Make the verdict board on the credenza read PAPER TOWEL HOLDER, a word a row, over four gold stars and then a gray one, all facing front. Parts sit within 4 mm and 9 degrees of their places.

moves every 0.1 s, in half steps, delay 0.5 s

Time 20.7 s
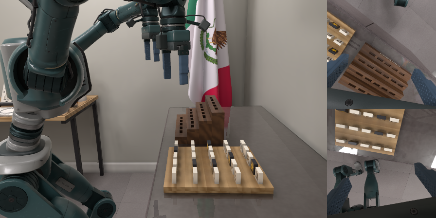C515 R509527424501600500533499406110e463472364 L489519509500600500467500594110e439476563

hold
B500500497
B501500489
B502499478
B503498466
B504498455
B504498446
B505497439
B505496432
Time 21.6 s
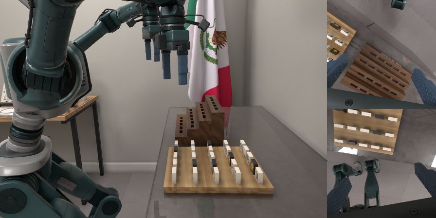C515 R508527421501600500530499405110e460472362 L491519506500600500470500595110e442476561

B506496426
B506497422
B506497420
B506496420
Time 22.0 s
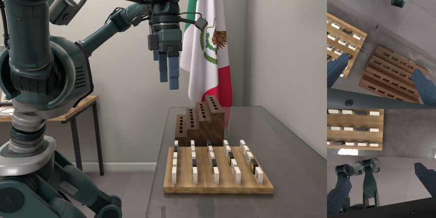C515 R501527400501600500513499401110e446472352 L499519487500600500487500599110e459476552

B506496422
B506496425
B506497429
B505497436
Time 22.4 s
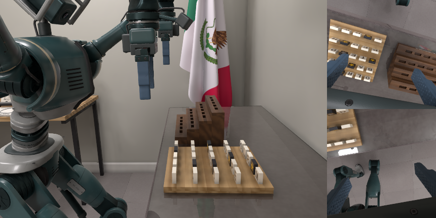C515 R486527377501600499489500401110e422472343 L505519462500600500511500599110e480476535

B505498443
B504498452
B503498461
B502498472
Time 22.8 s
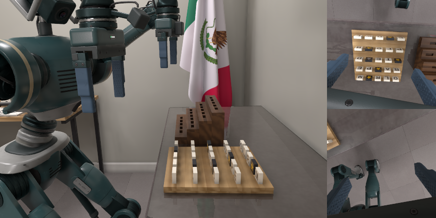C515 R470527360501600499470500405110e397472339 L505519439500600501530500595110e497476513

B501499483
hold
hold
hold
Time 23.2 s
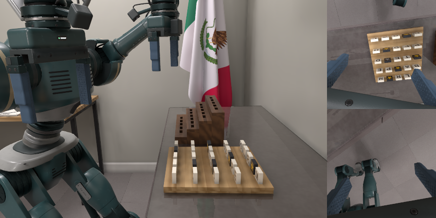C515 R456527350501600499456500410110e380472340 L502519423500600501544500590110e505476497

hold
hold
hold
L495500497497498503500
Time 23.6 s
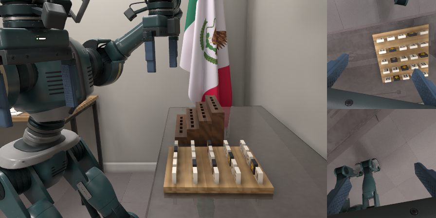C515 R452527348500600499453499411110e377472340 L501519420500600500546500589110e506476493

L488502491494496509500
L481502487491494512500e503504505
L474502481487492517500e502502507
L467498477484488523500e504504509
L462496471480486528500e507508512
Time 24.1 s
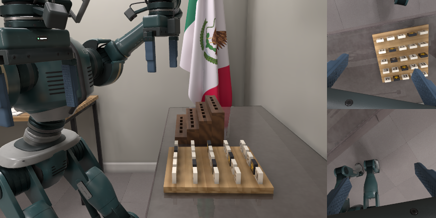C515 R452527348500600499453499411110e377472340 L500519419498600499546502589110e506476494

L455490466478482536500e509512513
L450482462477478541500e509512515
L449472460476474545500e510514517
L449460458476470552500e509514519
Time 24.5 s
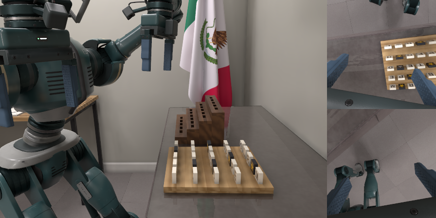C515 R452527348500600499453499411110e377472340 L495520416487599490539514591110e507477495

L452448454477466558500e511516521
L461434453477462564500e510518523
L473422454480458569500e510520523
L489414454482454576500e512522526
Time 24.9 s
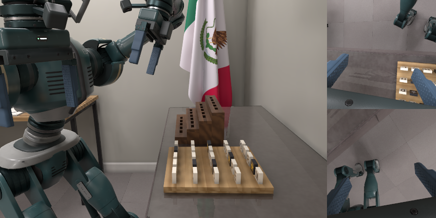C515 R452527348500600499453499411110e377472340 L485516407463588470517538591110e509479498

L509406457485452581500e511522528
L533404461487450588500e509522529
L558408468490448593500e509524529
L583418474496446596500e508526531
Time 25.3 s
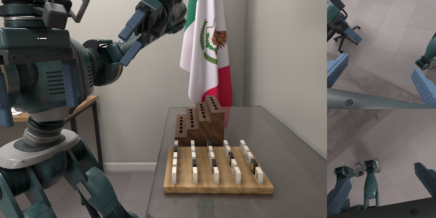C515 R452527348500600499453500411110e377472340 L477503397442558443470550581110e511483503

L606434482499446599500e508526531
L624454491502446602500e506526531
L635480504504446604500e506528533
L642510517506444605500
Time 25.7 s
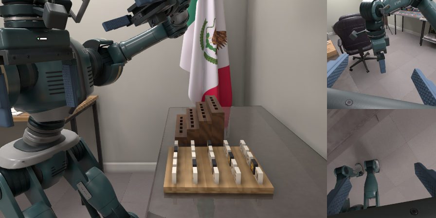C515 R452527348500600499453500411110e377472340 L485480388449508414416513552110e513487508

L643542529510444604500
L634570539512446604500e501522529
L619594552514446603500e501526527
L601616564517446600500e501528529
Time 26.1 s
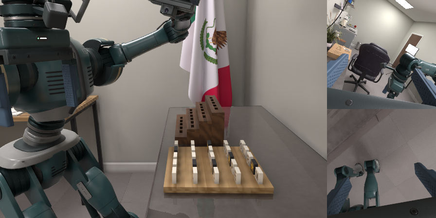C515 R452527348500600499453500411110e377472340 L508473387485486402414453520110e514492515

L577630576521448594500e498524532
L552638584524448589500e497520528
L530636591526450581500e495518526
L512632596529454572500e495520526
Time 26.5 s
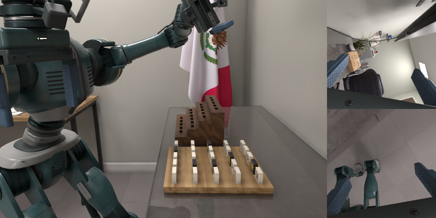C515 R452527348500600499453500411110e377472340 L539489398536506407481403486110e514497522

L497622598533458562500e496520524
L482610599535462557500e496522522
L468598597535466555500e495518517
L461584595535470548500e494518521
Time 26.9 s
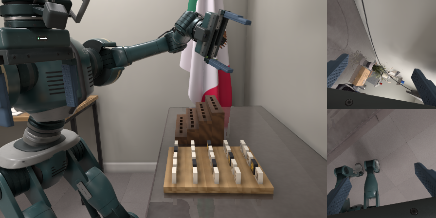C515 R452527348500600499453500411110e377472340 L549518416550549429549416477110e513502528

L455568592534474544500e495516519
L453554585531478539500e494510517
L453544577530482535500e495508511
L456534567527484530500e495510511
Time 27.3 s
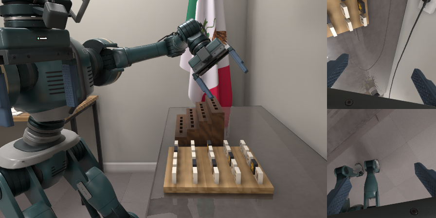C515 R452527348500600499453500412110e377472340 L544541437538582458584451479110e512507533

L460522558524488525500e497512510
L466516551522490520500
L472512542516492517500
L479510532513496514500
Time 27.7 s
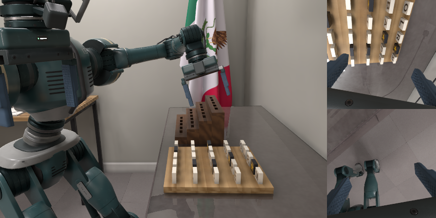C515 R452527348500600499453500411110e377472340 L533552455517597482597481487110e511510537

L484504521510498509500
L493502511
L497500503
hold
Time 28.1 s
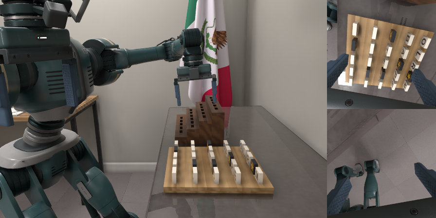C515 R452527348500600499453499411110e377472340 L526555465504600496600495492110e510512540

hold
L500502500499500502460
L500516500499500502460
L500532500500500500460
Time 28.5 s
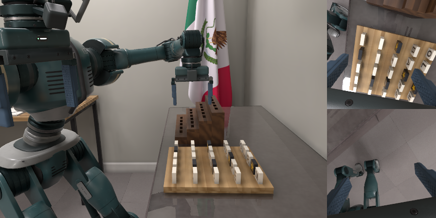C515 R452527348500600499453499411110e377472340 L524556467500600500600500493110e510512540

L500550500500500500460
L502564501500498500460
L502580499500500500460
L501586498500500500461
L500582500
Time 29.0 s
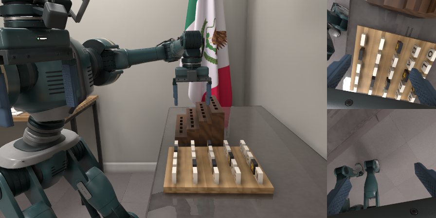C515 R452527348500600499453499411110e377472340 L524559467500600500600500493087e509513540

L500570500
L500552500
L500536500
L500518500
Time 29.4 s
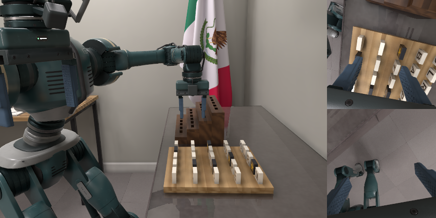C515 R452527348500600499453499411110e377472340 L524573467500600500600500493055e509519541

hold
hold
L500518500
L500538500
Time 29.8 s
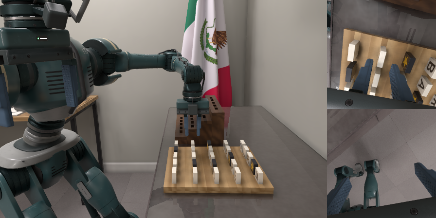C515 R452527348500600499453499411110e377472340 L524587467499600500600501493030e509523540

L500542500e502510492
L500534500e502506494
L500520500e501504496
Le501504498
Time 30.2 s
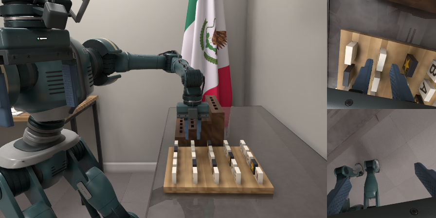C515 R452527348500600499453499411110e377472340 L524588467500600500600500493030e509524540

hold
L498498499500500500470
hold
L500500500
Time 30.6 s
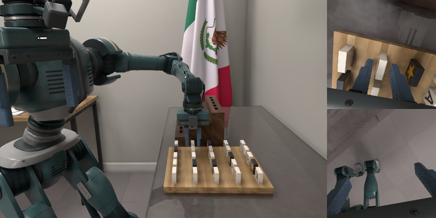C515 R452527348500600499453500411110e377471340 L524596468499600500600501493030e510526539

hold
hold
hold
L500498500
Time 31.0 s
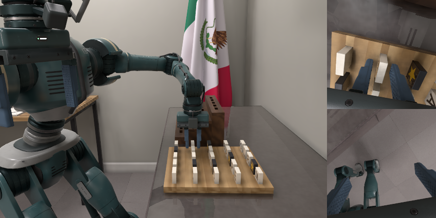C515 R452527348500600499453499411110e377472340 L524597467500600500600500493025e510526539

L500490500
L500476500
L501452502
L504432509
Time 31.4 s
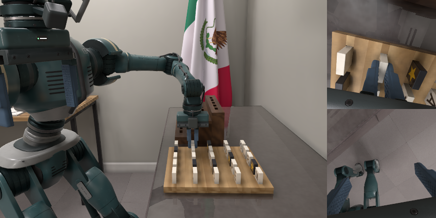C515 R452527348500600499453499411110e377472340 L524597467500600500600500493011e510526539

L512422532
L520420557
L528428575
L532440585502500501500
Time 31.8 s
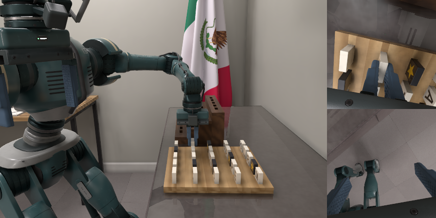C515 R452527348500600499453499411110e377472340 L524591468500600500600500493011e509524540

L533458594
L536470598
L538476601
L538478601
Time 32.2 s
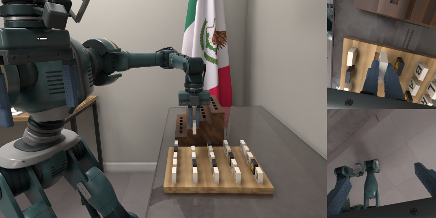C515 R452527348500600499453499411110e377472340 L528575478500600500600500493011e504519549

L538478601
L538476601
L538478601
L537480603
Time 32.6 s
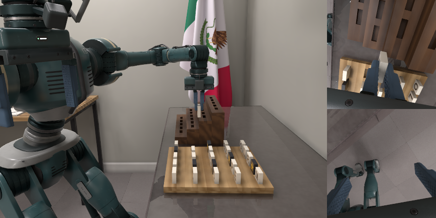C515 R452527348500600499453500411110e377472340 L536567499499600500600501493011e494517561

L537480603
L540480601
L540482601
L536484600
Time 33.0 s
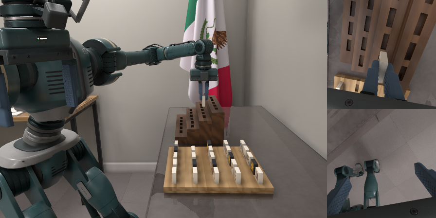C515 R452527348500600499453500411110e377472340 L544562524499600500600501493011e485517567

L532494589
L530506576
L520518549
L510526523
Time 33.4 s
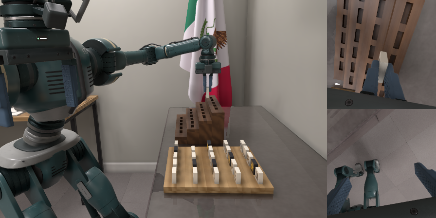C515 R452527348500600499453500411110e377472340 L551558543499600500600501493011e483517569

L504520507
hold
hold
hold
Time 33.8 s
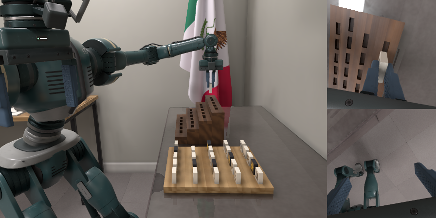C515 R452527348500600499453499411110e377472340 L557559559499600500600501493011e484517568

L501506498
L503514497
L502516499
L500514500
L500512500
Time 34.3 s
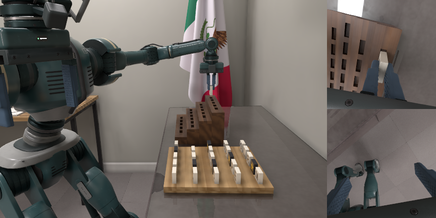C515 R452527348500600499453499411110e377472340 L557561560499600501600501493011e484517568

L500514500
L500518500
L500520500
L500512500
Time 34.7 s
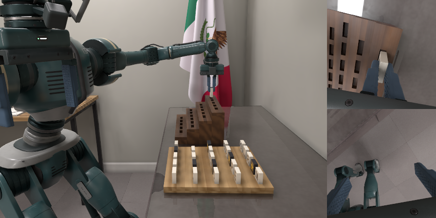C515 R452527348500600499453499411110e377472340 L558564560499600501600501493011e484517568

hold
hold
L500502500500500500510
hold
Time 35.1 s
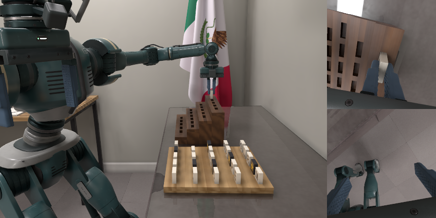C515 R452527348500600499453499411110e377472340 L558568560499600501600501493011e484517568

hold
hold
L500490500
L500472500
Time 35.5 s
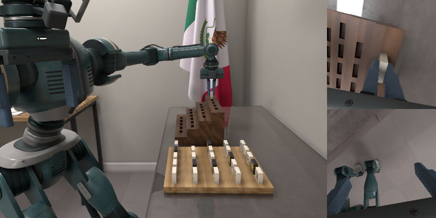C515 R452527348500600499453499411110e377472340 L558568560500600501600501493020e483517568

L501450498
L500430494
L499426473500500500509
L497432441
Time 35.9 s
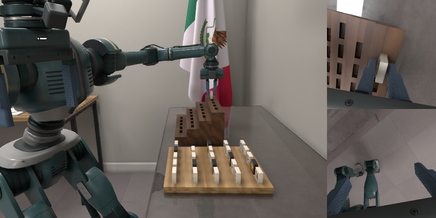C515 R452527348500600499453499411110e377472340 L557568560500600501600501493021e483517568

L495458416
L495494401
L494520395
L494532395
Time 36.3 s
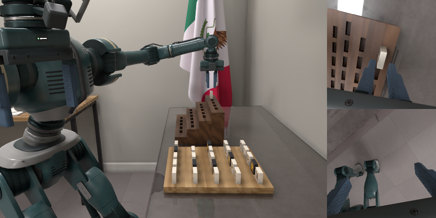C515 R452527348500600499453499411110e377472340 L557554558500600501600500493022e485517567

L494534397
L494534397
Re500500500 L496534396e533502467
L494534395
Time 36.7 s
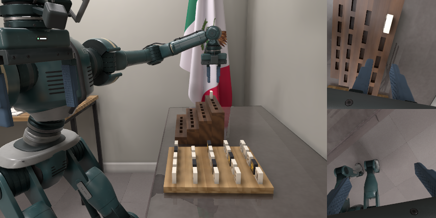C515 R452527348500600499453499411110e377472340 L557551538500600501600500493030e490517564

L494532395
L494534397
L494534397
L494534397
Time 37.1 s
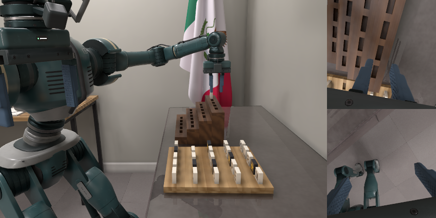C515 R452527348500600499453499411110e377472340 L556559513500600501600500493030e496518558

L496538398
L497544400e533512436
L495548401
L496548404
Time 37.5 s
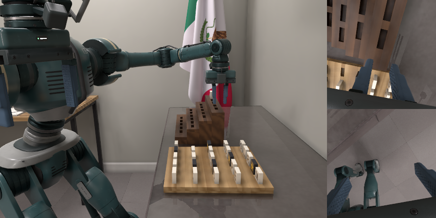C515 R452527348500600499453499411110e377472340 L555566493500600501600500493030e505520548

L495550410
L495546418
L497540439
L499534465
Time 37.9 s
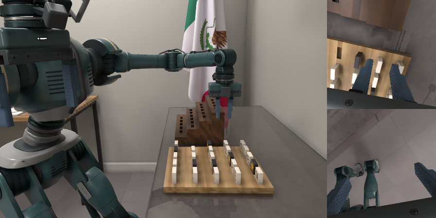C515 R452527348500600499453499411110e377472340 L554575471500600501600500493030e513523533

L500524485
L499510496
hold
hold
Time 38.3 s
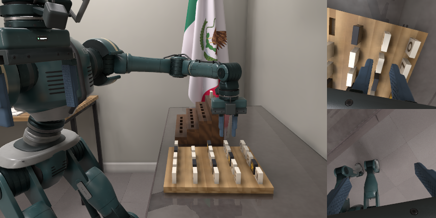C515 R452527348500600499453499411110e377472340 L553585454500600501600500493030e517528519

hold
L500522500
L500542500
L500546500
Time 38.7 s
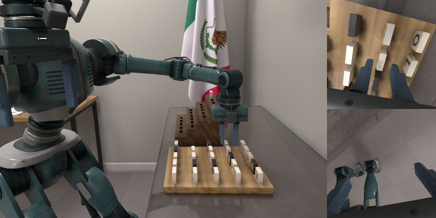C515 R452527348500600499453499411110e377472340 L553588452500600501600500493030e517530517

L502534501
L500518500
L500506500
hold
L500500500500500500470
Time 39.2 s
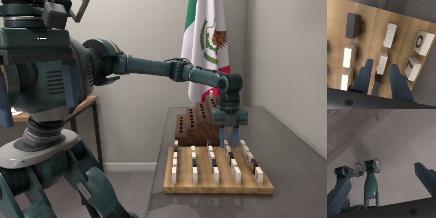C515 R452527348500600499453499411110e377472340 L553593452500600501600500493030e517533517

hold
hold
hold
hold
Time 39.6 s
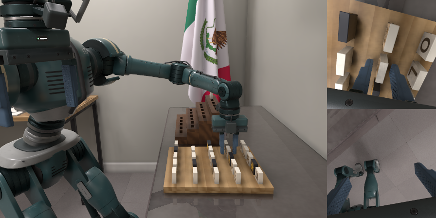C515 R452527348500600499453499411110e377472340 L553597452500600501600500493030e516534517

hold
L500498500
L500488500
L500474500e503482503
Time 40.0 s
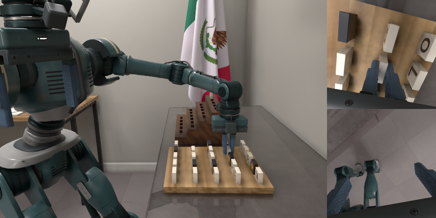C515 R452527348500600499453499411110e377472340 L553597452500600501600500493011e516534517

L500452500
L500432506
L502422532
L503420559
L504424578
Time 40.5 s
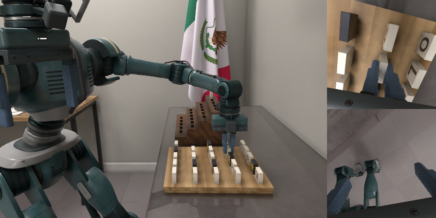C515 R452527348500600499453499411110e377472340 L553594452500600501600500493011e517532517

L504432586
L503438590
L505440592
L505456599e468478566
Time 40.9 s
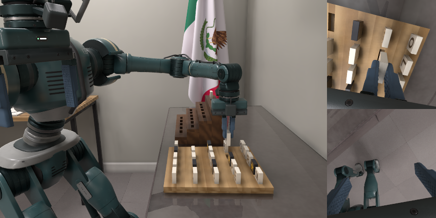C515 R452527348500600499453499411110e377472340 L554577461500600500600500493011e516526523

L506472605e461482568
L505484609
L504488611
L506490611
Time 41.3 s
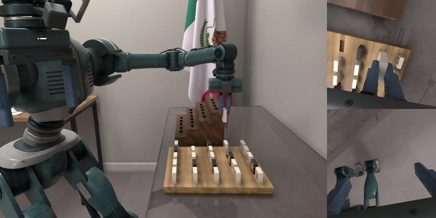C515 R452527348500600499453500411110e377472340 L554563480500600500600500493011e511521538

L507490609
L507490609
L506488611
L504488611
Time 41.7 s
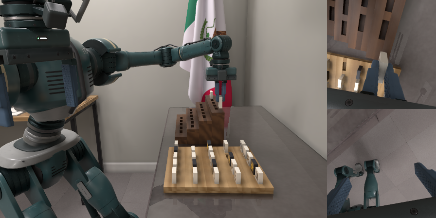C515 R452527348500600499453500411110e377472340 L555560501500600500600500493011e502518552

L505492607
L504504594
L504518578
L502528546
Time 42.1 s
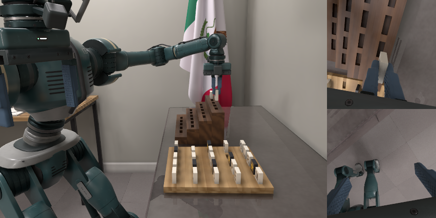C515 R452527348500600499453500411110e377472340 L556558525500600500600500493011e493518561

L501532519
L501520502
L500508500
hold
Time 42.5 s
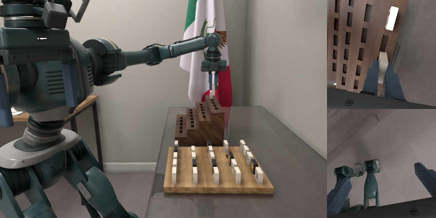C515 R452527348500600499453500411110e377472340 L556558545500600500600501493011e486517566

hold
L500506500500502500500
L500512500
L500516500
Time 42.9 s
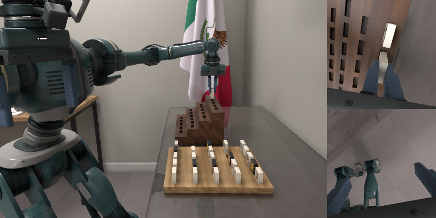C515 R452527348500600499453499411110e377472340 L557563547500600501600500493011e485517567

L500516500
L500518500
L500518500
L500512500
hold
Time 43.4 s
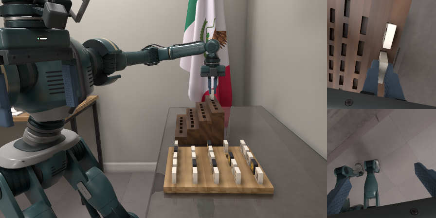C515 R452527348500600499453499411110e377472340 L557565547500600501600500492011e485518567

hold
L500500500500500500510
hold
hold
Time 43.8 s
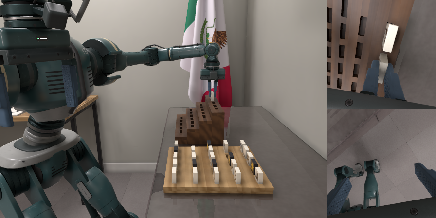C515 R452527348500600499453499411110e377472340 L557568547500600501600500492011e485518567

hold
L500498500
L500482500
L501462498
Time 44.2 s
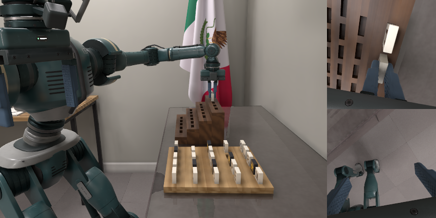C515 R452527348500600499453499411110e377472340 L556568547500600501600500492019e485518567

L500438494
L499426487500500500509
L498428460
L496440429
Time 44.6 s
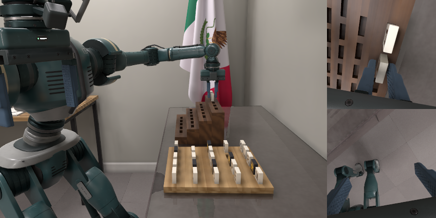C515 R452527348500600499453499411110e377472340 L556567548500600501600500492021e485518567

L496474406
Re500500500 L494510397e529496477
L494530395
L494534395
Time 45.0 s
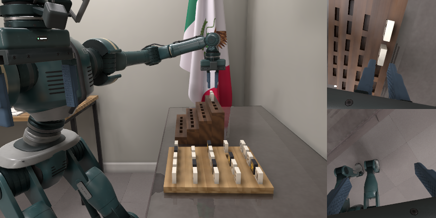C515 R452527348500600499453499411110e377472340 L556551541500600501600500492030e488517565

L494538395
L494536395
L494534397
L494536397
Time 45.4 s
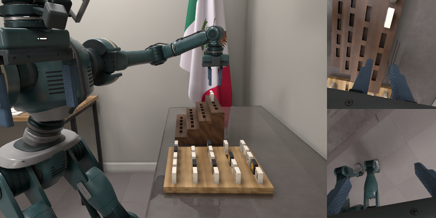C515 R452527348500600499453499411110e377472340 L556552522500600501600500492030e494516560

L494534397
L494536395e536510441
L496534398e536504435
L494534397
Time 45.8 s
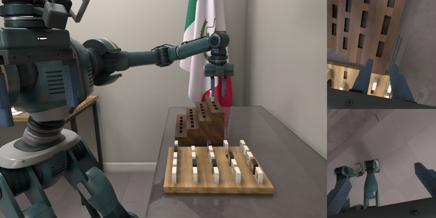C515 R452527348500600499453499411110e377472340 L555560500500600501600500492030e503519551

L494534395
L494536395
L494534397
L494536397
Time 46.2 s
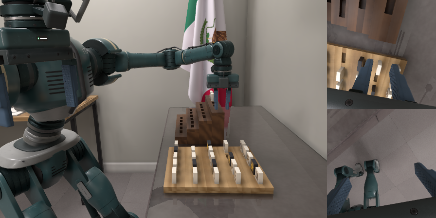C515 R452527348500600499453499411110e377472340 L554568475500600501600500492030e511521538

L494534397
L494534397
L494534405
L496532422e494510426
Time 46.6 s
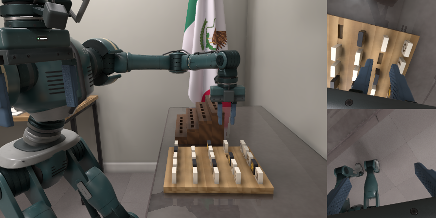C515 R452527348500600499453499411110e377472340 L552576452500600501600500492030e517524520

L499530450e494508453
L500528475e496508476
L500518492
L501506498
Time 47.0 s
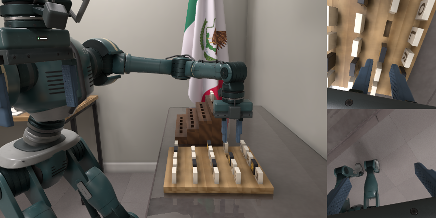C515 R452527348500600499453499411110e377472340 L552582434500600501600500492030e519528500

hold
hold
L500520500
L500540500
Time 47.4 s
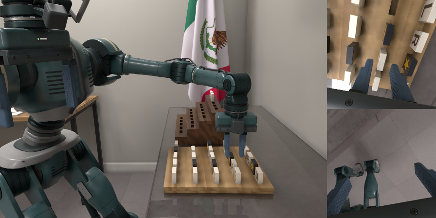C515 R452527348500600499453499411110e377472340 L551588426500600501600500492030e518530493

L500544500
L500534500
L500520500
hold
hold
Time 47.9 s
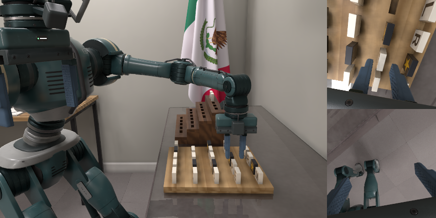C515 R452527348500600499453499411110e377472340 L551592426500600501600500492030e517532493

L500500500498500499470
hold
hold
hold
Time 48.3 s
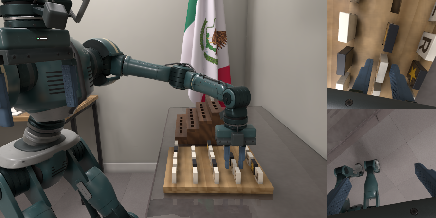C515 R452527348500600499453499411110e377472340 L551597426500600501600500492030e517534492

hold
hold
L500498500
L500488500
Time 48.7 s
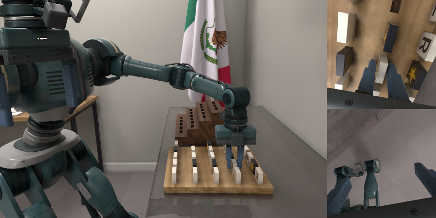C515 R452527348500600499453499411110e377472340 L551597426500600500600500492011e517534493

L500474500
L500452500
L500434506
L500424531
L503426561e511460561
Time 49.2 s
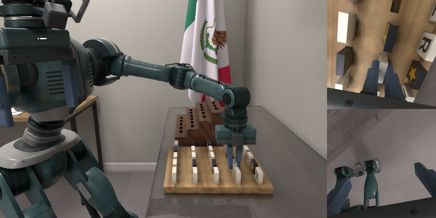C515 R452527348500600499453499411110e377472340 L551595426500600500600500492011e517534493

L505442584
L505458599
L506466605
L506468605502500501500
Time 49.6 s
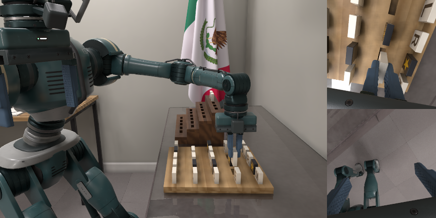C515 R452527348500600499453500411110e377472340 L551581431501600500600499492011e518529497

L506466605
L506466605
L506468605
L506468605e468484576
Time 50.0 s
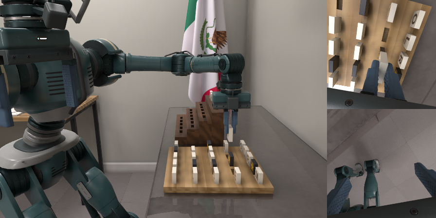C515 R452527348500600499453500411110e377472340 L552573449500600499600499492011e518524516

L506472605e464480573
L505478607
L505484607
L507486607
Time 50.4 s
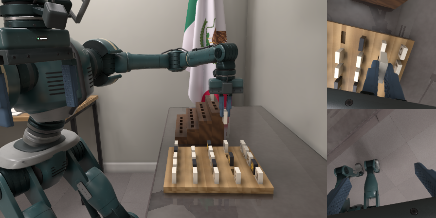C515 R452527348500600499453500411110e377472340 L553566471501600500600499492011e513521534

L507486609
L507486609
L505486609
L506488605
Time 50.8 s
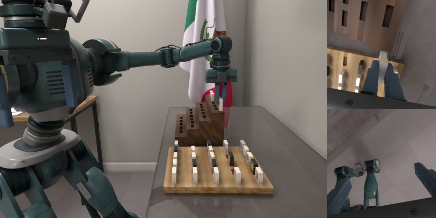C515 R452527348500600499453500411110e377472340 L554560497500600500600500492011e504519549

L504502594
L505518576
L502528546
L501530519
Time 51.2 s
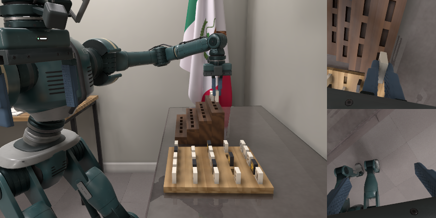C515 R452527348500600499453500411110e377472340 L555557521500600500600500492011e495518560

L501520504
hold
hold
hold
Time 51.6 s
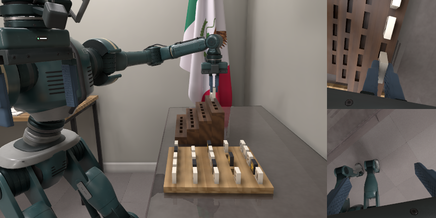C515 R452527348500600499453500411110e377472340 L555561534500600500600500492011e489518565

L499506498
L499514498
L501516498
L501516498
L500518500
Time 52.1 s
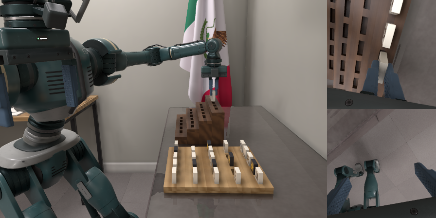C515 R452527348500600499453499411110e377472340 L556563535500600501600500492011e488518565

L500520500
L500512500
L500504500
hold
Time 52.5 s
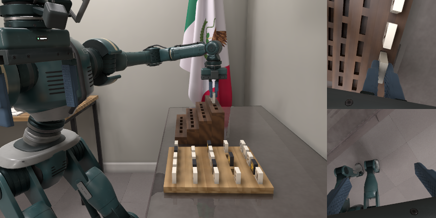C515 R452527348500600499453499411110e377472340 L556566534500600501600500492011e488518565

hold
L500502500500498500510
hold
L500502500500500500500
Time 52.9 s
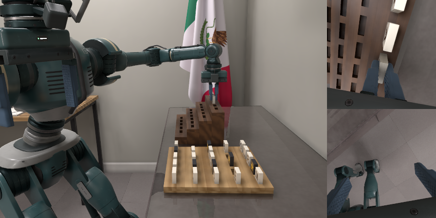C515 R452527348500600499453499411110e377472340 L556568534500600501600500492011e488518565

hold
L500490500
L500472500
L499450498
L497432495
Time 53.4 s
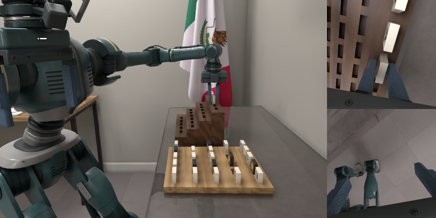C515 R452527348500600499453499411110e377472340 L556569534500600500600500493021e488519565

L487426480500500500509
L468430455
L453458434
L443498425
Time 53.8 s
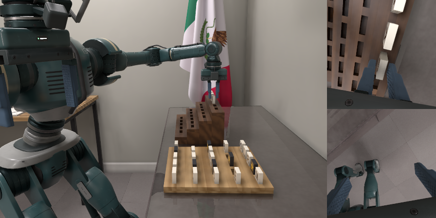C515 R452527348500600499453499411110e377472340 L555563534500600500600500493021e488518565

L442530423
L444546423499500502500
L444554421
Re498500499 L444554421e513500491
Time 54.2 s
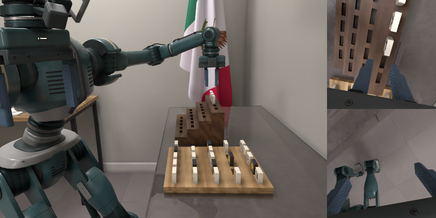C515 R452527348500600499453499411110e377472340 L548550523501600501600499493030e489517564

L446552424
L446550424
L444554423
L446554424
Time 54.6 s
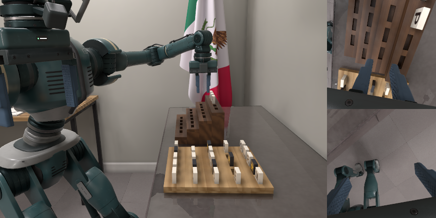C515 R452527348500600499453499411110e377472340 L538558509500600501600500493030e490518564

L446552424
L446552424
L448550429
L455544436
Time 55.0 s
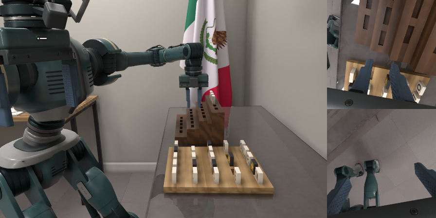C515 R452527348500600499453499411110e377472340 L524571490500600501600500493030e495519560

L465540452
L478536472
L490524489e505506487
L497512497e502496499
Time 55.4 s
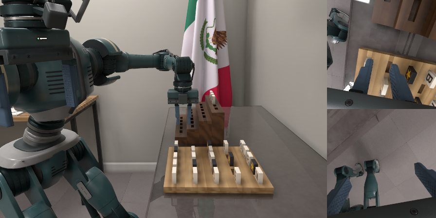C515 R452527348500600499453499411110e377472340 L513582474500600501600500493030e503524550

hold
hold
hold
hold
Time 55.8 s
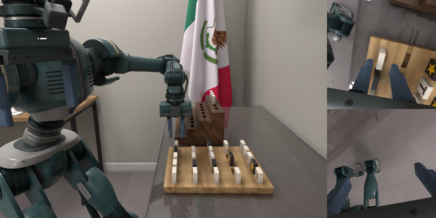C515 R452527348500600499453499411110e377471340 L509588469500600501600500493030e507528543

L502518501
L502538501
L500542500
L500534500
L500520500
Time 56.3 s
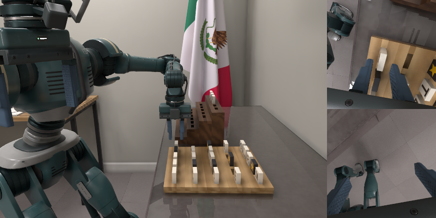C515 R452527348500600499453499411110e377472340 L509588468500600500600500493030e507528543

hold
hold
L500498500500500500470
hold
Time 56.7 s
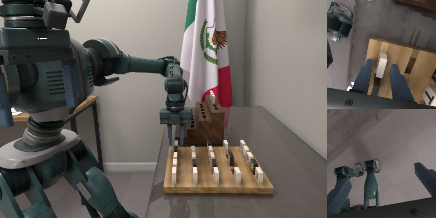C515 R452527348500600499453499411110e377472340 L509595469500600500600500493030e507531543

hold
hold
hold
hold
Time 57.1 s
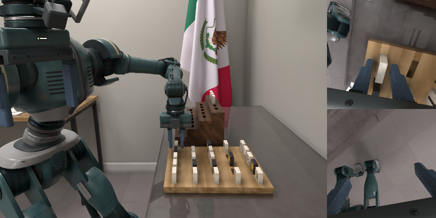C515 R452527348500600499453499411110e377472340 L509597469500600500600500493026e507531543

hold
L500490500
L500476500
L501454502
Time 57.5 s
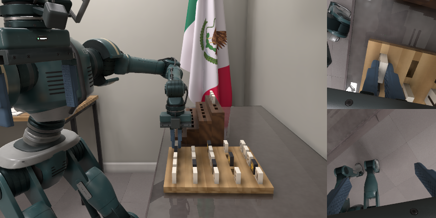C515 R452527348500600499453499411110e377472340 L509597469500600500600500493011e507531543

L506438508
L524430527
L541432548
L556444562
L562454570
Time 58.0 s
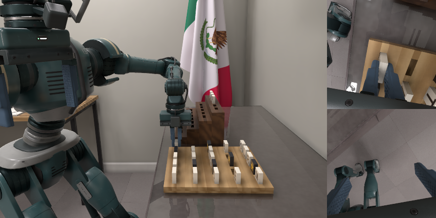C515 R452527348500600499453499411110e377472340 L509591469500600500600500493011e507529543

L564458572
L564458572
L565460575
L566460573
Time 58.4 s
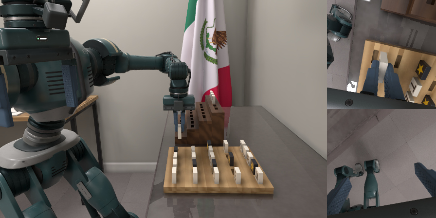C515 R452527348500600499453500411110e377472340 L516579476500600500600500493011e502523551

L564460572
L564460572
L566460573
L564464572
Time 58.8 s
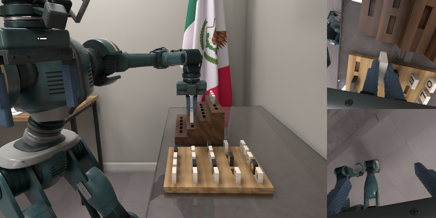C515 R452527348500600499453500411110e377472340 L529569492500600500600500493011e495520559

L556486564e502492501
L546510553e502496499
L529526532
L513532514
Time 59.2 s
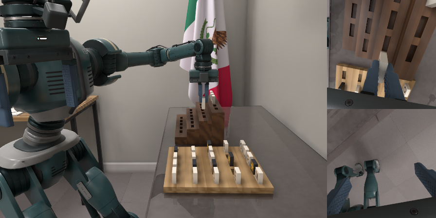C515 R452527348500600499453500411110e377472340 L545560510499600500600501493011e493518561

L503520503
hold
hold
L501506498
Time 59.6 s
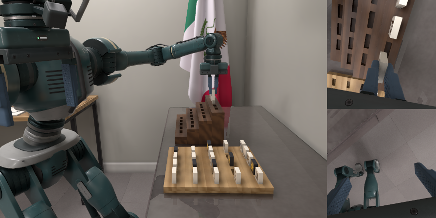C515 R452527348501600499453500411110e377471340 L554559521499600500600501493011e493518561

L501514498
L500518500
L500516500
L500518500
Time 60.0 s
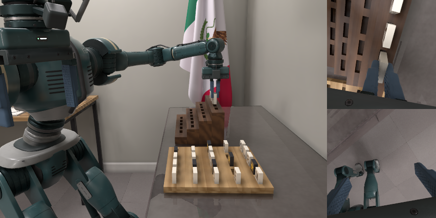C515 R452527348500600499453500411110e377471340 L555563521500600501600500493011e492518562

L500518500
L500512500
hold
hold
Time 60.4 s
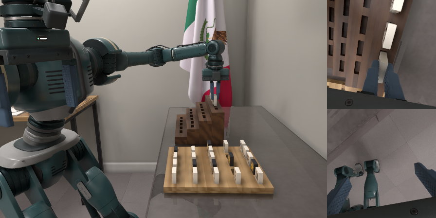C515 R452527348500600499453499411110e377471340 L555565521500600501600500493011e492519562

L500502500500500500510
hold
hold
hold
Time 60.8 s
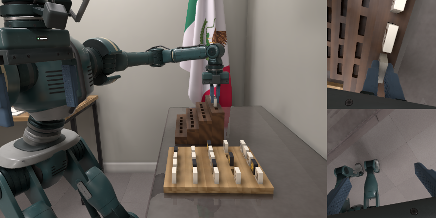C515 R452527348500600499453499411110e377471340 L555568521500600501600500493011e492519562

L500490500
L500472500
L499450496
L500430492
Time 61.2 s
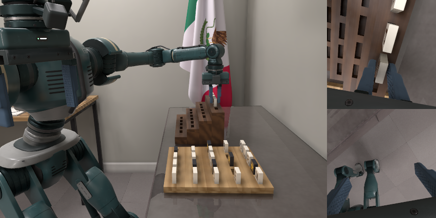C515 R452527348500600499453499411110e377471340 L555568521500600501600500493021e492519562

L503424474500500500509
Re499500502 L509432442e539484461
L512460416e546486450
L513500402
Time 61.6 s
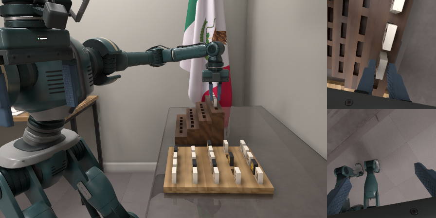C515 R452527348500600499453499411110e377471340 L555563521500600501600500493021e493519561

L514534400
L516550401
L513552402
L513552402
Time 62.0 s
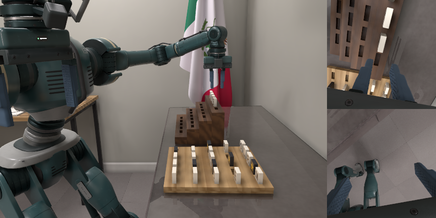C515 R452527348500600499453499411110e377471340 L556549510500600500600500493030e500516554

L513552402
L513552402
L513550402e527510422
L513550402
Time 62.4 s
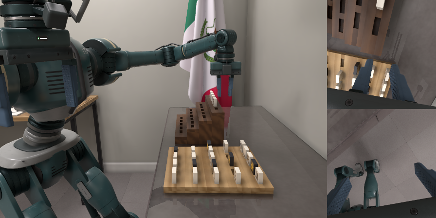C515 R452527348500600499453499411110e377471340 L560560486500600501600500493030e509518541

L515550405
L513552404
L514550408
L511546418
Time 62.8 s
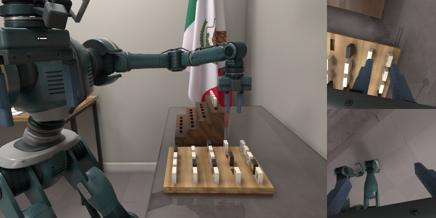C515 R452527348500600499453499411110e377471340 L563571465500600501600500493030e516522525

L508540438
L505534464
L504526485
hold
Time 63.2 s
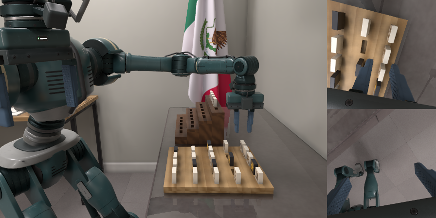C515 R452527348500600499453499411110e377471340 L566580447500600501600500493030e519526505

hold
hold
hold
L500520500
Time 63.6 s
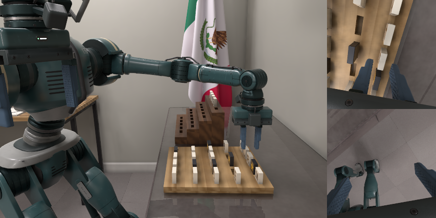C515 R452527348500600499453499411110e377471340 L567588438500600501600500493030e518529494

L502540501
L500544500
L500532500
L500518500
hold
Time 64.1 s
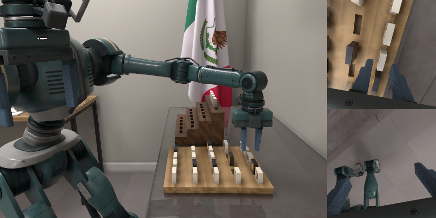C515 R452527348500600499453499411110e377471340 L567589438500600500600500493030e518530494

hold
L500500500500500500470
hold
hold
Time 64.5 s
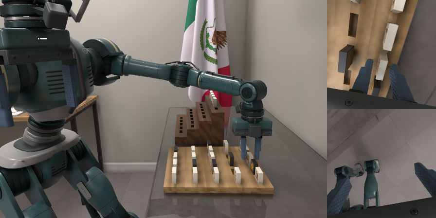C515 R452527348500600499453499411110e377471340 L567597438500600501600500493030e517533493

hold
hold
hold
L500498500
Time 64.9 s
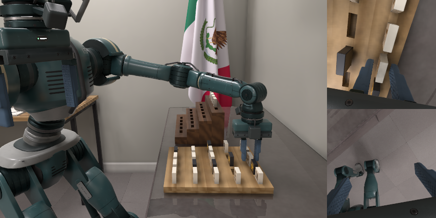C515 R452527348500600499453499411110e377471340 L567597438500600501600500493015e517533493

L500488500
L500474500
L499454502
L498434506e509464515
L494424530
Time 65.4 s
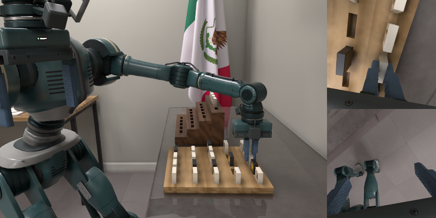C515 R452527348500600499453499411110e377471340 L567597438500600501600500493011e517533493

L489424557
L485438583
L483450595
L482458601
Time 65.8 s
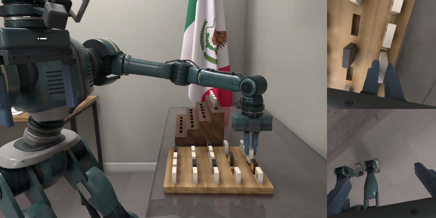C515 R452527348500600499453499411110e377471340 L567588439500600500600500493011e518529495

L482458601
L482458599
L482458601
L482462601e466482582
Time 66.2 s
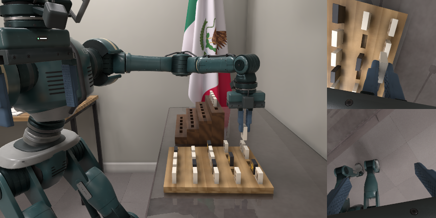C515 R452527348500600499453500411110e377471340 L564572457501600500600499493011e518524514

L481466603e460482581
L481468603e458486574
L482472601
L483492591
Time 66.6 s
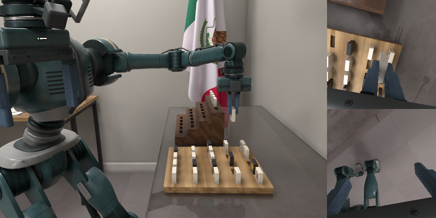C515 R452527348500600499453500411110e377472340 L560565476500600500600500493011e513521533

L487512573
L493526544
L497530520
L499522504
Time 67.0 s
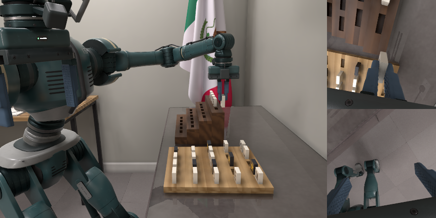C515 R452527348500600499453500411110e377471340 L556558498500600500600500493011e504518549

hold
hold
hold
L502506499
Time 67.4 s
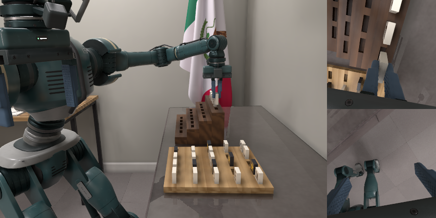C515 R452527348500600499453500411110e377471340 L553562509500600501600500493011e498519557

L502512501
L500516500
L500516500
L500518500
L500518500
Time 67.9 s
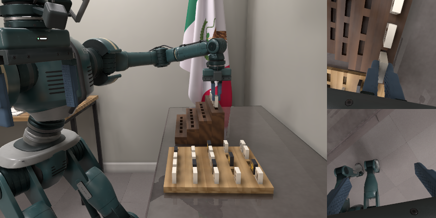C515 R452527348500600499453499411110e377471340 L554563508500600500600500493011e498519557

L500512500
hold
hold
L500500500500500500510
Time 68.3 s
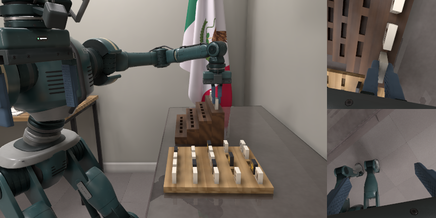C515 R452527348500600499453499411110e377471340 L554567508500600501600500493011e497520557

hold
hold
hold
L500490500
L500472500
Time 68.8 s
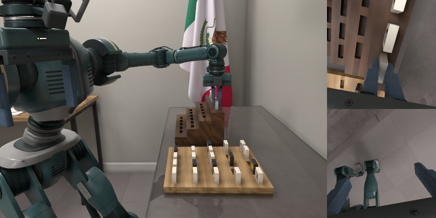C515 R452527348500600499453499411110e377471340 L554568508500600501600500493013e497520557

L499450498
L498430491
L491424471500500500509
L482434442
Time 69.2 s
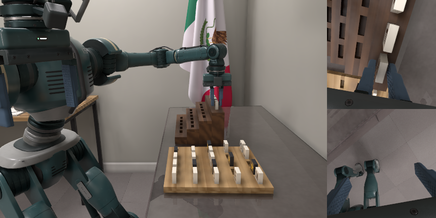C515 R452527348500600499453499411110e377471340 L554568508500600501600500493021e497520557

L476466417e531488459
L474512409e527496461
L474548410
L475568415
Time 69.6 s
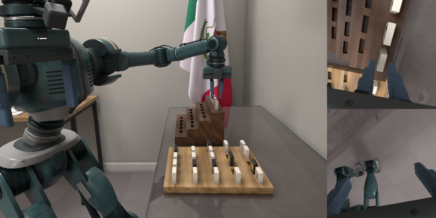C515 R452527348500600499453499411110e377471340 L553556507500600500600500493021e500518555

L476574417
L476576419
L476576419
L478576420
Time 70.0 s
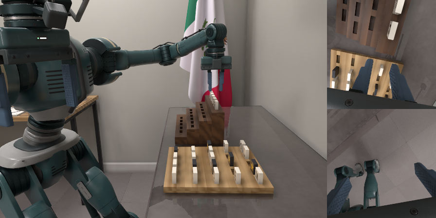C515 R452527348500600499453499412110e377471340 L548555487500600501600500493030e506517546

L479570424
L481564431e515524450
L485554448e510520461
L490542468e507512475
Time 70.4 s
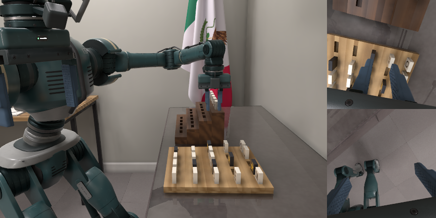C515 R452527348500600499453499411110e377471340 L543571470500600501600500493030e511523537

L495528486e504508486
Le501502496
L500502500
hold
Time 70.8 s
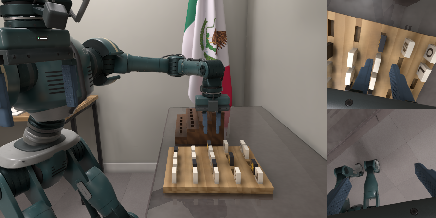C515 R452527348500600499453499411110e377471340 L539584455500600501600500493030e515529526

hold
L500520500
L500538500
L500542500
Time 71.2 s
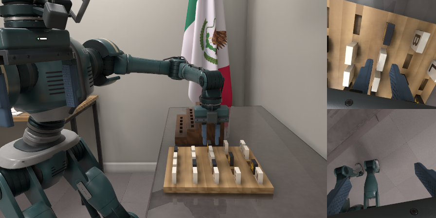C515 R452527348500600499453499411110e377471340 L538588453500600500600500493030e515530524

L500534500
L500520500
hold
hold
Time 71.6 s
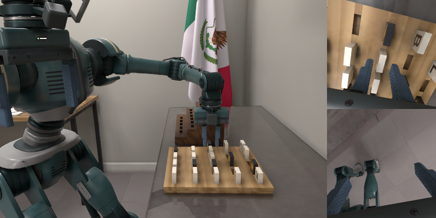C515 R452527348500600499453499411110e377471340 L538593453500600500600500493030e515531524

L500498500500500500470
hold
hold
hold
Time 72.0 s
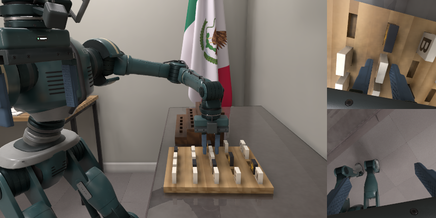C515 R452527348500600499453499411110e377471340 L538597453500600500600500493030e515534524

hold
hold
L500498500
L500490500
L500476500
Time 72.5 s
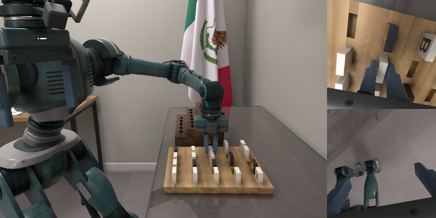C515 R452527348500600499453499411110e377471340 L538597454500600500600500493011e515533524

L500452500
L500434506
L502424532
L505426561
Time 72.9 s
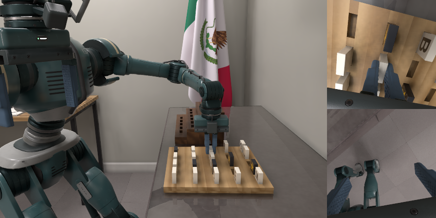C515 R452527348500600499453499411110e377471340 L538595453500600500600500493011e515533524

L506440586
L508454597
L508462603
L508464603
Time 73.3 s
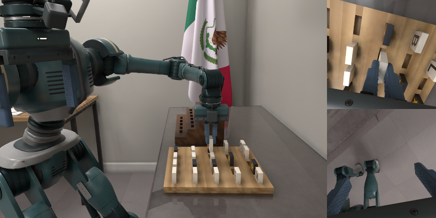C515 R452527348500600499453500411110e377471340 L539583456500600500600500493011e515528527

L508472605
L507482607
L509488610
L509490610
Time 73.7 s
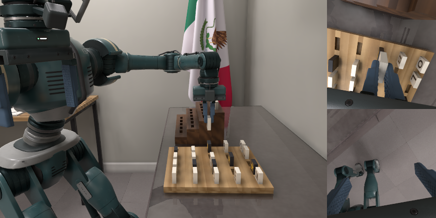C515 R452527348500600499453500411110e377471340 L540572476500600500600500493011e508523543

L509492610
L509492610
L509490610
L509490610
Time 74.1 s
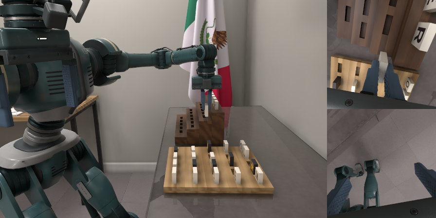C515 R452527348500600499453500411110e377471340 L541567502500600500600500493011e496520558

L509492610
L509492610
L509490610
L508494605
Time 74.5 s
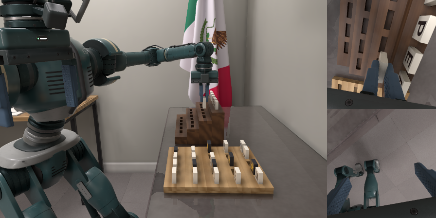C515 R452527348500600499453500411110e377471340 L543565526500600500600500493011e484518568

L506514586e483502510
L506534566
L505540536
L501536513
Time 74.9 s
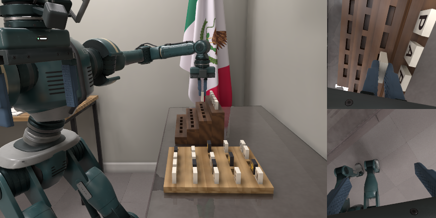C515 R452527348500600499453500411110e377471340 L544563547500600500600500493011e475515573

L500520500
L501506498
hold
hold
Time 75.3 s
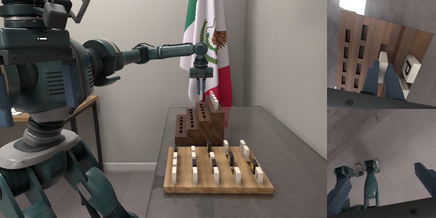C515 R452527348500600499453499411110e377472340 L545570561500600501600500493011e472515574

L500506500
L500512500
L500514500
L500516500
L501518498
L500518500
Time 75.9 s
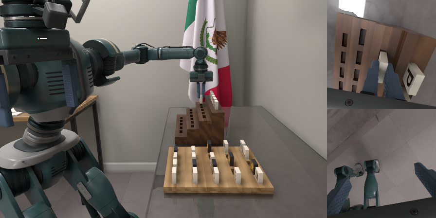C515 R452527348500600499453499411110e377472340 L545572561500600501600500493011e471515574

L500512500
hold
hold
L500502500500500500510
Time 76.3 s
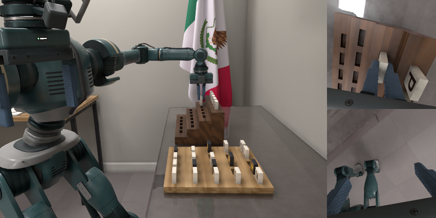C515 R452527348500600499453499411110e377472340 L545575561500600501600500493011e472515574

hold
L500500500
hold
L500488500
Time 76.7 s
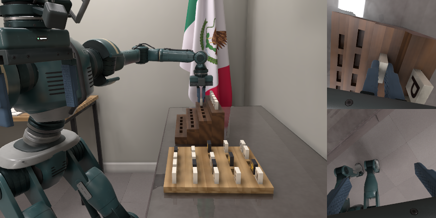C515 R452527348500600499453499411110e377472340 L545576561500600501600500493011e472515574

L500470500
L501448498
L502430492
L506426469500500500509
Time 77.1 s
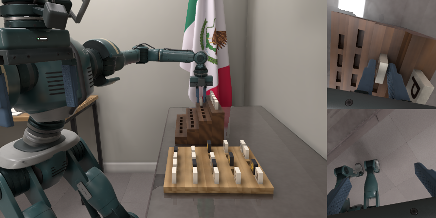C515 R452527348500600499453499411110e377472340 L545577561500600501600500493021e472515574

L515434436
L521458410
L525484395
L527502389
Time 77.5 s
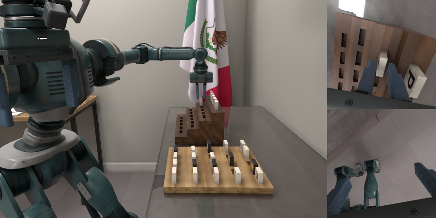C515 R452527348500600499453499411110e377472340 L545566561500600501600500493021e472515574

L525508389e563506458
L525508389e562502454
L527506387e563504448
L527508387e563506442
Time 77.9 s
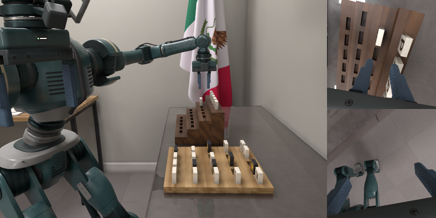C515 R452527348500600499453499411110e377472340 L550557543500600501600500493030e481517570

L527506389
L524508391
L524518393
L525534397
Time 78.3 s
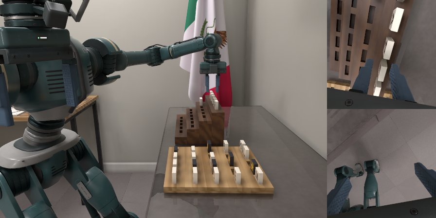C515 R452527348500600499453499411110e377471340 L555559519500600501600500493030e495518560

L523552403
L521566410
L520574416
L518572424
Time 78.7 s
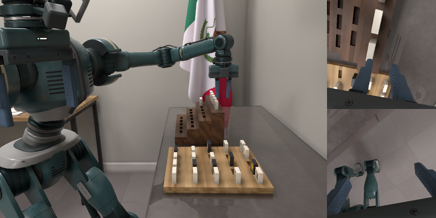C515 R452527348500600499453499411110e377471340 L561560499500600501600500493030e507520545

L516568432
L511558449
L508544469
L504528486e501504488
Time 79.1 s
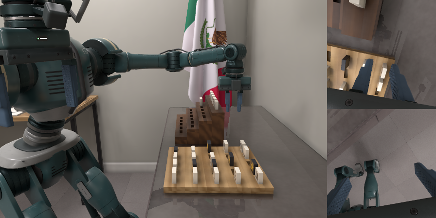C515 R452527348500600499453499411110e377471340 L566572478500600501600500493030e514525529

L501510496
hold
hold
hold
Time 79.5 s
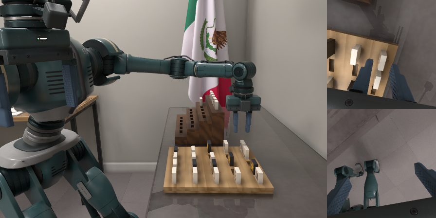C515 R452527348500600499453499411110e377471340 L569586465500600501600500493030e517530518

L500500500
L500510500
L502530501
L502542501
L500540500
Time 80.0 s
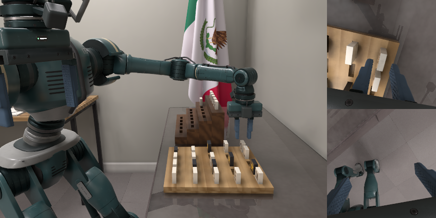C515 R452527348500600499453499411110e377471340 L569588464500600501600500493030e517530518

L499526498
L500512500
hold
hold
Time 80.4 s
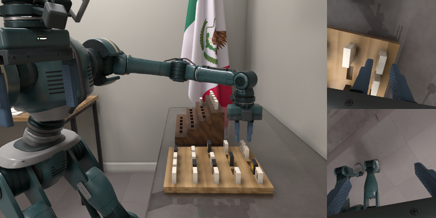C515 R452527348500600499453499411110e377471340 L569594464500600501600500493030e517532517

L500500500500500500470
hold
hold
hold
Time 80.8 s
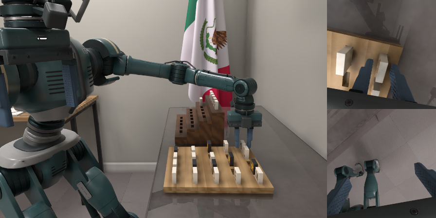C515 R452527348500600499453499411110e377471340 L569597464500600501600500493030e516534517

hold
hold
L500492500
L500482500
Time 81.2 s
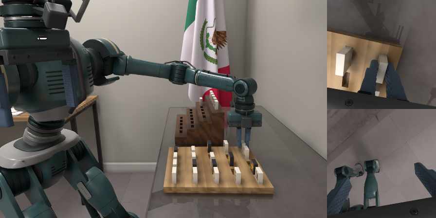C515 R452527348500600499453499411110e377471340 L569597464500600501600500493011e516534517

L499464502
L499442504
L495422517
L487412540
L483408558
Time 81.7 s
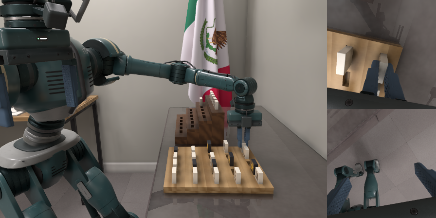C515 R452527348500600499453499411110e377471340 L569594464500600501600500493011e516533517

L481408563e484460562
L480416569
L477426581
L475438588
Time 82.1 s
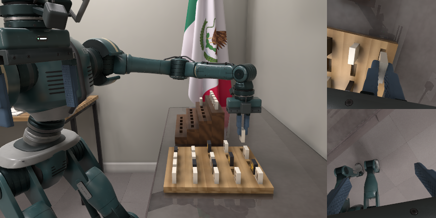C515 R452527348500600499453500411110e377471340 L568577470501600501600499493011e516528522

L474446592
L472460598
L471480604
L470494608
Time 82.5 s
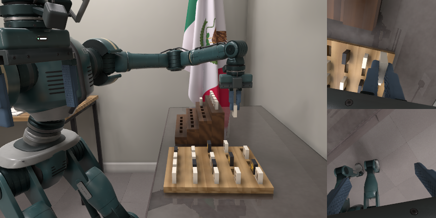C515 R452527348500600499453500411110e377471340 L563562484501600500600499493011e512520536

L470500608
L470502608
L470504608
L471518604
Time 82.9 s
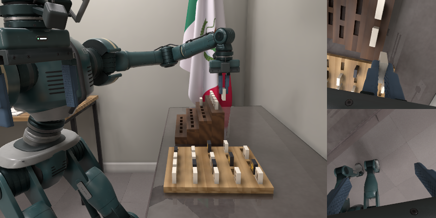C515 R452527348500600499453500411110e377471340 L557553504500600500600500493011e502518551

L473542596
L476560583
L480564567
L488556545
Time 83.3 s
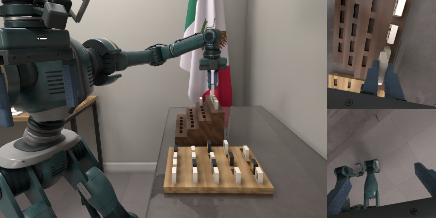C515 R452527348500600499453500411110e377471340 L549554531500600500600500493011e488517565

L495546519
L499530504
L500514500
hold
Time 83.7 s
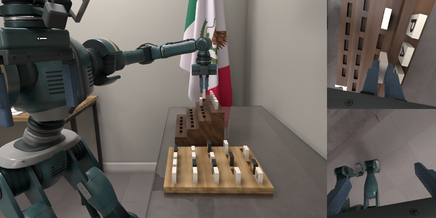C515 R452527348500600499453500411110e377471340 L544566547500600501600500493011e475516573

hold
hold
L501506498
L500512500
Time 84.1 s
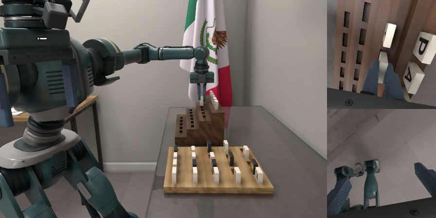C515 R452527348500600499453500411110e377471340 L544571548500600501600500493011e474515574

L500514500
L500514500
L500518500
L500520500
hold
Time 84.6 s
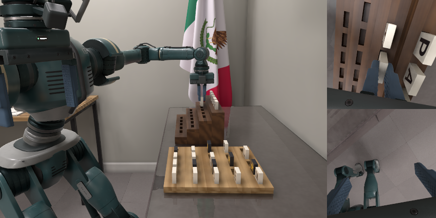C515 R452527348500600499453499411110e377471340 L544573548500600501600500493011e474515574

L500504500
hold
hold
L500500500500500500510
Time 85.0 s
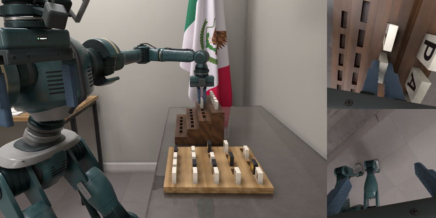C515 R452527348500600499453499411110e377471340 L544576548500600501600500493011e474515573

hold
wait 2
L500490500
L500472500
L499450498
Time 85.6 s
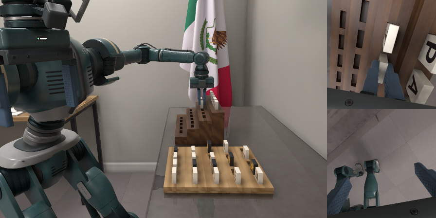C515 R452527348500600499453499411110e377471340 L544577548500600501600500493018e474515573

L498432493
L491426473500500500509
L482432444
L474458419
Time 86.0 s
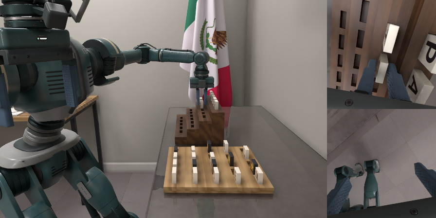C515 R452527348500600499453499411110e377471340 L544574548500600501600500493021e474515574

L469492405
L467518398499500502500
L467526398
L467526398
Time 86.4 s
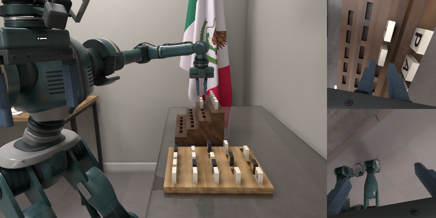C515 R452527348500600499453499411110e377471340 L543561544500600501600500493028e475515573

L467526398
Re500500500 L467526398e548510465
L467526398e554508458
L467524398
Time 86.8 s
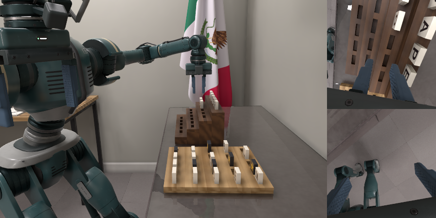C515 R452527348500600499453499411110e377471340 L536561521500600501600500493030e480516570

L467528398
L467528398
L466526400
L467526398
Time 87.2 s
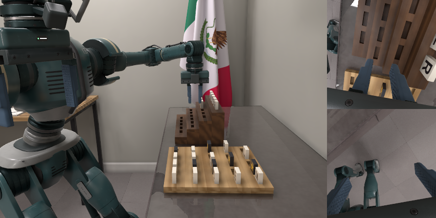C515 R452527348500600499453499411110e377471340 L529566499500600501600500493030e491519563

L467526398e551514414
L467526398
L467524398
L467526398
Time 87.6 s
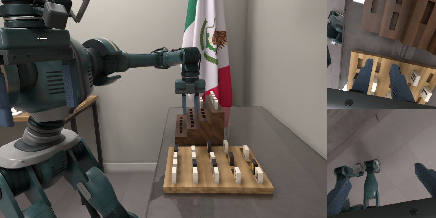C515 R452527348500600499453499411110e377471340 L522571480500600501600500493030e504523549

L466526400
L469526405
L472526416
L479528437
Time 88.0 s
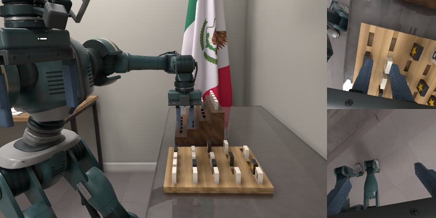C515 R452527348500600499453499411110e377471340 L515577458500600501600500493030e514527529

L487530463
L496524484
L499512496
hold
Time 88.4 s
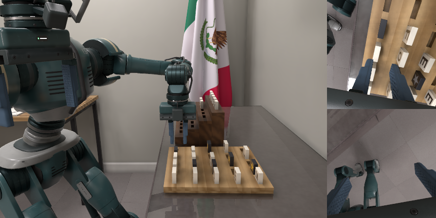C515 R452527348500600499453499411110e377471340 L508583435500600501600500493030e518531508

hold
hold
L499520502
L499538502
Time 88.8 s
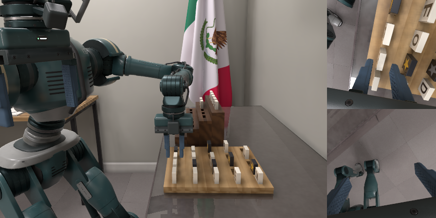C515 R452527348500600499453499411110e377471340 L507588430500600500600500493030e518534503

L500542500
L500534500
L500520500
hold
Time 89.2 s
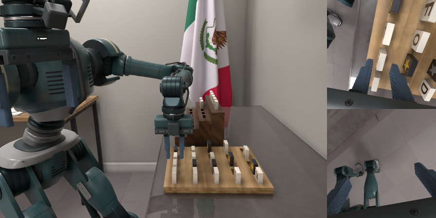C515 R452527348500600499453499411110e377471340 L507590430500600500600500493030e517535504

hold
L500500500500500500470
hold
hold
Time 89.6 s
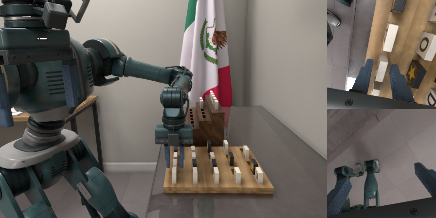C515 R452527348500600499453499411110e377471340 L506597430500600500600500493030e517538504

hold
hold
hold
L500498500e502490499
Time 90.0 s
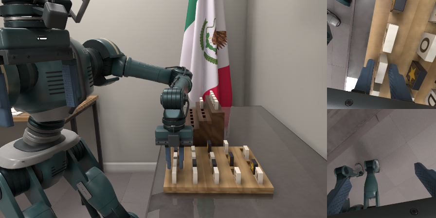C515 R452527348500600499453499411110e377471340 L507597430500600500600500493012e517538504

L500488500
L500474500
L499450502
L502432509
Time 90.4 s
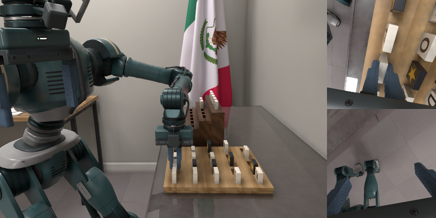C515 R452527348500600499453499411110e377471340 L507597430500600500600500493011e517538504

L512424532
L522428559
L532450585
L536470598
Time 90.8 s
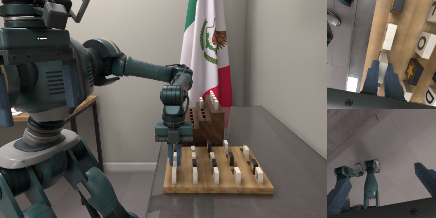C515 R452527348500600499453499411110e377471340 L507589430500600500600500493011e517535504

L537482605
L539484605
L539486605e460480597
L539484605e455474594
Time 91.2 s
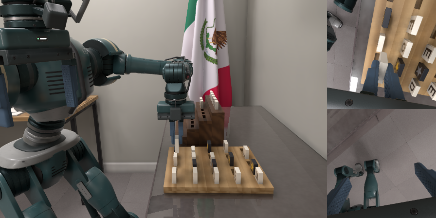C515 R452527348500600499453500411110e377471340 L511577441500600500600500493011e518528516

L537484605
L537482605
L539482605
L539484605
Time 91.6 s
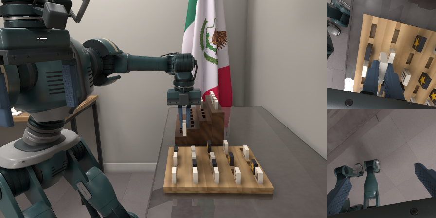C515 R452527348500600499453500411110e377471340 L520573467500600500600500493011e510525538

L539484603
L539482603e447482546
L539484603
L537484605
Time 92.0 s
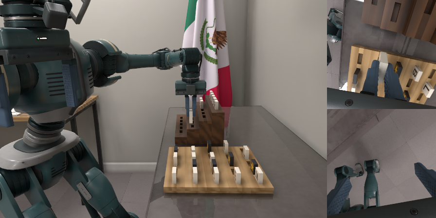C515 R452527348500600499453500411110e377472341 L526569487500600500600500493011e498521556

L537484605
L537486603
L532508585
L524530566
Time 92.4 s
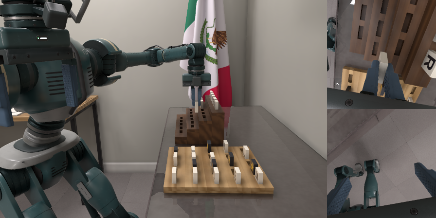C515 R452527348500600499454499411110e377471340 L534566509500600500600500493011e486518566

L514540535
L505536512
L500522500
hold
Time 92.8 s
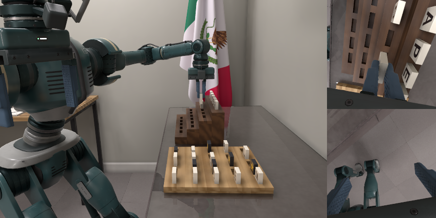C515 R452527348500600499453500411110e377471340 L542565532499600500600501493011e479517571

hold
hold
L500506500
L500512500
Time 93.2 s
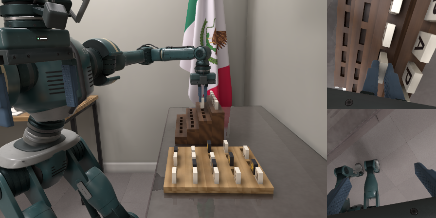C515 R452527348500600499453500411110e377471340 L543571535500600501600500493011e478517572

L500516500
L500516500
L500518500
L500518500
L500512500
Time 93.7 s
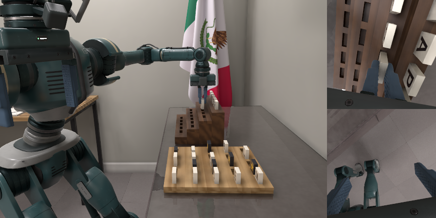C515 R452527348500600499453499411110e377471340 L543573535500600500600500493011e478517572

hold
hold
L501500498500500500510
hold
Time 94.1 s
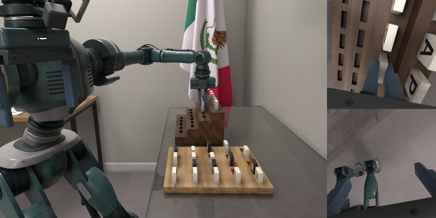C515 R452527348500600499453499411110e377471340 L543577535500600501600501493011e478517571

hold
hold
L500490500
L500474500
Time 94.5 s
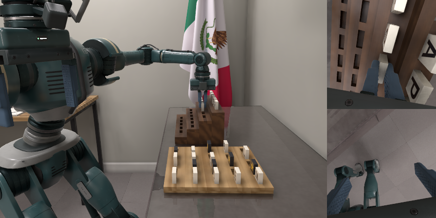C515 R452527348500600499453499411110e377471340 L543577535500600501600500493015e478517571

L500452500
L499434496
L498426477500500500509
L496430445
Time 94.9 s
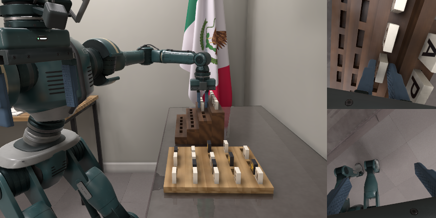C515 R452527348500600499453499411110e377471340 L543575535500600500600500493021e478517571

L494456420
L494492405
L493518399
L493530399e551510462
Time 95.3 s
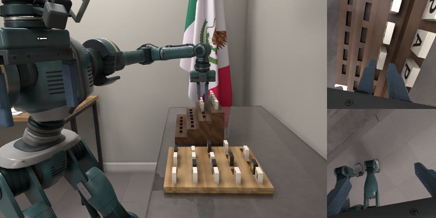C515 R452527348500600499453499411110e377471340 L543561532500600500600500493029e479516571

L493532399e550506459
L493532399
L491532399
L491532399
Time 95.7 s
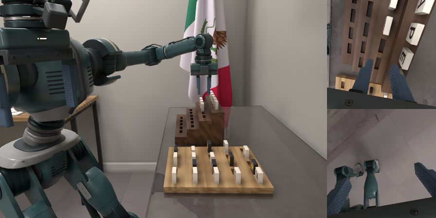C515 R452527348500600499453499411110e377471340 L542559514500600501600500493030e489518565

L493532401
L493534401
L493536401
L493536401
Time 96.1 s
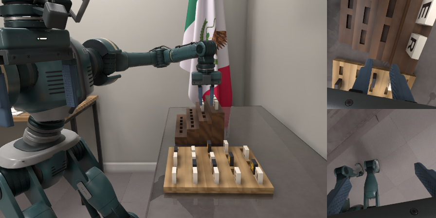C515 R452527348500600499453499411110e377471340 L540567489500600501600500493030e500520554

L493536401e533512420
L493534401e528514416
L494534405e522518417
L493534416
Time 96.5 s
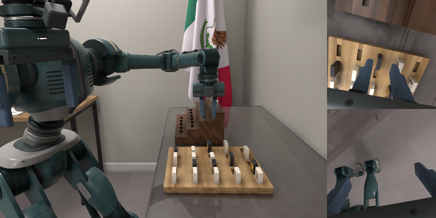C515 R452527348500600499453499411110e377471340 L539574471500600501600500493030e510525539

L495532439
L496532466
L500524485
L501510496
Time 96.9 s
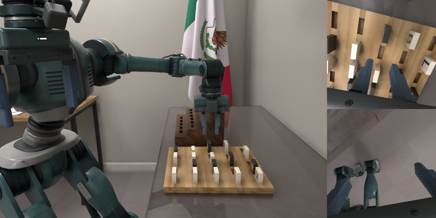C515 R452527348500600499453499411110e377471340 L538582447500600501600501493030e516529521

hold
hold
L500520500
L500540500
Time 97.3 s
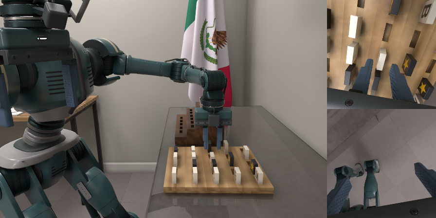C515 R452527348500600499453499411110e377471340 L538588441500600501600500493030e517532512

L500544500
L500534500
L500520500
hold
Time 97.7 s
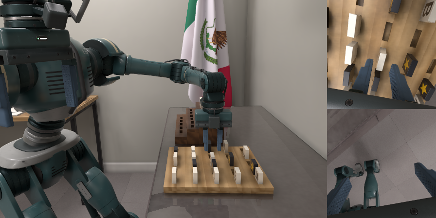C515 R452527348500600499453499411110e377471340 L537591440500600500600500493030e517533512

hold
L500498500500500500470
hold
L500500500
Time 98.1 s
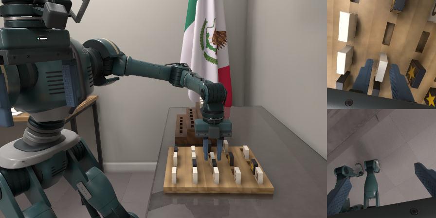C515 R452527348500600499453499411110e377471340 L537597440500600500600500493030e517536512

hold
hold
hold
L500498500
L500490500
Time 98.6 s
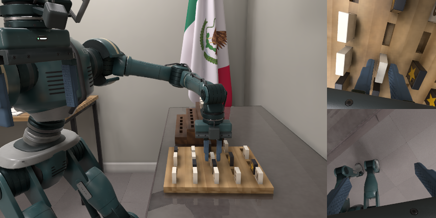C515 R452527348500600499453499411110e377471340 L537597440500600500600500493017e517536512

L500476500
L499454504
L501436511
L503432536e501464535
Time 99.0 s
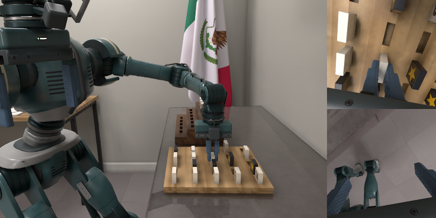C515 R452527348500600499453499411110e377471340 L537597440500600500600500493011e517536512

L504436565
L506450586
L508462597
L507470601
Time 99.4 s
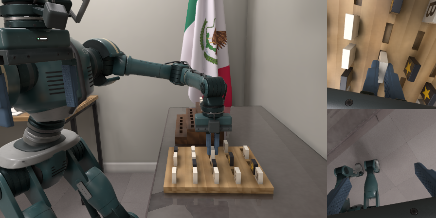C515 R452527348500600499453500411110e377471340 L538586442500600500600500493011e517532513

L506470603
L506470603
L508470603
L508474603
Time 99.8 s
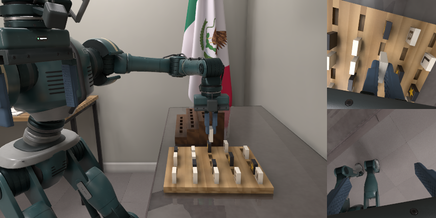C515 R452527348500600499453500411110e377471340 L539576461500600500600500493011e514526529

L508476603
L508480603
L508480603
L508480605
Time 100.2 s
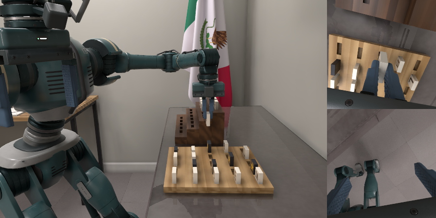C515 R452527348500600499453500411110e377471340 L540569483500600500600500493011e506523547

L507484601
L505508584
L504532563
L504540534
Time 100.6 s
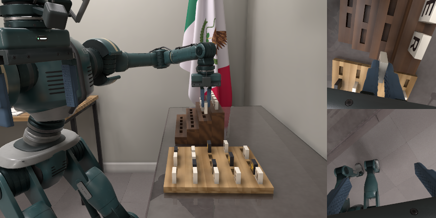C515 R452527348500600499453500411110e377471340 L541565506500600500600500493011e494520560

L503534511
L502520501
hold
hold
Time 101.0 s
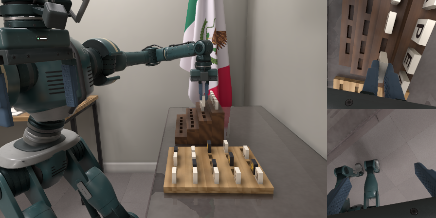C515 R452527348500600499453500411110e377471340 L542566521499600500600501493011e484518568

L499508498
L499514498
L500516500
L500516500
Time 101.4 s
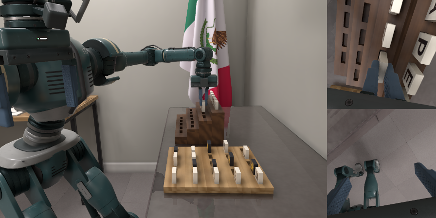C515 R452527348500600499453499411110e377471340 L542571523500600501600500493011e483518568

L500518500
L500518500
L500512500
hold
hold
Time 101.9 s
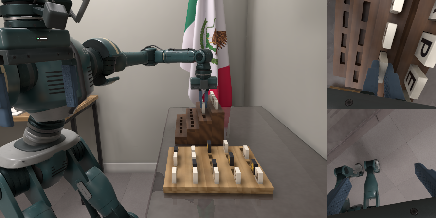C515 R452527348500600499453499411110e377471340 L542574522500600501600501493011e483518568

L500502500500500500510
hold
hold
hold
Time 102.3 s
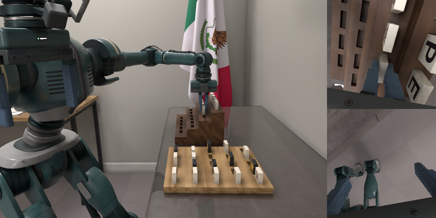C515 R452527348500600499453499411110e377471340 L542577522500600501600500493011e483518568

L500488500
L500470500
L501450498
L502430494
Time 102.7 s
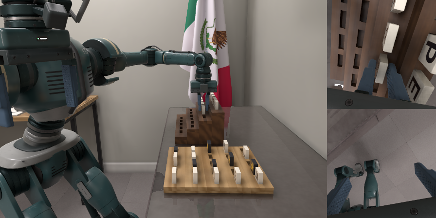C515 R452527348500600499453499411110e377471340 L542577522500600501600500493021e483518568

L510426471500500500509
L521434442e551502464
L530458417e568502447
L534490403e571504436
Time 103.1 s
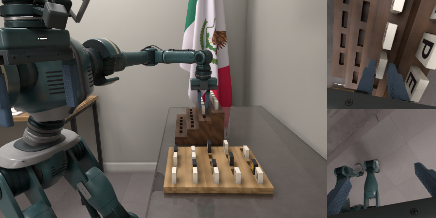C515 R452527348500600499453499411110e377471340 L542571522500600501600500493021e483518568

L535518398e568510429
L537532398e560514427
L536538402e552516427
L533546405e546516425
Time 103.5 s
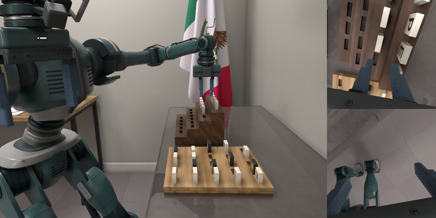C515 R452527348500600499453499411110e377471340 L547557509500600500600500493030e493518561

L533552407
L533554407
L533554407
L533554405
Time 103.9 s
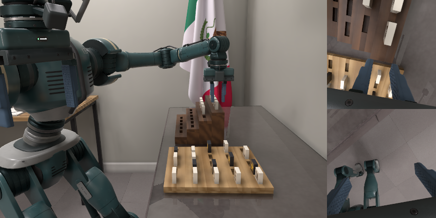C515 R452527348500600499453499411110e377471340 L554563490499600501600501493030e507521545

L532550411
L528546423
L521542442
L513536466
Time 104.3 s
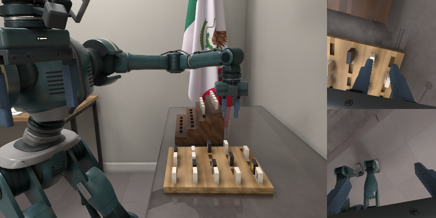C515 R452527348500600499453499411110e377471340 L562576467499600501600501493030e515525527

L505526487
hold
hold
hold
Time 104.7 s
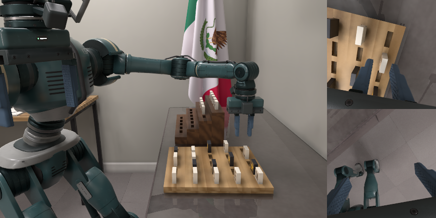C515 R452527348500600499453499411110e377471340 L568586452500600501600501493030e518529509

L500500500
L500504500
L501520498
L501538498
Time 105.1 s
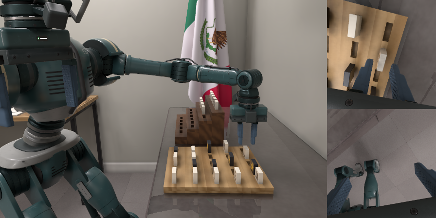C515 R452527348500600499453499411110e377471340 L568588451500600501600500493030e518531507

L500542500
L502534501
L500520500
hold
hold
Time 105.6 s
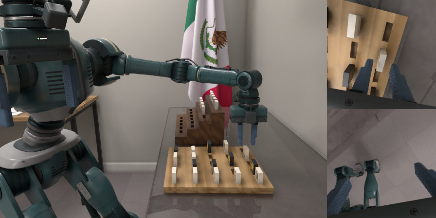C515 R452527348500600499453499411110e377471340 L568591451500600501600500493030e518533506

L500500500500500500470
hold
hold
hold
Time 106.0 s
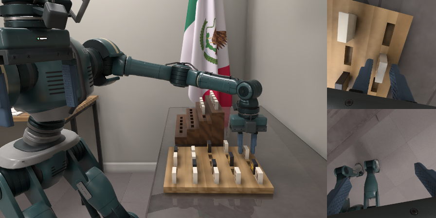C515 R452527348500600499453499411110e377471340 L568597451500600501600500493030e517535505

hold
hold
L500498500
L500488500
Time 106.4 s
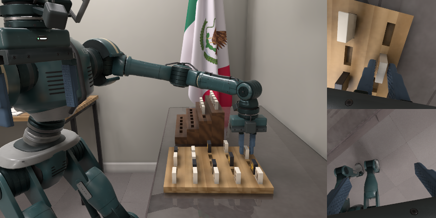C515 R452527348500600499453499411110e377471340 L568597451500600501600500493012e517535505

L500476500e503482505
L499454502
L497438510
L486428531
L475428556
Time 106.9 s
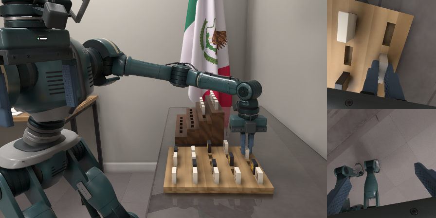C515 R452527348500600499453499411110e377471340 L568597451500600501600500493011e518534506

L469432572
L465440578
L465442580
L464444582
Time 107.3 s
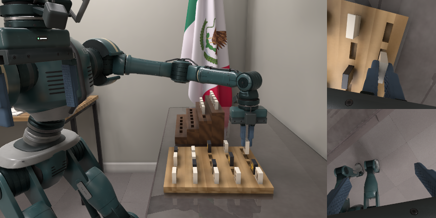C515 R452527348500600499453500411110e377471340 L567584454500600501600500493011e518529511

L462450583e466478582
L461458585e463478577
L460470591
L457482594
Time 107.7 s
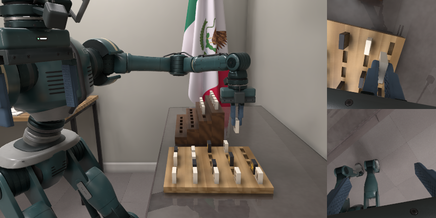C515 R452527348500600499453500411110e377471340 L560570470501600500600500493011e515524529

L457494594
L460508589
L469532572
L479548548
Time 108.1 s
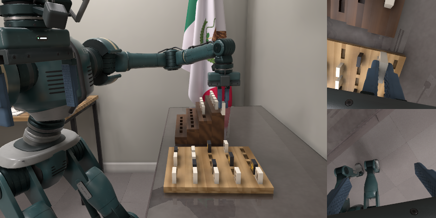C515 R452527348500600499453500411110e377471340 L552562485500600500600500493011e506520546

L490548524
L498538508
L500520500
L501506498
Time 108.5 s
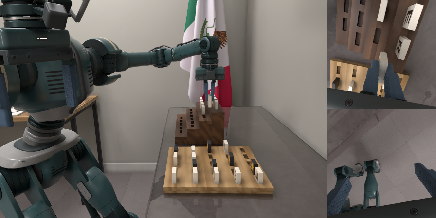C515 R452527348500600499453500411110e377471340 L543563506500600500600500493011e493519561

hold
hold
L500508500
L500514500
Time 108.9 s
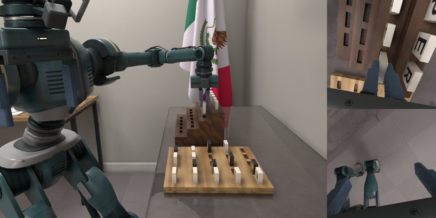C515 R452527348500600499453500411110e377471340 L541571510500600501600500493011e490520564

L500516500
L502516501
L502518501
L500518500
L500512500
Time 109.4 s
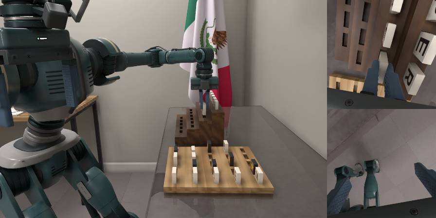C515 R452527348500600499453499411110e377471340 L541572509500600501600500493011e490520564

hold
hold
L500502500500500500510
hold
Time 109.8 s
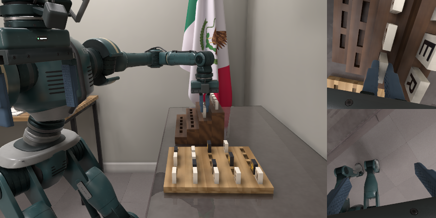C515 R452527348500600499453499411110e377471340 L541576509500600501600500493011e490520564

L500500500
hold
L500490500
L500472500
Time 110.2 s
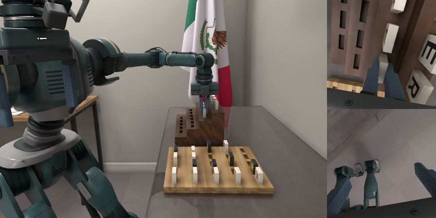C515 R452527348500600499453499411110e377471340 L541577509500600501600500493016e490520564

L501450498
L498434493
L494428476500500500509
L487432447
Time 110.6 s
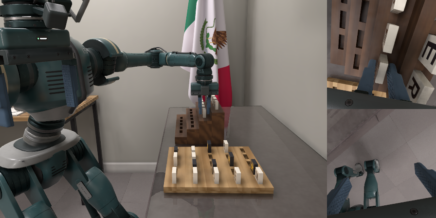C515 R452527348500600499453499411110e377471340 L541576509500600501600500493021e490520564

L481456423e544496460
L479490406e551498449
L476518401
L476530401
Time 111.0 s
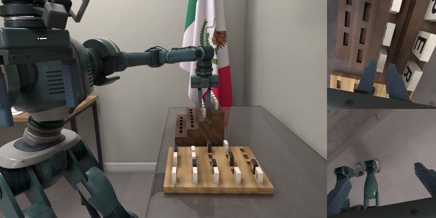C515 R452527348500600499453499411110e377471340 L541563507500600500600500493024e492519562

L476534403
L476536401
L477534399
L478534401
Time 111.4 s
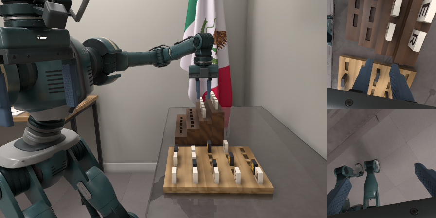C515 R452527348500600499453499412110e377471340 L537559491500600501600500493030e502519552

L476534403e531512421
L476534401
L478532401
L476534401
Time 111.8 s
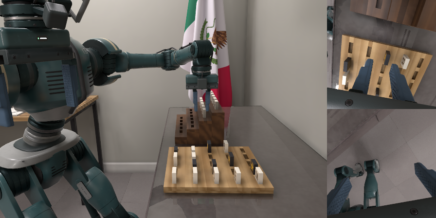C515 R452527348500600499453499411110e377471340 L532567467500600501600500493030e511523537

L476534401
L476534401
L479534408
L481532416
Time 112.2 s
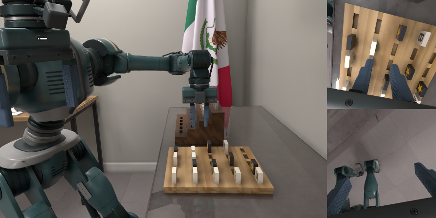C515 R452527348500600499453499411110e377471340 L527574446500600501600500493030e517527519

L485530438
L492530467
L497524487
L499512496
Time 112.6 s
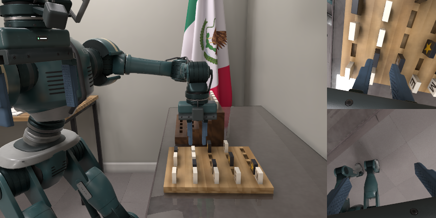C515 R452527348500600499453499411110e377471340 L523582425500600501600500493030e518531499

hold
L500500500
hold
L500510500e500498500
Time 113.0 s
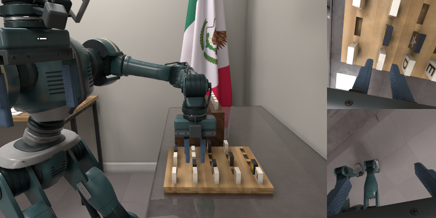C515 R452527348500600499453499411110e377471340 L521588416500600501600500493030e517534490

L500530500e498506499
L500540500
L500540500
L501526498
L500512500
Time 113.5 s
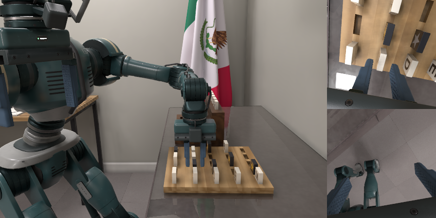C515 R452527348500600499453499411110e377471340 L520588416500600500600500493030e517534490

hold
hold
L500500500500500500470
hold
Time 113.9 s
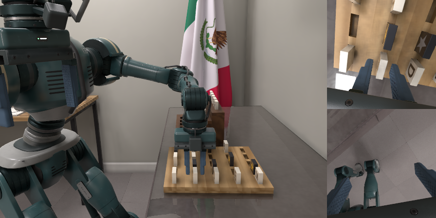C515 R452527348500600499453499411110e377471340 L520596416500600500600500493030e516537490

hold
hold
hold
hold
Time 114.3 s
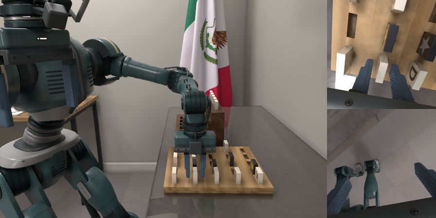C515 R452527348500600499453499411110e377471340 L520597416500600500600500493030e516538490

L500494500
L500484500
L500464500
L499444502
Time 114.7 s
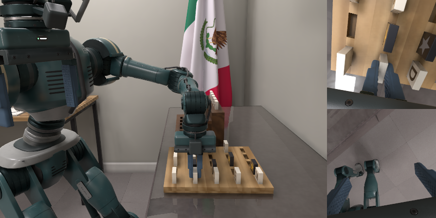C515 R452527348500600499453499411110e377471340 L520597416500600500600500493011e516538490

L502428517
L505424545
L508438572
L509466593e508480589
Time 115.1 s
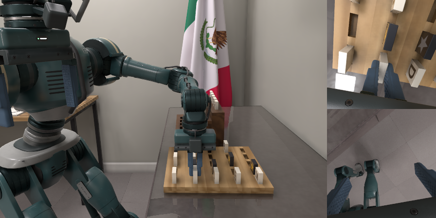C515 R452527348500600499453499411110e377471340 L520592416500600500600500493011e516536490

L510486604
L510494610
L510496610
L509496608
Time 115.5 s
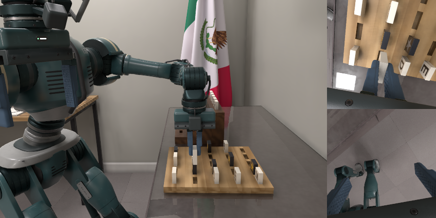C515 R452527348500600499453500411110e377471340 L521578424500600500600500493011e518530499

L510496606
L511496606
L511496608
L509496608
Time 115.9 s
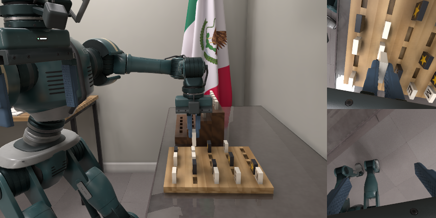C515 R452527348500600499453500411110e377471340 L523576450500600500600500493011e516528521

L511494608
L511494606
L511496606
L511496608
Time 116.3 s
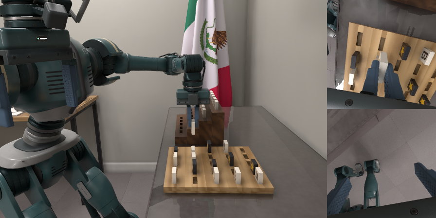C515 R452527348500600499453500411110e377471340 L525575470500600500600500493011e508526543

L509494608
L509494608
L511496606
L511496606
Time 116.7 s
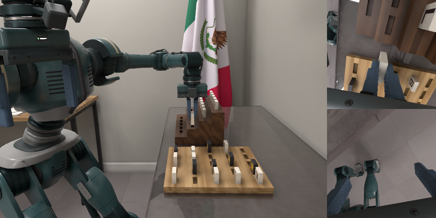C515 R452527348500600499453500411110e377471340 L527574496500600500600500493011e494522560

L511496608e440488530
L511496608e444490523
L511494606e450486518
L509494608e457486514
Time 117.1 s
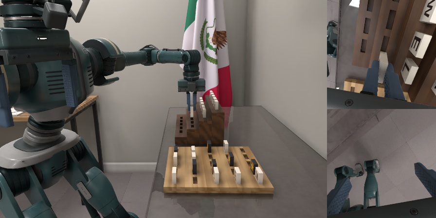C515 R452527348500600499453500411110e377471340 L529573517500600500600500493011e478516571

L510494606e466492510
L511496606e473496507
L510508596
L506526578
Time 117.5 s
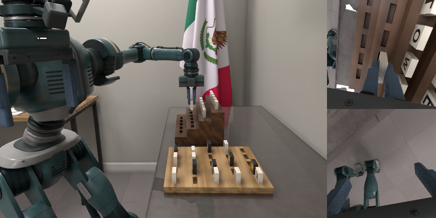C515 R452527348500600499453500411110e377471340 L531572540500600500600500493011e466513577

L504538549
L503540521
L501530504
hold
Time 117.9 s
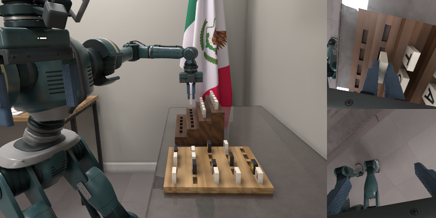C515 R452527348500600499453500411110e377471340 L533572562499600500600501493011e460512578

hold
hold
hold
L500506500
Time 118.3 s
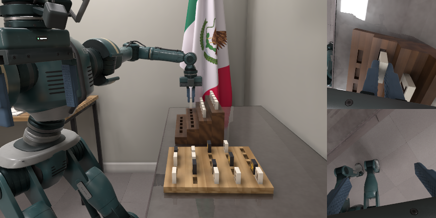C515 R452527348500600499453499411110e377471340 L533579569500600501600501493011e460511578

L500512500
L501516498
L501516498
L500518500
L502518501
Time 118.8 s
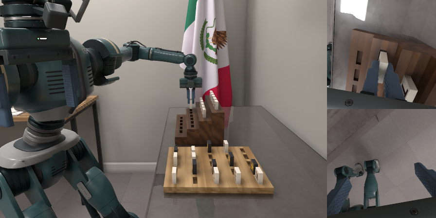C515 R452527348500600499453500411110e377471340 L533580569500600501600500493011e460511578

L500512500
hold
hold
L500500500
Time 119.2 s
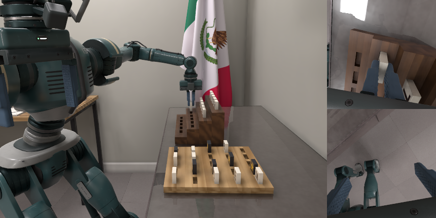C515 R452527348500600499453499411110e377471340 L533584569500600501600500493011e461512578

L500500500500500500510
hold
hold
hold
L500498500
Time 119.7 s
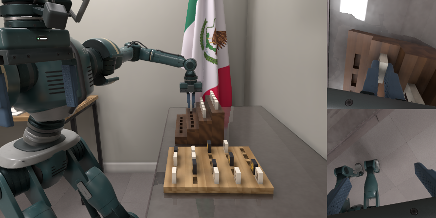C515 R452527348500600499453499411110e377471340 L533585569500600501600500493011e461512578

L500482500
L500462500
L499440496
L498426485500500500509
L495428457
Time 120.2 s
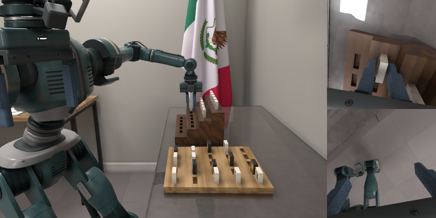C515 R452527348500600499453499411110e377471340 L533585569500600501600500493021e461512578

L493442426e506510500
L492472403
L490500394
L490516390
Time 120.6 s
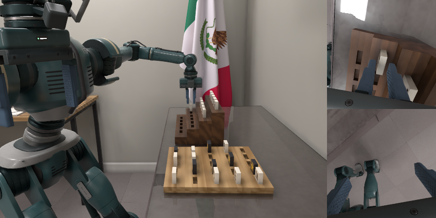C515 R452527348500600499453499411110e377471340 L533575568500600501600500493021e459511578

L490518390
L490520390
L489518392
L489518392
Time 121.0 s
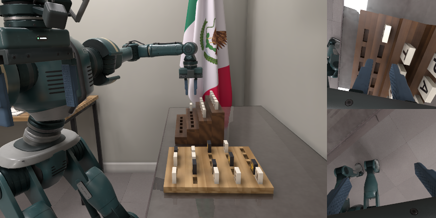C515 R452527348500600499453499411110e377471340 L532566551500600501600500493030e463512577

L489518392
L491518392
L490516390
L489516392
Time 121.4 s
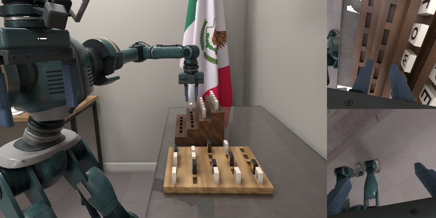C515 R452527348500600499453499411110e377471340 L529570525500600501600500493030e473514574

L489518392
L490518390e569526427
L490518390e564524420
L491516392e561520410
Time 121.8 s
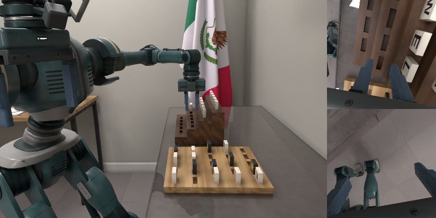C515 R452527348500600499453499411110e377471340 L528574504500600501600500493030e488520565

L489518392
L491516392
L491518392
L490520402
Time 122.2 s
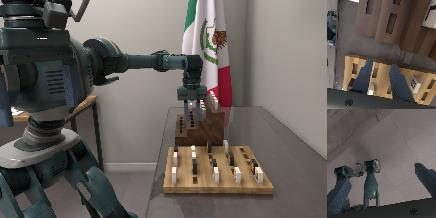C515 R452527348500600499453499411110e377471340 L526578478500600501600500493030e504526549

L490522419
L493526449
L499528473
L501518490
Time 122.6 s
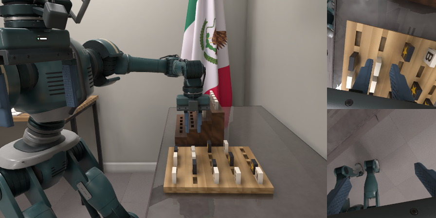C515 R452527348500600499453499411110e377472340 L524582454500600501600500493030e514530528

L501508498
hold
hold
L499518502
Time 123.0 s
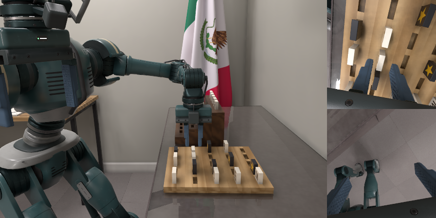C515 R452527348500600499453499411110e377472340 L522586442500600501600500493030e517534516

L500538500
L500542500
L500534500
L500520500
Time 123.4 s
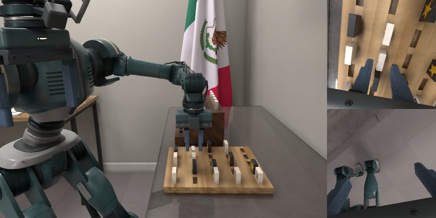C515 R452527348500600499453499411110e377472340 L523588442500600501600500493030e517534516

hold
hold
L500500500500500500470
hold
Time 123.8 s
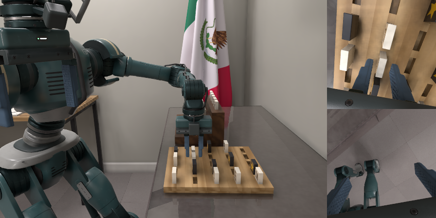C515 R452527348500600499453499411110e377472340 L522596442500600500600500493030e516538516

hold
hold
hold
hold
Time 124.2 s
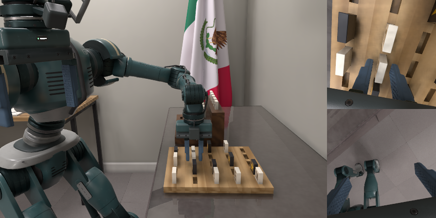C515 R452527348500600499453499411110e377472340 L523597442500600500600500493030e516538516

L500498500
L500488500
L500474500
L499450502
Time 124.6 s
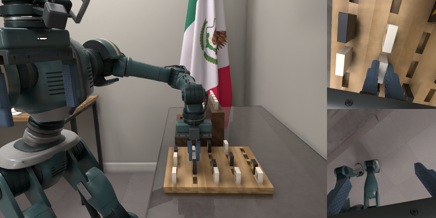C515 R452527348500600499453499411110e377472340 L523597442500600500600500493011e516538516

L500432508e506462508
L503422536e501456535
L506430566
L509454593
L511478606
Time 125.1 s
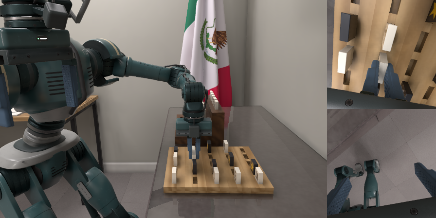C515 R452527348500600499453499411110e377472340 L522593442500600500600500493011e516536516

L511492615
L511494615
L511494615
L511492615
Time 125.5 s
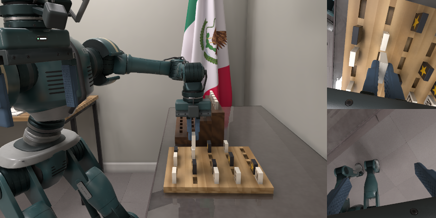C515 R452527348500600499453500411110e377471340 L523578451500600500600500493011e514528528

L510494612
L510494612
L511492615
L511492615
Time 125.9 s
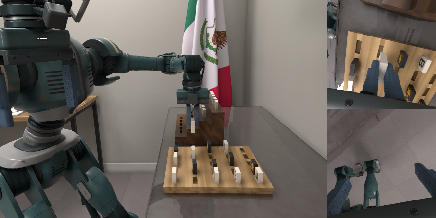C515 R452527348500600499453500411110e377471340 L525575476500600500600500493011e503525550

L511494615
L514494613
L512492613e434480532
L512492613e440486526
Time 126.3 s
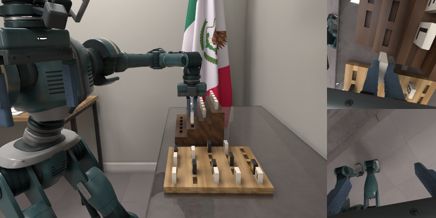C515 R452527348500600499453500411110e377471340 L528574503500600500600500493011e487519566

L511494615e447490519
L510498610
L509514593
L506532572
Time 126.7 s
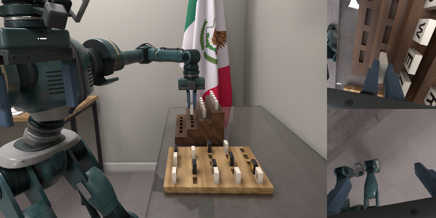C515 R452527348500600499453500411110e377471340 L530572528500600500600500493011e471514574

L504538538
L503536513
L500522500
hold
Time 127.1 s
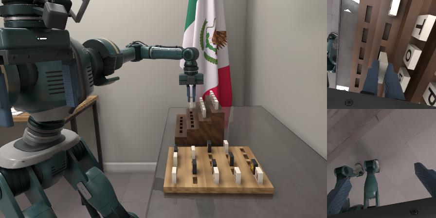C515 R452527348500600499453500411110e377471340 L531572549500600500600500493011e462511577

hold
hold
L502506501
L502512501
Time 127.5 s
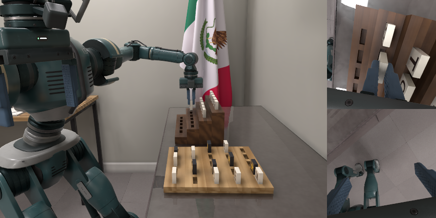C515 R452527348500600499453500411110e377471340 L532579556500600501600500493011e462511578

L500516500
L500516500
L500518500
L500518500
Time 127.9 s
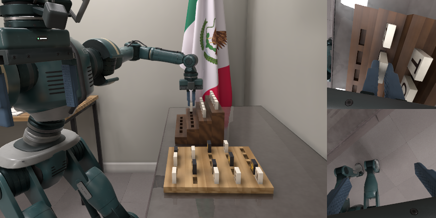C515 R452527348500600499453499411110e377471340 L532580556500600501600500493011e462511577

L500512500
hold
hold
L500500500500500500510
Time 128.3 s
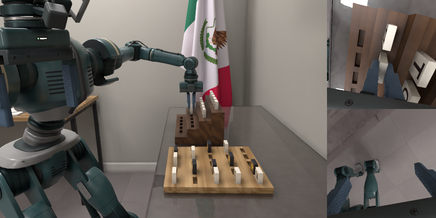C515 R452527348500600499453499411110e377471340 L532583556500600501600500493011e463511577

hold
hold
hold
L500496500
L500482500
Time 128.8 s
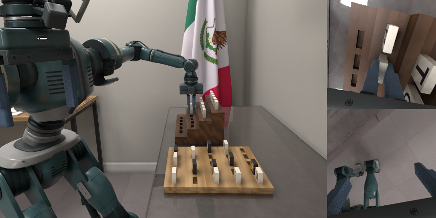C515 R452527348500600499453499411110e377471340 L532585556500600501600500493014e463511577

L501462498
L500438494
L496424484500500500509
L491428456e498504501
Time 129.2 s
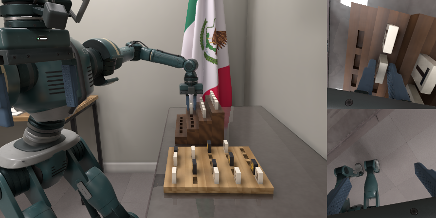C515 R452527348500600499453499411110e377471340 L532585556500600501600500493021e463511577

L484444426e513510497
L482474404e524510494
L478502395e534508490
L477516391e545512485
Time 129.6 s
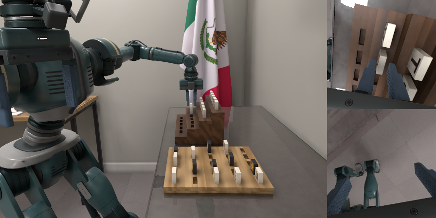C515 R452527348500600499453499411110e377471340 L532575555500600501600500493021e461510578

L477518391e553516481
L479516391
L479516391
L477516391
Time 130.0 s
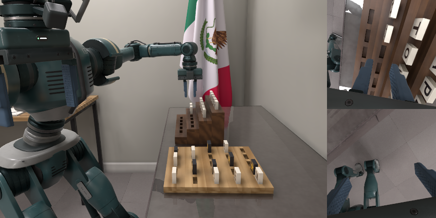C515 R452527348500600499453499411110e377471340 L528566535500600501600500493030e466512576

L477516391
L479516391
L479516391
L477516391
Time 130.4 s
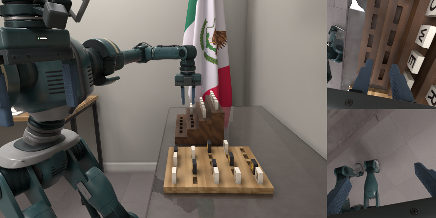C515 R452527348500600499453499411110e377471340 L524569515500600501600500493030e479516571

L477516391e570528413
L477516391e564524405
L479514391e557522401
L479516391e549522393
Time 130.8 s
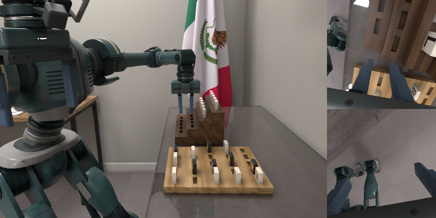C515 R452527348500600499453499411110e377471340 L520573491500600501600500493030e495523559

L479516391e540520395
L477516391
L477514391
L477516391
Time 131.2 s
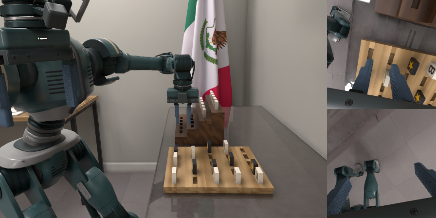C515 R452527348500600499453499411110e377471340 L515576468500600501600500493030e510528539

L478516393
L480518402
L482520417
L489526447
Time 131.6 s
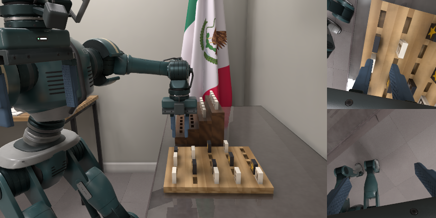C515 R452527348500600499453499411110e377471340 L511580444500600501600500493030e517532515

L494528474
L500520492
hold
hold
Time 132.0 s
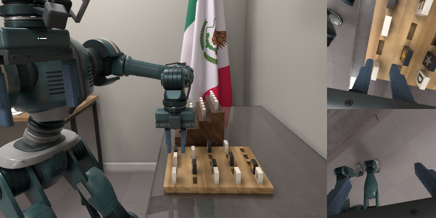C515 R452527348500600499453499411110e377471340 L507583422500600501600500493030e517535494

hold
L500520500
L498538499
L500542500
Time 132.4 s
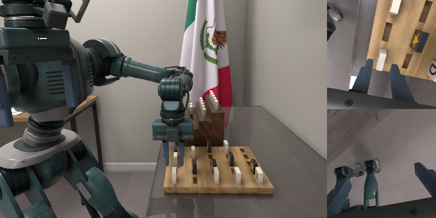C515 R452527348500600499453499411110e377471340 L506588417500600501600500493030e516537491

L500534500
L500520500
hold
hold
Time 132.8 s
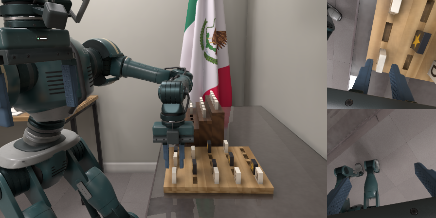C515 R452527348500600499453499411110e377471340 L506592417500600501600500493030e515539491

L500500500500500500470
hold
hold
hold
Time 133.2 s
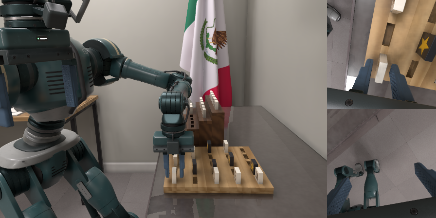C515 R452527348500600499453499411110e377471340 L506597417500600500600500493030e515542491

hold
hold
L500498500
L500488500
L499474502
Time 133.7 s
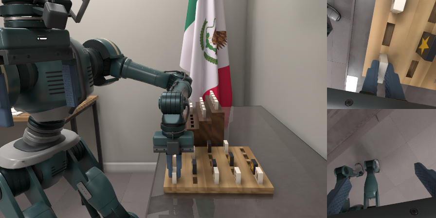C515 R452527348500600499453499411110e377471340 L506597417500600500600500493011e515542491

L501452504e509470504
L503434513
L510430542
L516440574
L522460599
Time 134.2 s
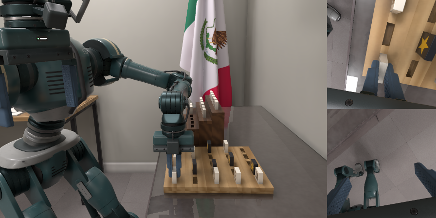C515 R452527348500600499453499411110e377471340 L506595417500600500600500493011e515540491

L523482609
L524492612
L524494612
L523494611
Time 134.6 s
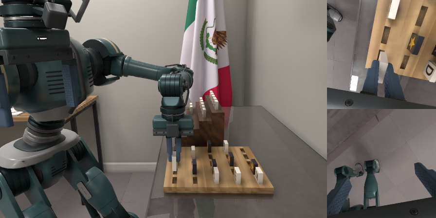C515 R452527348500600499453500411110e377471340 L508580425500600500600500493011e518533499

L524494612
L524492612
L524492612
L525492610
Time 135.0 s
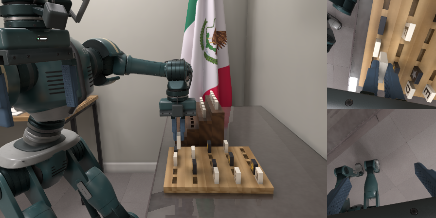C515 R452527348500600499453500411110e377471340 L512577446500600500600500493011e515531524

L525492610
L524492612
L523492611
L524492612
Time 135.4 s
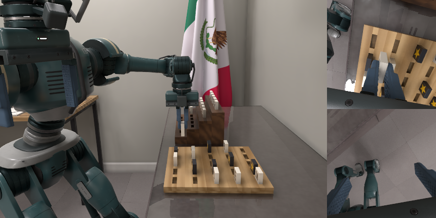C515 R452527348500600499453500411110e377471340 L517576473500600500600500493011e505527547

L525492610
L525492610
L525492610e438478533
L524492612e442482526
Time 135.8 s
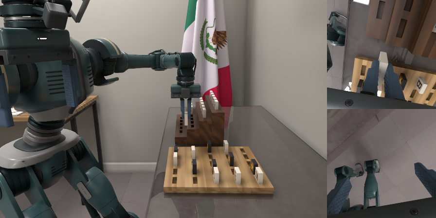C515 R452527348500600499453500411110e377471340 L521574494500600500600500493011e489521564

L524494607e449488522
L519512592
L517532571
L508540539
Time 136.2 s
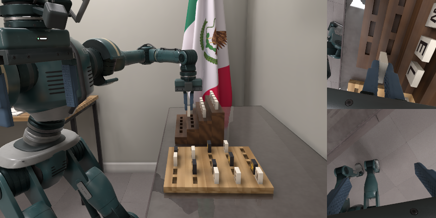C515 R452527348500600499453500411110e377471340 L526572518500600500600500493011e474514574

L503536513
L500522500
hold
hold
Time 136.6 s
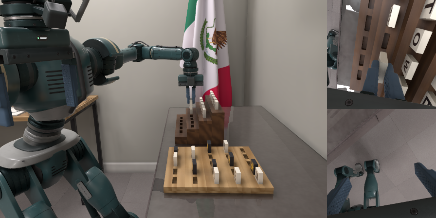C515 R452527348500600499453500411110e377471340 L531575541500600500600500493011e466512576

hold
L500506500
L500512500
L500514500
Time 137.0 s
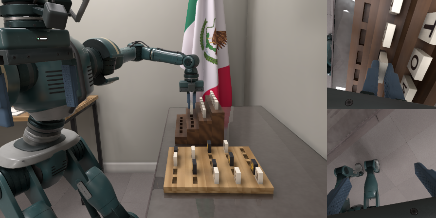C515 R452527348500600499453499411110e377471340 L531580543500600501600500493011e466512576

L500516500
L500518500
L500518500
L502512501
hold
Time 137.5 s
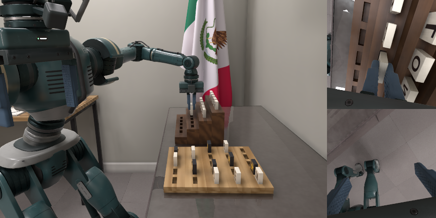C515 R452527348500600499453499411110e377471340 L531581543500600501600500493011e466512576

hold
hold
L500500500500500500510
hold
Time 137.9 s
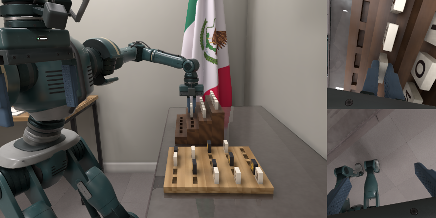C515 R452527348500600499453499411110e377471340 L531585543500600501600500493011e467512576

hold
hold
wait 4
L500490500
L500472500
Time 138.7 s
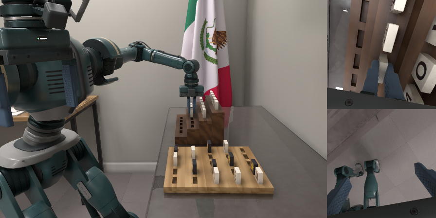C515 R452527348500600499453499411110e377471340 L531585543500600501600500493021e467512576

L501450496
L500430492
L499426471500500500509
L501434440
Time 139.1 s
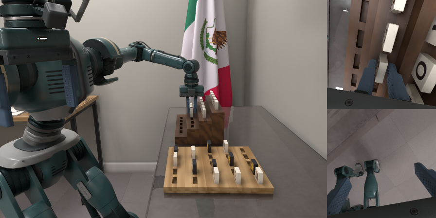C515 R452527348500600499453499411110e377471340 L531584543500600501600501493021e467512576

L502456412
L503486395500500500500
L502506389
L502512389
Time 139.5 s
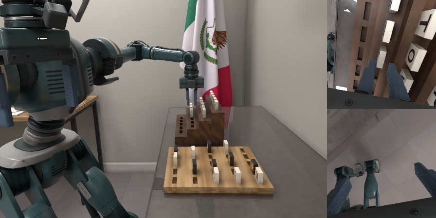C515 R452527348500600499453499411110e377471340 L531571540500600501600500493025e466512576

L503512387
L502512389
L502514389
L502518389
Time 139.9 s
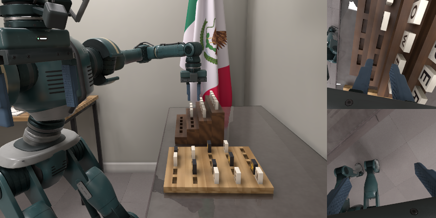C515 R452527348500600499453499411110e377471340 L532566519500600501600500493030e479516571

L502520391e566520420
L504520391
L504518391
L502520389
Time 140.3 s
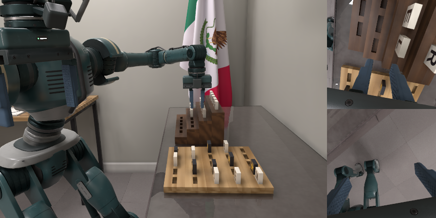C515 R452527348500600499453499411110e377471340 L533569495500600501600500493030e495522559

L502520389
L504520391
L502520391
L502520391
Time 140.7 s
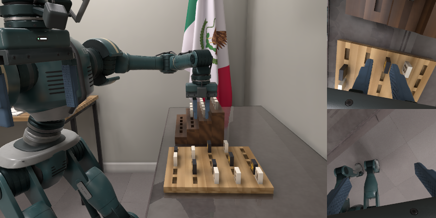C515 R452527348500600499453499411110e377471340 L534574468500600501600500493030e509527541

L502520389
L502520389e505500396
L503522395
L503522410
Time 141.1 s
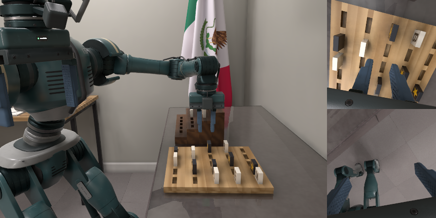C515 R452527348500600499453499411110e377471340 L535578445500600501600500493030e516531519

L501526432
L502530461
L502524484
L501512496
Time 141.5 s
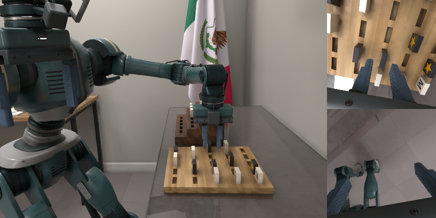C515 R452527348500600499453499411110e377471340 L535583422500600501600500493030e518532497

hold
hold
hold
L500520500
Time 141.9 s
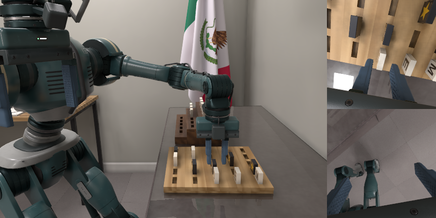C515 R452527348500600499453499411110e377471340 L536588415500600501600500493030e516534486

L500540500
L500544500
L500532500
L500518500
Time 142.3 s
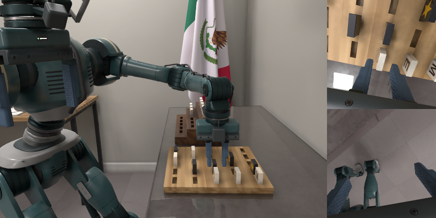C515 R452527348500600499453499411110e377471340 L536588414500600501600500493030e516534486

hold
hold
L500500500500500500470
hold
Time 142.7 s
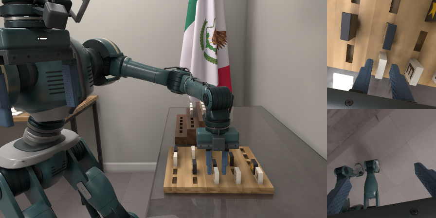C515 R452527348500600499453499411110e377471340 L536596415500600501600500493030e515538486

hold
hold
hold
hold
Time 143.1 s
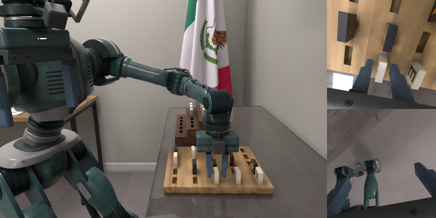C515 R452527348500600499453499411110e377471340 L536597415500600500600500493027e515539486

L500498500
L500490500
L500476500
L500454500
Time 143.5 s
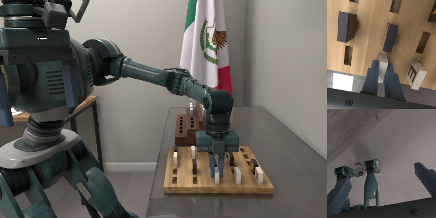C515 R452527348500600499453499411110e377471340 L536597415500600501600500493011e515539486

L500436506
L499426529
L498428555e516466556
L498448580
L497472598
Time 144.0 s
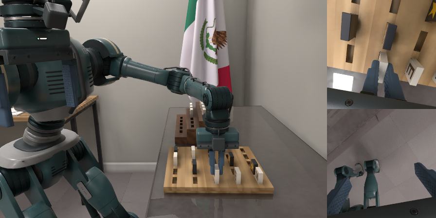C515 R452527348500600499453499411110e377471340 L536590415500600500600500493011e515536486

L497486605
L497490607
L495490606
L495490604
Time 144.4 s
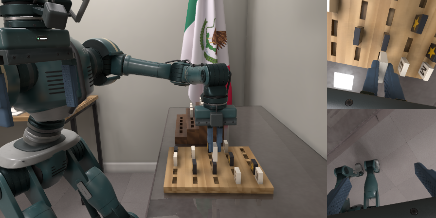C515 R452527348500600499453500411110e377471340 L535577428501600500600499493011e518530498

L497488605
L497490605
L497488605
L495490604
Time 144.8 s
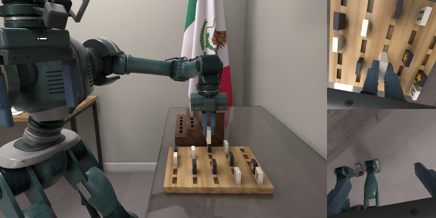C515 R452527348500600499453500411110e377471340 L534574450501600500600499493011e516530520

L495490604
L497492607
L497494605
L497498605
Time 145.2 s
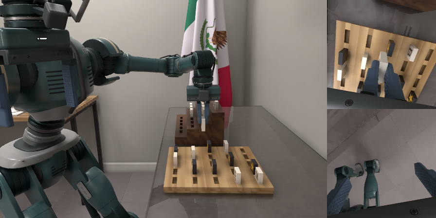C515 R452527348500600499453500411110e377471340 L533572470500600500600500493011e509528540

L497500607
L497502607
L497504605
L496508600
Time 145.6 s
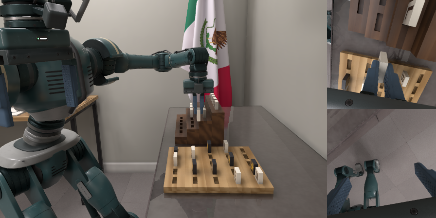C515 R452527348500600499453500411110e377471340 L532570496500600500600500493011e496523558

L496522586e442480530
L498538564e462490517
L500540533e483500508
L501534513e498502501
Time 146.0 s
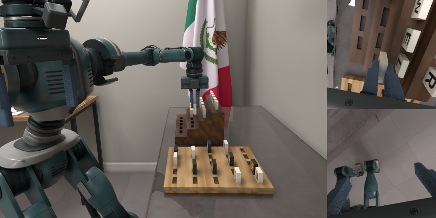C515 R452527348500600499453500411110e377471340 L531570516500600500600500493011e480516570

L501520502e502500499
hold
hold
hold
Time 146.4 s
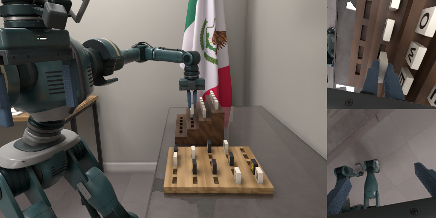C515 R452527348500600499453499411110e377471340 L530577530500600500600500493011e471513575

L499506498
L499514498
L500516500
L500516500
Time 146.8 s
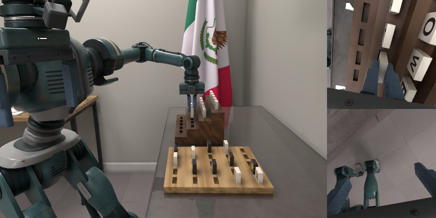C515 R452527348500600499453499411110e377471340 L530580530500600501600500493011e471513574

L500518500
L500520500
L500512500
hold
hold
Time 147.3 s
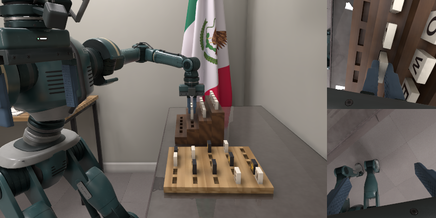C515 R452527348500600499453499411110e377471340 L530582530500600501600500493011e472513574

L500502500500500500510
hold
hold
hold
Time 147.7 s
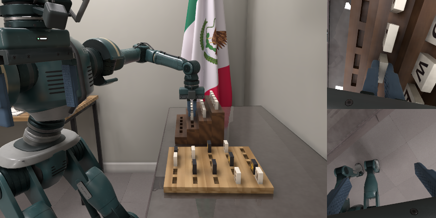C515 R452527348500600499453500411110e377471340 L530585530500600501600500493011e472514574

L501488498
L501470498
L501448498
L502430494
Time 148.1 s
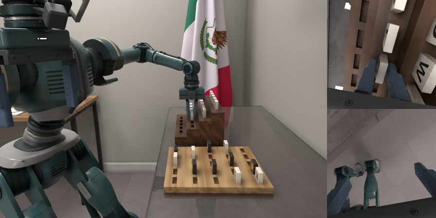C515 R452527348500600499453499411110e377471340 L530585530500600501600500493021e472514574

L506426470500500500509
L510436439
L513458410
L517486395
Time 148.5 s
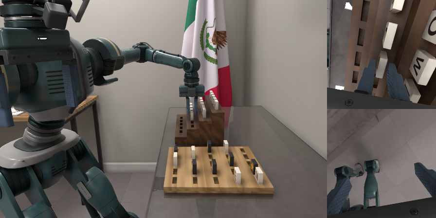C515 R452527348500600499453499411110e377471340 L530579529500600501600500493021e472513574

L519504389
L519512387
L519512387
L517514387
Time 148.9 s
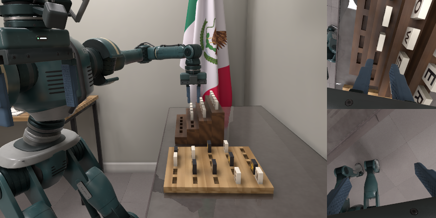C515 R452527348500600499453499411110e377471340 L532566518500600501600500493030e480516571

L516516391e562516419
L518522391e555518415
L518522391e551518406
L516524391
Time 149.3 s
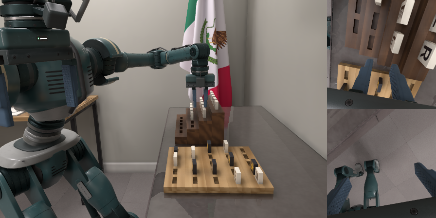C515 R452527348500600499453499411110e377471340 L537568491500600501600500493030e498523556

L518522391
L519522389
L518524391
L516524391
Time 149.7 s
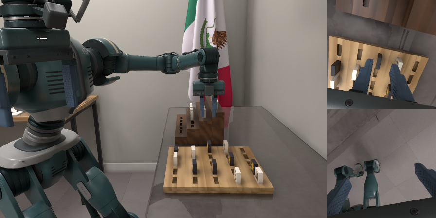C515 R452527348500600499453499411110e377471340 L541572467500600501600500493030e511528537

L518524391
L518522391
L517524397
L516526409
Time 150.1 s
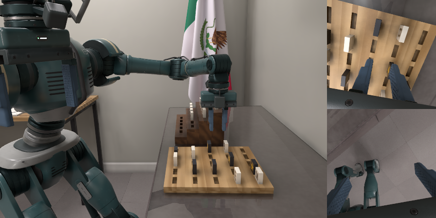C515 R452527348500600499453499411110e377472340 L545577447500600501600500493030e517531515

L512528431
L508530461
L506526485498500499500
hold
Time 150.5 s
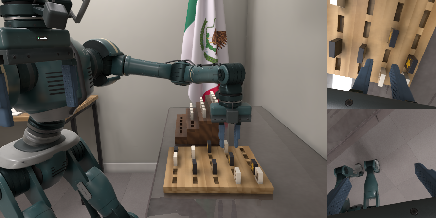C515 R452527348500600499453499411110e377472340 L549583421500600501600500493030e517532491

hold
L500500500
hold
L500512500
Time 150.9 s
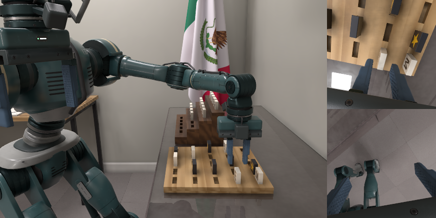C515 R452527348500600499453499411110e377472340 L551588414500600501600500493030e514533479

L500530500
L500542500e495512497
L501538498
L500526500
L500514500
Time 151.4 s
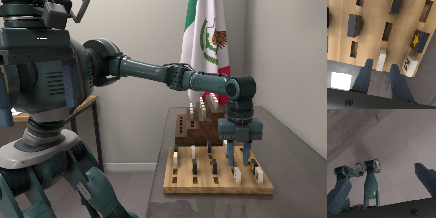C515 R452527348500600499453499411110e377472340 L551589414500600500600500493030e514534479

hold
hold
L500498500500500500470
hold
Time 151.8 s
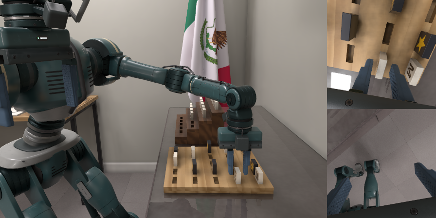C515 R452527348500600499453500411110e377471340 L551596413500600500600500493030e513536478

hold
hold
hold
hold
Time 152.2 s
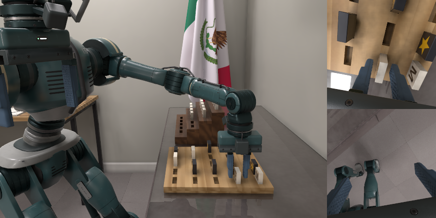C515 R452527348500600499453499411110e377471340 L551597413500600500600500493027e513536478

L500494500
L500484500
L499466502
L499446504
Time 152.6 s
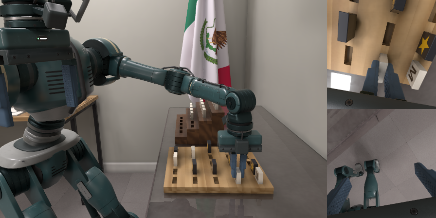C515 R452527348500600499453499411110e377471340 L551597413500600500600500493011e513536478

L496434522
L491432549
L486446579
L482466594e518492606
L479482602
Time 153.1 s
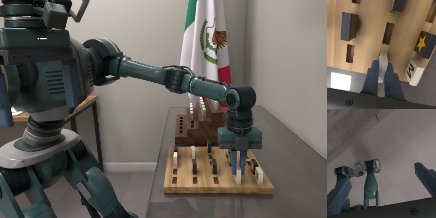C515 R452527348500600499453499411110e377471340 L551592414500600500600500493011e514534479

L479486604
L479488604
L479488604
L479488604
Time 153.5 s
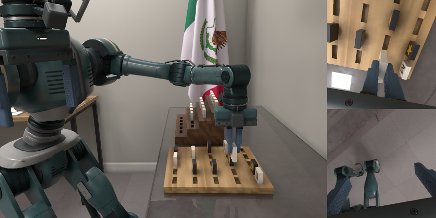C515 R452527348500600499453500411110e377471340 L548579426501600500600499493011e518531497

L479488604
L481486605
L481486603
L481488603
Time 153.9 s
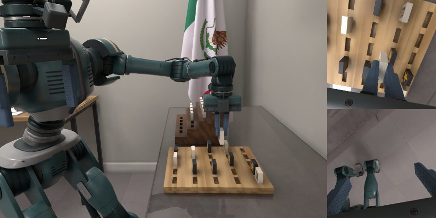C515 R452527348500600499453500411110e377471340 L544575448501600500600499493011e516530520

L479488602
L479490604
L481496605
L481500605
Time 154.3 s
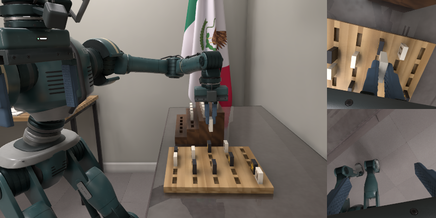C515 R452527348500600499453500411110e377471340 L539572473500600500600500493011e509528540

L479504602
L483514591
L487532573
L492542547
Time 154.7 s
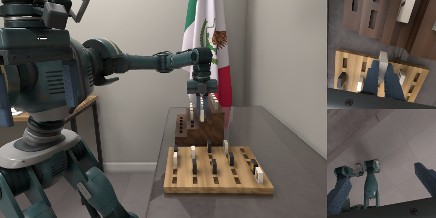C515 R452527348500600499453500411110e377471340 L534570492500600500600500493011e495523559

L497540520
L499530504
hold
hold
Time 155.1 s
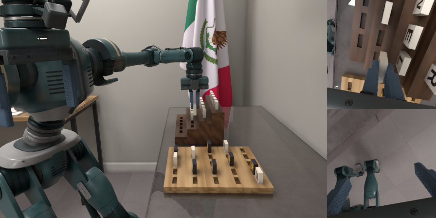C515 R452527348500600499453500411110e377471340 L530572513500600500600500493011e480517570

hold
L500506500
L500512500
L500516500
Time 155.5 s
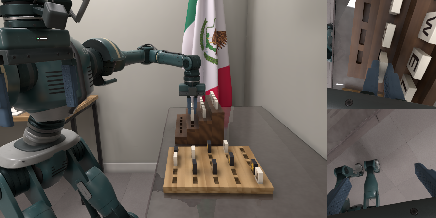C515 R452527348500600499453499411110e377471340 L529580517500600500600500493011e479516571

L501516498
L500518500
L500518500
L500512500
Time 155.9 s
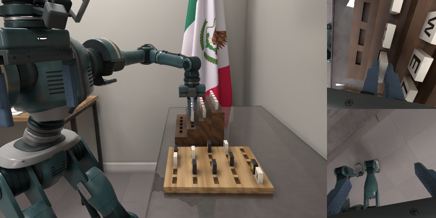C515 R452527348500600499453499411110e377471340 L529581517500600500600500493011e479516571

hold
hold
L500500500500500500510
hold
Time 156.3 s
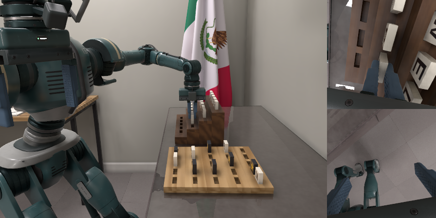C515 R452527348500600499453499411110e377471340 L529585517500600500600500493011e479516571

hold
hold
L500490500
L500474500
L501452498
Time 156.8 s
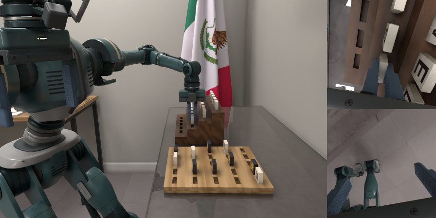C515 R452527348500600499453499411110e377471340 L529585517500600500600500493015e479517571

L498430493
L491426473500500500509
L484434444
L476460419
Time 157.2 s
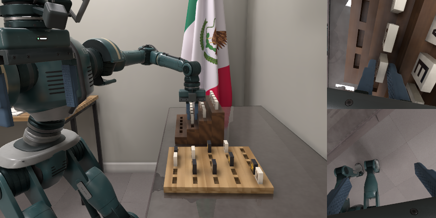C515 R452527348500600499453499411110e377471340 L529583517500600500600500493021e479516571

L471494406
L469520399e565528451
L469530399e565526441
L471530399e566526430
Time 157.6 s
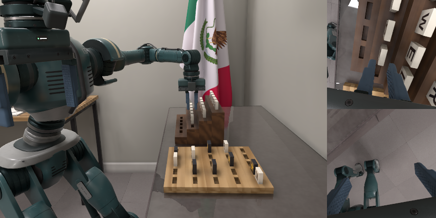C515 R452527348500600499453499411110e377471340 L527568511500600500600500493030e481517570

L469532399
L469532399
L469530399
L469532399
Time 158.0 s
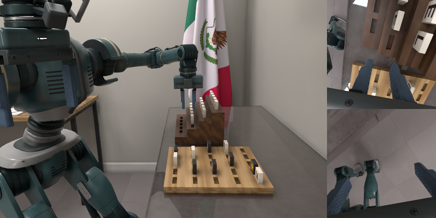C515 R452527348500600499453499411110e377471340 L521570490500600501600500493030e495523559

L469530399
L470530408
L474530417
L481530437
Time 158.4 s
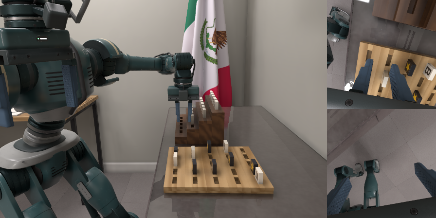C515 R452527348500600499453499411110e377472340 L516576471500600501600500493030e508530542

L489532464
L495524486
L499512496
hold
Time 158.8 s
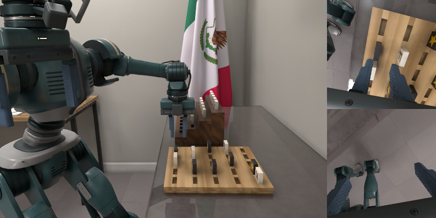C515 R452527348500600499453499411110e377472340 L509583448500600501600500493030e515537521

hold
hold
L499520502
L499538502
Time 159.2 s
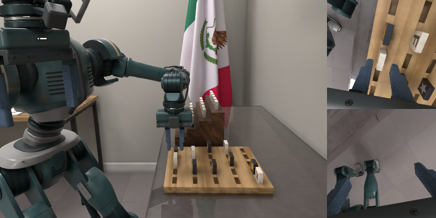C515 R452527348500600499453499411110e377472340 L507588443500600500600500493030e515540517

L502542501
L502534501
L498520499
hold
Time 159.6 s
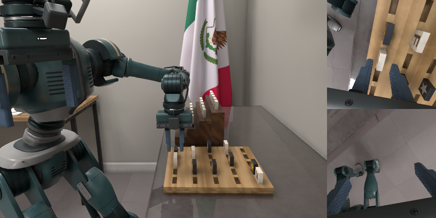C515 R452527348500600499453499411110e377472340 L507590443500600500600500493030e515540517

L500500500
L500498500500500500470
hold
L500500500
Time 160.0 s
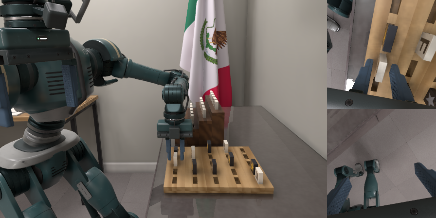C515 R452527348500600499453499411110e377472340 L507597443500600500600500493030e514543517

hold
hold
hold
L500498500
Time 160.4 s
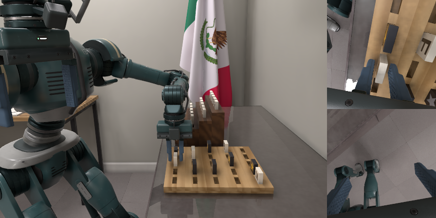C515 R452527348500600499453499411110e377472340 L507597443500600500600500493012e514543517

L500490500
L500474500
L501450502
L502432507
L512424532e505458530
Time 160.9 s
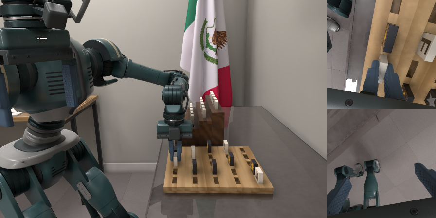C515 R452527348500600499453499411110e377472340 L507596443500600500600500493011e514543517

L521428561e497454559
L531450587
L536474600
L537486605
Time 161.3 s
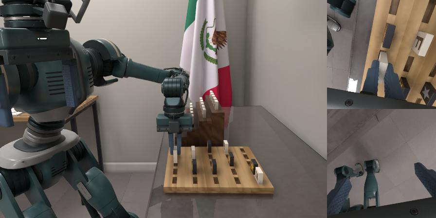C515 R452527348500600499453499411110e377472340 L508587443500600500600500493011e515539518

L537488605
L538486607
L538486607
L538486607
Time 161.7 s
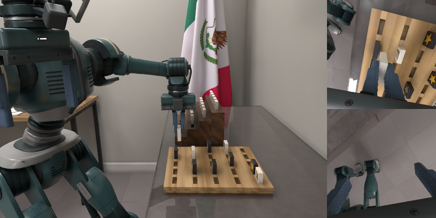C515 R452527348500600499453500411110e377471340 L515575463500600500600500493011e511531535

L537490605
L532510589
L524530568
L515540537
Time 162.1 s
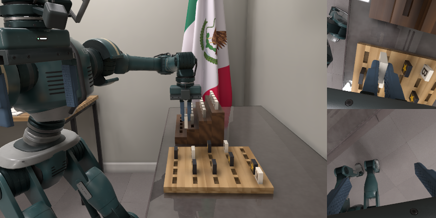C515 R452527348500600499453500411110e377471340 L521573483500600500600500493011e499526554

L505536512
L500522500
hold
L500500500
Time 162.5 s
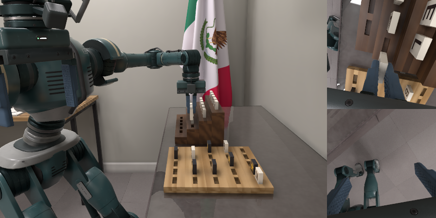C515 R452527348500600499453500411110e377471340 L528575502500600500600500493011e487521565

hold
hold
L500506500
L500512500
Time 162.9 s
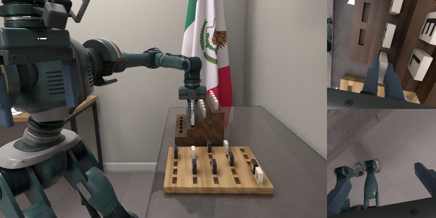C515 R452527348500600499453499411110e377471340 L528580504500600500600500493011e487521566

L500516500
L500516500
L500518500
L500518500
L500512500
hold
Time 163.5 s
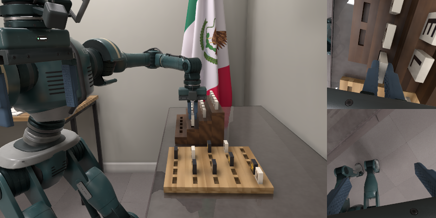C515 R452527348500600499453499411110e377471340 L528581504500600500600500493011e487521566

hold
L500500500500500500510
hold
hold
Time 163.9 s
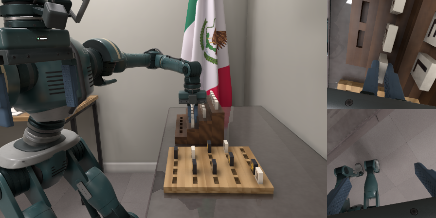C515 R452527348500600499453499411110e377471340 L528585504500600500600500493011e487522566

hold
L500490500
L500472500
L501450498
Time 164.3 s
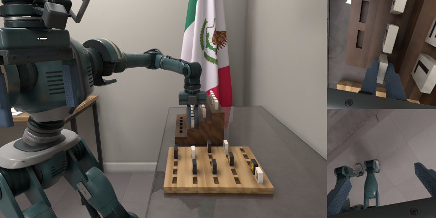C515 R452527348500600499453499411110e377471340 L528585504500600500600500493021e487522566

L502430492
L508426471500500500509
L516434440e552508458
L524466417
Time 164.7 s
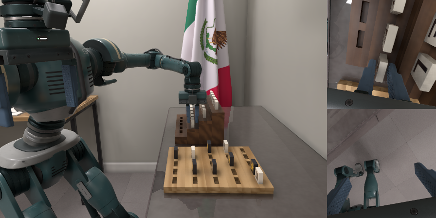C515 R452527348500600499453499411110e377471340 L528581504500600500600500493021e487521566

L526510408
L524546409
L525564413
L522568423
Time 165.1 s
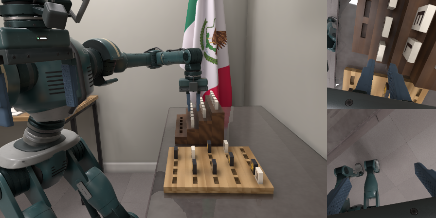C515 R452527348500600499453499411110e377471340 L530568498500600500600500493030e492522562

L520564431
L514554448
L509542467
L504528486
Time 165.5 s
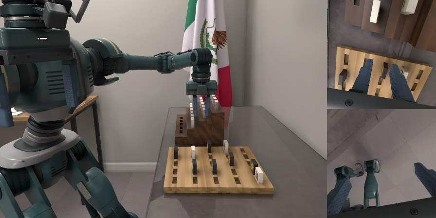C515 R452527348500600499453499411110e377471340 L536575478500600501600500493030e505528546

hold
hold
hold
L500500500
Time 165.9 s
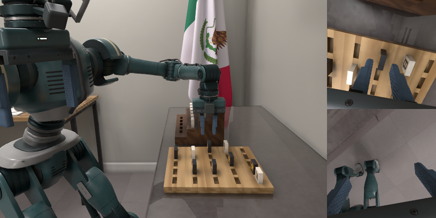C515 R452527348500600499453499411110e377471340 L539586467500600501600500493030e510534536

L500504500
L500520500
L500538500
L500542500
L500534500
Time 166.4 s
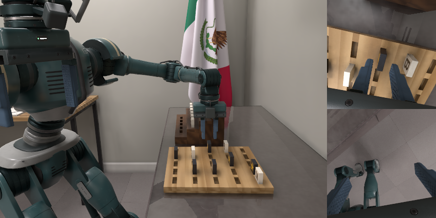C515 R452527348500600499453499411110e377471340 L539588467500600500600500493030e510535535

L501518498
hold
L500500500
L500500500500500500470
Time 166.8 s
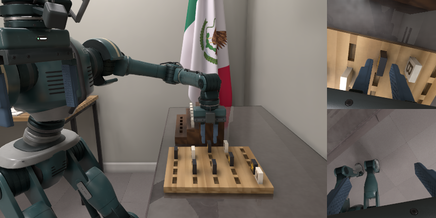C515 R452527348500600499453499411110e377471340 L539594467500600500600500493030e510537535

hold
hold
hold
hold
hold
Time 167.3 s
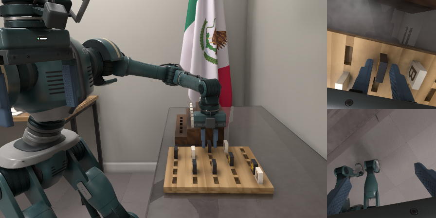C515 R452527348500600499453499411110e377471340 L539597466500600500600500493030e509538535

L500498500
L500488500
L499474502
L499452504
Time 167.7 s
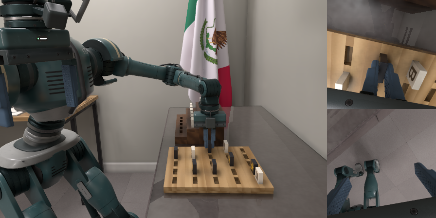C515 R452527348500600499453499411110e377471340 L539597466500600500600500493011e510538535

L497432510e503468511
L493418535
L488418563
L485428583
L483444595
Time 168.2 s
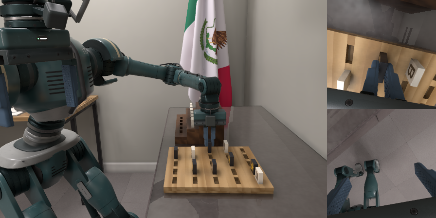C515 R452527348500600499453499411110e377471340 L539591467500600500600500493011e510536535

L481468603
L480488608
L479498612
L478500614
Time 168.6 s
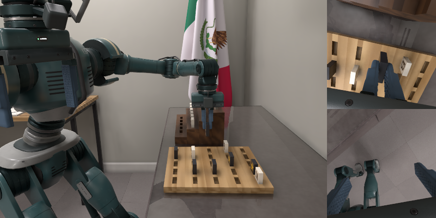C515 R452527348500600499453499411110e377471340 L537574478501600500600499493011e506528546

L479500612
L479500612
L481500613
L479502610
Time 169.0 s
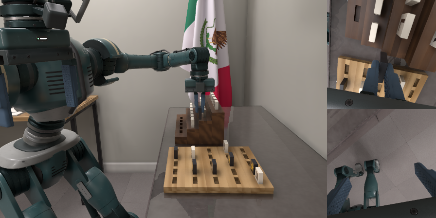C515 R452527348500600499453500411110e377471340 L533570498500600500600500493011e491521563

L479512610e421474525
L480524608e427476518
L483536605e444480510
L482546601e453484506
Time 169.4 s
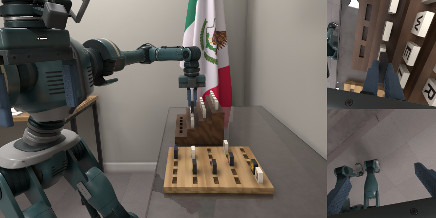C515 R452527348500600499453500411110e377471340 L528570525500600500600500493011e471512575

L484550585
L487552565
L494546538
L498536514
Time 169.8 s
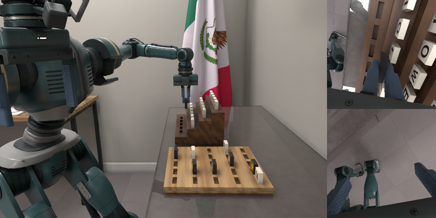C515 R452527348500600499453500411110e377471340 L523575549500600500600500493011e455507578

L500520500
hold
hold
L500500500
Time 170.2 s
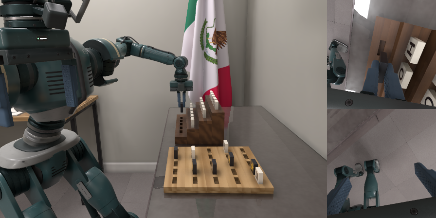C515 R452527348500600499453499411110e377471340 L520585563500600500600500493011e451505579

L500502500
L500508500
L501514498
L501516498
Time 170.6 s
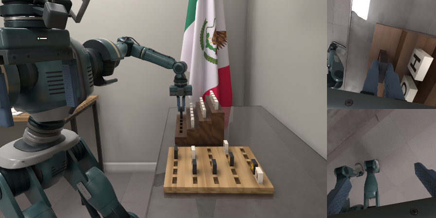C515 R452527348500600499453499411110e377471340 L520588563500600500600500493011e452505579

L500516500
L500518500
L500518500
L502512501
L500504500
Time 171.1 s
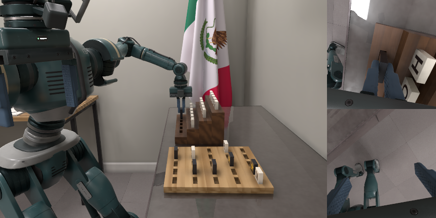C515 R452527348500600499453499411110e377471340 L520590563500600500600500493011e453506579

hold
hold
L500502500500500500510
hold
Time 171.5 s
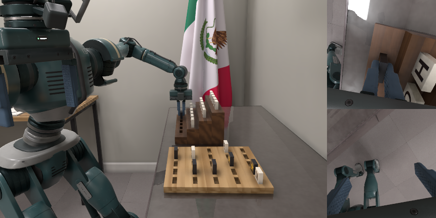C515 R452527348500600499453500411110e377471340 L520593563500600500600500493011e454506579

L500502500
hold
L500490500
L500472500
L499448496
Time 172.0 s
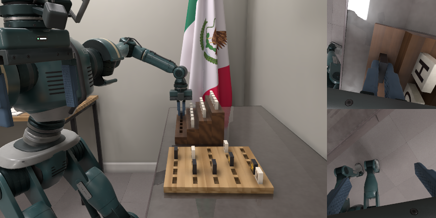C515 R452527348500600499453499411110e377471340 L520594563500600500600500493021e454506579

L498428491e474496504
L497424470500500500509
L493432438
L488458410
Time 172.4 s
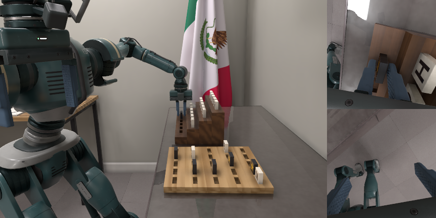C515 R452527348500600499453499411110e377471340 L520592563500600501600500493021e453506579

L486488395
L486506389
L487512385
L487512385
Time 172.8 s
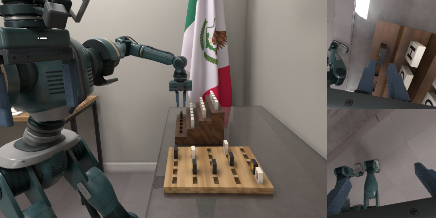C515 R452527348500600499453499411110e377471340 L520578558500600501600500493027e450505579

L487512385
L486512389
L486512389
L486512387
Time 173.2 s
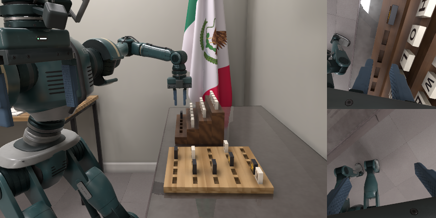C515 R452527348500600499453499411110e377471340 L517575536500600501600500493030e459507578

L487512385
L487512385e596550426
L486512387e588548418
L488510387e581546405
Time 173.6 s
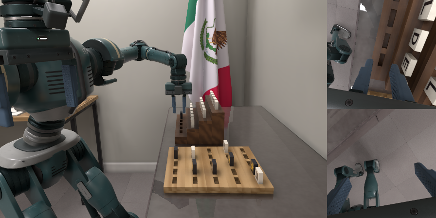C515 R452527348500600499453499411110e377471340 L514578511500600501600500493030e476515572

L486512387e572542397
L487514393
L487516406
L492520430
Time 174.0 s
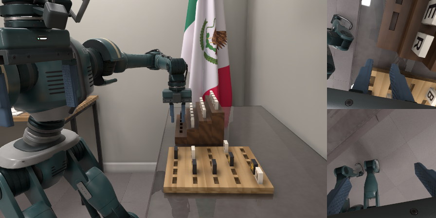C515 R452527348500600499453499411110e377471340 L512580487500600501600500493030e497526557

L494528459
L498526483
hold
hold
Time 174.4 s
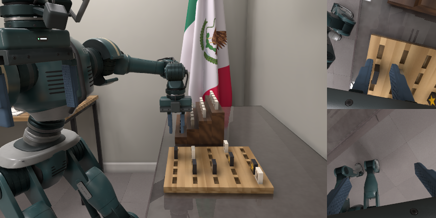C515 R452527348500600499453499411110e377471340 L509584461500600501600500493030e510534535

L498500499
hold
L500512500
L499530502
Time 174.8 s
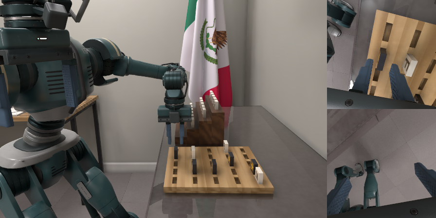C515 R452527348500600499453499411110e377471340 L509588456500600501600500493030e512537530

L499540502
L500538500
L501528498
hold
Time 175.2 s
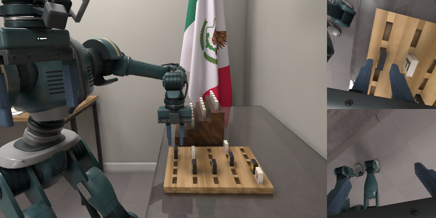C515 R452527348500600499453499411110e377471340 L508589455500600500600500493030e512538530

hold
hold
L500500500500500500470
hold
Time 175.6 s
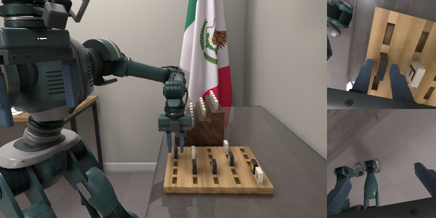C515 R452527348500600499453499411110e377471340 L508596455500600500600500493030e511541530

hold
hold
hold
hold
L499494502
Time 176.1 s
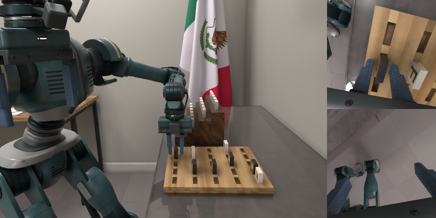C515 R452527348500600499453499411110e377471340 L508597455500600500600500493020e511541530

L499484502
L501466502
L501444504
L503432521
L505432551
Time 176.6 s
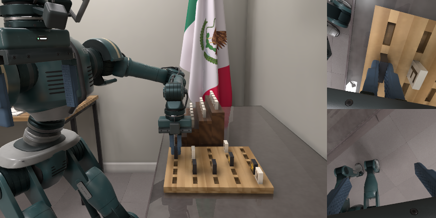C515 R452527348500600499453499411110e377471340 L508596455500600500600500493011e511541530

L511450577
L513476594
L512494602
L513500607
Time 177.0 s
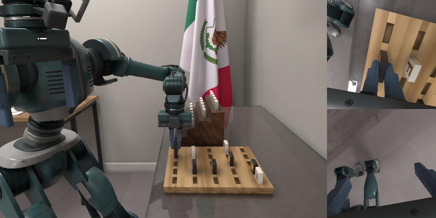C515 R452527348500600499453499411110e377471340 L508588456500600500600500493011e511536532

L514500605
L514502605
L514502605
L514500605
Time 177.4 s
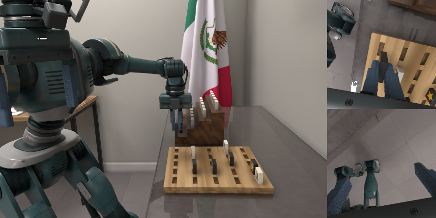C515 R452527348500600499453500411110e377471340 L510579474500600500600500493011e502529551

L514500605
L514500605e418464538
L512500604e422468529
L514500605
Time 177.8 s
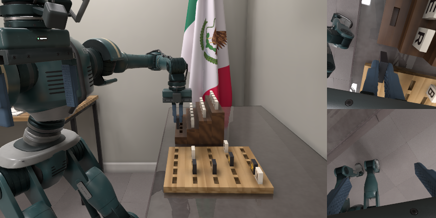C515 R452527348500600499453500411110e377471340 L513579499500600500600500493011e484519568

L514502605
L514502605
L512510596
L509528577
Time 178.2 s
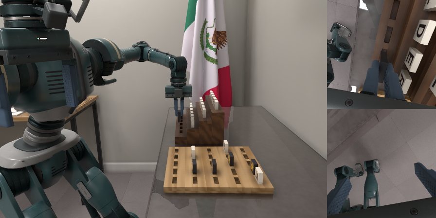C515 R452527348500600499453500411110e377471340 L516579522500600500600500493011e466510576

L506540547
L503538521
L501526504
L501512498
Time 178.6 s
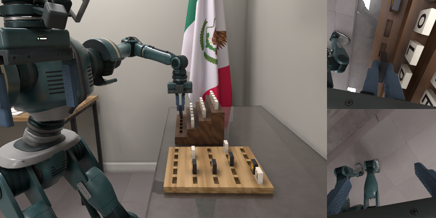C515 R452527348500600499453500411110e377471340 L518580544500600500600500493011e455504578

hold
hold
L500500500
L500504500
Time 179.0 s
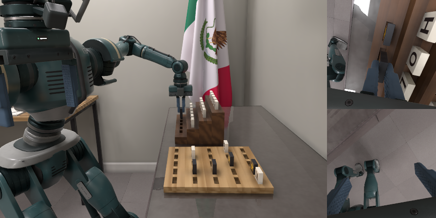C515 R452527348500600499453499411110e377471340 L519587550500600500600500493011e455504578

L500510500
L501514498
L501516498e504510501
L500516500
L499518502
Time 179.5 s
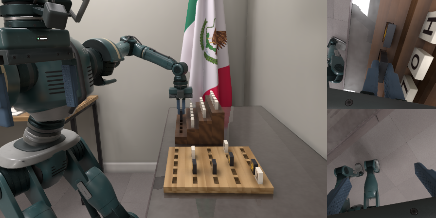C515 R452527348500600499453499411110e377471340 L519588550500600500600500493011e456504578

L500516500
hold
hold
hold
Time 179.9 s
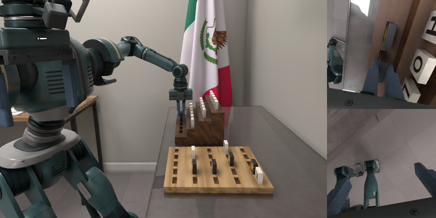C515 R452527348500600499453499411110e377471340 L519591550500600500600500493011e457506578

L500500500500500500510
hold
hold
hold
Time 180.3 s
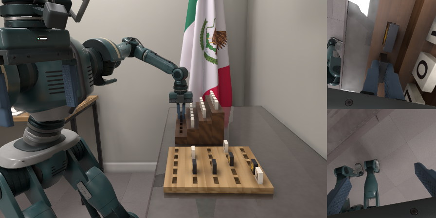C515 R452527348500600499453499411110e377471340 L519594550500600501600500493011e458506578

L500490500
L500472500
L501450498
L502430494
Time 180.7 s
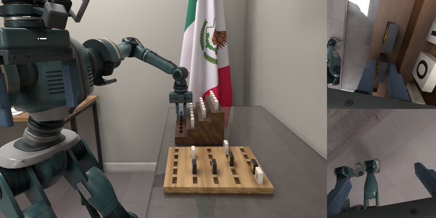C515 R452527348500600499453499411110e377471340 L519594550500600501600500493021e458506578

L508424471500500500509
L516432440
L524450415
L528466400
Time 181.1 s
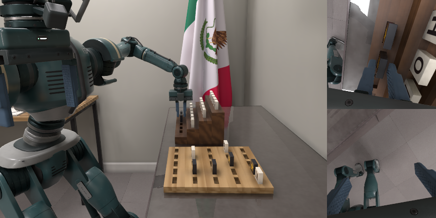C515 R452527348500600499453499411110e377471340 L519588550500600501600500493021e456505578

L530478394
L530480392
L530482392
L532486393
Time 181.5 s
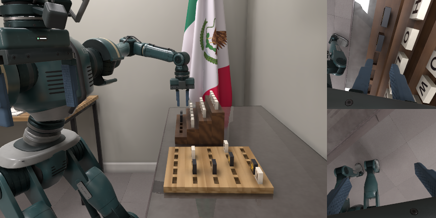C515 R452527348500600499453499411110e377471340 L522574538500600501600500493030e460506578

L532492395
L530498392
L530504392e581534420
L530510392e571528417
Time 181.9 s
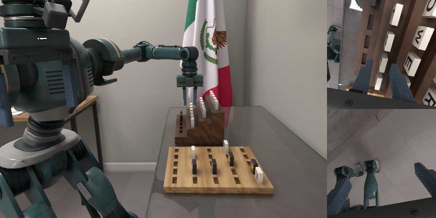C515 R452527348500600499453499411110e377471340 L529569516500600501600500493030e479516571

L532516395e565524411
L529528396
L529534398
L529536398
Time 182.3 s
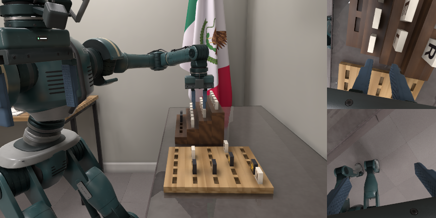C515 R452527348500600499453499411110e377471340 L536568493500600501600500493030e498525556

L529536396
L529536398
L529534404
L527534414
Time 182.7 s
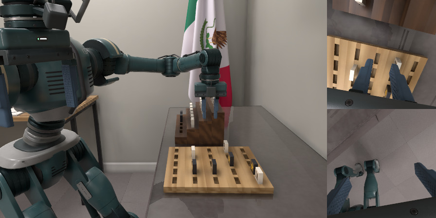C515 R452527348500600499453499411110e377471340 L543574470500600501600500493030e511530536

L519534437
L512532464
L506526485
hold
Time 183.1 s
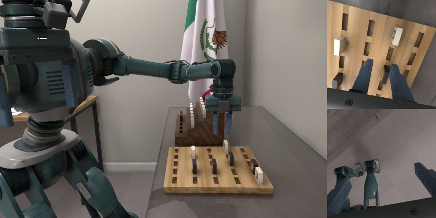C515 R452527348500600499453499411110e377471340 L549581449500600501600500493030e517535515

L500504500
hold
hold
L501520502
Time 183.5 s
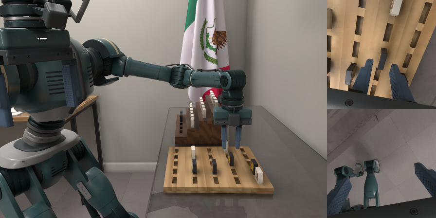C515 R452527348500600499453499411110e377471340 L552588439500600501600500493030e517537505

L501540502
L500544500
L501534498
L500518500
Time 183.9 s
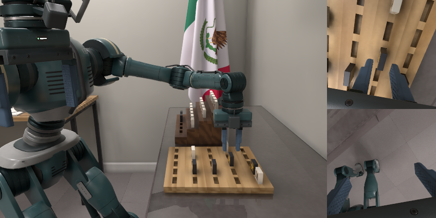C515 R452527348500600499453499411110e377471340 L552588439500600501600500493030e517537505

hold
hold
L500500500500500500470
hold
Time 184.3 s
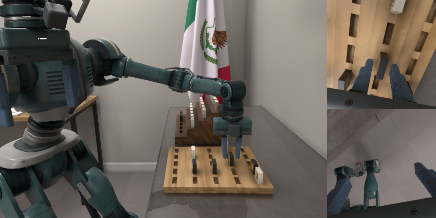C515 R452527348500600499453499411110e377471340 L552597439500600501600500493030e516541505

hold
hold
hold
hold
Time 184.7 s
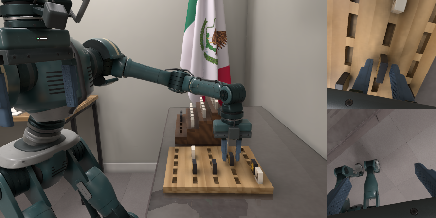C515 R452527348500600499453499411110e377471340 L552597440500600501600500493020e516541505

L500498500
L500488500
L500476500
L499454504
L497436510e509466513
L488430536
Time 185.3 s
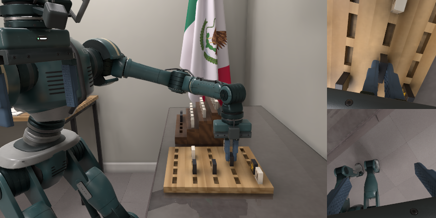C515 R452527348500600499453499411110e377471340 L552597440500600501600500493011e516541505

L477436562
L472452584
L469468595
L465476601
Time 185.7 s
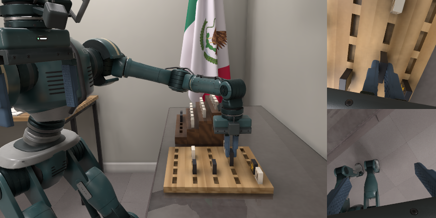C515 R452527348500600499453499411110e377471340 L552588440501600500600499493011e517537506

L465478602
L465478601
L465478601
L465482601
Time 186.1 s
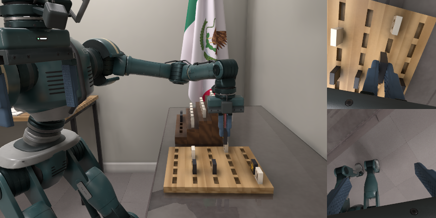C515 R452527348500600499453500411110e377471340 L546577457501600500600499493011e515533524

L467488601
L467494603
L465498601
L465500602
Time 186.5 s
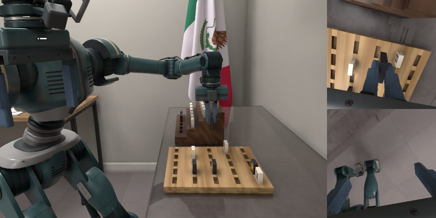C515 R452527348500600499453500411110e377471340 L539572478501600500600499493011e506529544

L465500601
L467502601
L467508601
L469528593e418460530
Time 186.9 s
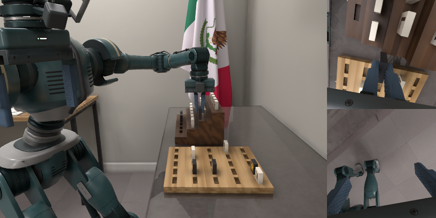C515 R452527348500600499453500411110e377471340 L532570497500600500600500493011e491522563

L472550584e430470521
L478562567
L485562550
L491552527
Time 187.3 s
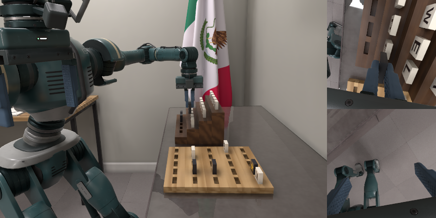C515 R452527348500600499453500411110e377471340 L524571521500600500600500493011e471511574

L498538508
L500522500
hold
hold
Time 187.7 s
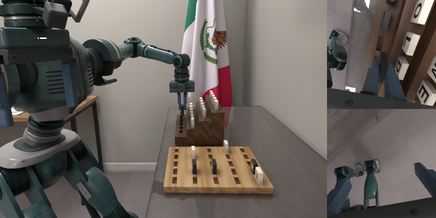C515 R452527348500600499453499411110e377471340 L519581535500600500600500493011e460506577

hold
L500504500
L499512502
L499516502
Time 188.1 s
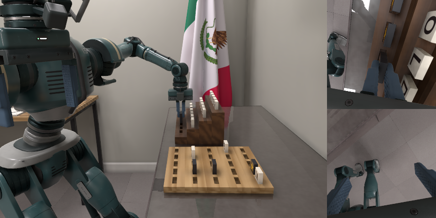C515 R452527348500600499453499411110e377471340 L518588537500600501600500493011e461506577

L500516500
L500516500
L500518500
L500512500
hold
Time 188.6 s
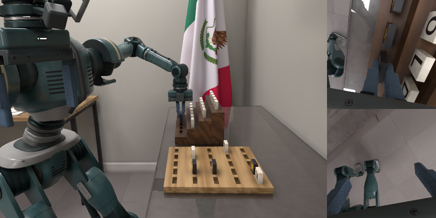C515 R452527348500600499453499411110e377471340 L518590537500600501600500493011e461506577

hold
L501500498500500500510
hold
L500500500
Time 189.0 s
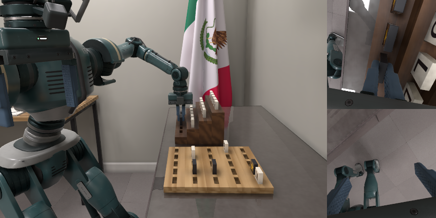C515 R452527348500600499453499411110e377471340 L518593537500600501600500493011e463507577

hold
L500496500
L500480500
L500460500
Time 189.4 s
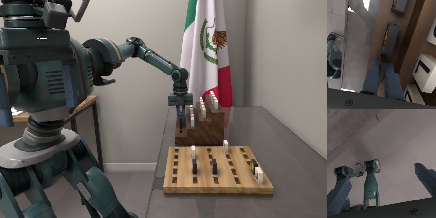C515 R452527348500600499453499411110e377471340 L518593537500600501600500493021e463507577

L500438494
L500424484500500500509
L500430452
L500446419
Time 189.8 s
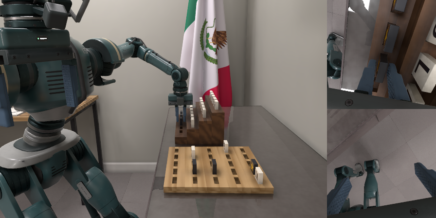C515 R452527348500600499453499411110e377471340 L518592537500600501600500493021e462506577

L502474397
L502498389
L501512385
L503512385
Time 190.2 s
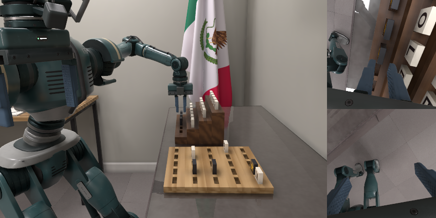C515 R452527348500600499453499411110e377471340 L518576530500600501600500493030e460505577

L501512385
L503510385e593552423
L503512385e584550417
L503510385e576546408
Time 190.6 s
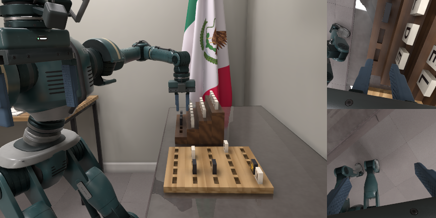C515 R452527348500600499453499411110e377471340 L519575506500600501600500493030e478515572

L499514386e568542400
L501512385e559536393
L501510385e549530391
L501510385e540524388
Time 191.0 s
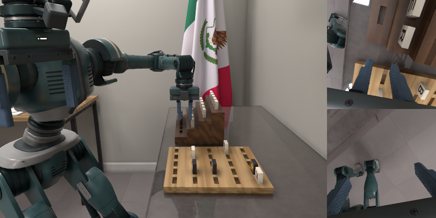C515 R452527348500600499453499411110e377471340 L520577485500600501600500493030e498527556

L501512385e531518390
L502512389
L502516399
L501520416
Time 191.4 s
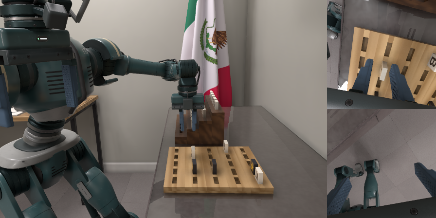C515 R452527348500600499453499411110e377471340 L520580457500600501600500493030e511535533

L502524445
L501528473
L501520490
hold
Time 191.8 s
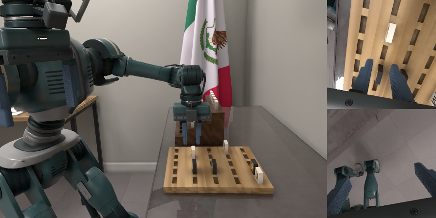C515 R452527348500600499453499411110e377471340 L521583436500600501600500493030e516538510

hold
hold
hold
L499520502
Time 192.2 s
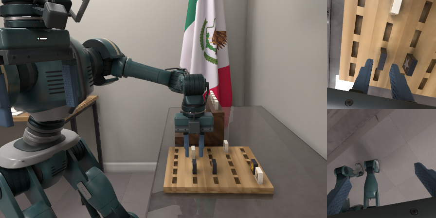C515 R452527348500600499453499411110e377471340 L521588428500600501600500493030e516541502

L499540502
L499544502
L502534501
L500520500
hold
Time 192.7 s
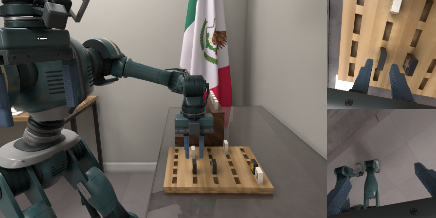C515 R452527348500600499453499411110e377471340 L521591429500600500600500493030e516541503

hold
L500498500500500500470
hold
hold
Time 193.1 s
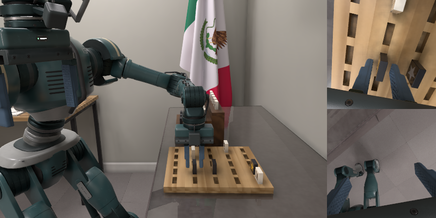C515 R452527348500600499453499411110e377471340 L521597429500600501600500493030e515544503

hold
hold
hold
L500498500
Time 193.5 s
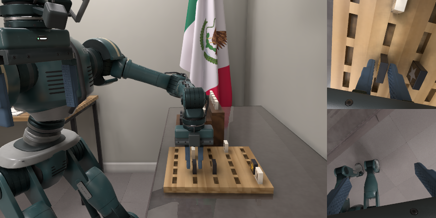C515 R452527348500600499453499411110e377471340 L521597429500600501600500493015e515544503

L500490500
L500476500
L499454502
L499438510
L499432537
L497438567
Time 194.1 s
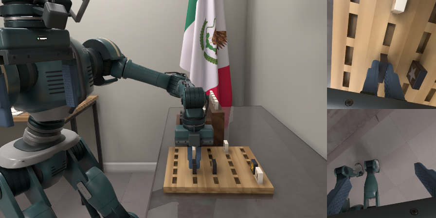C515 R452527348500600499453499411110e377471340 L521596429500600500600500493011e515544503

L497462590e498476586
L498486601
L497498607
L495500606
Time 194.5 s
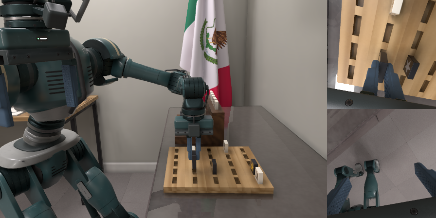C515 R452527348500600499453500411110e377471340 L521586430500600500600500493011e516539506

L497500607
L497500605
L497500605
L497500607
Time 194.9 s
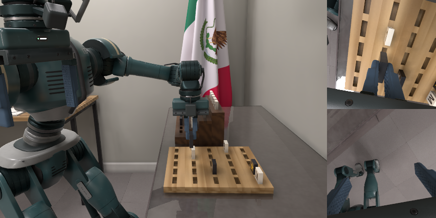C515 R452527348500600499453500411110e377471340 L520579453500600500600500493011e514536526

L497500607
L495500604
L497500607
L497502607
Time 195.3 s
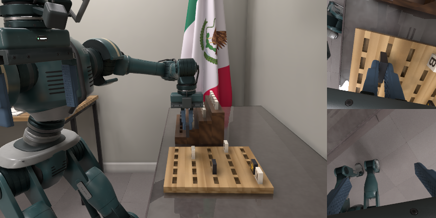C515 R452527348500600499453500411110e377471340 L519579473500600500600500493011e503531548

L497504607
L498508603
L498522586e438462525
L498536564e462480513
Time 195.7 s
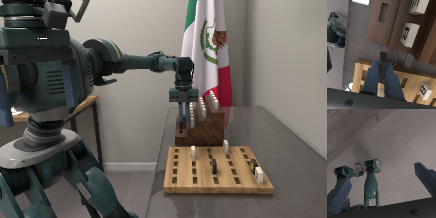C515 R452527348500600499453500411110e377471340 L518579495500600500600500493011e486521566

L499540535e481494508
L498536514
L502520501
hold
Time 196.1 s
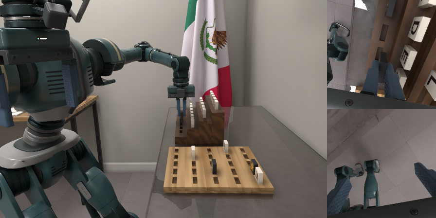C515 R452527348500600499453500411110e377471340 L517580518500600500600500493011e470510575

hold
hold
L500506500
L500512500
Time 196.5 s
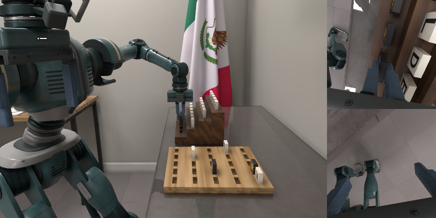C515 R452527348500600499453499411110e377471340 L517588524500600501600500492011e468509575

L500514500
L500516500
L500518500
L500518500
L500512500
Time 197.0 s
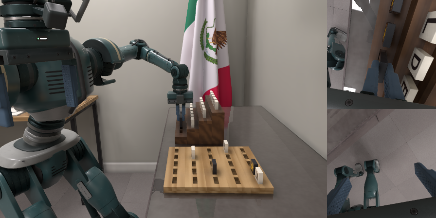C515 R452527348500600499453499411110e377471340 L517589524500600501600500493011e468509575

hold
hold
L500500500500500500510
hold
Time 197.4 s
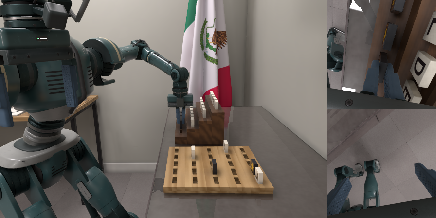C515 R452527348500600499453499411110e377471340 L517593524500600501600500493011e470510575

hold
hold
L500498500
L500482500
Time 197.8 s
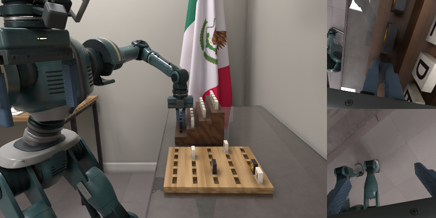C515 R452527348500600499453499411110e377471340 L517593524500600501600500493011e470510575

L500464500
L501442496
L501430488499500502509
L506428462
L511440433
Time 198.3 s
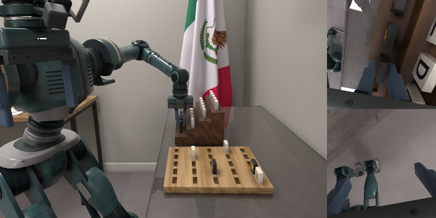C515 R452527348500600499453499411110e377471340 L517593524500600501600500493021e469510575

L517470411500500500500
L520496400
L521508396
L519512395
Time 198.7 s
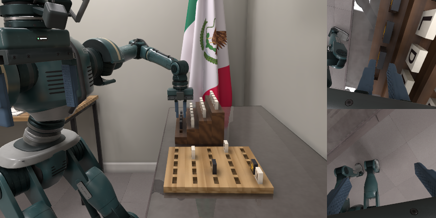C515 R452527348500600499453499411110e377471340 L517580522500600501600500493028e469510575

L519512395
L519512395
L519512395
L519512397e556532411
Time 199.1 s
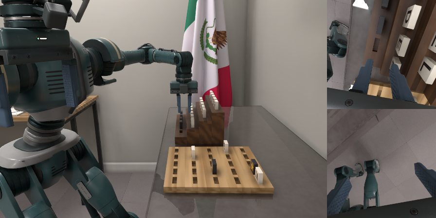C515 R452527348500600499453499411110e377471340 L521575503500600501600501493030e487521566

L519512397e551520408
L519512397e544518404
L519512395
L519512397
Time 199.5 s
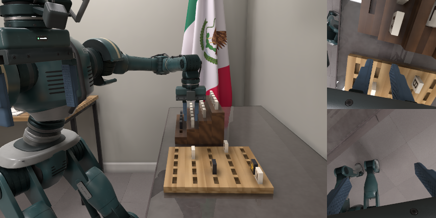C515 R452527348500600499453499411110e377471340 L526577481499600501600501493030e503532548

L519512397
L518512399
L516514407
L514520423
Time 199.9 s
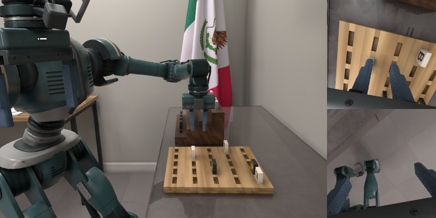C515 R452527348500600499453499411110e377471340 L531580456499600501600501493030e513536527

L510526453
L506528477
L502518492
L501506498
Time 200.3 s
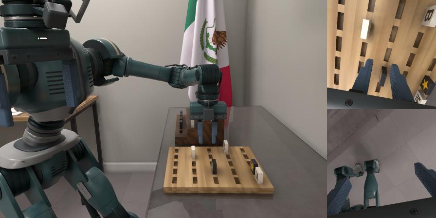C515 R452527348500600499453499411110e377471340 L534583437499600501600501493030e517538506

hold
hold
L500520500
L500540500
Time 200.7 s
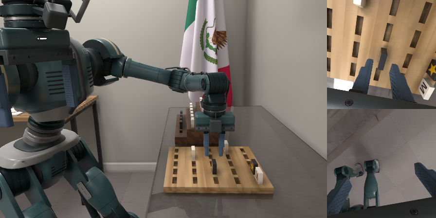C515 R452527348500600499453499411110e377471340 L536588427500600501600500493030e516540499

L500544500
L502532501
L499520502
hold
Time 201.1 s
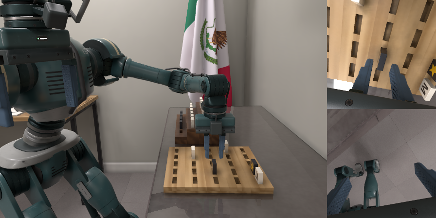C515 R452527348500600499453499411110e377471340 L536589427500600500600500493030e516540499

hold
L500500500500500500470
hold
hold
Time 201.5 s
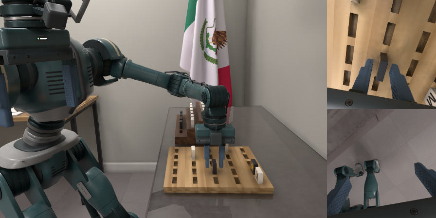C515 R452527348500600499453499411110e377471340 L536597428500600500600500493030e515544499

hold
hold
hold
L500498500
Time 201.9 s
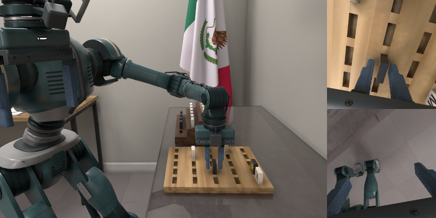C515 R452527348500600499453499411110e377471340 L536597428500600500600500493017e515544499

L500488500
L500474500
L499452502
L497436512
L492432539e510468540
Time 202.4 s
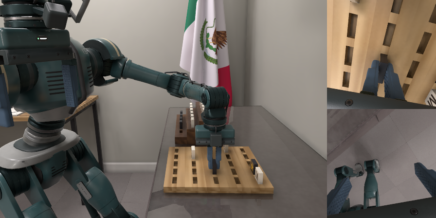C515 R452527348500600499453499411110e377471340 L536597428500600500600500493011e515544499

L486438569
L481462590
L476484601
L474496607
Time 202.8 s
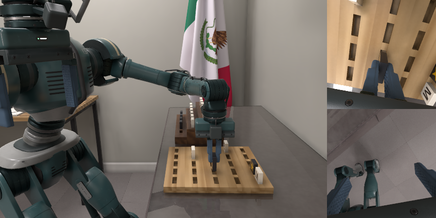C515 R452527348500600499453500411110e377471340 L536586429500600500600500493011e516540500

L476496607
L476496607
L476498607
L476498607
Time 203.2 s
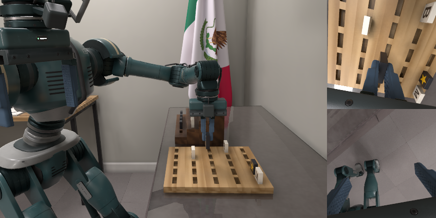C515 R452527348500600499453500411110e377471340 L532579446500600500600500493011e516536518

L477496605
L475496605
L475498605
L477506605
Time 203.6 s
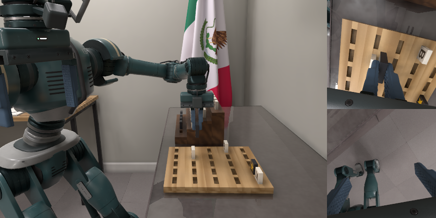C515 R452527348500600499453500411110e377471340 L526578472500600500600500493011e508534541

L478516600
L482532586
L485544564
L493544535
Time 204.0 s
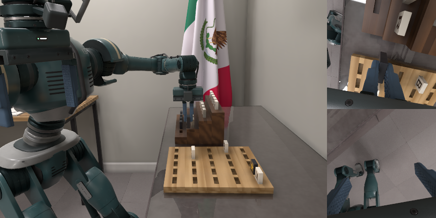C515 R452527348500600499453500411110e377471340 L521577492500600500600500493011e493525561

L497536512
L501520502
hold
L500500500
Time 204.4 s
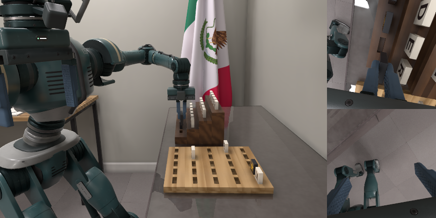C515 R452527348500600499453500411110e377471340 L516583510500600500600500493011e477514572

hold
L501502498
L501508498
L500514500
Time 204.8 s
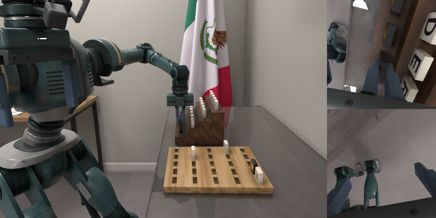C515 R452527348500600499453499411110e377471340 L516588511500600500600500493011e477514572

L500516500
L500516500
L500518500
L500518500
L500512500
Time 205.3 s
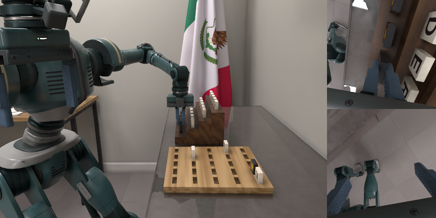C515 R452527348500600499453499411110e377471340 L516590511500600501600500493011e477515572

hold
L500502500
hold
L500502500500500500510
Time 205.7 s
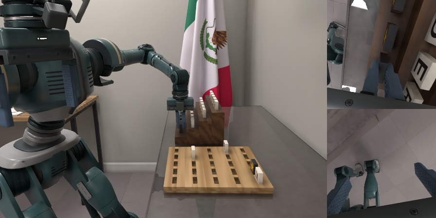C515 R452527348500600499453499411110e377471340 L516594511500600500600500493011e478516571

hold
hold
hold
L500498500
L500484500
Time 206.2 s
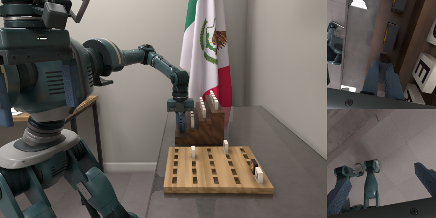C515 R452527348500600499453499411110e377471340 L516594511500600500600500493013e478516571

L500466500
L499446502
L498434508500500500539
L493430525
L486430546e443468522
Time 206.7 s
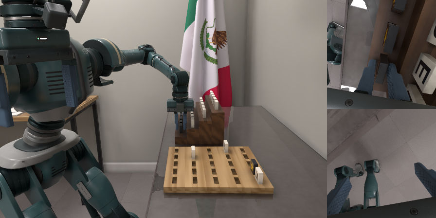C515 R452527348500600499453499411110e377471340 L516593511500600500600500493021e478515571

L482434561
L480440569
L479442571
L479446571
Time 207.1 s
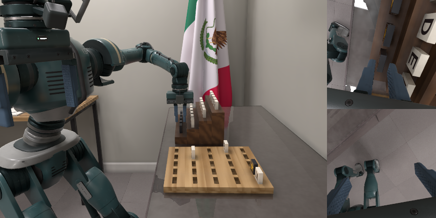C515 R452527348500600499453499411110e377471340 L515580513500600500600500493036e473511574

L480464569
L484486562
L488508545
L493516527
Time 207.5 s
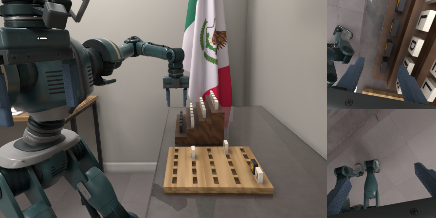C515 R452527348500600499453499411110e377471340 L512568526500600500600500493060e456503578

L496512514
hold
hold
hold
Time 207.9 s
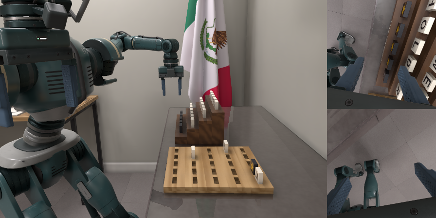C515 R452527348500600499453500411110e377471340 L508561539500600500600500493060e443499578

hold
L500502500
hold
hold
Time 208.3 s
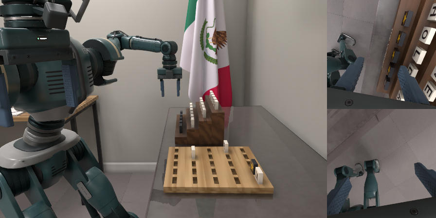C515 R452527348500600499453499411110e377471340 L507563542500600500600500493060e442499578

hold
hold
hold
hold
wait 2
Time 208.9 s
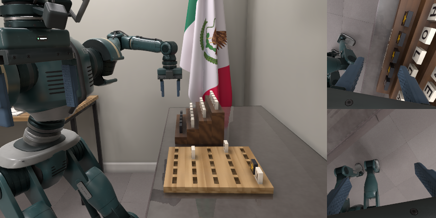C515 R452527348500600499453499411110e377471340 L507564542500600500600500493060e442499578

hold
hold
hold
hold
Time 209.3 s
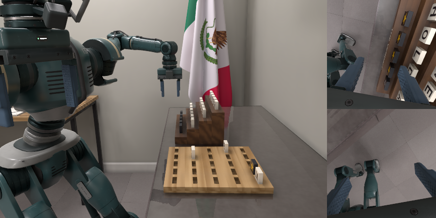C515 R452527348500600499453499411110e377471340 L507564542500600500600500493060e442499578

hold
hold
hold
hold
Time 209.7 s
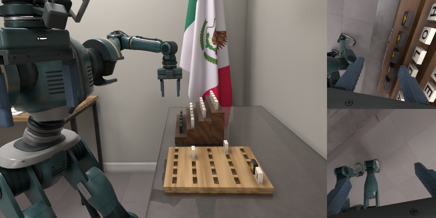C515 R452527348500600499453499411110e377471340 L507564542500600500600500493060e442499578

done
